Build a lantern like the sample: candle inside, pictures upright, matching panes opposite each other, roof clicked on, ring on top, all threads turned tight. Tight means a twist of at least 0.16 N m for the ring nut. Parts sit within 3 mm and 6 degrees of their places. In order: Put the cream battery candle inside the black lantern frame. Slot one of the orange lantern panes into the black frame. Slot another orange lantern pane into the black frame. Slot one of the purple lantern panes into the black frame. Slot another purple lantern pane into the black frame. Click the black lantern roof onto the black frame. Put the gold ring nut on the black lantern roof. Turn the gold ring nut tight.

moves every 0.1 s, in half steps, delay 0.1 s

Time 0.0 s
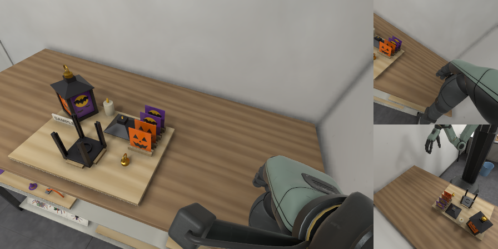C545 R533568277500600500543500590115t519487648i527625649m505626650r484626645e483579216

hold
B504500500
B516500500
B530500500
B540500500
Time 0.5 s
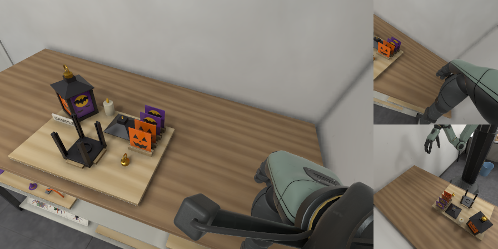C545 R536567282501600501544499590115t519487648i527625649m505626650r484626645e486579222

B545500500
B545500500
B538500500
B526500500
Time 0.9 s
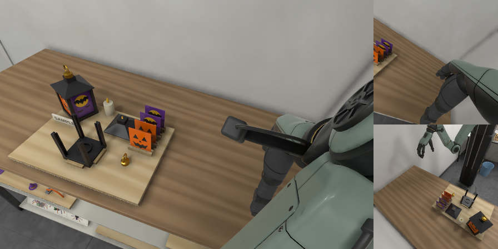C545 R545569301500600500543500590115t519487648i527625649m505626650r484626645e495579239

B512500500
hold
hold
hold
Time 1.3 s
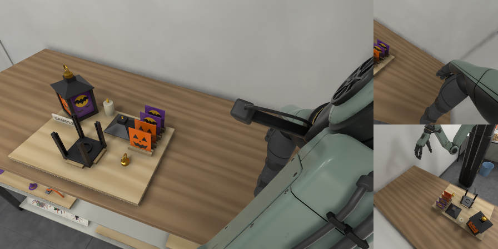C545 R546568302500600500543500590115t519487648i527625649m505626650r484626645e496579242

hold
hold
hold
hold
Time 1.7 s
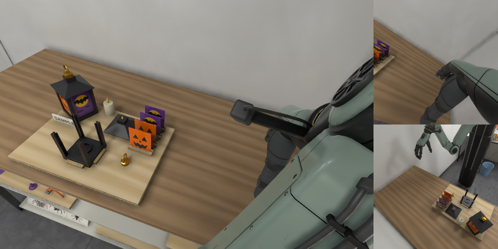C545 R546568303500600500543500590115t519487648i527625649m505626650r484626645e496579242

hold
Ri499500500m500494500r500499500
Ri496500500m500466495r500479501
Ri494500500m501437471r500444487
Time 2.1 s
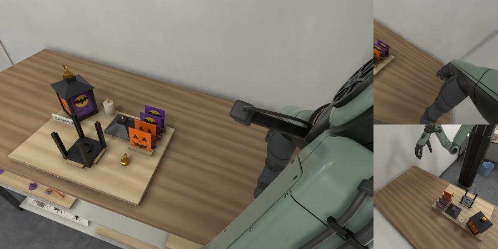C545 R546568303500600500543500590106t519487648i525625649m505601647r484611646e496579242

Ri494500499m502441450r502428452
Rm503467449r503451440
Rm502490470r502482456
hold
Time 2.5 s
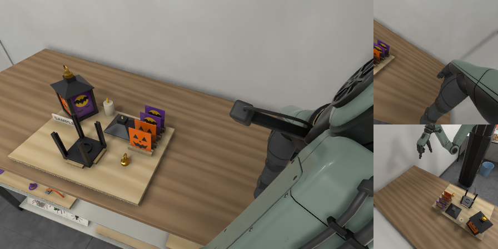C545 R546568303500600500544500590080t519487647i520620650m508553591r486548586e496579242

Rm500499497r501499493
R498500500t500501500i499500500r500500495
R484506513t500504501
R467514529t500506501i500499500
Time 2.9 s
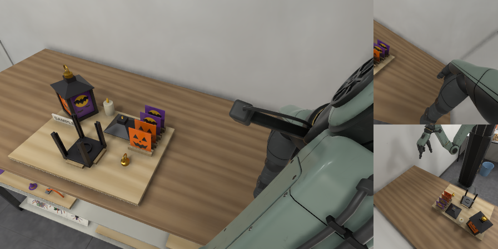C545 R545569304500600500543500590078t520489648i519620650m508552590r486548580e495580242

R448522545502498500500t500508501i500496500
R432528559t500509501i500493500
R425532564502498498500t500510500i500491500
R424532567504498497500t500511500i500490500
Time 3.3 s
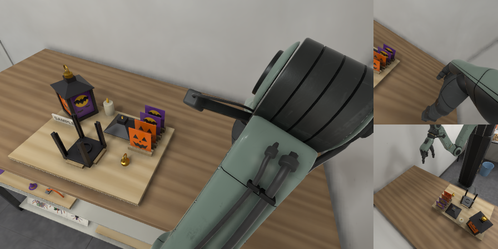C545 R529576318501600501542499591060t520502649i519610650m508552590r486548580e485583244

R424532567t500510500i500490500
R424532567504498499500t500509500i500490500
R424532567t500510500i500490500
R426532566504498499500t500509500i500490500
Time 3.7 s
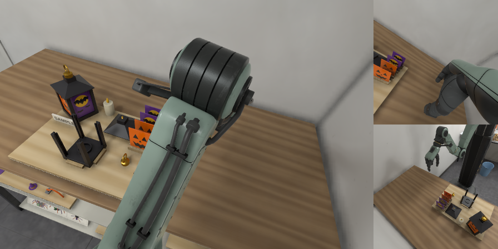C545 R512583333502600503541497591041t520514649i519597650m508552590r486548580e475585246

R424532567t500508500i500496500
R423532565504498499500t500502500i500497500
R424532567t500503500
R426532566504498499500t500503499i501493499m500500499r500500499
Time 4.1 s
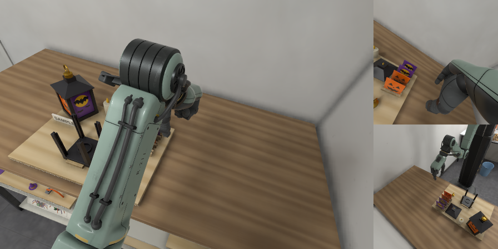C545 R495590348503600504540495591034t520520649i520592650m508552590r486548580e467585249

R426530566t500500499i500499500m501500500r501500500
R424532567504498501500t500500499m500500501
R424532567506498501500t500499500m500500501r500500501
R426530566506498499500
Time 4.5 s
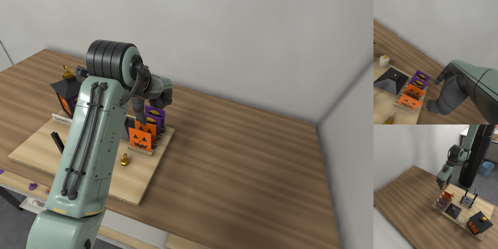C545 R478597363503600507539493592033t520520648i520592650m508552590r487548580e461583254

R426530566t500500501
R424532568504498499500
R424532568
R426530566504498499500
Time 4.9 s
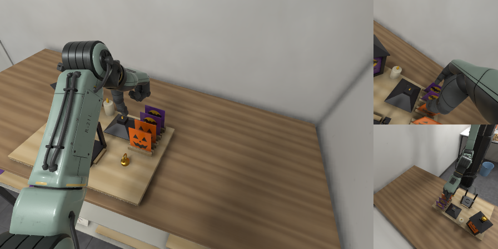C545 R461605379504600508538491592033t520520649i520592650m508552590r487548580e454579262

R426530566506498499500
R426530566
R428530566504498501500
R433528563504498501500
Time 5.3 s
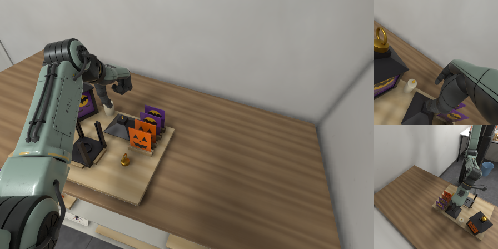C545 R444612393504599510536489593033t520520649i520592650m508552590r487548580e447572272

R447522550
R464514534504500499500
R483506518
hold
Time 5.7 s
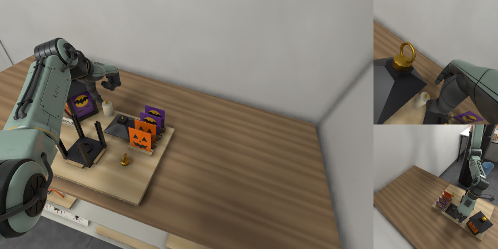C545 R437615400505599511536488593033t520520649i520592650m508552590r487548580e443566279

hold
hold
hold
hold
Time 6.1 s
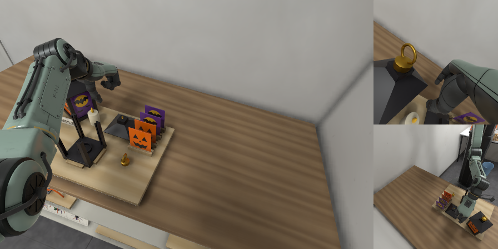C545 R437615400505599511536488592033t520520649i520592650m508552590r487548580e443566279

hold
R491494484500506500500
R479492466500514500500
R467490446500520500500
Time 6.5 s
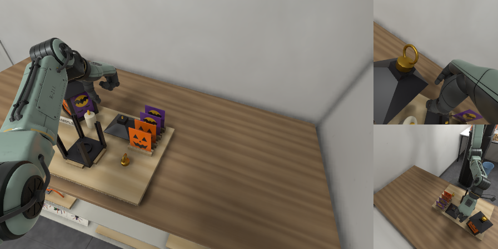C545 R435614396505599511541487590033t520520649i520592650m508552590r487548580e441568276

R458492433500526500500
R461498437500526500500
R467510449498520500500
R482528471498512500500
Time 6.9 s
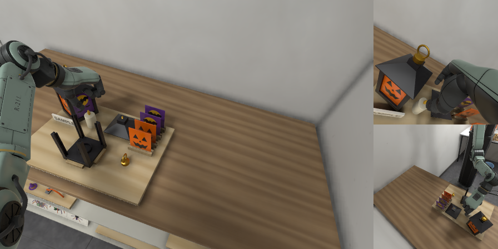C545 R427614383506599511556487582032t520520649i520592650m508552590r487548580e436573268

R494540489498506500500
R499550496
R498550500
R498540498
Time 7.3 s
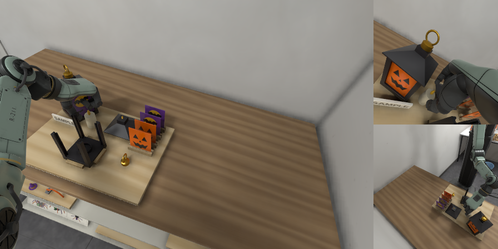C545 R426625381507599510558488580032t520520649i520592650m508552590r487548580e436574267

R500528498
hold
R502504500
hold
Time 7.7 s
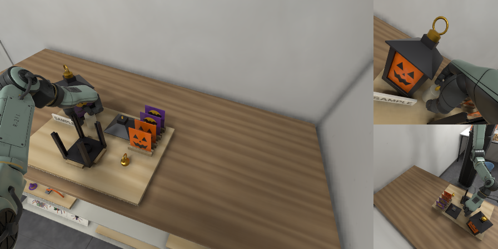C545 R426628381507599510558488580032t520520649i520592650m508552590r487548580e436574267

R500500500
Rt500502500i500497500
Rt500506500i500494500
Ri500494500
Rt500505500i500494500
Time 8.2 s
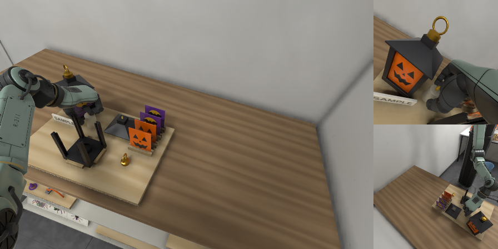C545 R426628381507599510558488580026t520525649i520587650m508552590r487548580e436574267

Rt500505500i501493500
Rt500505500i501493500
Rt500505500i501493500
Rt500502499i500497499
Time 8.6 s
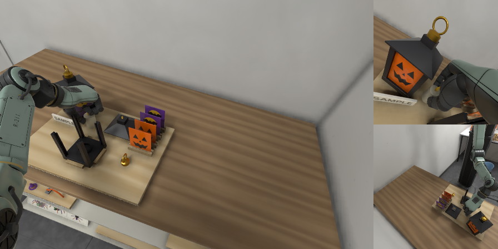C545 R426628381507599510558488580018t520529649i521581651m508552590r487548580e436574267

Rt500506498i500493498m500500498r500500498
Rt500511497i501489497m500499496r500500496
R500496500t501514497i502487497
R500476500m500500496r500500496
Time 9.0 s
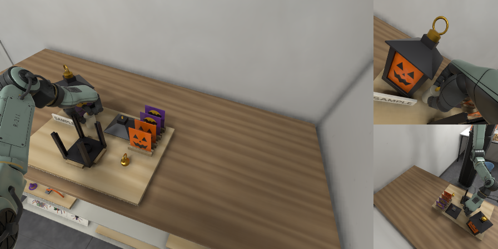C545 R426627381507599510558488580016t519530648i521579650m508552586r487548576e436574267

R500452498m500500496r500500497
R501424494500496500500t501514497m500500496r500500497
R502406487500494500500m500500496r500501497
R504398479500494498500
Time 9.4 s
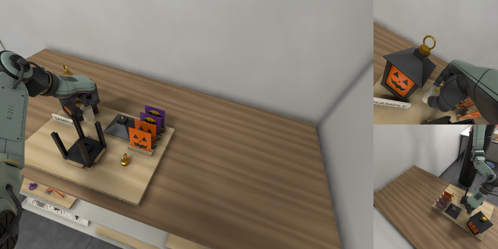C545 R426609379506599511556487582017t519530648i521579650m508552581r487549572e436575266

R505400466500494498500m500500496r500501497
R508412447498494500500
R512430428498494500500m500501497r500501497
R513464416498494500500
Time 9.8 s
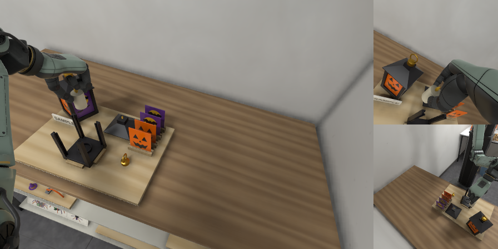C545 R428591366506599512552487585017t519530648i521579650m508553577r487550569e437578261

R514502409498494498500
R513544422498496498500m500501499r500502499
R509570443498496500500
R506568468498496500500
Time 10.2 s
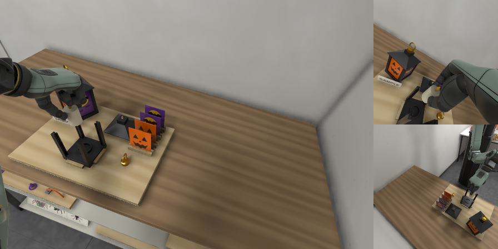C545 R430602351505599511548488587017t519530648i521579650m508554576r486552568e442586245

R503550487
R502526498
hold
hold
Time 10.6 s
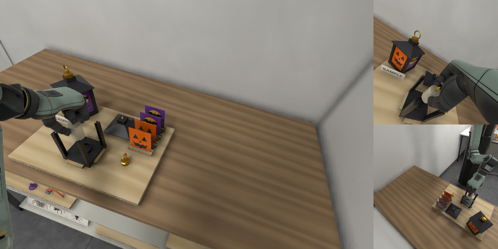C545 R430607350506599511548488587017t519530648i521579650m508554576r486552568e444588241

hold
R500518502
R501538504
R503550504498500500500
R502552502
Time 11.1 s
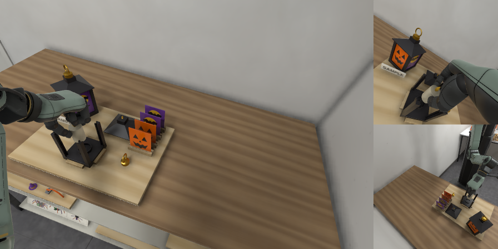C545 R431614351505599510548489587017t519530648i521579650m508554576r486552568e444588240

R500546500
R500536498
R500526498t502513497
R500520500t502510498i501490497
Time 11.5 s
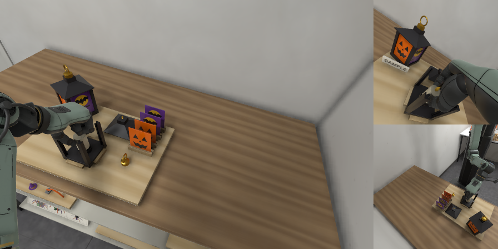C545 R431622351505599510548489587017t519530648i521579650m508554576r486552568e445589238

Rt500503499i500497499
Rt499500500i500501500
Rt499499500
Ri500501500
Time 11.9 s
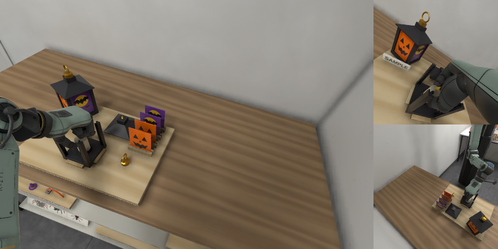C545 R431623351505599510548489587020t519528649i521581650m508554576r486552568e445589238

Rt500499500
Rt500497500i500503500
Rt500495500i499506500m500499504r500498503
Rt500496500m500498508r500497507
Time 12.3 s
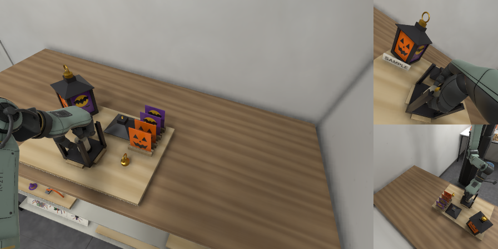C545 R431623351505599510548489587023t519526649i520583650m508554576r487552568e445589238

Rt500499500m500498509r500497508
Rt500501500m500500508r500499507
Rm500501505r500500505
Rm500500503r500500503
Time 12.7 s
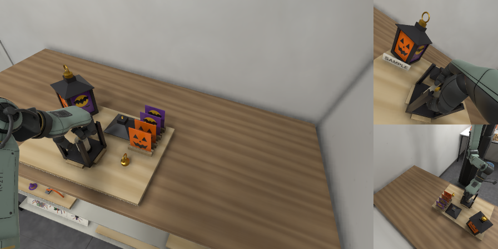C545 R431623351505599510548489587026t519524649i520588650m508552587r487549578e445589238

Rm500500502
Rr500500501
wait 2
R500480500
R500456500
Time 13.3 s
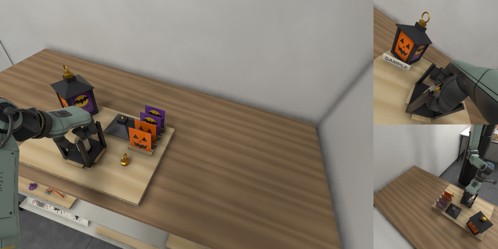C545 R431622351505599510548489587026t519525649i520588650m508552589r487549580e445589238

R500436500
R502426500t500502500i500497500
R511432502497498496500t500505500i500495500
R524448505495496495500t500503499i500496499
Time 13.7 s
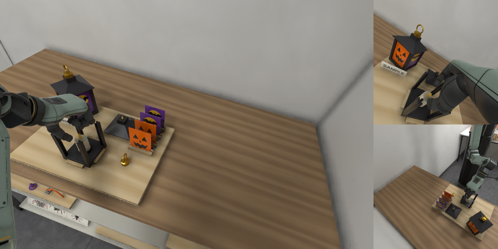C545 R431608351506599510548488587024t519526649i520586650m508552589r487549580e444588242

R551464510493492493500t500501500i500498500
R576476513490490490500t500502500i500496500
R591486516487490488500t500506500
R595496515487488488500t500509500i501494500
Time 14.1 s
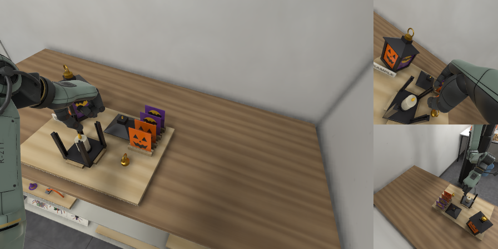C545 R447601353513599503541492591017t520530648i520581650m508552589r487549580e447586248

R595508515487488488500t500503500i501495500
R593516516489490488500t500503500i501496500
R586524513490490490500t500501500i500497499
R573534510490490490500t501506499i501493498m500500498r500500498
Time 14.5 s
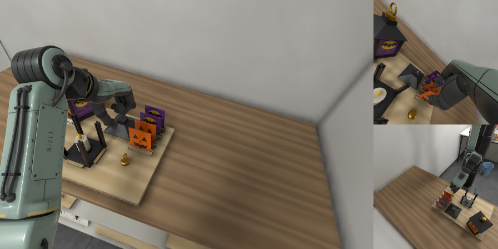C545 R468604356520598495532498595009t520536648i521576650m508552589r487549580e454585251

R546542507494494491500t500501500i500499500m500501500r500499500
R519548504t500501500i499500500
R504544501500498498500t500505499i500496499m500500498r500500498
R498536498t500499500i500501500m500500501r500500501
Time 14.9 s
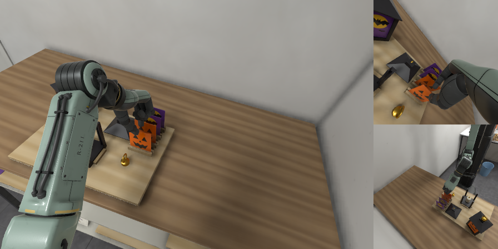C545 R475614357525597492529501596004t520539648i521573649m508553588r487548579e456585250

R498520498t500503499i500497499m499500500r500501500
Rt499497501i499504501m500500502r500500502
R500500500m500500501
hold
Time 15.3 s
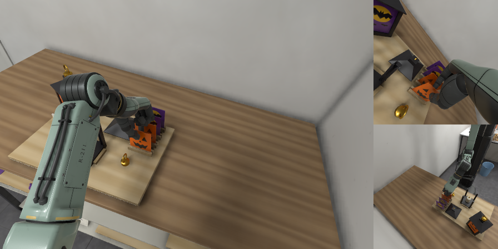C545 R475617357525597493528500596006t519538648i521574650m508553589r487548580e455586249

Rt500501500
Rt500505500i500497500
hold
Rt500504500i500496500
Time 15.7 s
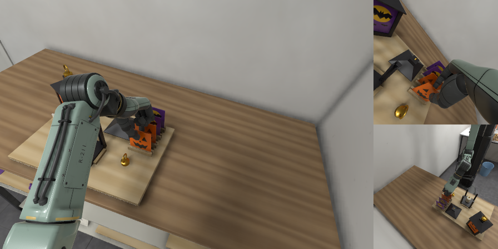C545 R475617357525597493528500596002t519541649i521573650m508553590r487548580e455586249

Rt500504500i500496500
Rt500504500i500496500
Rt500504500i501496500
Rt500504500i501496500
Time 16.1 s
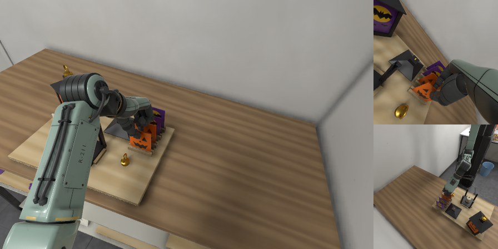C545 R475617357525597493528500596000t520546649i522568650m508553590r487548580e455586249

Rt500504500i501496500
Rt500502500i500497500
Rt500503499i500497499m500500499r500500499
Rt500504498i500496498m500499496r500500496
R500496500t501506498i501494498
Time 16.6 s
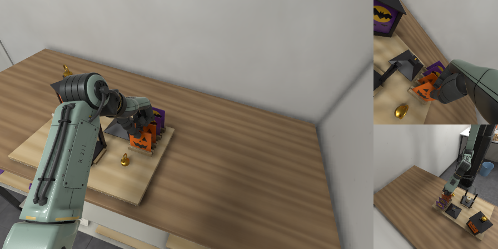C545 R475617357525597493528500596000t520548649i522566650m508552588r487548578e455586249

R500476500t500506498m500500496r500500496
R496456499m500500496r500500497
R483444495502502498500m500500496r500500497
R465438489503506495500
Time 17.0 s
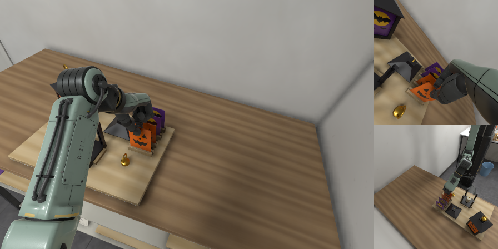C545 R474610357525597493529500596000t519548648i522565650m508552583r487548574e455585251

R441436481505506495500m500501498r500501498
R421438475505506495500
R410444469503508495500
R408450470503508495500
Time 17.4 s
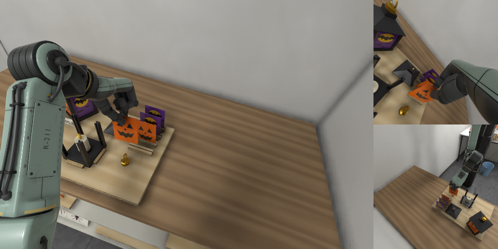C545 R460596352528596496533494594000t519548648i522565650m508553581r487549572e448585251

R406454470503508495500
R404458470503508495500
R404462470503508493500
R410468469503506495500
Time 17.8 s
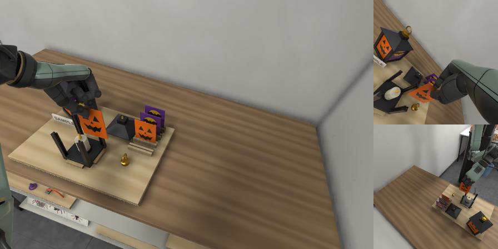C545 R436585345533595498539488591000t519548648i522565650m508553581r487549572e437583252

R430482475504506497500
R454496485502504498500
R476502495500502498500
R494502499
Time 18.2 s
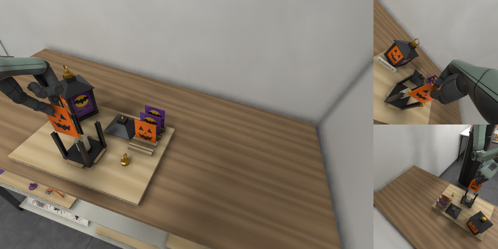C545 R425583341535594499541485590000t519548648i522565650m508553581r487549572e432582252

hold
Rt502505499m500500499r500501499
hold
R500504498500498500500
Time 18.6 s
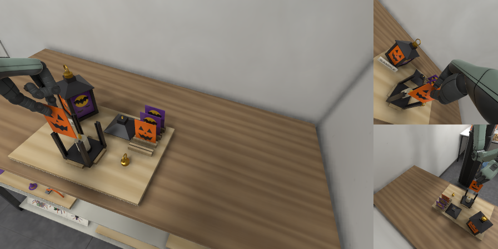C545 R425583341534594499541486590000t520548649i522565650m508553580r487550571e432582252

R500510498502496500500
R500512498
R500512500
R500510500
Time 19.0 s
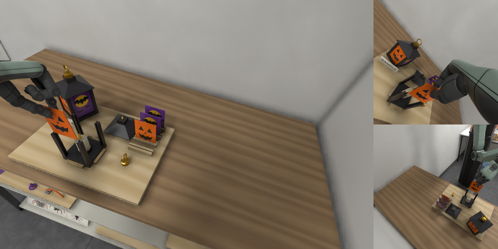C545 R425585341535594500540485591000t520548649i522565650m508553580r487550571e433583250

R498508500
R496504501
R494500501
R496502501
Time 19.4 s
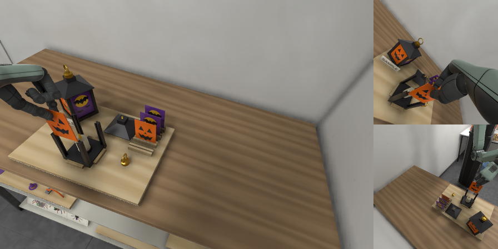C545 R425587341535594500540485591000t520548649i522565650m508553580r487550571e432583249

R498506500
R500508500
R502508500
hold
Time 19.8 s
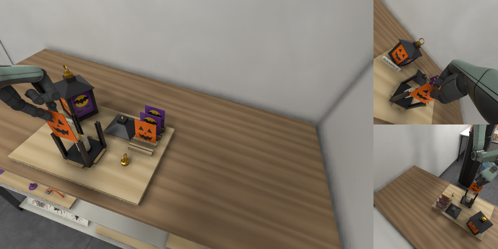C545 R424588341535594500540485591000t520548649i522565650m508553580r487550571e433583249

hold
hold
R508514498501500506500
R516528497502500512500
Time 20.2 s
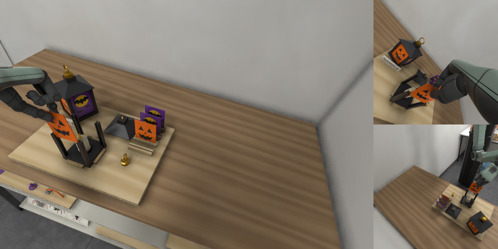C545 R425591341532595501540486590000t520548649i522565650m508553580r487550571e434584248

R513536495504500509500
R507542496
R502560500500500502500
R500570500
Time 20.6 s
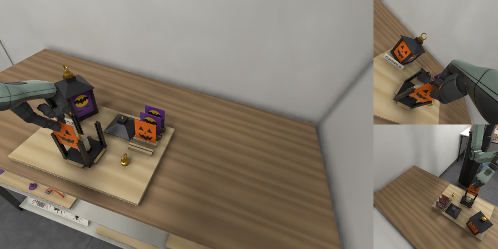C545 R427602341529596502541486590000t520548649i522565650m508553580r487550571e438587243

R500562500
R500548500
R500534500
R500522498t501504499i500496499
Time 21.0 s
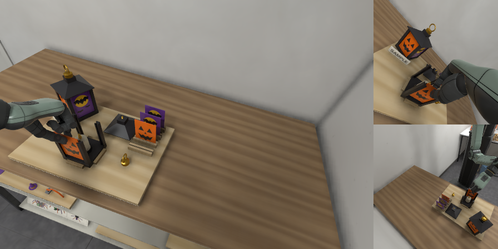C545 R427612341529596502541486590000t520548649i522565650m508553580r487550571e440588239

R500510498t500501500i500499500
Rt500499500i500501500
hold
Rt500499500
Rt500499500i500501500
Rt501497500i500503500
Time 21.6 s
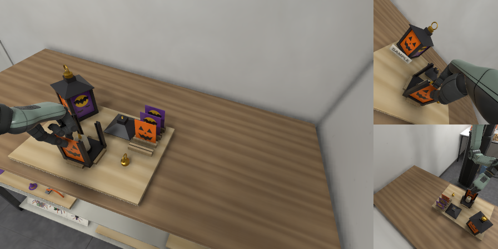C545 R426613341528596502541486590000t519546649i522567650m508553580r487550571e440588238

Rt500493500i499508500m500500503r500499503
Rt500492500i499508500m500499506r500499505
Ri499505500m500499506r500499506
Rm500499504r500499505
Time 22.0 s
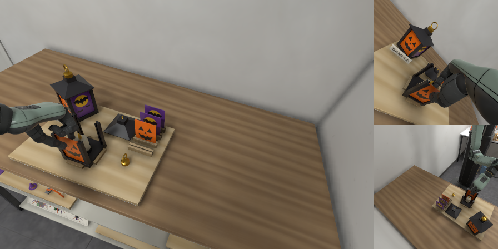C545 R427613341528596502541486590006t519538649i521575650m508552586r487549577e440588238

Rm500500503
Rt500499500m500500503r500500502
Rm500501502
Rr500500501
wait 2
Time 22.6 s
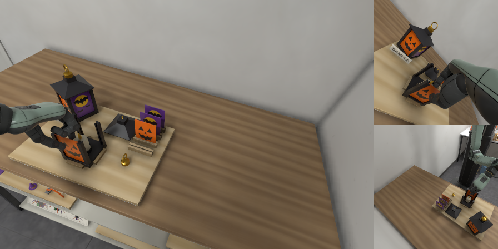C545 R427613341528596502541486590007t519537649i521575650m508553589r487548580e440588238

R500480500
R502460502
R511454506498498500500
R525458513
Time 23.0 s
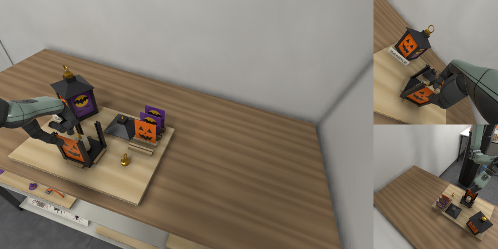C545 R428605342528596502540487591007t519537649i521575650m508553589r487548580e440587240

R550468527496496501500
R573478538494494501500
R586488544494494501500
R589494547494494501500
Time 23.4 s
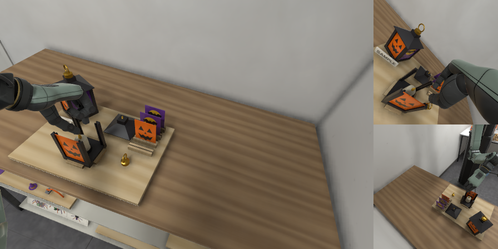C545 R445601350527596499536491593007t519537649i521575650m508553589r487548580e443586246

R589502547494494501500
R589506545495496503500
R588512543496494503500
R586516544496494501500
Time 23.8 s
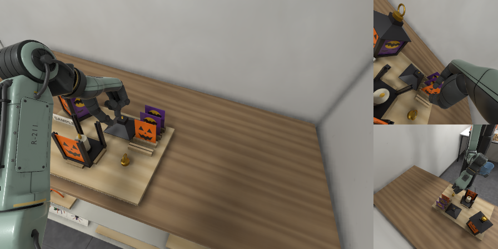C545 R462602359525597495532496595007t519537649i521575650m508553589r487548580e450583254

R580526541496494501500
R569534537496494501500
R544542524
R520544510500498500500
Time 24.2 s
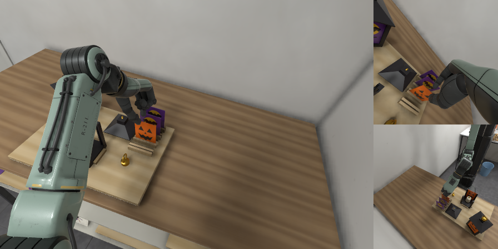C545 R477609367525597492529500596007t519537649i521575650m508553589r487548580e456581259

R504544501
R500536498
R498522498
hold
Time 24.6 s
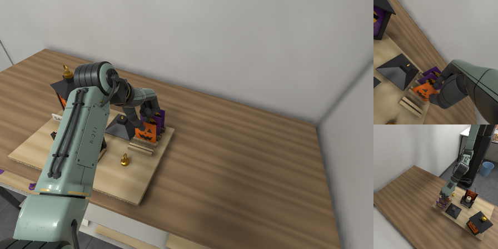C545 R478617367525597493528500596007t519537649i521575650m508553589r487548580e457582257

hold
R500500500
Rt500502500i500498500
Rt500506500i500494500
Ri501494500
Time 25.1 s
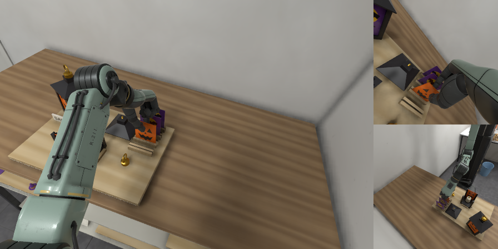C545 R478617367525597493528500596004t519539649i521573651m508553589r487548580e456582257

Rt500505500i501494500
Rt500505500i501494500
Rt500505500i501494500
R500496500t500505500i500495500
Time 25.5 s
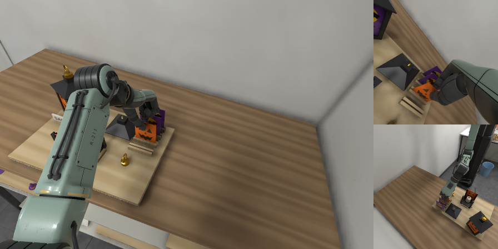C545 R477617367525597493528500596000t519546649i522565651m508553589r487548580e456582257

R500478500t500502499
R498456500t501505498i501493498m500500498r500500498
R483434497502502498500i501495498m500500496r500500496
R464420495503506495500t501509497i501494498
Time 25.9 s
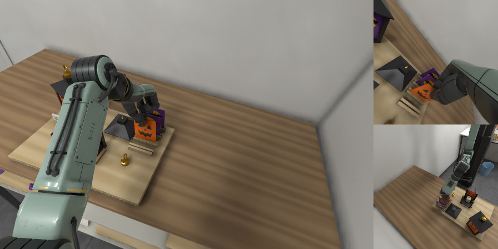C545 R476608367525596494529499596000t519545649i522562650m508553587r487548578e456581259

R443420493505506495500t501509498i501496499m500500496r500500496
R427428490505506495500m500500496r500500497
R416438490503508495500
R412444489503508495500m500500497r500501498
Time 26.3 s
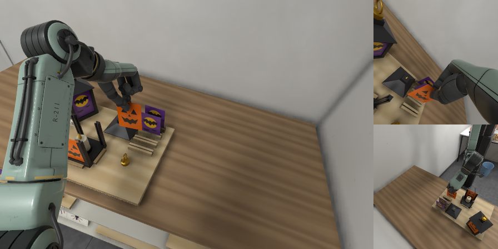C545 R461592365529596496534493594000t519546649i523563651m508553582r487548573e448579262

R408450488505506495500
R406456489505506495500
R406466489503506495500
R412480487503506495500
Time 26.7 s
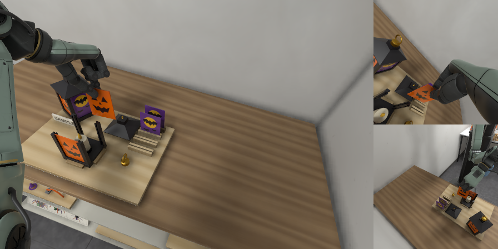C545 R438582362533594499538488591000t519547649i523563651m508553580r487549572e437576264

R435500491503506495500
R462514495
R485512499
hold
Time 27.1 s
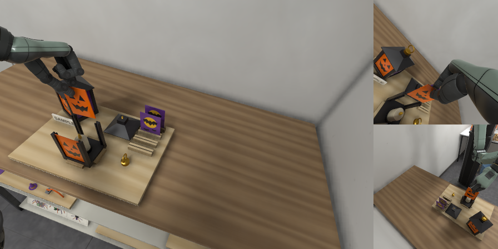C545 R431583361535594499540486590000t519547649i523563651m508553580r487549572e432575264

hold
hold
R500504500500502500500
R500508502500504500500
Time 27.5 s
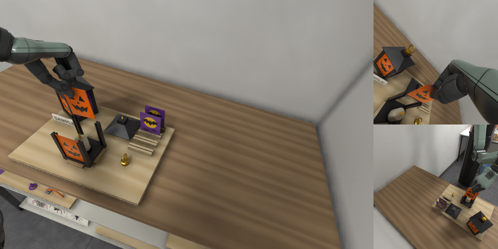C545 R431584361534594499541486590000t519547649i523563651m508553580r487549572e432575264

R500510502
R500510500
R500510500
R500508500
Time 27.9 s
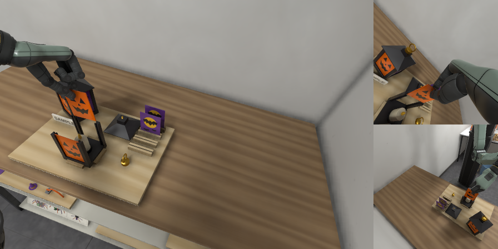C545 R431586361534594499542486590000t519547649i523563651m508553580r487549572e432576263

R496504501
R494500501
R496502501
R498506500
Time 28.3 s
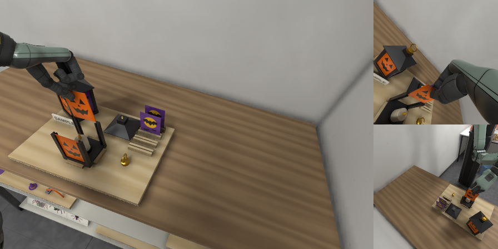C545 R430587362534594499542486590000t519547649i523563651m508553580r487549572e432575263

R500508500
R502506498
R502504498t502508498i500494498r500501499
hold
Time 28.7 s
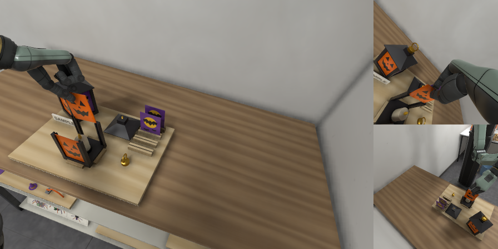C545 R430588361534594499542486590000t519547649i522564651m508553580r487550572e432576263

hold
R508514498501502506500
R516528497504502511500
R514536497504500509500
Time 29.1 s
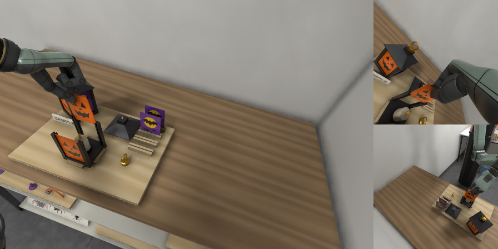C545 R432592361529596500543487589000t519547649i522564651m508553580r487550571e434578261

R507544496
R502558500500500502500
R500570500
R500564500
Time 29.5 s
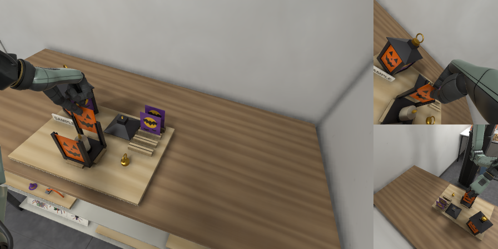C545 R432606361528596500543487589000t519547649i522564651m508553580r487550571e437580256

R502550500
R502532500
R500520500t502505498i501495498
R500510500t500502500i500498500
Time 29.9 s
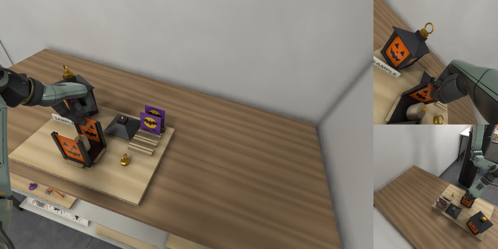C545 R433612361528596500543487589000t519547649i522564651m508553580r487550571e438582254

Rt500499500i500501500
hold
Rt500499500i500501500
Ri500501500
Rt500497500i499503500
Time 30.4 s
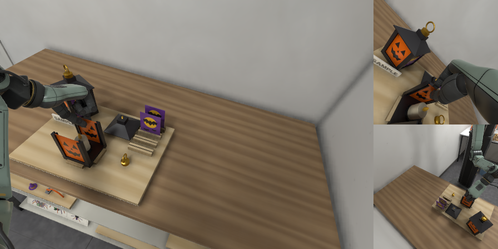C545 R433613361528596500543487589000t519545649i522566651m508553580r487550571e438582254

Rt500494500i499506500m500500503r500499502
Rt501492499i499508499m500500506r500498505
Ri499507499m500500506r500499506
Rm500499504r500499505
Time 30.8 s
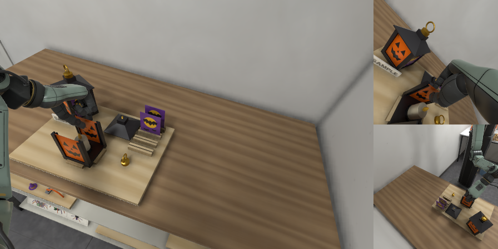C545 R433613361528596500543487589007t520538648i521574650m508553586r487549577e438582254

Rt500499500m500500503r500500503
Rr500500502
Rm499500502
hold
Rm500500501
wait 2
R500478498
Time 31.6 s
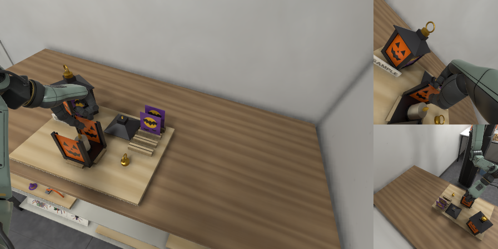C545 R433613361528596500543487589008t520537649i521576650m508552590r487549579e438582254

R502456500
R515450505498498500500
R533456512496496501500
R559468521494494501500
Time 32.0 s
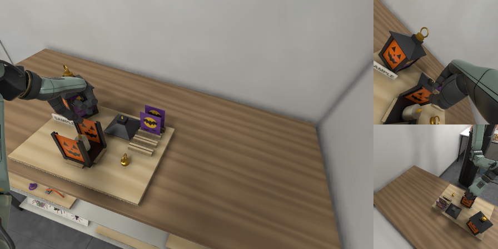C545 R435604362528596500542488590008t520537649i521576650m508552590r487549579e439580257

R585482528494492501500
R598492531495492503500
R601500533495492503500
R599508533494492501500
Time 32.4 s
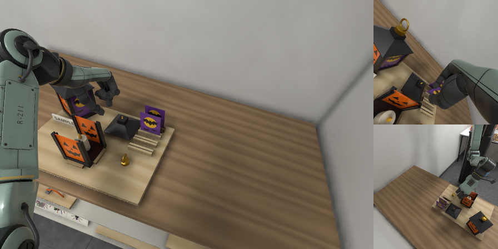C545 R457601369526596497536494593008t520537649i521576650m508552590r487549579e447579262

R596516531494492501500
R592526530494490501500
R581534526496492503500
R555544517498494502500
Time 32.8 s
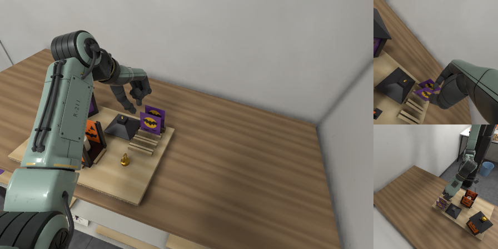C545 R475605374525597493531499595008t520537649i521576650m508552590r487549579e456576267

R524548509498496500500
R506546501
R498538500
R498524498
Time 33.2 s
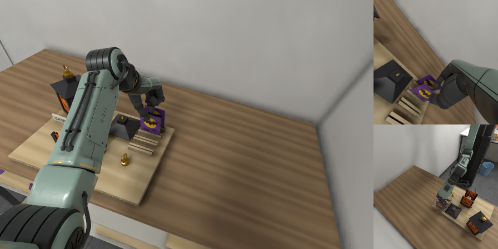C545 R480615376525597492529501596008t520537649i521576650m508552590r487549579e458577266

hold
R500500500
hold
Rt500502500i500499500
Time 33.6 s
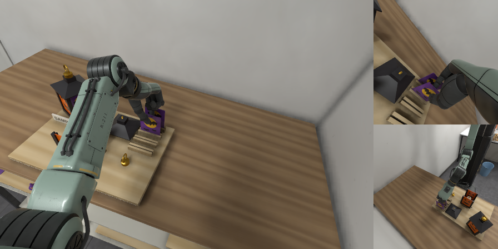C545 R480617376525597493529500596007t520537649i521575650m508552590r487549579e458577266

Rt500505500i501496500
hold
Rt500504500i500496500
Rt500504500i500496500
Rt500504500i500496500
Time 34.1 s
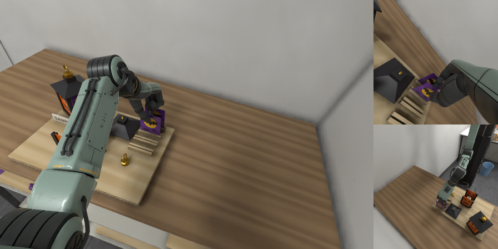C545 R480617376525597493529500596000t520542649i521571650m508552590r487549579e458577266

Rt500504500i501496500
Rt500504500i501496500
Rt500504500i501496500
Rt499504500i500496500
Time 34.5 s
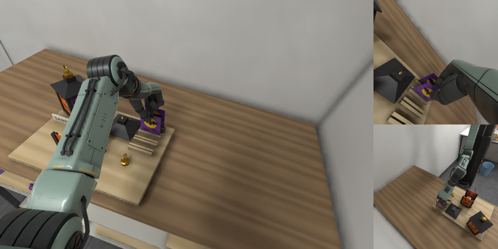C545 R480617376525597493529500596000t520547649i522567650m508552590r487549579e458577266

Rt500503499i500497499m500500499
Rt500504498i500495498m500500496r500500497
R500498500i501496498
R500478500t501507498i501493498m500500496r500500496
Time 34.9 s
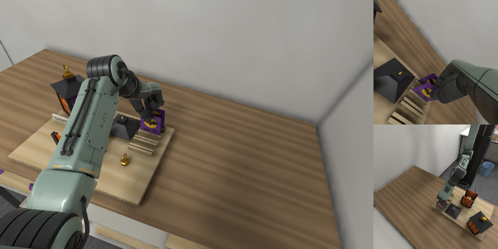C545 R480617376525597493529500596000t519547649i522565650m508552587r487549578e458577266

R500456498500498500500m500500496r500500497
R493448493502486500500m500500496r500500497
R485452487504474499500m500500496r500501497
R478460480504468499500
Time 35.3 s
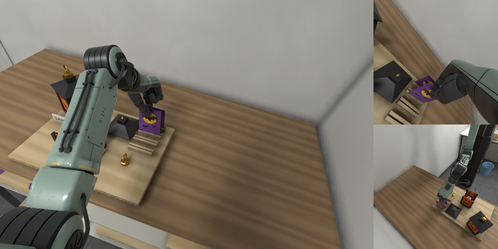C545 R479608375526597496521499598000t519548649i522565650m508553582r487549574e458578265

R471466475502464502500
R468468474502464502500
R468470472504464501500
R465472470504464501500
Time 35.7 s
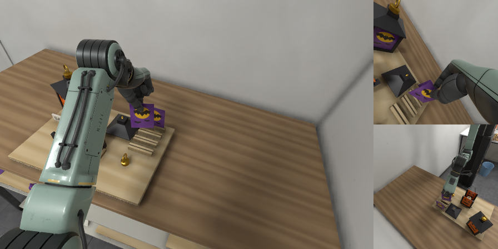C545 R472600370526596506494495600000t519548649i522565650m508553580r487550572e459581258

R465476470502466502500
R465476470502466502500
R463476471502464502500
R463478471502464500500
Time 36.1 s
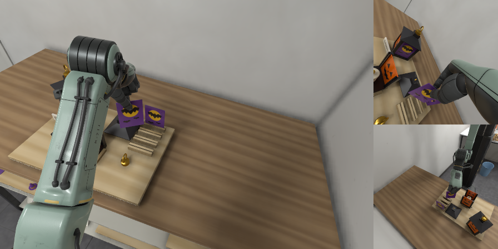C545 R463593363522596517464492593000t519548649i522565650m508553580r487550572e459584254

R465480470502464500500
R465480470502464502500
R463478471502464502500
R463480471502464502500
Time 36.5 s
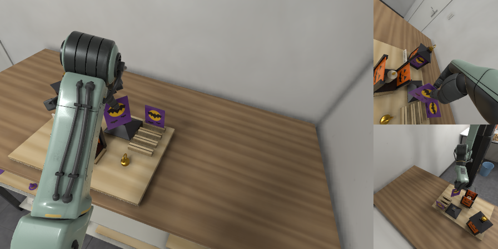C545 R455588357517595526440489579000t519548649i522565650m508553580r487550572e460585251

R463482471502464502500
R463484471502464502500
R463484469502464502500
R463486471502466502500
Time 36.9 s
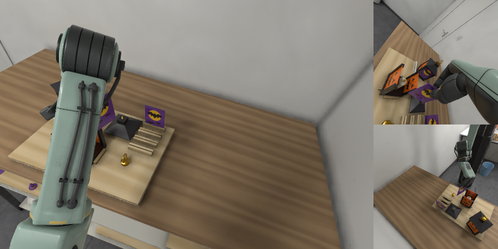C545 R446584351509594532420487559000t519548649i522565650m508553580r487550572e460585251

R466492472502468502500
R473498479500474502500
R483504487500482502500
R493504495
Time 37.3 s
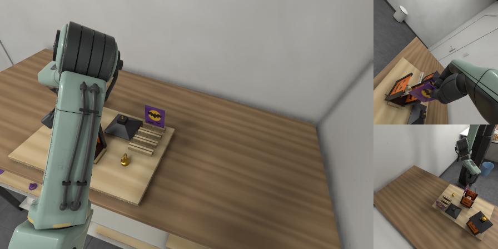C545 R440583346502594535411486543000t519548649i522565650m508553580r487550572e460585250

hold
hold
R502502498500494498500
R502504498499488496500
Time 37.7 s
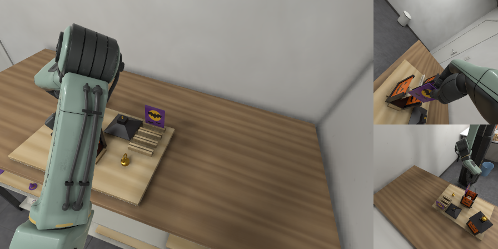C545 R440584346501594535410486541000t519548649i522565650m508553580r487550572e460585250

R502504500
R500506500500498498500
R500508500
R500508498
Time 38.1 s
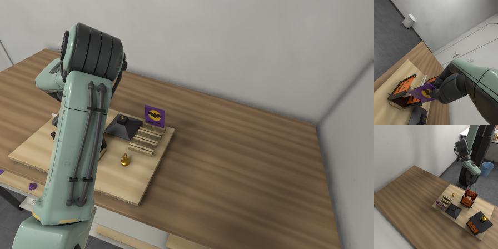C545 R440585346502594535408488537000t519548649i522565650m508553580r487550572e460585251

R500508498
R500508498
R499504496
R499500494
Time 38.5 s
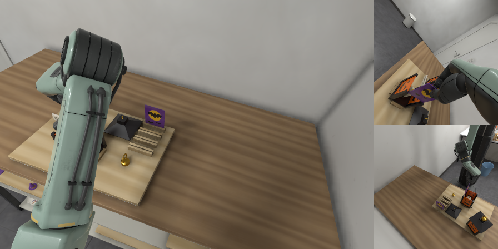C545 R440587345502594535408488537000t519548649i522565650m508553580r487550572e460585250

R499502494
R500506498
R500508502
R500508502
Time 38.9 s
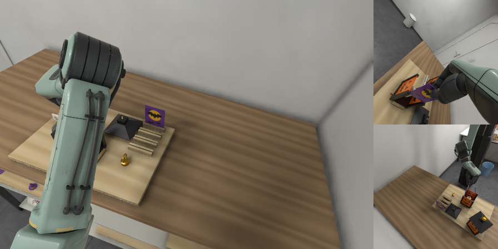C545 R440588345502594535408488537000t519548649i522565650m508553580r487550572e460586249

hold
hold
hold
R502514508495500503500
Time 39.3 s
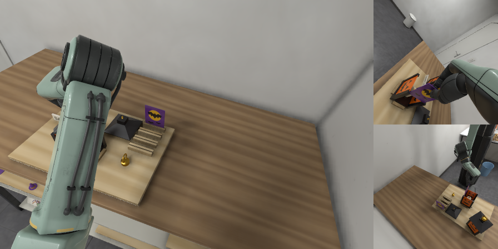C545 R440588345502594535408488537000t519548649i522565650m508553580r487550572e460586248

R505528515489500504500
R505538513490500502500
R501544506
R500558500
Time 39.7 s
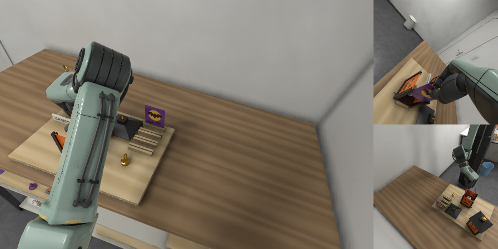C545 R440597347500596529408489537000t519548649i522565650m508553580r487550572e460585249

R500568498500500500500
R500562498
R500548500
R500534500
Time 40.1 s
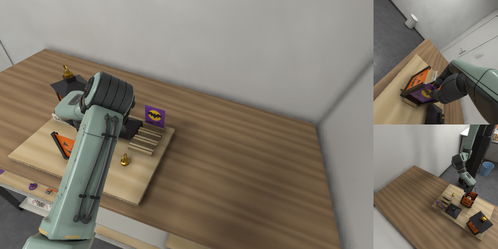C545 R440610347500596529408489537000t519548649i522565650m508553580r487550572e460587244

R500522500t501505499i501495499r500500499
R500510500t500502500i500498500r500500499
Rt500499500i500501500r500500501
Rr500500501
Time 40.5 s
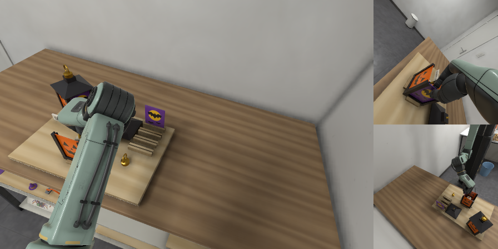C545 R440613347500596529408489537000t519547649i522566651m508552580r487550571e460588243

Ri500501499
R500500500t500499500i500501500
Rt500497500i499503500
Rt500493500i499507500m500500503r500499502
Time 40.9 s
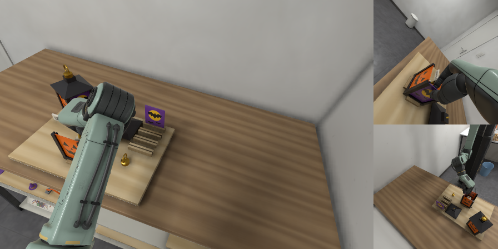C545 R440613347500596529408489537000t519545649i522567650m508552580r487550572e460588243

Rt500492500i499508500m500501504r500499505
Rm500501505r500499505
Rm500501504r500500504
Rr500500503
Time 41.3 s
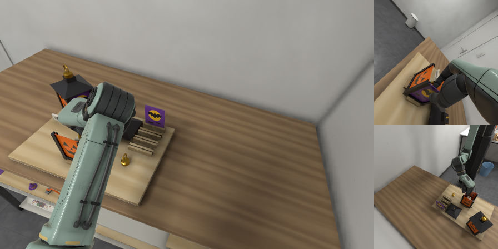C545 R440613347500596529408489537007t519538649i521575650m508553586r487549578e460588243

Rm500500502
Rm500500502
hold
Rm500499502
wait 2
R500476500
R502454502500502500500
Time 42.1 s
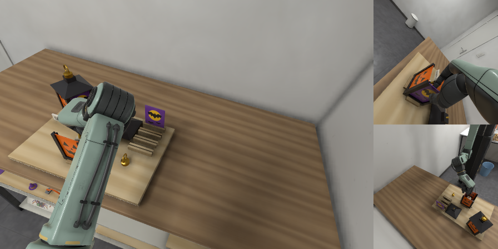C545 R440611347500596529408489537007t519538649i521575651m508553590r487549579e460588244

R510450510500514500500
R520462518498528500500
R528474529496534499500
R533484534496536499500
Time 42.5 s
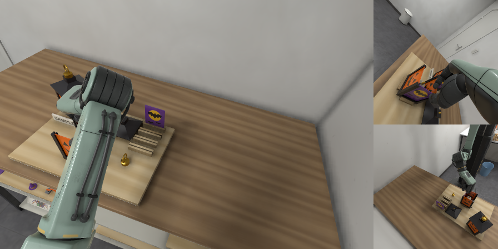C545 R445602351505596527416490553007t519538649i521575651m508553590r487549579e460586247

R536490538498536498500
R538494537498536498500
R540496537497538496500
R540496537499538496500
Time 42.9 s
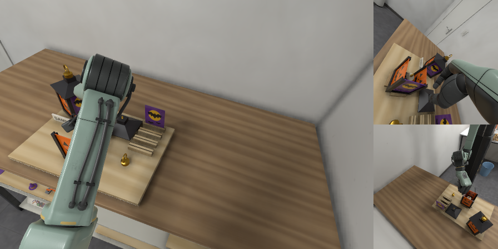C545 R454601359513597521435492575007t519538649i521575651m508553590r487549579e460585251

R538500537500536498500
R538502537498536498500
R541502539497538496500
R538504537497538496500
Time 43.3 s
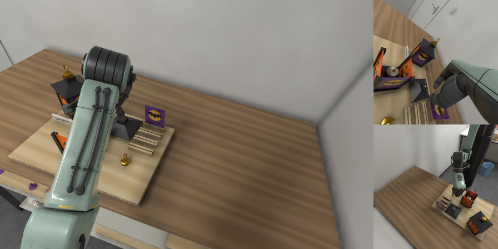C545 R463601367519597514458495591007t519538649i521575651m508553590r487549579e460582256

R538506537499536496500
R538508537499536496500
R539508539500536498500
R538510537498536498500
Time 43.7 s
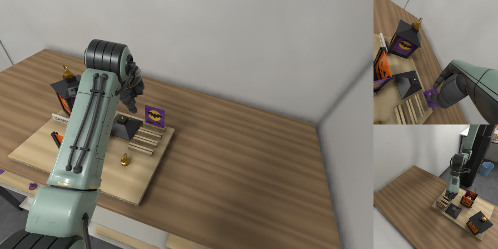C545 R470602374523597508482496598007t519538649i521575651m508553590r487549579e460579263

R540514537497538496500
R538516537497538496500
R535520534497536496500
R533526530499534496500
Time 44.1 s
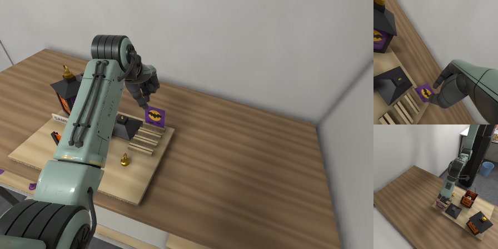C545 R479605382524597498511499599007t519538649i521575651m508553590r487549579e460573272

R520534520500526498500
R510540510500516498500
R503542504500508498500
R500538500
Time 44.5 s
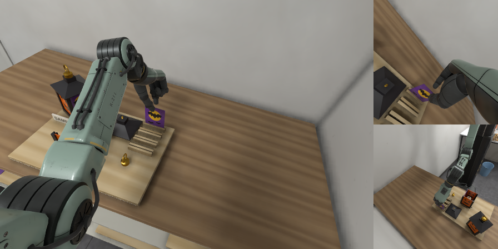C545 R483613386525597492528501596007t519538649i521575651m508553590r487549579e459570275

R500524500502500500500
hold
R502500498
hold
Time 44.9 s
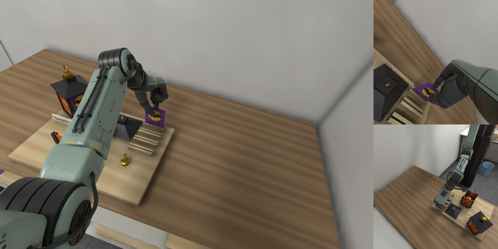C545 R483617386525597493529500596007t519538649i521575651m508553590r487549579e459571274

Rt500503500i500497500
Rt501506500i501494500
Rt500506500i501493500
Rt500506500i501493500
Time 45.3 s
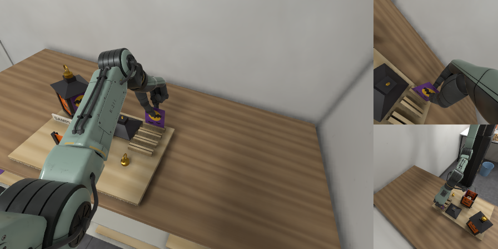C545 R483617386525597493528500596000t520542649i521570651m508553590r487549579e459571274

Rt500505500i501493500
Rt500505500i501494500
R500496500t500502499
R500476500t501505498i501493498m500500498r500500498
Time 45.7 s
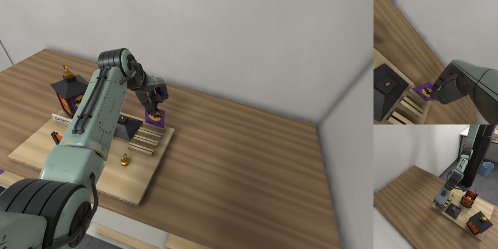C545 R483617386525597493528500596000t519546649i522565651m508553590r487549579e459571274

R500454500500498500500t501507497m500499496r500500496
R496438499502486500500t500509498i500495499
R491432494502472500500m500500496r500500496
R481432486502466500500t501508498i501495498m500500496r500500497
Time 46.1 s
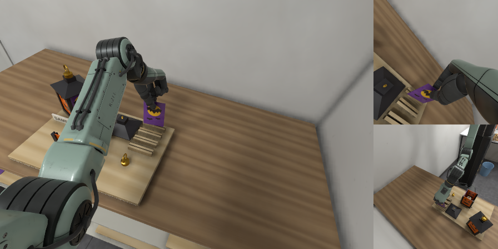C545 R482604385526597497518498598000t519547649i522564651m508552585r487549575e460571274

R472434481502464502500
R460444475502464502500i501492498m500500497r500501498
R452452473504464501500
R447460470504464501500
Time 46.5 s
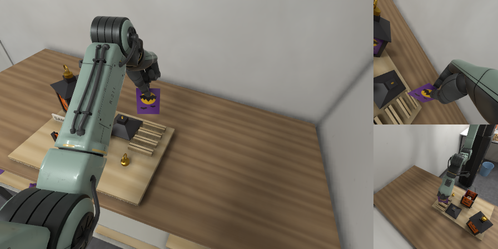C545 R475592381526596506493495600000t519548649i522565651m508552581r487549572e460574270

R442468465502464500500
R440474465502464500500
R436480464502462502500
R436484464502462502500
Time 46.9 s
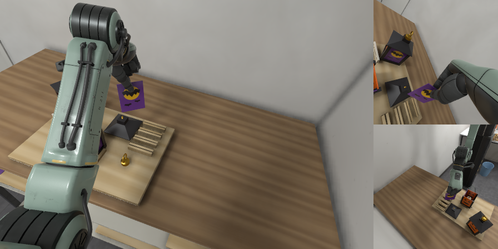C545 R462585374523596516466492594000t519547649i522564651m508552581r487550572e459577265

R436490464500464502500
R435492462500464502500
R435496462502464502500
R433500463502462502500
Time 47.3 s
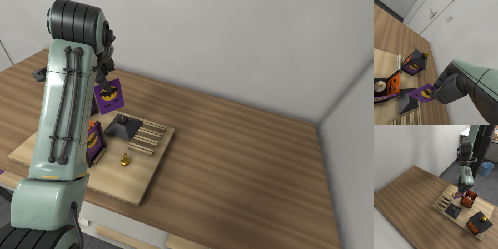C545 R448582366518595524441490580000t519547649i522564651m508552581r487550572e457580261

R433500463502462502500
R436502464502464502500
R436504464502464502500
R438506464502464502500
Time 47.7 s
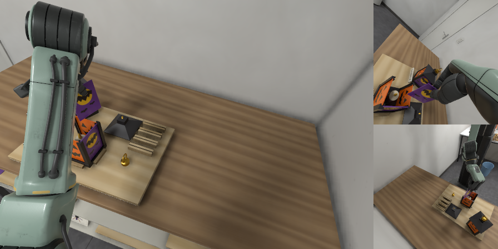C545 R433582359510594531421488560000t519547649i522564651m508552581r487550572e455582257

R440508467502466502500
R454508475500474502500
R470506484500482500500
R484502491500490500500
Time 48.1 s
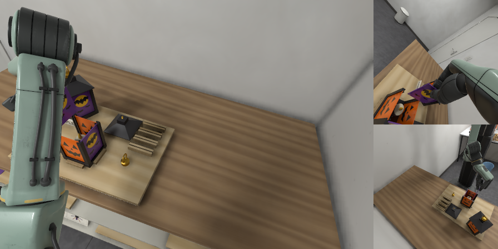C545 R421583352502594535410487541000t519547649i522564651m508552581r487550572e453583255

hold
hold
hold
R500504502499502504500
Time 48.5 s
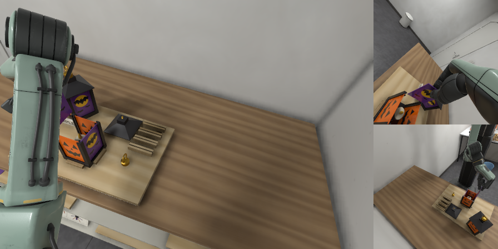C545 R420584352501594535409487539000t519547649i522564651m508552581r487550572e453583255

R502508502499504506500t503507498i501493498m500501499r500501499
R502512500501502504500
R502512500
R500510500
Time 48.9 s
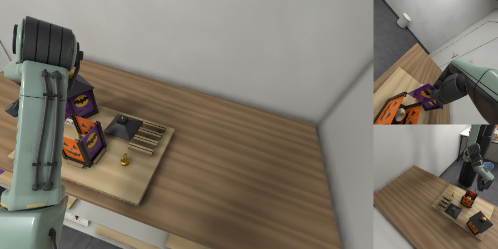C545 R420586352499594535410484540000t520547649i522564651m508553580r487551571e453584253

R500506498
R499504494
R498502492
R499502494
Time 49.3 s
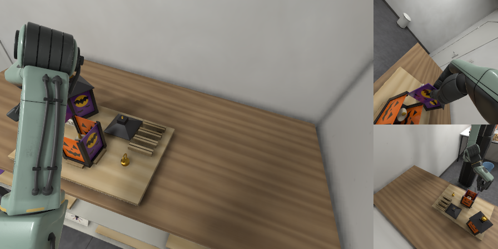C545 R420587351499594535410484540000t520547649i522564651m508553580r487551571e453584252

R500504498
R500508502
R500508502
R500504500
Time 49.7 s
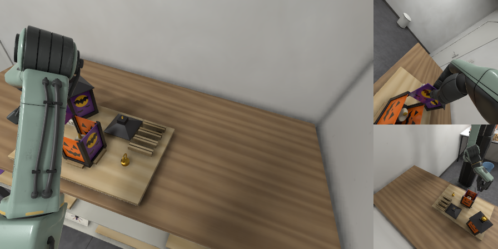C545 R420588351499594535410484540000t520547649i522564651m508553580r487551571e453585251

hold
R500500500
hold
R500502502
R502514508495502503500
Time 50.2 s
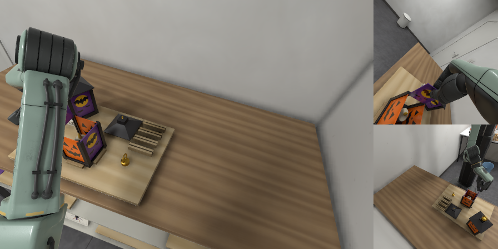C545 R420589351499594535410484540000t520547649i522564651m508553580r487551571e453585251

R505526513489502504500
R504536511490500502500
R501544506
R500558502
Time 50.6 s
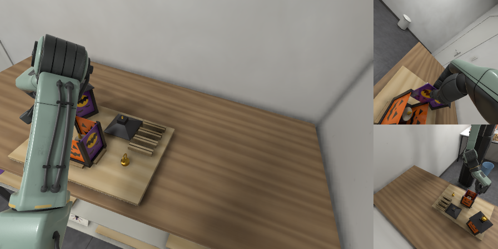C545 R421598353498596529410485541000t520547649i522564651m508553580r487551571e454584252

R500568500500500500500
R502562498
R500548500
R500534500
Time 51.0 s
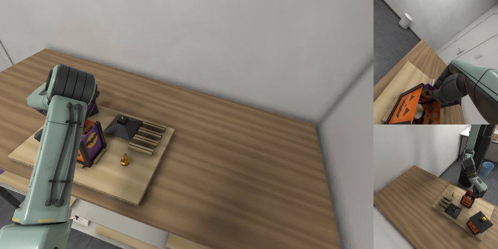C545 R421611353498596528410486541000t520547649i522564651m508553580r487551571e454586248

R500524498t502505499i501495499
Rt500502500i500499500
Rt500500499i500501500
Rt500500499
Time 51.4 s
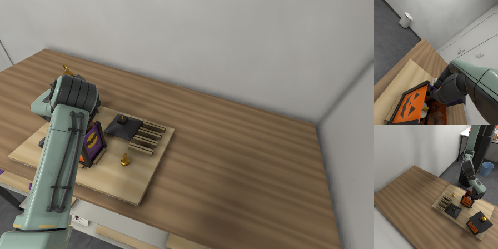C545 R421613353498596529410485541000t519546649i522565651m508553580r487551571e454587247

Rt501499500i500501500
Rt501499500
Rt500497500i499503500
Rt500494500i499507500m500500503r500499503
Rt500491500i499509499m500499506r500498505
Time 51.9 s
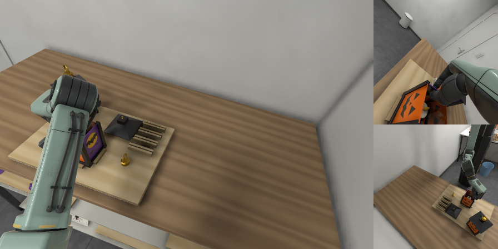C545 R421613353498596529410485541000t519543649i522568651m508553581r487550572e454587246

Rm500499506r500499506
Rt500497500m500499504r500499505
Rm500500503
Rt500501500m499500503r500500502
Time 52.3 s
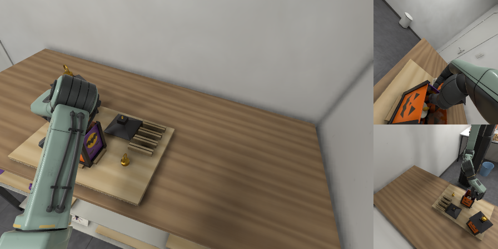C545 R421613353498596529410485541008t519537649i521575650m508552588r487548579e454587246

Rr500500501
hold
hold
R500478500
R502456502500502502500t500498500i500502500
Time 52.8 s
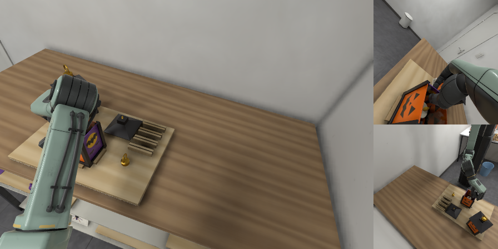C545 R421611353498596529410485542007t520537649i521575650m508552589r487548579e454586247

R510450508498514502500
R517460515495526503500
R523472522493532504500t500496500i499504500
R530482529493534504500t500498500i499502500
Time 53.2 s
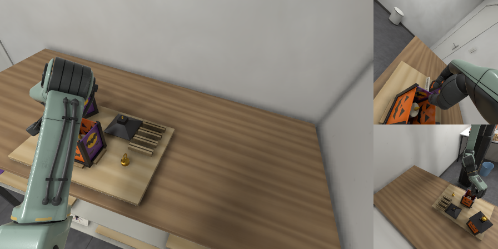C545 R424602356500597526419485557011t519534649i521577650m508552590r487548579e454585250

R535488534493534506500t500496500i499504500
R537494533495536505500t500499500i499501500
R537498531495536503500t500496500i499505500
R537500531495534503500t500499500i500501500
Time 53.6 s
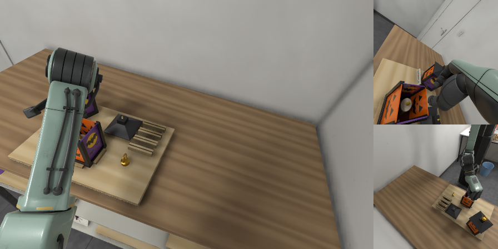C545 R433601363502598520438486577016t519531649i520581650m508552590r487548579e455584253

R537502533495534503500t500496500i499504500
R537506533495536503500t501499500i500501500
R537510531495536503500t500496500i499505500
R535512532495534503500t500495500i499506500
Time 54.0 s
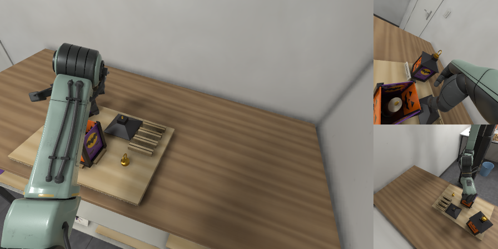C545 R442603371504599513465489593022t519528649i520585650m508552590r487548579e455582257

R535518530495534503500
R535520530495536503500i500502500
R532524528495536503500
R530528527495534503500
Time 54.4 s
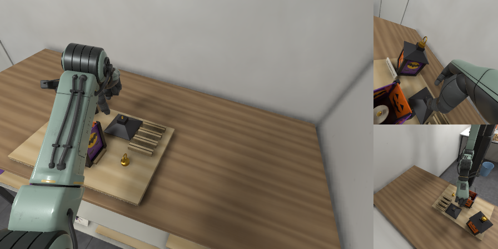C545 R449608377503600507492493599027t519524649i520589650m508552590r487548579e455580262

R527532523495534503500
R524538520495536503500
R517542515495534503500
R511540512496530503500
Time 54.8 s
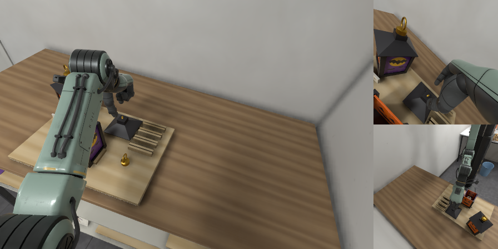C545 R454616382500600502518498598027t519524649i520589650m508552590r487548579e455577266

R505534505496524501500
R502522502498516500500
R500510500500508500500
hold
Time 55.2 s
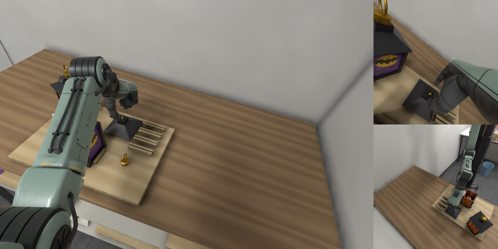C545 R455620382500600500529500596027t519524649i520589650m508552590r487548579e453576267

hold
hold
R500520500
R500540500
R500542500
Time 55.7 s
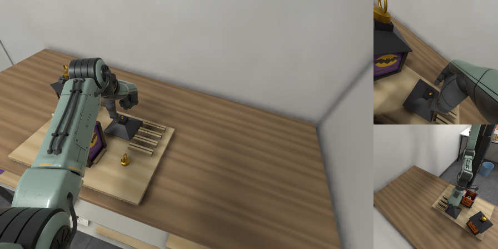C545 R455623382500600500528500596027t519524649i520589650m508552590r487548579e453577266

R500532500
R502518500
hold
hold
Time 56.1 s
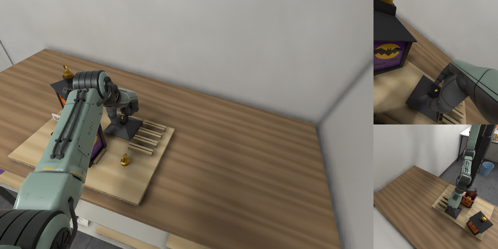C545 R455629382500600500528500596027t519524649i520589650m508552590r487548579e453577266

hold
Rt500503500i499498500
Rt500506500i500495500
Ri500495500
Rt500505500i500494500
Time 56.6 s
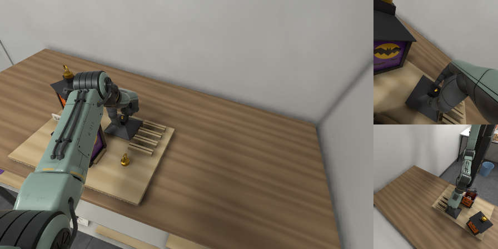C545 R455629382500600500528500596019t519530649i520584650m508552589r487548579e453577266

Rt500504500i500494500
Rt500504500i500494500
Rt500504500i501494500
Rt500499500i501494500
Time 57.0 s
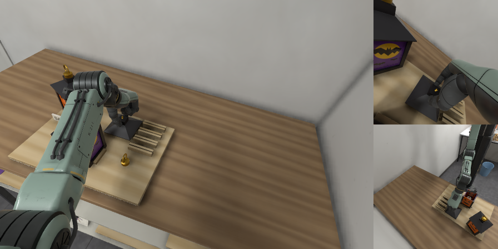C545 R455629382500600500528500596013t519533649i520579651m508552589r487548579e453577266

Rt500506498i501492498m500501499r500500499
Rt501514496i502487496m500500497r500500497
R500496500t502521494i502483494m501500496r500500496
R500476500m500500496
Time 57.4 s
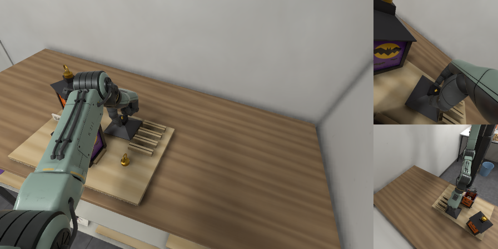C545 R455629382500600500528500596012t519533648i521577650m508552587r487549577e453577266

R498452498t502520495i503482495m500500496r500500497
R497426496i503482494m500500496r500500497
R494406493m500500496r500500497
R487398484m500500496r500501497
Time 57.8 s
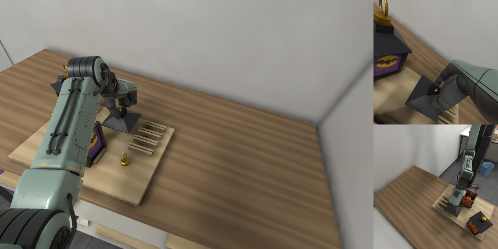C545 R454611381500600501529499596012t519534648i521577650m508553581r487549572e453576267

R479400476
R468410462m500500497r500501497
R456426446
R447454431m500501498r500501497
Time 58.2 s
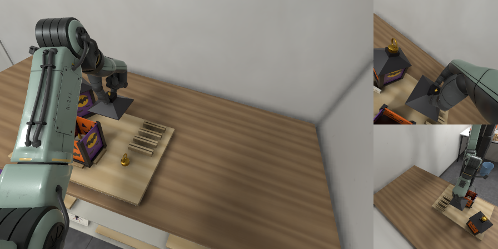C545 R448594373500600501529499596012t519534648i521577650m508553578r487550569e450577266

R437480423
R437506421
R443522428
R456526444
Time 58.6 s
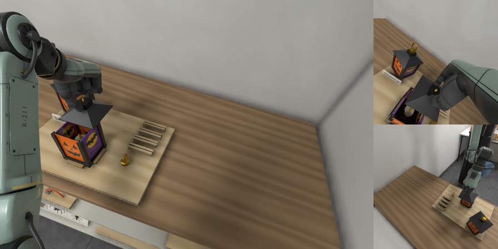C545 R434594356500600501529499596012t519534648i521577650m508553577r487551568e446583254

R472522463
R486514482
R495504495
R500500500498500500500
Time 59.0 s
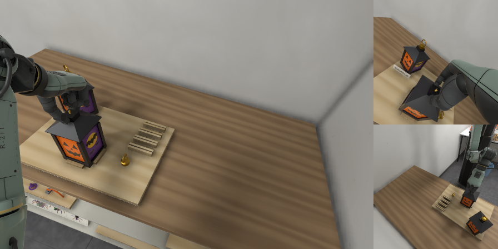C545 R430597351500600501528499596012t519534648i521577650m508553577r487551568e445585250

R500500500
hold
R500504500498504500500t503519495m500501499r500501500
R500506502498506500500
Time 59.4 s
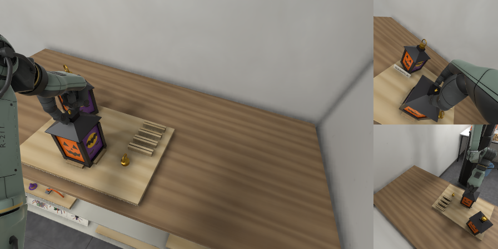C545 R430597351500600499530501595012t519534648i521577650m508554576r487551567e445585250

R500508502500504500500
R500510500
R500510498
R500510498
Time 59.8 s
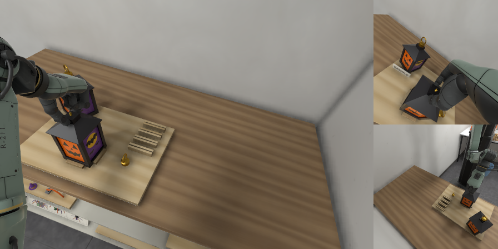C545 R430599351500600499531501595013t520534648i521577650m508554576r487552567e445585250

R502512498
R502512498
R500518498
R500524498
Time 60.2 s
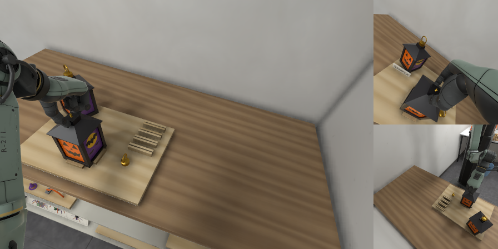C545 R430600351500600500531500595012t520534648i521577650m508554576r487552567e445585249

R501530496
R501536496
R501540496
R501544494
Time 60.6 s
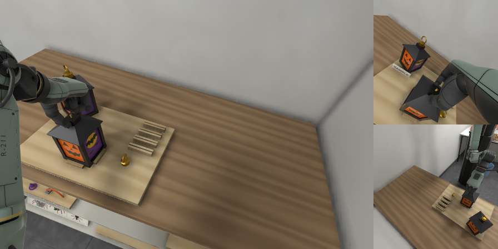C545 R431601351499600502532498595012t520534648i521577649m508554576r487552567e445586247

hold
hold
R499532496
R500520498
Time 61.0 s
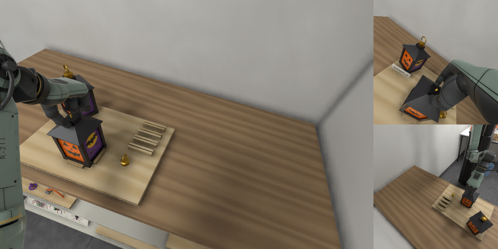C545 R431601351500600502532498595012t520534648i521577649m508554576r487552567e445586247

R500508500
R500498502
R500498502
hold
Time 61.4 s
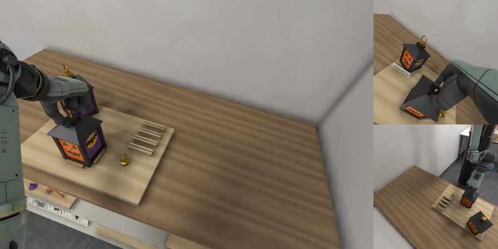C545 R431600351500600500531500595013t520534649i521577649m508554576r487552567e445585249

R500498500
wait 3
Rt501510498i502491498
Rt500499500i500499500
Ri500501500
hold
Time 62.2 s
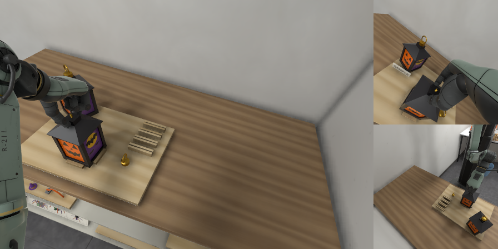C545 R431600351500600500531500595016t520531649i521579650m508554576r487552567e445585249

Rt500500499i500501500
Rt500499500
Rt500495500i499505500m500500501r500500501
Rt500492500i499509500m500499506r500498505
Rm500499507r500499506
Rm500500507r500499506
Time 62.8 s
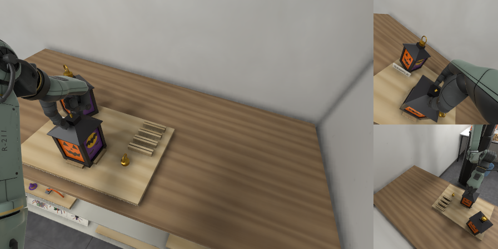C545 R431600351500600499531501595027t519524649i520588650m508553582r487550573e445585249

Rt500499500m500500507r500499506
Rm500499506r500499505
Rm500500503r500499504
Rm500500502
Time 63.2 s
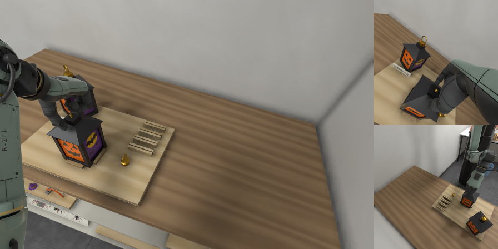C545 R431600351500600499531501595028t519523649i520588650m508553588r487549579e445585249

R500488500
R500468500
R506458499500494500500t500502500i500498500
R514460497500480500500t500506499i500494499m500500498r500500498
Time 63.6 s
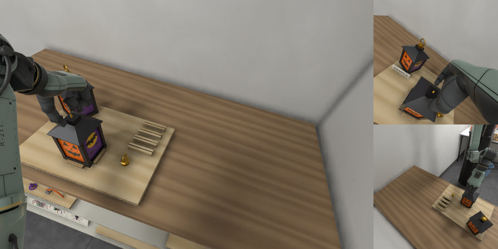C545 R431593351500600500527500596027t519524649i520587650m508553589r487549579e445584251

R525474495500470500500t500501500i500499500m500500501r500500501
R535492493500468500500r500500501
R541506490500466500500t500499500i500501500
R541514490500466500500t500505499i500495499m500500499r500500499
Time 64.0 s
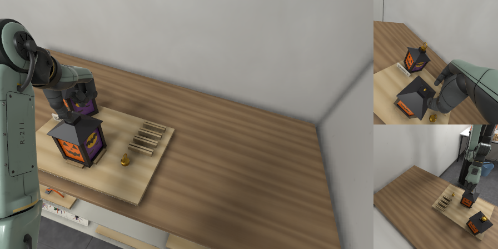C545 R439592349500600500502500600024t519526648i520586650m508553590r487549580e450585250

R539520490500466502500t500501500i500499500m499500500r499500500
R537520492500466502500t500505500i500495500m500500498r500500498
R535524493500466500500t500498501i500502501m500500501r500500501
R535526493500466500500
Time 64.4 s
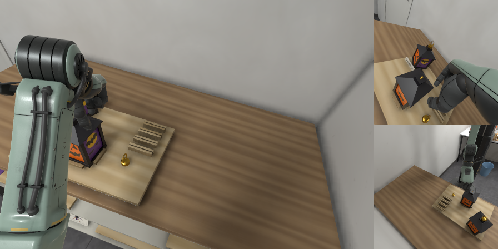C545 R447597347500600500475500597021t519528648i520584650m508552589r487548579e456586247

R533526491500466500500r500500501
R531528492500466500500
R531530494498464500500
R531530494498464500500
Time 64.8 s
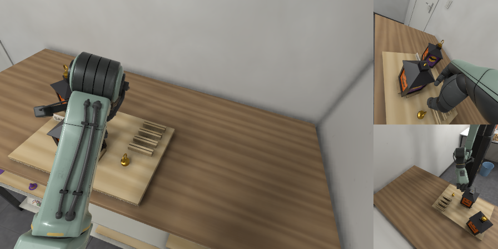C545 R454603346500600500453500588023t519527649i520586650m508552590r487549580e461586247

R527532494500466502500
R525534493500466502500
R525534493500466500500
R522536496500466500500
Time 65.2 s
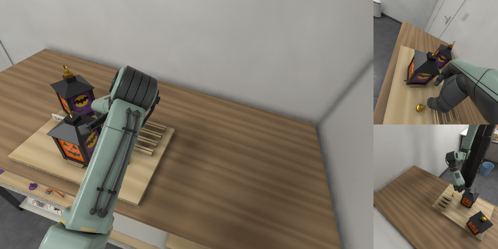C545 R460611344500600500428500570023t519527649i520586650m508552590r487549580e465585249

R520538496500466500500
R518540496500466500500
R514538497500466500500
R510538498500468500500
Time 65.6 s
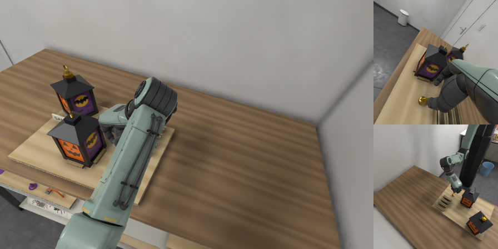C545 R464620343500600500412499548023t519527649i520586650m508552590r487549580e468583253

R504534499500474500500
R502524500500480498500
R502512498500488498500
R500504500
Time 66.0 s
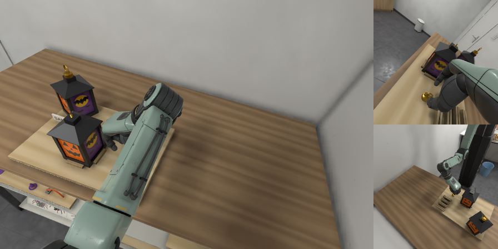C545 R464625343500600500407500536023t519527649i520586650m508552590r487549580e469581256

hold
hold
R500516500
R500534500
R500542500
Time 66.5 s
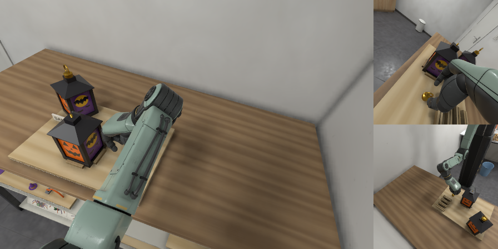C545 R464629343500600500407500536023t519527649i520586650m508552590r487549580e469582256

R502542500
R502536498500500500500
R500526498
R500512500
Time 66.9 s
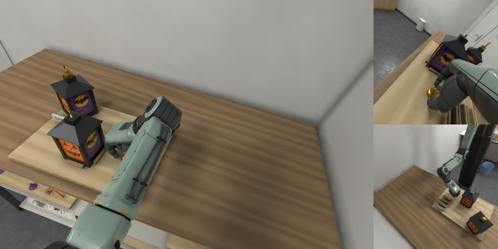C545 R464637343500600500407500536023t519527649i520586650m508552590r487549580e469582255

hold
Ri499500500
hold
Rt500503500i500497500
Rt500506500i500494500
Ri501494500
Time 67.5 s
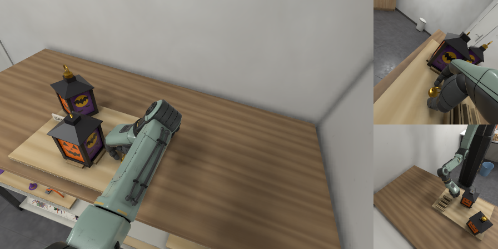C545 R464637343500600500407500536020t519529649i520584650m508552590r487549580e469582255

Rt500505500i501493500
Rt500505500i501493500
Ri501493500
Rt500500499i500496500
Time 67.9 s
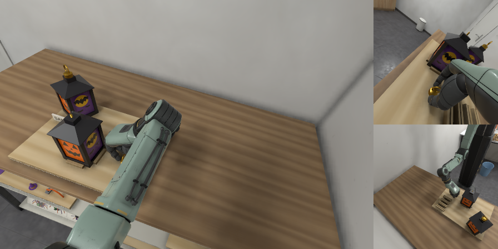C545 R464637343500600500407500536012t519534649i521578651m508552590r487549580e469582255

Rt500503499i500495498m500500499r500500499
Rt501508498i501491497m500500496r500500496
Rt501509498
R500498500m500500496r500500496
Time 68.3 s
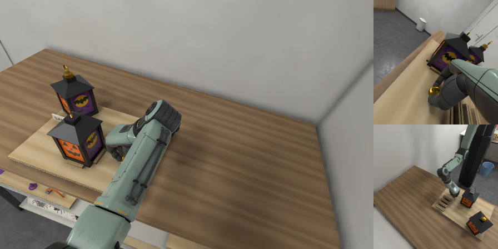C545 R464637343500600500407500536011t520534649i521576650m508553586r487549576e469582255

R500484500500504500500m500500496r500500497
R500468500500510500500m500500496r500500497
R498458500500520500500m500500496r500501497
R496452501500530500500
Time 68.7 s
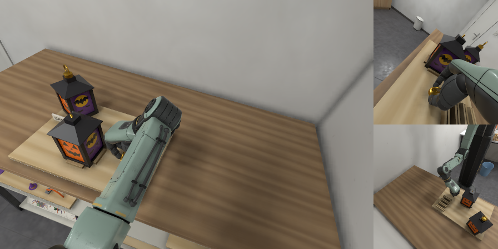C545 R464629343500600500412500547011t520534648i521576650m508553581r487549572e468583253

R492448502500534500500m500500496r500501497
R490448502500536500500
R489450504500536500500m500500497r500501497
R484450503500536500500m500501497
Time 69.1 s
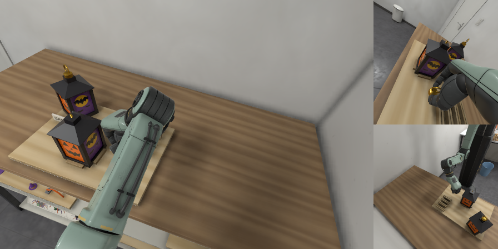C545 R462618344500600500428500570011t520534648i521576650m508553577r486550569e466586248

R482450504500536500500
R478454504500536500500r500501499
R476456505500536500500
R473454508500536500500
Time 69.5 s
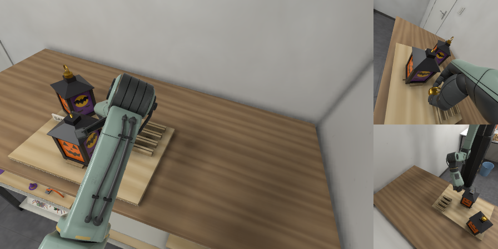C545 R457607345500600500451500587012t520534648i521576650m508554575r486551568e462587245

R469456508500536500500
R467460509500534500500
R465464507500534500500
R463464508500536500500
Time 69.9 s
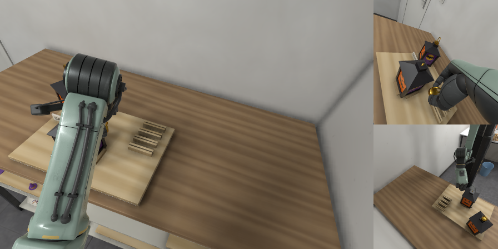C545 R450599347500600500473500596012t520534648i521576650m508554575r486552568e458587246

R461466508500536500500
R457470511500536500500
R455474511500536498500
R453478512500534498500
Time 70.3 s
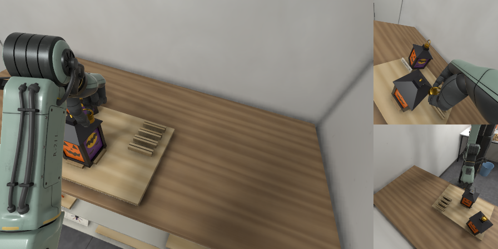C545 R441593349500600500502500600012t520534648i521576650m508554575r486552568e452585249

R453482512500534500500
R457488509500532500500
R467498507500524500500
R478506504500516500500
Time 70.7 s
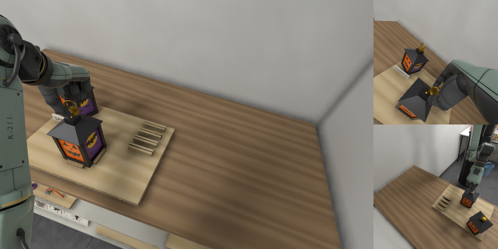C545 R432590351500600500525500597012t520534648i521576650m508554575r486552568e445583253

R492506502500508498500
hold
hold
R500502500
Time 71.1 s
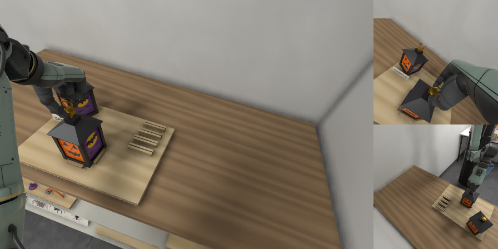C545 R431591351500600500529500596012t520534648i521576650m508554575r486552568e444583253

R500504498
R500506498
R500506500500500502500
R500506500
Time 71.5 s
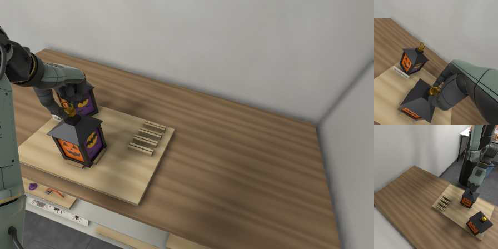C545 R430592351500600500529500596012t520534648i521576650m508554575r486552568e444584253

R502506500
hold
hold
hold
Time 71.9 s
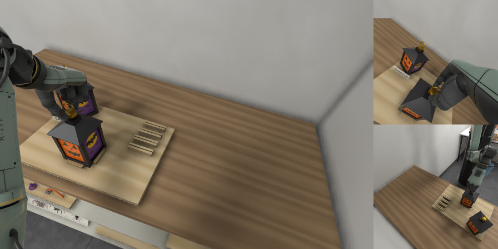C545 R431593351500600500529500596012t520534648i521576650m508554575r486552568e444584252

R500502500
hold
R500504500
R500504500
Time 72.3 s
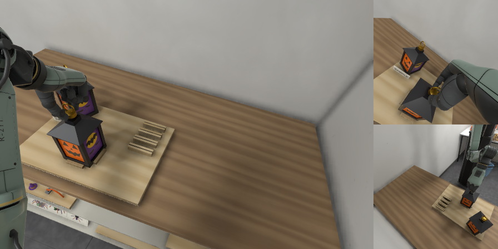C545 R431594351500600500529500596012t520534648i521576650m508554575r486552568e444584252

hold
R500500500
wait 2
Rt501503499i501497499m500500501r500500501
Rt500496500i500504500m500500503r500499502
Rt498496500i502504500r500499503
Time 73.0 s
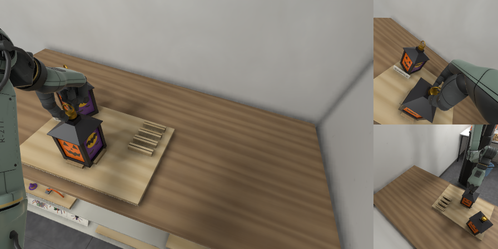C545 R431594351500600500529500596013t520533648i521577650m508554577r486551569e445584252

Rt492498500i508502500m500500503r500499503
Rt485503500i513497500m500500503r500500503
Rt484508500i515493500
Rt489509500i510492500m500500502r500500502
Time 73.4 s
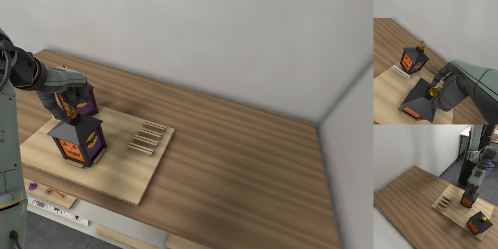C545 R431594351500600500529500596012t505534649i535576650m508554581r486551572e445584252

Rt498509500i503492499
Rt505509499i496491498m500500501
Rt508509499i494490498m500500501r500500501
Rt508505500i495494499
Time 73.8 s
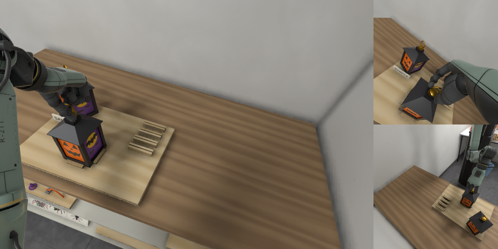C545 R431594351500600500529500596000t503542648i536568650m508554582r486550574e445584251

Rt508504500i496495498m500500501
Rt509504500i495496498
Rt510504499i494496498
Rt511504499i493496498
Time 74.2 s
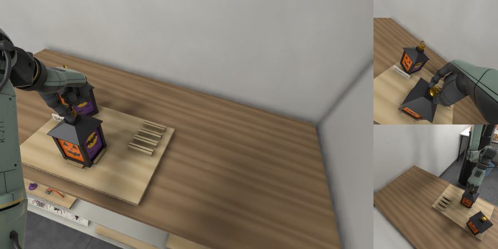C545 R431594351500600500529500596005t507538649i532572650m508554583r486550574e445584252

Rt512505498i493496497
Rt512506498i493495497m500500501r500500501
Rt511507498i494494498
Rt510509498
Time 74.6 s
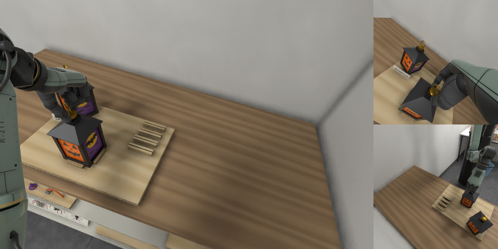C545 R431594351500600500529500596011t516534649i522575650m508554584r486550575e445584251

Rt505499500i498502500
Rt502496500i499504500
Rt500496500i500505500
Rt495498500i505502500
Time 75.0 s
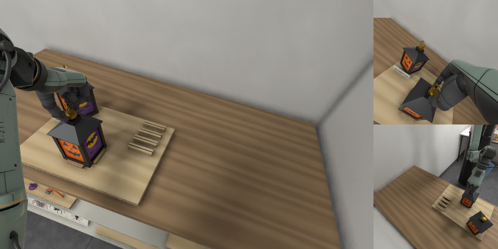C545 R431594351500600500529500596016t519531649i521579650m508554584r486550575e445584251

Rt488502500i511498500
Rt484507500i515493500
Rt486509500i513492500
Rt494509499i506492499
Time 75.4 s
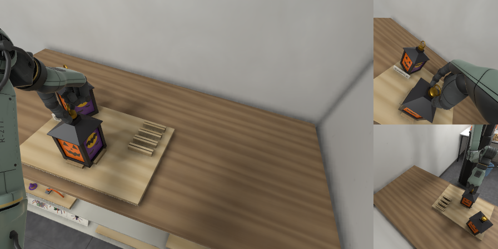C545 R431594351500600500529500596007t501537649i539573650m508554584r486550575e445584252

Rt502509499i498492498
Rt507510499i494490498
Rt509506500i495493499
Ri496494499
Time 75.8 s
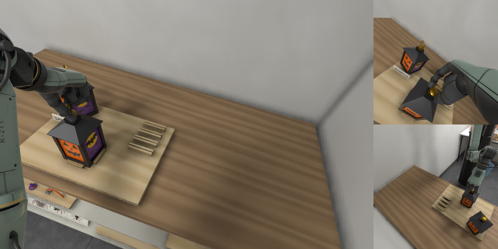C545 R431594351500600500529500596001t504541649i536569650m508554584r486550575e445584251

Rt509504500i496495498
Rt509504499i494496497
Rt511504498i493496497
Rt512505498i493496497
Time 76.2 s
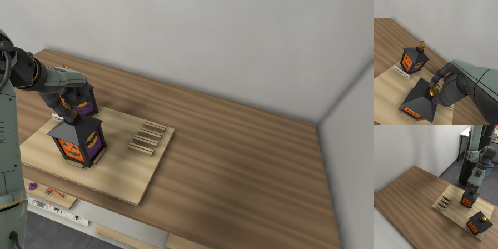C545 R431594351499600500529500596007t509537649i530572650m508554584r486550575e445584251

Rt512506498i493495498
Rt511507498i494494498
Rt510508498i495493498
Rt505500500i496501500
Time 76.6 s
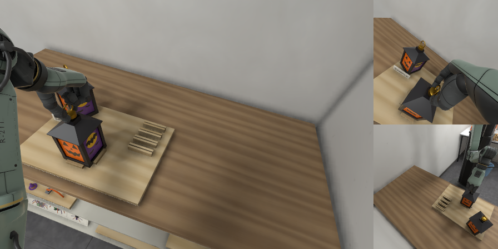C545 R431594351500600500529500596012t518534649i522575650m508554584r486550575e445584251

Rt502498500i498503500
Rt501496500i500505500
Rt498497500i503504500
Rt491500500i509501500
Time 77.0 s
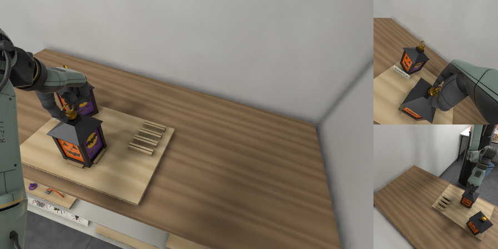C545 R431594351500600500529500596017t519530649i522580650m508554584r486550575e445584252

Rt485505500i514495500
Rt484509500i514491500
Rt491509499i509491499
Rt499509499i501492499
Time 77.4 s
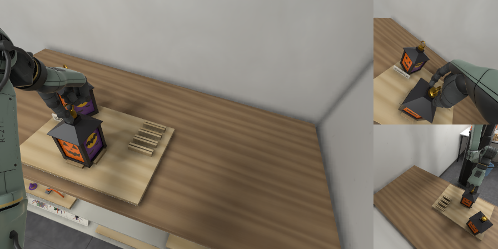C545 R431594351500600500529500596006t501537649i539572650m508554584r486550575e445584252

Rt506510499i495491498
Rt508509499i494491498
Rt508505500i496495499
Rt509504500i496495498
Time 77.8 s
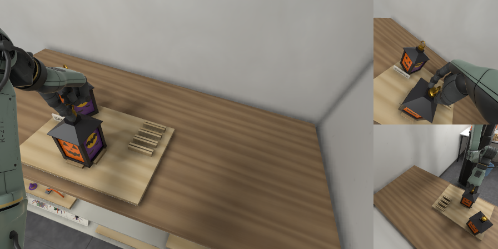C545 R431594351500600500529500596001t503541648i535568650m508554584r486550575e445584252

Rt510504500i495496498
Rt511504499i494496498
Rt512504499i493496498
Rt513505498i493496497
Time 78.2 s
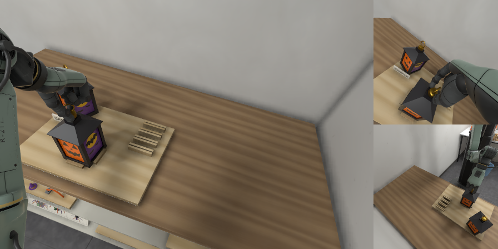C545 R431594351500600500529500596008t509536649i529573651m508554584r486550575e445584252

Rt512506498i493494497
Rt511508498i494493498
hold
Rt504499500i498502500
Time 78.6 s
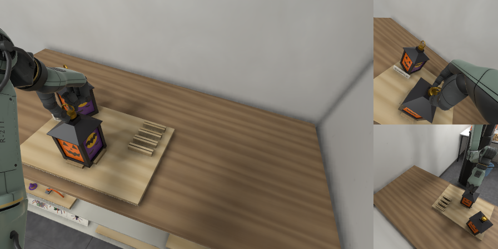C545 R431594351500600500529500596011t518534649i521575650m508554584r486550575e445584251

Rt502496500i500505500
Rt500496500i501505500
Rt494498500i506502500
Rt486503500i512497500
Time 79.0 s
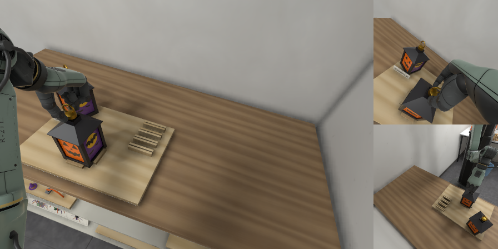C545 R431594351500600500529500596018t515530649i525580650m508554584r486550575e445584251

Rt483508500i515493500
Rt488510499i512491499
Rt496509499i504492499
Rt504509499i497491498
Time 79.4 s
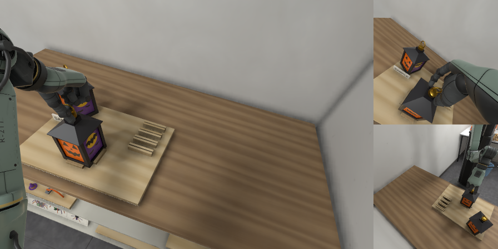C545 R431594351500600500529500596002t501540648i538570650m508554584r486550575e445584252

Rt507509499i494491498
Rt508506500i495494499
Rt508504500i496495499
Rt509504500i495496498
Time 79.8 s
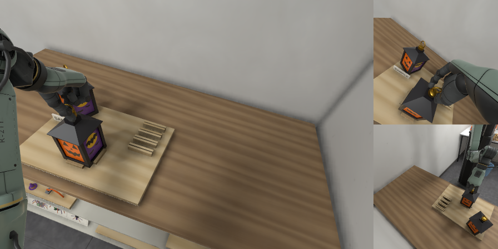C545 R431594351500600500529500596001t503541648i535569650m508554584r486550575e445584252

Rt511504499i495496497
Rt512504499i494496498
Rt512505499i493496498
Rt512506498i493495498
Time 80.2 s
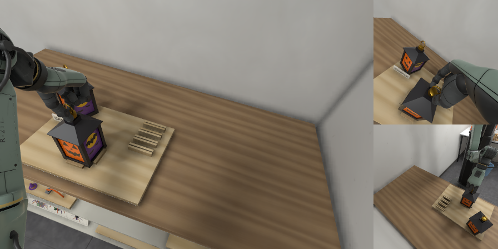C545 R431594351500600500529500596008t510536649i529573650m508554584r486550575e445584252

Rt512507498i494494498
Ri496493498
Rt505500500i497501500
Rt502497500i498504500
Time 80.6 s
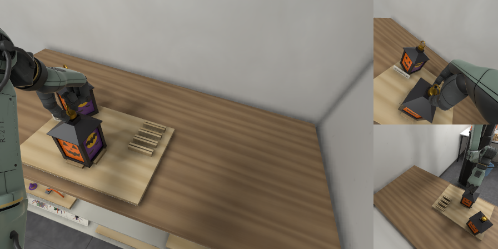C545 R431594351500600500529500596012t518533649i522576651m508554584r486550575e445584251

Rt501496500i499505500
Rt497497499i504503499
Rt490501500i511500500
Rt484506500i515495500
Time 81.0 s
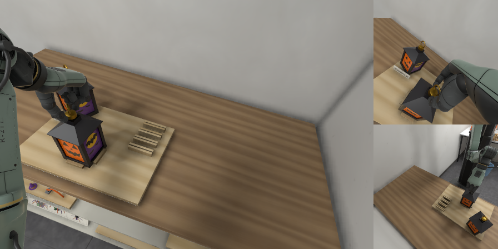C545 R431594351500600500529500596018t515530649i526580650m508554584r486550575e445584251

Rt485509500i514492500
Rt493509499i507491499
Rt501509500i499491499
Rt507510499i495490498
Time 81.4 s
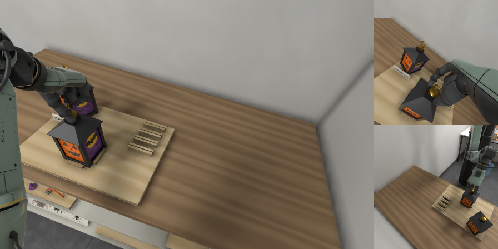C545 R431594351500600500529500596001t502540649i537568650m508554584r486550575e445584252

Rt507509499i494491498
Rt508505500i495495499
Rt508504500i495495498
Rt510504500i495496498
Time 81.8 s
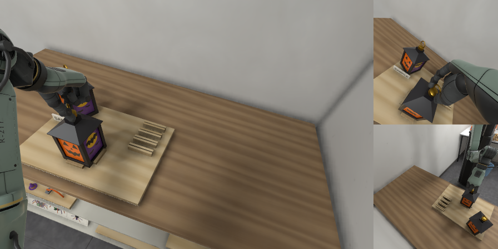C545 R431594351499600500529500596003t505540649i534570650m508554584r486550575e445584251

R500502500t511504499i494496497
Rt512505498i493496497
R500500500t512506498i493495498
Rt511507498i493494498
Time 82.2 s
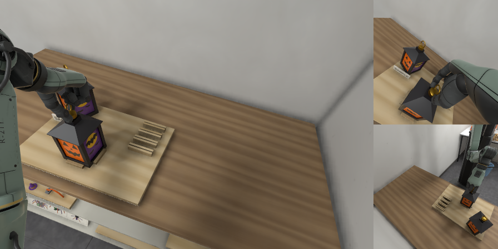C545 R431594351500600500529500596009t512535649i527574650m508554584r486550575e445584251

Rt510508498i494493498
Rt509509498
Rt503498500i498503500
Rt501496500i500505500
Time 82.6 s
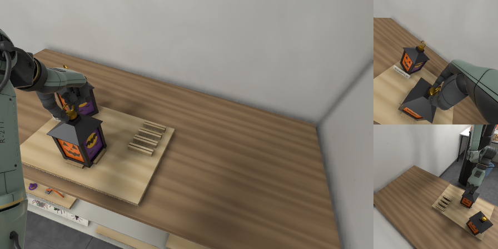C545 R431594351500600500529500596014t519532649i521577650m508554584r486550575e445584251

Rt498496500i502505500
Rt493499500i508502500
Rt486504500i514496500
Rt484508500i515492500
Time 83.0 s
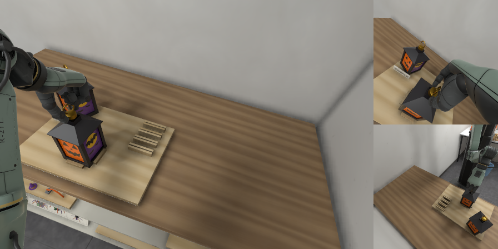C545 R431594351500600500529500596016t511531649i529579650m508554584r486550575e445584251

Rt489509499i510491499
Rt497509499i502492499
Rt505510499i496491498
Rt508510499i494491498
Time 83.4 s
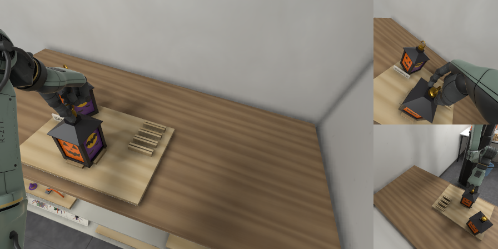C545 R431594351500600500529500596000t502541649i537568649m508554584r486550575e445584251

Rt509506500i496495499
Rt508504500i496495499
Rt509504500i495496498
Rt510504499i494496498
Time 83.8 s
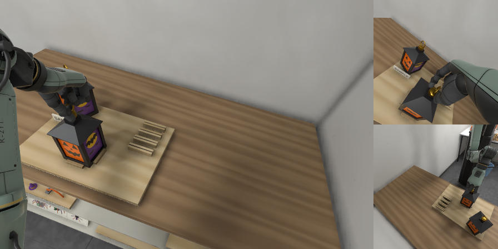C545 R431594351500600500529500596003t505539649i534570650m508554584r486550575e445584251

Rt511504498i493496497
Rt513505498i493496497
Rt512506498i493495497
Rt511508498i494494498
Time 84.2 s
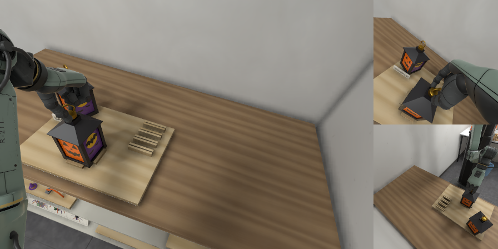C545 R431595351500600500529500596010t513535649i526574650m508554584r486550575e445584251

Rt509509498
Rt504499500i497502500
Rt502496500i499504500
Rt501496500i500505500
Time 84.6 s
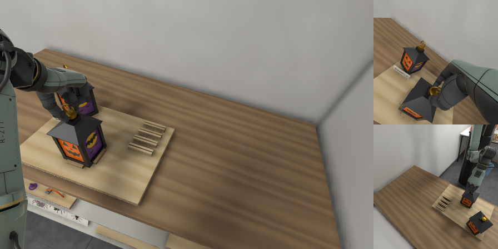C545 R431594351500600500529500596015t519531649i521578650m508554584r486550575e445584251

R500500500t495498500i505503500
Rt488502500i511498500
Rt484507500i516493500
Rt486509500i513491500
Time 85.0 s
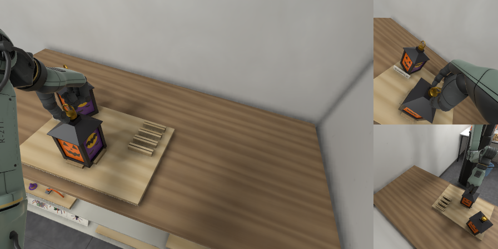C545 R431594351500600500529500596014t507532649i533577650m508554584r486550575e445584251

Rt494509499i505492499
Rt503509499i498492499
Rt508510499i495491498
Rt509506500i495493499
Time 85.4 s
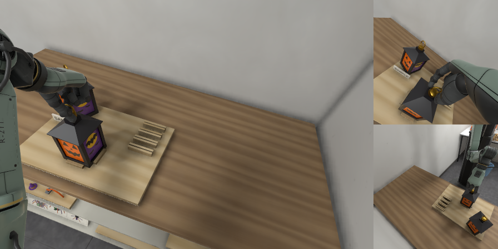C545 R431594351500600500529500596000t503542648i536568650m508554584r486550575e445584251

Rt508504500i496495498
Rt509504500i496495498
Rt510504500i495496498
Rt511504499i493496498
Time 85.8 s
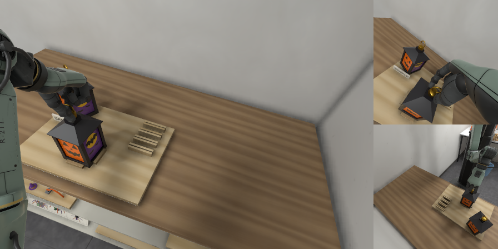C545 R431594351500600500529500596003t505540649i534570650m508554584r486550575e445584251

Rt512504498i492496497
Rt513505498i493495497
Rt512507498i494494498
Rt510508498i495493498
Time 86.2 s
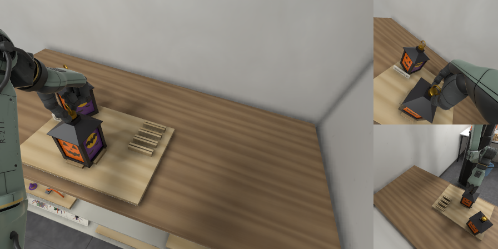C545 R431595351500600500529500596011t514534649i525575650m508554584r486550575e445584251

Rt505500500i496501500
Rt503497500i499503500
Rt502496500i500505500
Rt498497500i503504500
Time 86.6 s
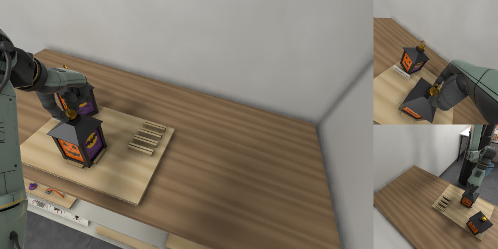C545 R431594351500600500529500596016t519531649i521578650m508554584r486550575e445584251

Rt491500500i509501500
Rt484505500i514495500
Rt484509500i514491500
Rt491509499i509491499
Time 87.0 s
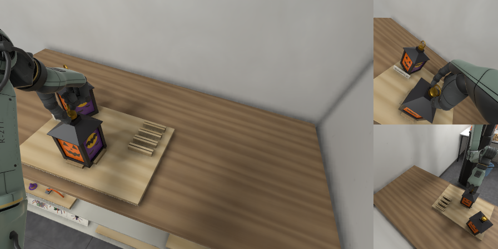C545 R431594351500600500529500596011t504534649i536575650m508554584r486550575e445584251

Rt500509499i501492499
Rt506510499i495491498
Rt508509499i494491498
Rt508506500i496494499
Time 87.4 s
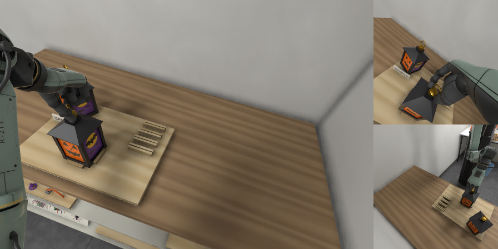C545 R431594351500600500529500596000t503542648i536568650m508554584r486550575e445584251

Rt509504500i496495498
Rt509504500i494496498
Rt510504499i493496497
Rt511505498i493496497
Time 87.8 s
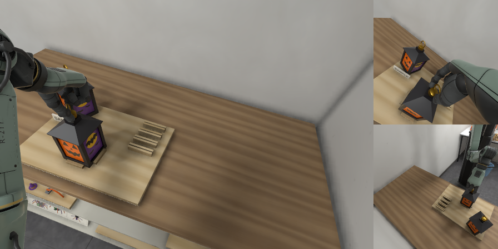C545 R431594351499600500529500596006t507537649i531572650m508554584r486550575e445584251

Rt512505498i493495497
Rt512507498i494494498
Rt511508498i495493498
Rt509509498i497493498
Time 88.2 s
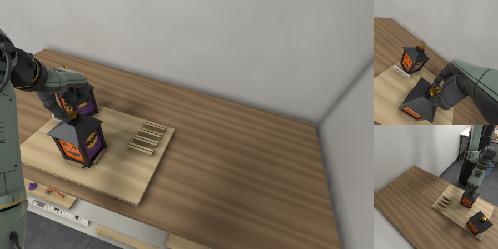C545 R431595351500600500529500596011t517534649i522575650m508554584r486550575e445584251

Rt503499500i497502500
Rt501496500i499505500
Rt500496500i501505500
R500500500t494498500i506502500
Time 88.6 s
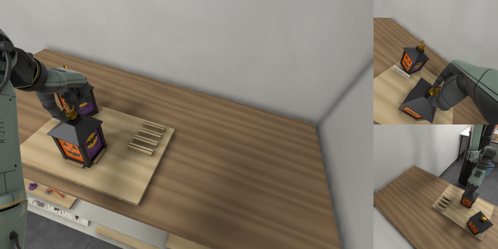C545 R431594351500600500529500596018t519530649i522580650m508554584r486550575e445584251

Rt487503500i513497500
Rt483508500i515493500
Rt488510499i512491499
Rt496509499i504492499
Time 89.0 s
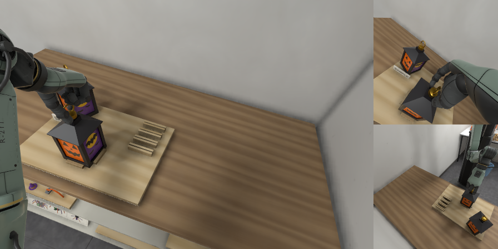C545 R431594351500600500529500596006t501538649i539572650m508554584r486550575e445584251

Rt504509499i497491499
Rt507509499i494491498
Rt508506500i495494499
Rt508505500
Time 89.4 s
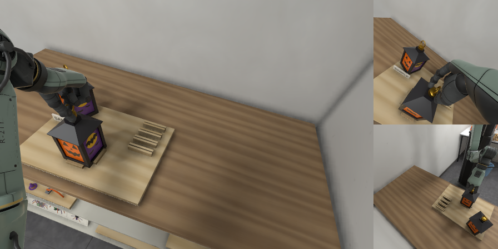C545 R431595351500600500529500596001t503541648i535568650m508554584r486550575e445584251

Rt509504500i495496498
Rt510504499i494496497
Rt511504499i493497498
Rt512505499i493496498
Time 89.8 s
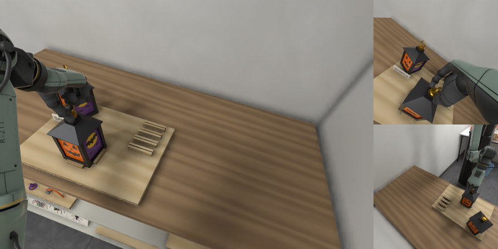C545 R431595351500600500529500596006t507538649i531572650m508554584r486550575e445584251

Rt513506498i494495498
Rt512507498i494494498
Rt510508498
Rt505499500i497501500
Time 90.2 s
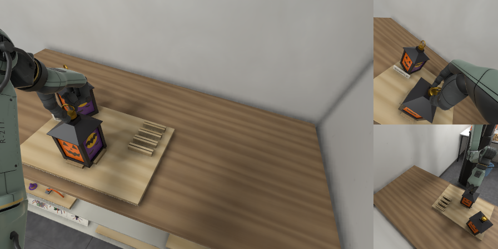C545 R431595351500600500529500596012t518534649i522575650m508554584r486550575e445584251

Rt503497500i499504500
Rt501496500i499505500
Rt496498499i503503499
Rt489501500i510500500
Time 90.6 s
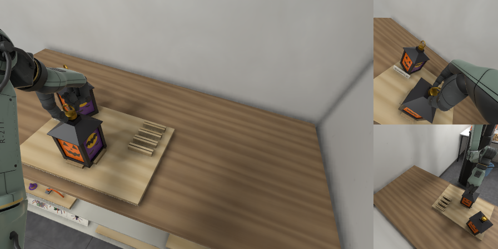C545 R431594351500600500529500596017t517530649i523580650m508554584r486550575e445584251

Rt484506500i515495500
Rt485509500i514492500
Rt492509499i507491499
Rt501509499i500491499
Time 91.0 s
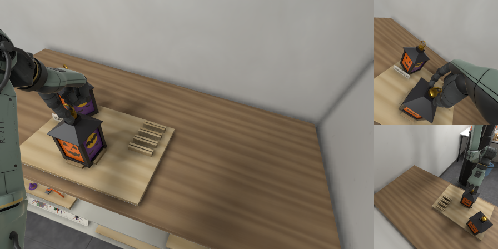C545 R431595351500600500529500596006t500538649i539572650m508554584r486550575e445584251

Rt507509499i495491498
Rt508509499i494492498
Rt509505501i496495499
Rt509504500i496496498
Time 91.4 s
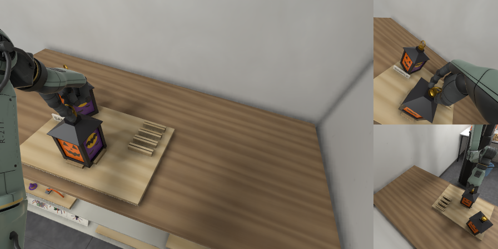C545 R431594351500600500529500596000t503541648i535568650m508554584r486550575e445584251

Rt510504500i495496498
Rt511504499i494496498
Rt512504499i493496498
Rt513505498i493495497
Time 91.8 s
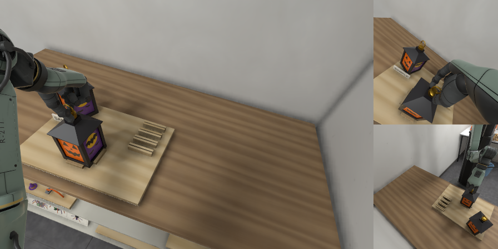C545 R431595351500600500529500596007t508537649i530572650m508554584r486550575e445584251

Rt512507498i493494498
Rt511508498i495493498
Rt509509498i497493498
Rt504498500i498503500
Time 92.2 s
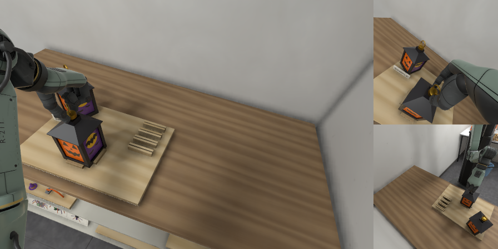C545 R431595351500600500529500596012t518534649i522575650m508554584r486550575e445584251

Rt501496500i499505500
Rt499496500i502505500
Rt492499500i507502500
Rt486504500i514497500
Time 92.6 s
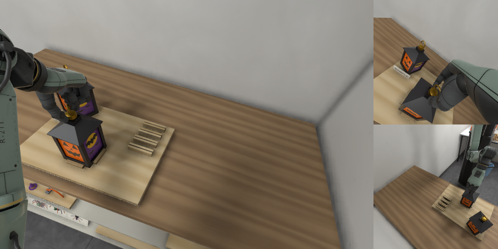C545 R431595351500600500529500596018t514530649i526580650m508554584r486550575e445584251

Rt484508499i515492499
Rt489509499i510491499
Rt497509499i502491499
Rt505510500i496491499
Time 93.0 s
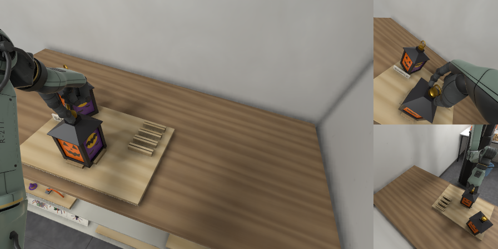C545 R431595351500600500529500596002t501540648i538569649m508554584r486550575e445584251

Rt508510499i494491498
Rt509506500i496494499
Ri496495498
Rt509504500i495495498
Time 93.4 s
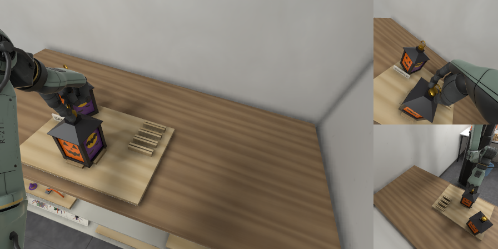C545 R431594351499600500529500596002t504541649i535569650m508554584r486550575e445584251

Rt510504499i494496497
Rt511504499i493496498
Rt512505498i493495497
Rt512506498i493495498
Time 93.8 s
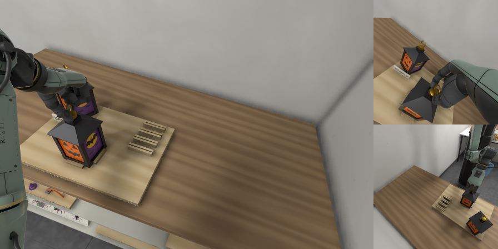C545 R431595351500600500529500596008t510536649i528573650m508554584r486550575e445584251

Rt512508498i494494498
Ri496493498
Rt504499500i497502500
Rt502496500i499505500
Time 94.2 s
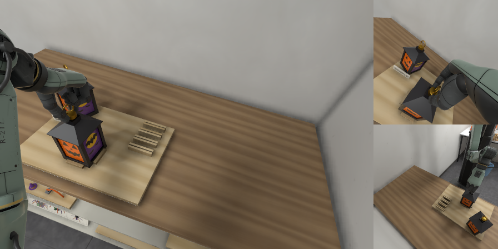C545 R431595351500600500529500596013t518533649i521577650m508554584r486550575e445584251

Rt500496500
Rt495498500i505503500
Rt488502500i511498500
Rt484507500i515494500
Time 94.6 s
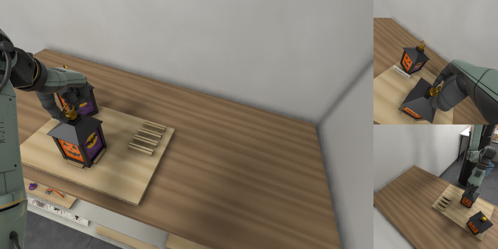C545 R431594351500600500529500596016t510531649i530579650m508554584r486550575e445584251

Rt486509499i513491499
Rt494509499i506492499
Rt503509499i499491499
Rt507510499i494491498
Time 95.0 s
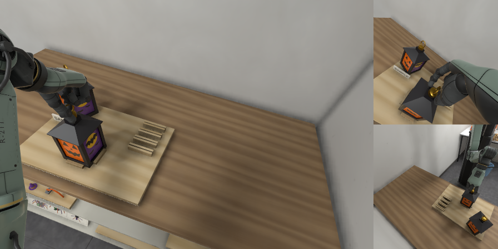C545 R431595351500600500529500596002t502540648i538569650m508554584r486550575e445584251

Rt509506500i495493499
hold
Rt509504500i496496498
Rt510504499i494496497
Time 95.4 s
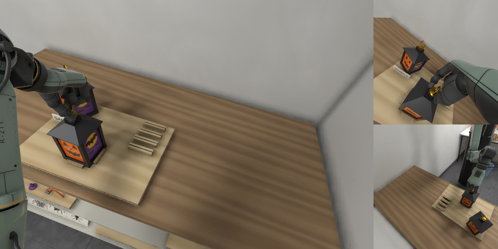C545 R431594351500600500529500596002t505540649i535569650m508554584r486550575e445584251

Rt511504499i493497498
Rt512504499i493496498
R500500500t513506499i493495498
Rt512507498i493494498
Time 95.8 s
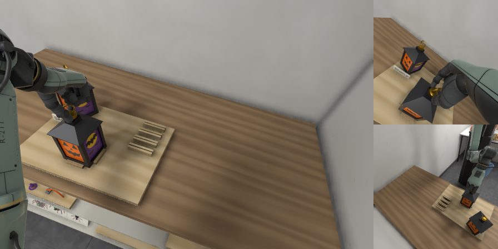C545 R431595351500600500529500596010t513535649i526574650m508554584r486550575e445584251

Rt511508498
Rt505500499i496501499
Rt503498499i499503499
Rt501496500i499505500
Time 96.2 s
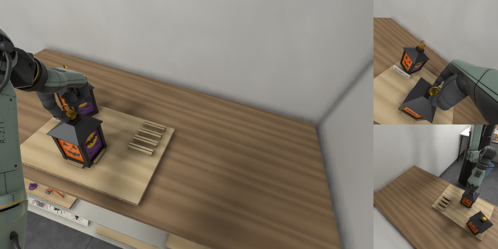C545 R431595351500600500529500596015t519532648i521577650m508554584r486550575e445584251

Rt498497500i503504500
R500500500t491500500i509501500
Rt485505500i514495500
Rt484509500i514492500
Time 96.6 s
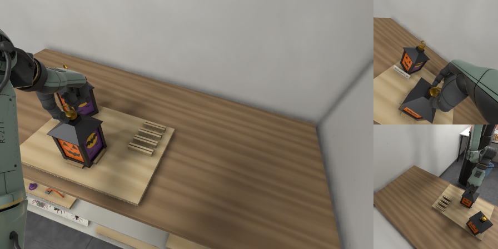C545 R431595351500600500529500596014t507533649i533577650m508554584r486550575e445584251

Rt491509500i509491500
Rt499509499i501492499
Rt506510499i496491498
Rt508509499i494491498
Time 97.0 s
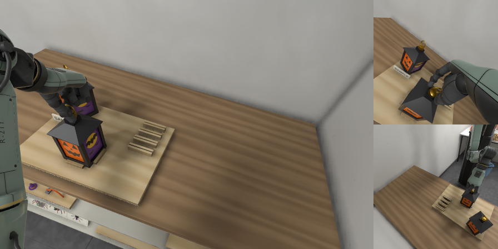C545 R431595351500600500529500596000t502542648i537568649m508554584r486550575e445584251

Rt509505500i496495499
Ri496495498
Rt510504500i495496498
Rt511504499i494497498
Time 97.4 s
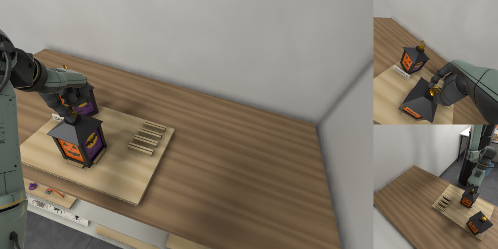C545 R431595351500600500529500596004t505539649i533570650m508554584r486550575e445584251

Rt512504499i493496498
Rt513505498i493496497
Rt512507498i493495498
Rt511508498i494494498
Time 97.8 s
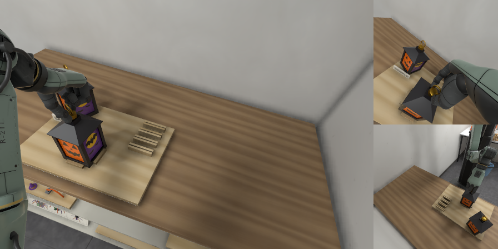C545 R431595351500600500529500596010t514534649i525574650m508554584r486550575e445584251

hold
Rt504499500i498502500
Rt501496500i499505500
Ri501505500
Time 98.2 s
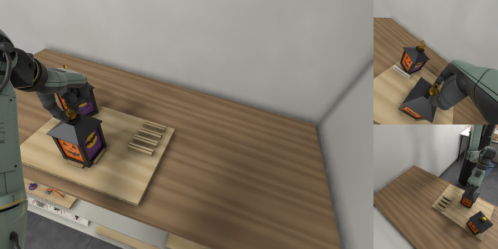C545 R431595351500600500529500596015t519532649i521578650m508554584r486550575e445584251

Rt494498500i506502500
Rt487503500i513497500
Rt483507500i515493500
Rt487510499i511491499
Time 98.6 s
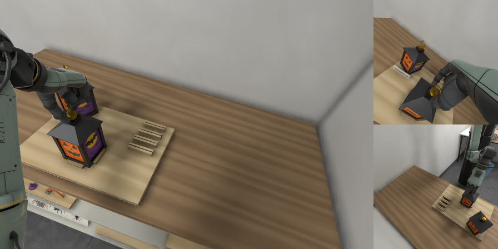C545 R431595351500600500529500596013t506533649i534577650m508554584r486550575e445584251

Rt496509499i504492499
Rt504509499i497491498
Rt508509499i494491498
Rt508506500i495494499
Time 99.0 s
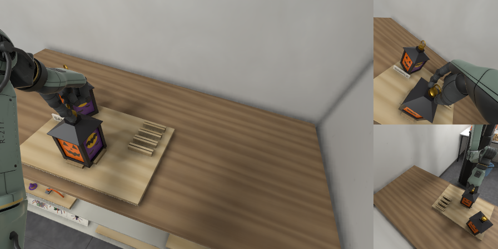C545 R431595351500600500529500596001t503541648i536569650m508554584r486550575e445584251

Rt508505500i496495499
Rt509504500i496495498
Rt510504499i495496497
Rt511504499i493496498
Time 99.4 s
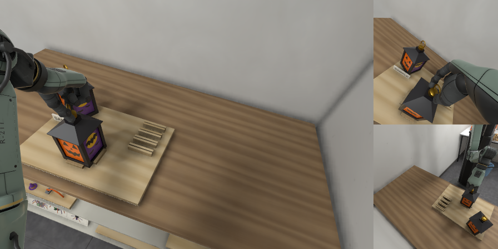C545 R431595351499600500529500596005t507538649i533571650m508554584r486550575e445584251

Rt512505498i493496498
Rt512506498i493495498
Rt511508498i494494498
Rt510509498i495493498
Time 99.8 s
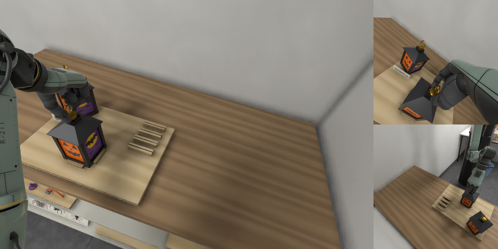C545 R431595351500600500529500596011t515534649i524575650m508554584r486550575e445584251

Rt505500500i497502500
Rt502497500i498504500
Rt501496499i500505499
Rt497497499i504503499
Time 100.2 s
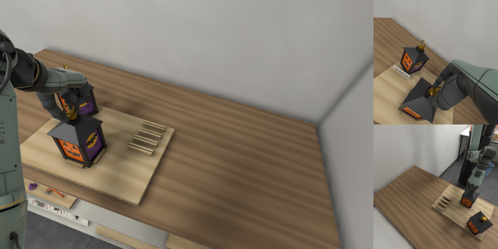C545 R431595351500600500529500596016t519531649i521579650m508554584r486550575e445584251

Rt489501500i510500500
Rt484506500i515495500
Rt485509500i514491500
Rt492509500i507491500
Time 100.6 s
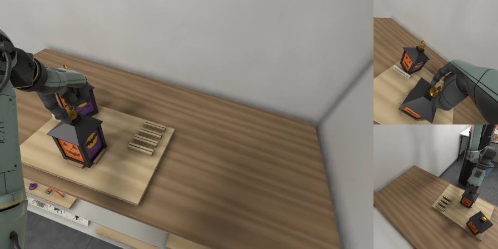C545 R431595351500600500529500596008t501536649i538573650m508554584r486550575e445584251

Rt501509500i499491499
Rt507510499i495491498
Rt508509499i495492498
Rt508505500i496495499
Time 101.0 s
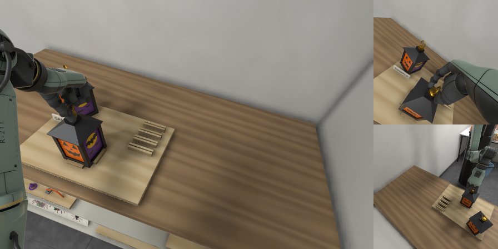C545 R431595351500600500529500596000t503542648i536568650m508554584r486550575e445584251

Rt509504500i496496499
Rt510504499i495496498
Rt511504499i493496498
Rt512504498i493496497
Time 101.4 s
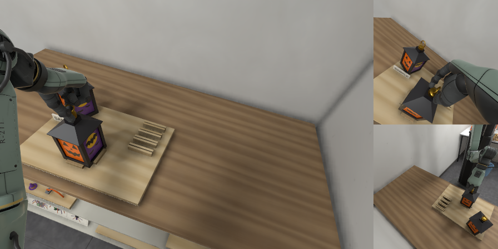C545 R431595351500600500529500596006t507537649i531572651m508554584r486550575e445584251

Rt513506498i493496497
Rt512507498i493494497
Rt510508498
Rt508509498i497493498
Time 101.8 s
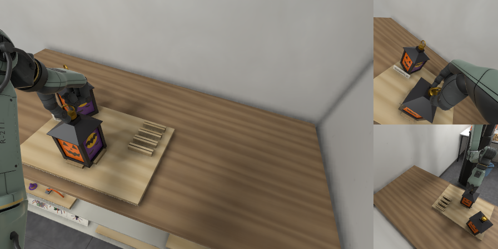C545 R431595351500600500529500596011t516534649i523575650m508554584r486550575e445584251

Rt503498499i498503500
Rt501496499i499506500
R500500500t499496500i502505500
Rt493499500i508502500
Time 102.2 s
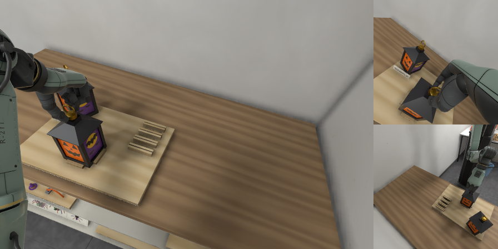C545 R431595351500600500529500596018t518530648i522580650m508554584r486550575e445584251

Rt486504500i513496500
Rt484509500i515492500
Rt489509500i510491500
Rt498509500i503492499
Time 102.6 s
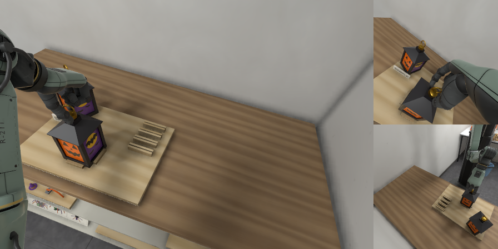C545 R431595351500600500529500596005t501538648i539572650m508554584r486550575e445584251

Rt505509500i496491499
Rt508509499i494491498
Rt508506500i495494499
Rt508505500i496495498
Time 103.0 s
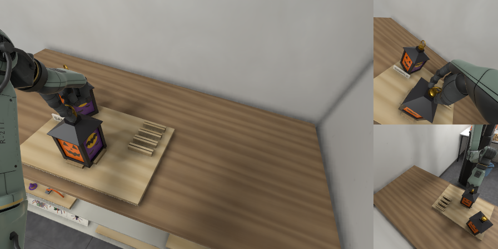C545 R431595351500600500529500596001t503541649i535568650m508554584r486550575e445584251

Rt509504500i495496498
Rt510504499i494497498
Rt512504499i494497498
Rt512505498i493496497
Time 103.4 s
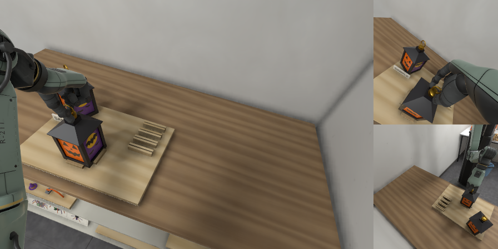C545 R431595351500600500529500596007t509536649i530573650m508554584r486550575e445584251

Rt512506498i493495498
Rt511508498i494494498
Rt509509498i496493498
Rt504499500i497502500
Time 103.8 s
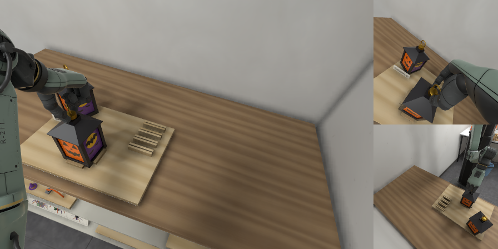C545 R431595351500600500529500596012t518533649i521575650m508554584r486550575e445584251

Rt502496500i499505500
hold
Rt496498500i505503500
Rt489502500i512499500
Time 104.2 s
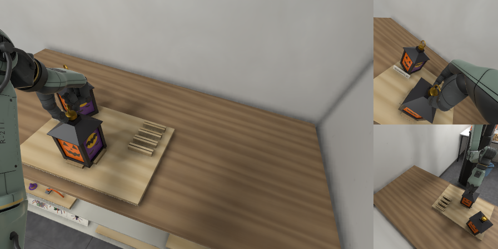C545 R431595351500600500529500596018t516530649i524580650m508554584r486550575e445584251

Rt484507500i516494500
Rt485509500i513491500
Rt494509499i506491499
Rt503510499i498491499
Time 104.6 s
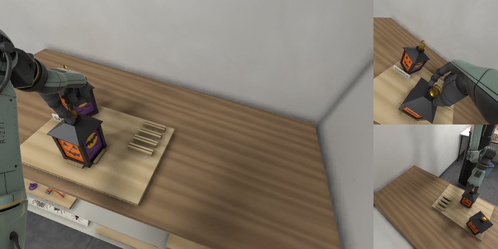C545 R431595351500600500529500596005t500538649i539571650m508554584r486550575e445584251

Rt508510499i494491498
Rt509506500
Ri495495498
Rt508504500i495495498
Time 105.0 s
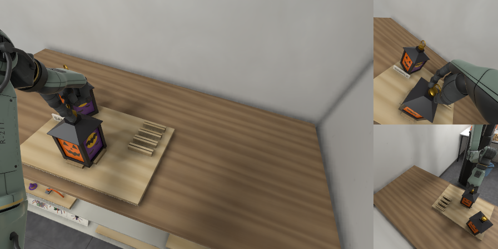C545 R431595351499600500529500596002t504541649i535570650m508554584r486550575e445584251

Rt509504499i494495498
Rt511504498i494496497
Rt512505498i493495497
Rt512506498i493495497
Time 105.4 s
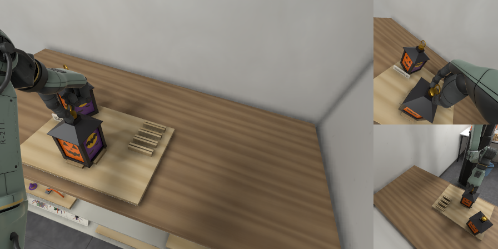C545 R431595351500600500529500596009t511536649i528573650m508554584r486550575e445584251

Rt511507498i493494498
Rt510509498
Rt505500499i497501500
Rt503498500i499503500
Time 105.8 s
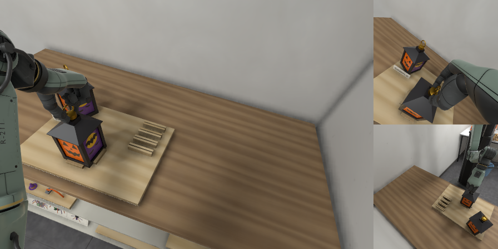C545 R431595351500600500529500596012t518533649i521576650m508554584r486550575e445584251

Rt501496500i499505500
Rt498497500i503504500
Rt491500500i509501500
Rt484505500i514495500
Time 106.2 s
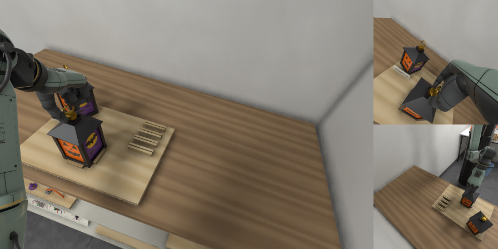C545 R431595351500600500529500596018t516530649i525580650m508554584r486550575e445584251

Rt484509500i514492500
Rt491509499i509491499
Rt500509499i501492499
Rt506510499i495491498
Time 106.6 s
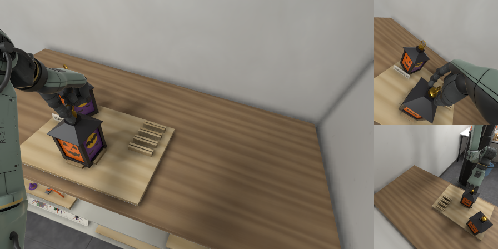C545 R431595351500600500529500596003t501540648i539570650m508554584r486550575e445584251

Rt508509499i494491498
Rt508506500i496495499
Rt508505500i496495499
Rt509504500i495496498
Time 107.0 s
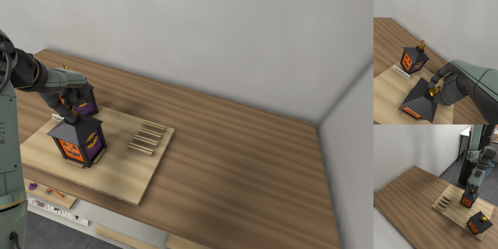C545 R431595351500600500529500596001t504541649i535569650m508554584r486550575e445584251

Rt511504499i494496497
Rt512504498i493496497
Rt513505498i493496498
Rt513506498i494495498
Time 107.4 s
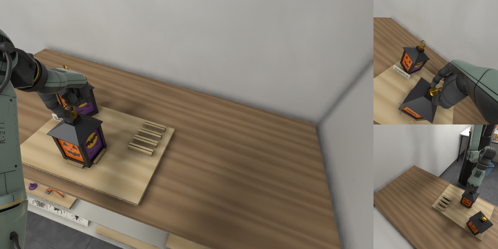C545 R431595351500600500529500596009t510536648i528573650m508554584r486550575e445584251

Rt511508498i494494498
Rt509509498
Rt503499500i497502500
Rt501496500i499505500
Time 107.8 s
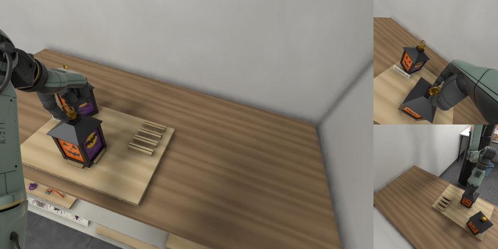C545 R431595351500600500529500596012t519533649i521576650m508554584r486550575e445584251

Rt500496500i501505500
Rt494498500i506502500
Rt487503500i513498500
Rt484508500i516493500
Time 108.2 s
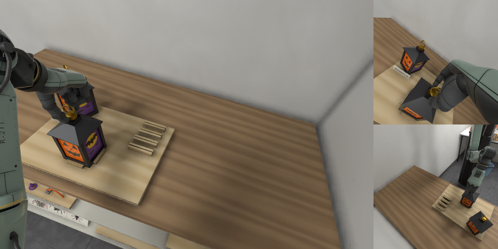C545 R431595351500600500529500596017t512530649i528579650m508554584r486550575e445584251

Rt488510500i512491500
Rt496509499i504491499
Rt504509499i497491498
Rt508509499i494491498
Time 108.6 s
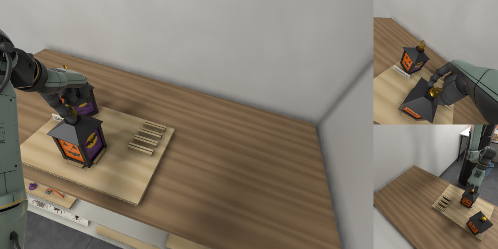C545 R431595351500600500529500596001t502541648i538568649m508554584r486550575e445584251

Rt508506500i495494499
Rt508505500i496495499
Rt509504500i495496498
Rt510504499i494496497
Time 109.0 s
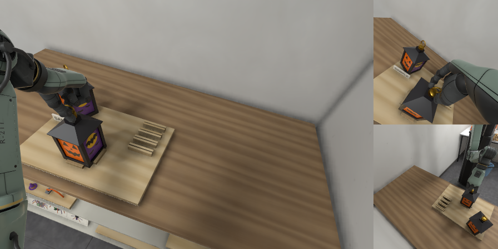C545 R431595351500600500529500596002t504540649i535569650m508554584r486550575e445584251

Rt511504499i493497498
Rt512505499i493496498
Rt513506498i494495498
Rt512507498i494494498
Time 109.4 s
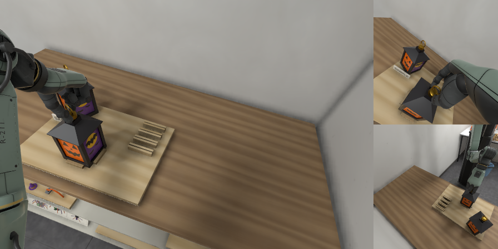C545 R431595351500600500529500596010t513534649i525574650m508554584r486550575e445584251

Rt510509498
Rt505500500i497502500
Rt503497500i499504500
Rt501496499i499505499
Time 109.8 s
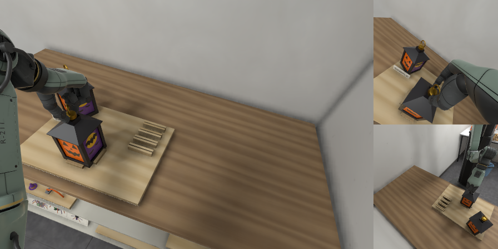C545 R431595351500600500529500596014t519532649i521577651m508554584r486550575e445584251

Rt497498499i504503499
Rt489501500i510500500
Rt484506500i515495500
Rt485509500i514491500
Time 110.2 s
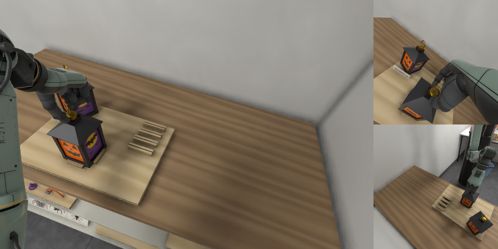C545 R431595351500600500529500596013t505533649i535577650m508554584r486550575e445584251

Rt493509500i507491500
Rt501509500i499491499
Rt507510499i494491498
Rt508509499i494492498
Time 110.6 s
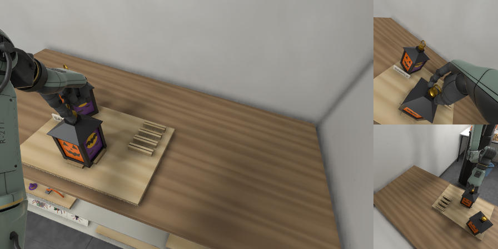C545 R431595351500600500529500596000t503542648i536568650m508554584r486550575e445584251

Rt509505500i496495499
Rt509504500i496495498
Rt510504500i495495498
R500502500t510504499i493496498
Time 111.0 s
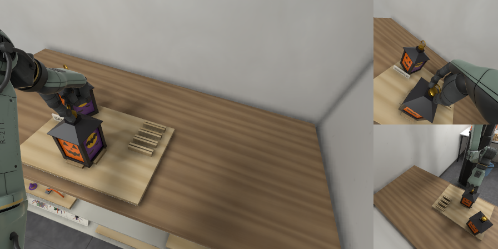C545 R431595351499600500529500596003t505539649i534570650m508554584r486550575e445584251

Rt512505498i493496497
Rt512506498i493495497
Rt512507498i494494498
Rt511508498i495493498
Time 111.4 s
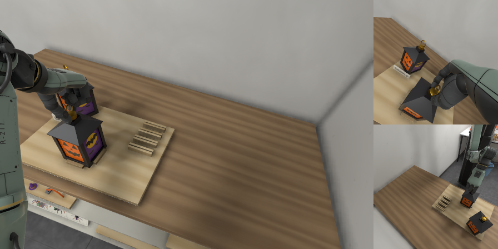C545 R431595351500600500529500596011t515534649i524575650m508554584r486550575e445584251

Ri497493498
Rt503498500i498503500
Rt501496500i499506500
Rt498496500i501505500
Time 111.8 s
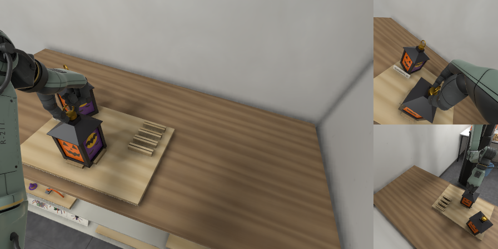C545 R431595351500600500529500596016t519531649i521579650m508554584r486550575e445584251

Rt492499500i507502500
Rt486504500i514496500
Rt484509500i515492500
Rt489510499i510491499
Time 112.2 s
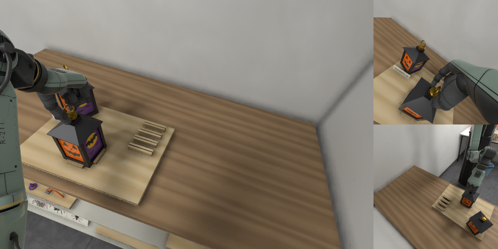C545 R431595351500600500529500596010t503535649i537575650m508554584r486550575e445584251

Rt498509499i502492499
Rt505509499i496491498
Rt508509499i494491498
Rt509505500i496494499
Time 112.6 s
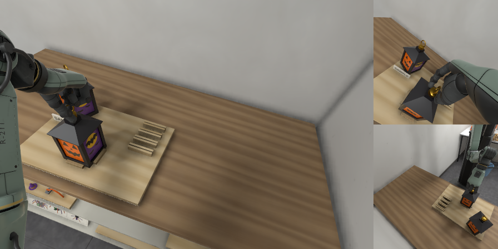C545 R431595351500600500529500596000t503542648i536568650m508554584r486550575e445584251

Ri496495499
Rt509504500i495496498
Rt510504499i494496498
Rt512504499i494496498
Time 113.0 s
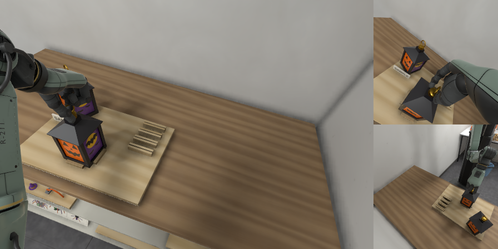C545 R431595351500600500529500596005t506538649i532571650m508554584r486550575e445584251

Rt513505498i493496497
Rt513506498i493495497
Rt511508498i494494498
Rt509509498i496493498
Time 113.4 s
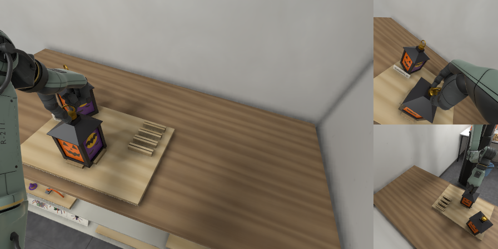C545 R431595351500600500529500596011t516534649i523575650m508554584r486550575e445584251

Rt504499500i497502500
Rt502496500i499505500
hold
Rt495498500i505503500
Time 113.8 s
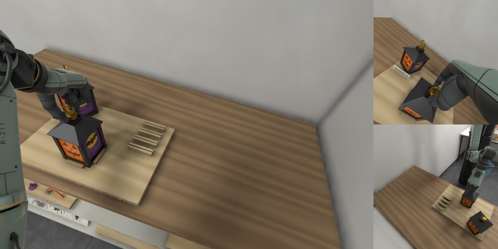C545 R431595351500600500529500596017t519531649i521579650m508554584r486550575e445584251

Rt488502500i512498500
Rt484507500i516494500
Rt486509500i513491500
Rt494509499i505492499
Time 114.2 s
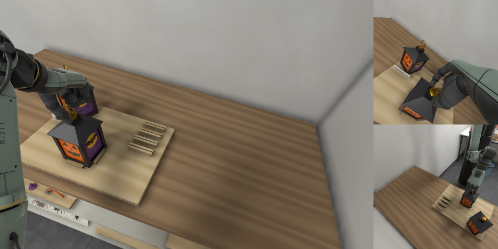C545 R431595351500600500529500596009t503535649i538574650m508554584r486550575e445584251

Rt502509499i498491499
Rt507510499i494491498
Rt509506500
Ri496495498
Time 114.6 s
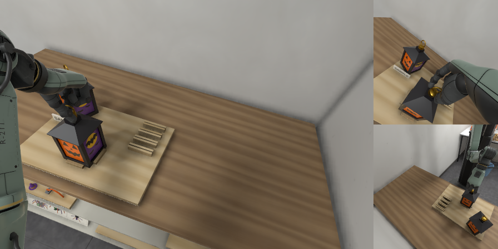C545 R431595351500600500529500596000t503541649i536568650m508554584r486550575e445584251

Rt509504500i496496498
Rt510504499i495496498
Rt511504499i493496498
Rt512504498i493496497
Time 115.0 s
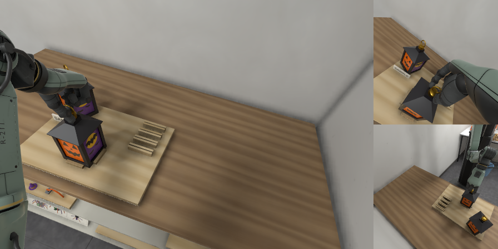C545 R431595351500600500529500596005t507538649i532571650m508554584r486550575e445584251

Rt513506498i493495497
Rt512507498i494494498
Rt510508498i495493498
Rt505500500i496501500
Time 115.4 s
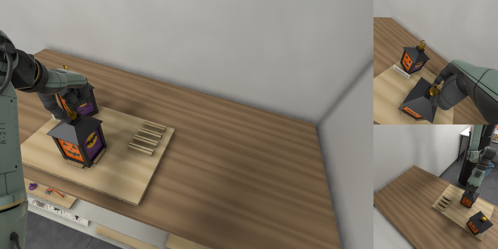C545 R431595351500600500529500596011t517534649i522575650m508554584r486550575e445584251

Rt503498500i498503500
Rt502496500i500505500
Rt498497500i503504500
Rt491500500i509501500
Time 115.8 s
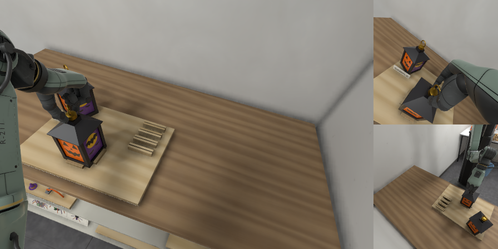C545 R431595351500600500529500596018t518530649i523580650m508554584r486550575e445584251

Rt484505500i514495500
Rt484509500i514492500
Rt491509499i509491499
Rt500509499i501492499
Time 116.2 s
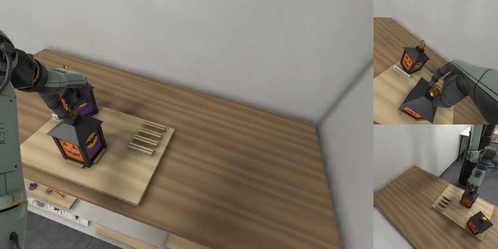C545 R431595351500600500529500596005t501539649i539571650m508554584r486550575e445584251

Rt506510499i495491498
Rt508509499i494491498
Rt508506500i496494499
Rt509504500i496495498
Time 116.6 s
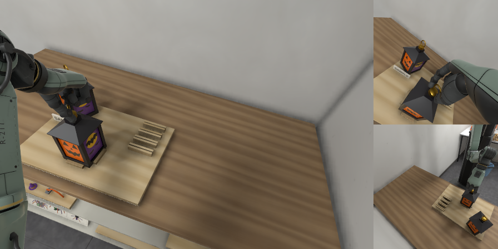C545 R431595351500600500529500596001t503541648i536569650m508554584r486550575e445584251

Rt510504500i495495498
Rt511504499i494496498
Rt511505498i493496497
Rt512506498i493495497
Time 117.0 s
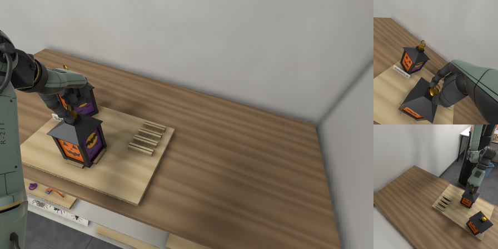C545 R431595351500600500529500596008t510536649i529573650m508554584r486550575e445584251

Rt512507498i493495498
Rt511508498i494494498
hold
Rt503499500i497502500
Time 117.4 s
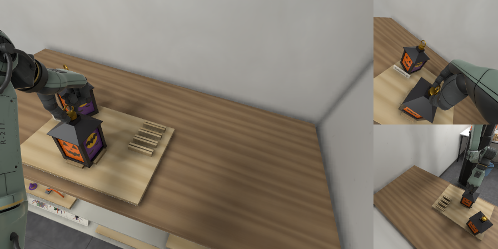C545 R431595351500600500529500596012t518534649i521575650m508554584r486550575e445584251

Rt501496500i499505500
Rt500496500i501505500
Rt494499500i506502500
Rt487503499i513497500
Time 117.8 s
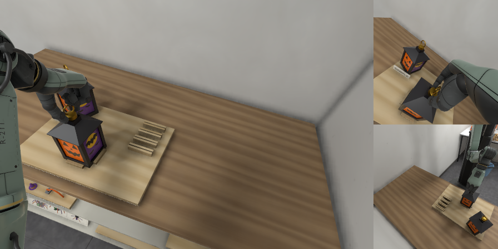C545 R431595351500600500529500596018t517530649i523580650m508554584r486550575e445584251

Rt484508499i516493500
Rt488509500i512491500
Rt496509500i504492499
Rt504509500i497491499
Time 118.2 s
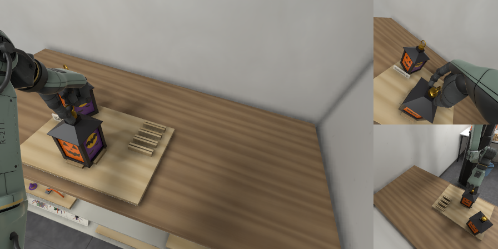C545 R431595351500600500529500596004t501539649i539571650m508554584r486550575e445584251

Rt508509499i494491498
Rt508506500
Rt508505500i496495498
Rt509504500i495496498
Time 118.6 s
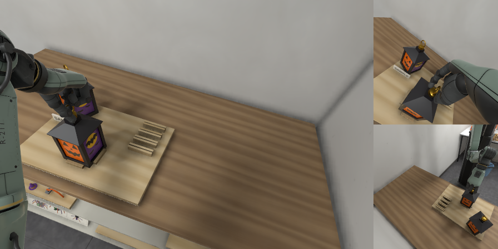C545 R431595351500600500529500596001t504541649i536568650m508554584r486550575e445584251

Rt510504499i494497498
Rt511504499i493497498
Rt512505498i493496497
R500500500t513506498i493495497
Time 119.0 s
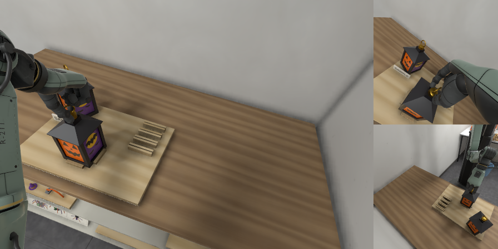C545 R431595351500600500529500596009t511536649i527574650m508554584r486550575e445584251

Rt512507498i494494498
Rt511508498i496493498
Rt507499500i497501500
Rt505496500i498504500
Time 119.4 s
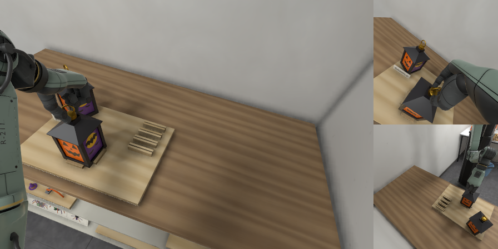C545 R431595351500600500528500596013t518533649i521576650m508554584r486550575e445584251

Rt502496500i499505500
Rt497498500i504503500
Rt489501500i510500500
Rt484506500i515495500
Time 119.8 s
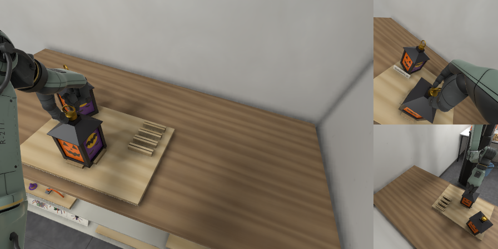C545 R431595351500600500529500596017t514530649i526580650m508554584r486550575e445584251

Rt485509500i514492500
Rt493509500i507491500
Rt501509500i499491499
Rt507510499i495490498
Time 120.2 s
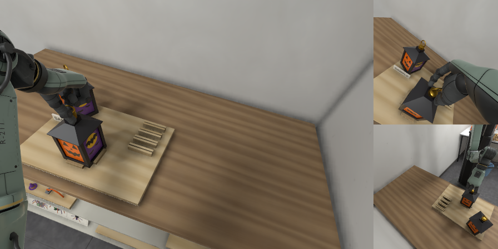C545 R431595351500600500529500596001t502541649i537568650m508554584r486550575e445584251

Rt508509499i495492498
Rt509505499i496495498
Ri496496498
Rt510504500i495496498
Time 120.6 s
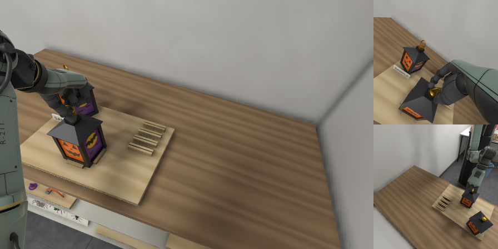C545 R431595351500600500529500596001t503541648i535568650m508554584r486550575e445584251

Rt511504499i493497498
Rt513503499i493497498
Rt514504499i493496498
Rt515506499i494495498
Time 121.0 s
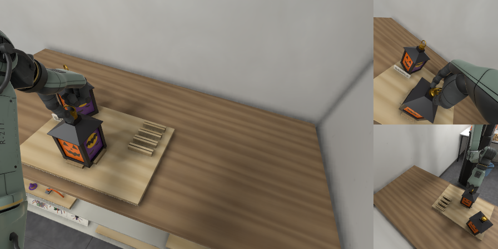C545 R430595351500600500528500596008t508536648i528572650m508554584r486550575e445584251

Rt514507498i494495498
hold
Rt502504499i498498499
Rt499496500i499505500
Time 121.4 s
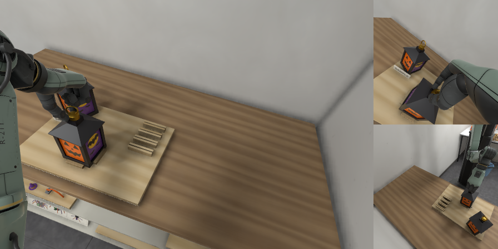C545 R430595351500600500529500596006t521537648i521571649m508554584r486550575e445584251

Rt498492501i499510501
hold
hold
hold
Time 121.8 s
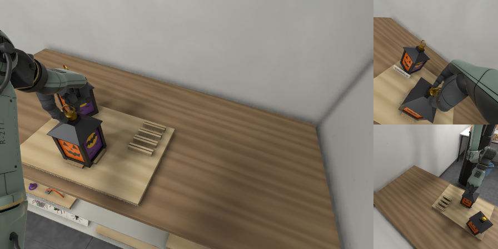C545 R431595351500600500529500596018t520530649i521581650m508554584r486550575e445584251

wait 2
Rm500500502r500499502
Rt500501500i499501500r500498505
Rm499500503
Rt500499500i500503500
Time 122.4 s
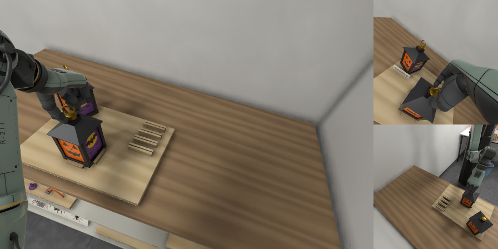C545 R431595351500600500529500596018t520530649i520582650m508554586r486548579e445584251

Rt499490502i500509501m499500514
Rt500477503i502523503m499509538
Rt500464500i506532501m498542557
Rt501472497i507523499m500567546
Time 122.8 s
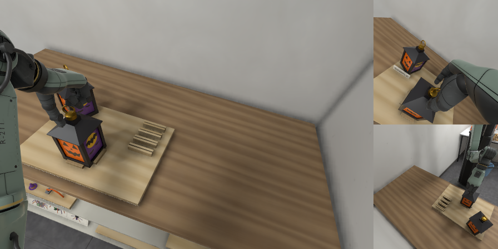C545 R431594351499600500529500596074t519500651i524612653m506576639r486548580e445584251

Rt500480496i507518496m502556525
Ri505511497
Ri503507499m501513500
Rm500509500
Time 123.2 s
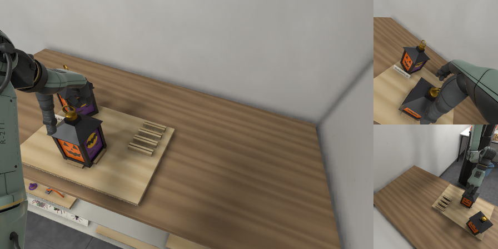C545 R431595351500600500529500596115t519487647i530625649m508622650r486548580e445584251

hold
R500500500502496500500t500507502i500495501m500496500
R500502500502486500500t500511501i500493500m500491499
R500502500504478499500t500513501i500491500m500489500
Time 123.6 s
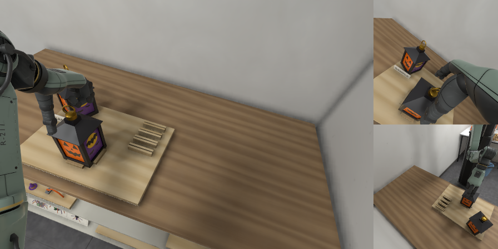C545 R430595351500600500524500597107t519493649i530619651m508620650r486548580e445585250

R500500498504474499500t500511500i500493499m500489500
R500500498504474501500t500509499i500493499m500490500
R500500500504474501500t500509500i500492500m500489500
R500502500504474501500t500510500i500490500m500489500
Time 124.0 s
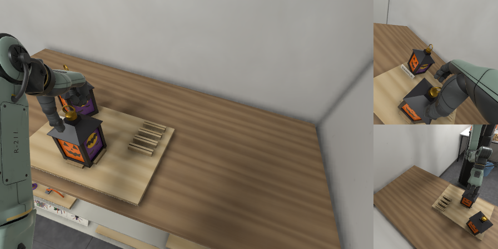C545 R430595351500600504501496600078t519508649i530606650m508604650r486548580e448586248

R500502498504476499500t500511500i500489500m500489500
R500500498504476499500t500510500i500489500m500490500
R500500500504474501500t500509500i500490500m500490500
R502500500504474501500t500509500i500490500m500494500
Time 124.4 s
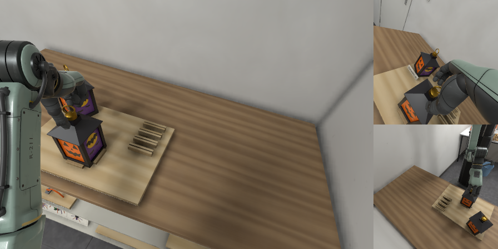C545 R430596351499600507481493598052t519521649i530592650m508591650r486548580e450587246

R500500500502476502500t500507500i500495500m500495500
R500500500502480502500t500502500i500495500m500496500
R500500500502488500500i500498500m500499500
Rt501509498i500493499m500495499r500500498
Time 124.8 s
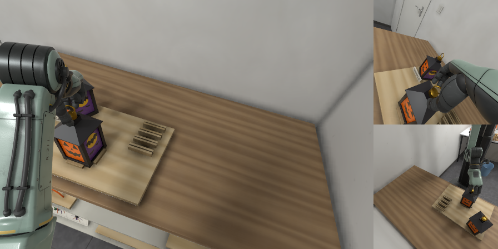C545 R430596351498600509469491595043t519525649i530587650m508587650r486548580e452587246

Rt500502500i500499500m500499500r500500499
Rt500505499i500497499m500497499
Rt500497500i501500500m500500501r500500501
Rt500501500i500498500m500497500
Rt501509499i500496500m500496499r500500499
Rt502522495i499490498m500490497r500500496
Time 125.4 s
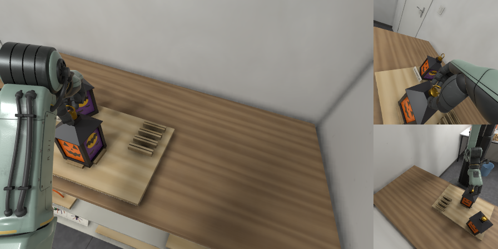C545 R430596351498600508469491595032t520531648i531582650m508582649r486548579e452587246

Rt500498500i500501500m500501500r500500501
Rt500502500i500499500m500499500r500501500
Rt501513496i499493498m500494498r500501498
Rt503529490i498486496m499487495r500500496
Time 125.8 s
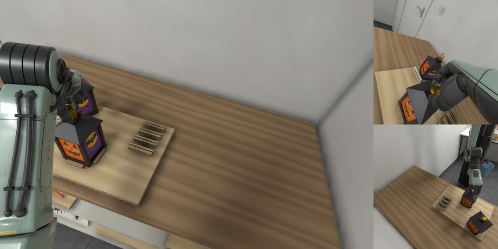C545 R430596351498600508469491595026t520534648i530579649m508580648r486549578e452587246

Rt503527490m499488495r500500497
R500500500500504500500t503527490i499486496m499486495r500500497
R500500500500510500500r500500497
R498500500500514502500t504528490i498486496m500485495r500501497
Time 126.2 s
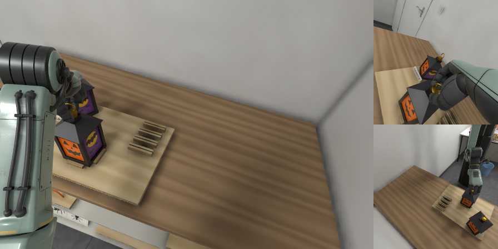C545 R430596351498600508472492596018t519539647i531575648m507577648r486549573e452587246

R498500500500514502500r500501497
R498500500502516500500
R500500502502516500500m500484494r500501497
R500500502500516500500
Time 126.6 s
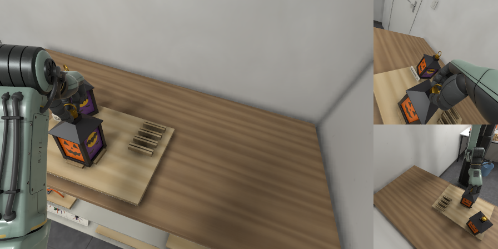C545 R430596351499600509483491598017t519539647i530574649m508578649r486550570e450587245

R500500500500516500500t505525491i499490497m500485495r500501498
R500500500500516500500t505528489i498488496m499483493
R500500500500516500500t506528489
R500500500500516500500
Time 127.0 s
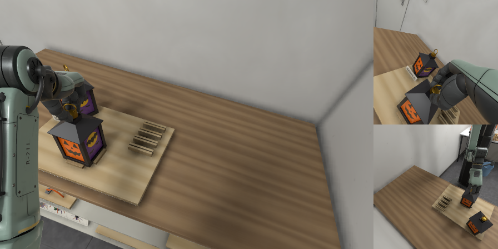C545 R430596351499600509495491599017t517539647i530573649m508578649r486551568e449587245

R500500500500516500500t508528489i498489496
R502500500500516500500
R502500500500516500500
R500500500500516500500
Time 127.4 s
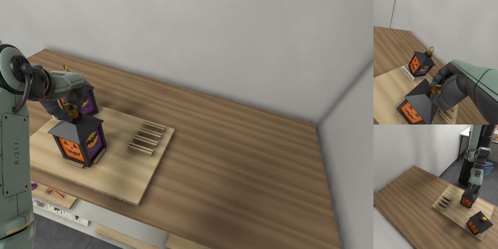C545 R430596351501600509508491599017t516539647i530573649m508578649r486551568e448587245

R500500500500516500500
R502500500500518498500t510528489
R502500500500518498500
R500500502500516500500
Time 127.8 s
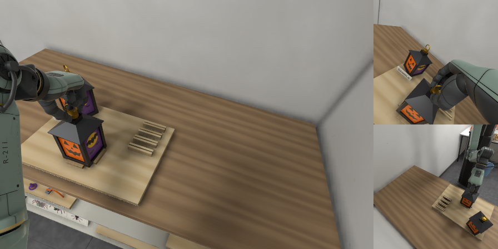C545 R430596351502600509519491598017t517539647i530572648m508578649r486551568e446587245

R500500502500516500500
R500500502500518500500
R502500500500518500500
R502500500500516500500t511529489m499482492
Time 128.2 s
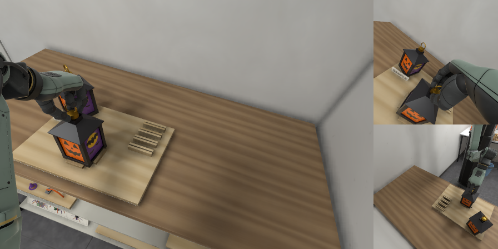C545 R430596351503600508532491594017t517539647i530572648m508578649r486551568e444586246

R500502500500516500500
R500502500500518500500
R502500500500518500500
R502500502500514500500
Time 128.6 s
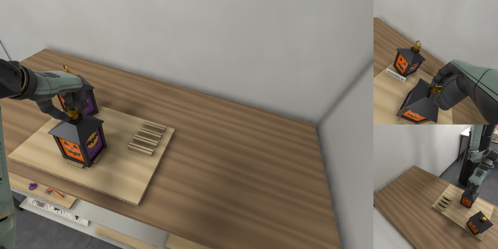C545 R430596351504600508543491590017t517539647i530572648m508578649r486551568e443585247

R500500502500508500500
hold
Rt506529488i498491497m500479491
hold
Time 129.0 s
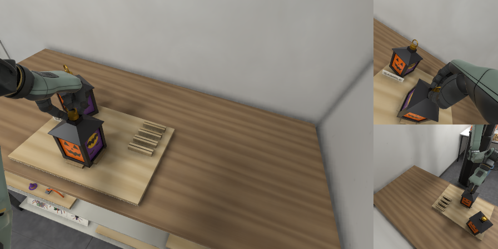C545 R430596351504600507546492589012t525542647i530570647m507578649r486551568e442585248

Rt502527489m499479491
hold
Rt500528489i499492498
R502502502502502500500t500517494i500495499m500487495
Rt500503499i500499499m501498499
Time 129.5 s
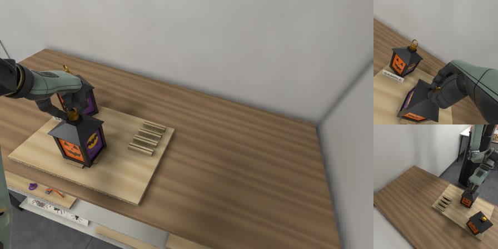C545 R430596351504600507546492589012t526542647i529569648m507577649r486551568e442585248

Rt500499500i500501500m501500500
Ri499501500m500501500
Rt499500500i500501500
Rt499500500i500502500m500501500
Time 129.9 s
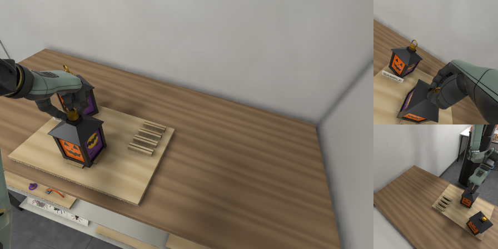C545 R430595351504600508546491588016t526539647i530571648m508579650r486551568e442585248

Rt500497500i500505500m500504500
Rt497489501i500512501m500508500r500498505
Rt494486501i501512501r500499506
Rt491486501i501508501r500499506
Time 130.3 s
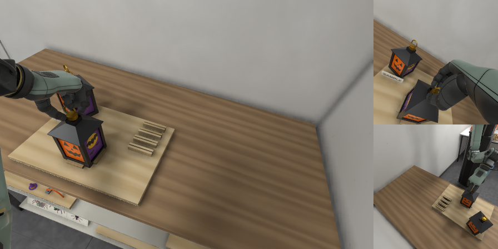C545 R430596351504600508546491588034t524530648i530581649m508585650r486550572e442585248

Rt495494500i501504501m501500500r500499506
Rt498501500r500499506
Rt501503500r500499504
hold
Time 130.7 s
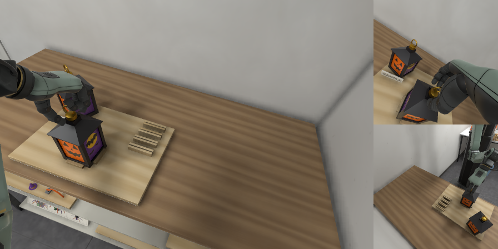C545 R431596351504600508546491588040t520526648i531585650m509586650r487548579e442585248

Rt500501500
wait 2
R500480498
R500460500
R500452500
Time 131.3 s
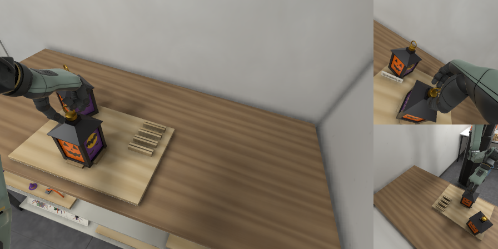C545 R430590351504600508546491588040t519526648i531585650m509586650r487548579e442584250

R500452498498498500500t500498500i500502500m500502500
R500458492496494501500t500496500i500505500m500504500r500500501
R504468481494488501500t500498500i500502500m500502500
R504466471493482504500t500496500i500504500m499504500
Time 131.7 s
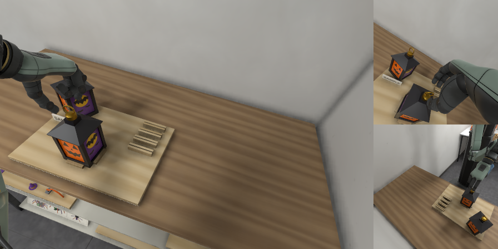C545 R431581348503600506540494591046t519524648i531589650m509589650r487548580e441583253

R505462466491478504500t500498500i500501500m499502500
R505470473490482502500t500495500i500505500m500505500
R502480481494488501500t500493500i500507500m500507500
R502490489496494501500t500490500i500510500m500509500
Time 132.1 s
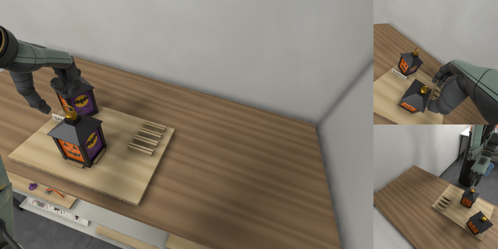C545 R431576342501600501530499596056t519519648i531594650m508594650r487548580e442582255

Ri500507500
hold
hold
Rm500501500
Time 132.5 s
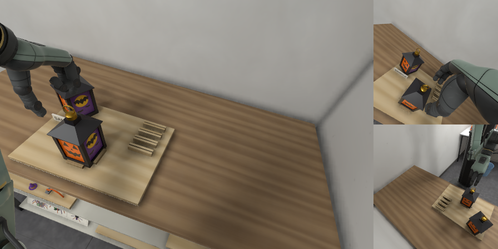C545 R431575342501600500529500596070t519511648i531601650m508600650r487548580e442582256

hold
hold
hold
hold
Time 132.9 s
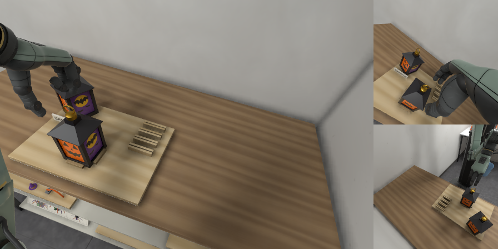C545 R431575342501600500529500596070t519511648i531601650m508601650r487548580e442582256

hold
hold
hold
hold
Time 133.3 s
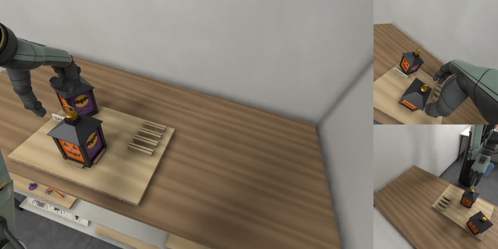C545 R431575342501600500529500596070t519511648i531601650m508601650r487548580e442582256

done
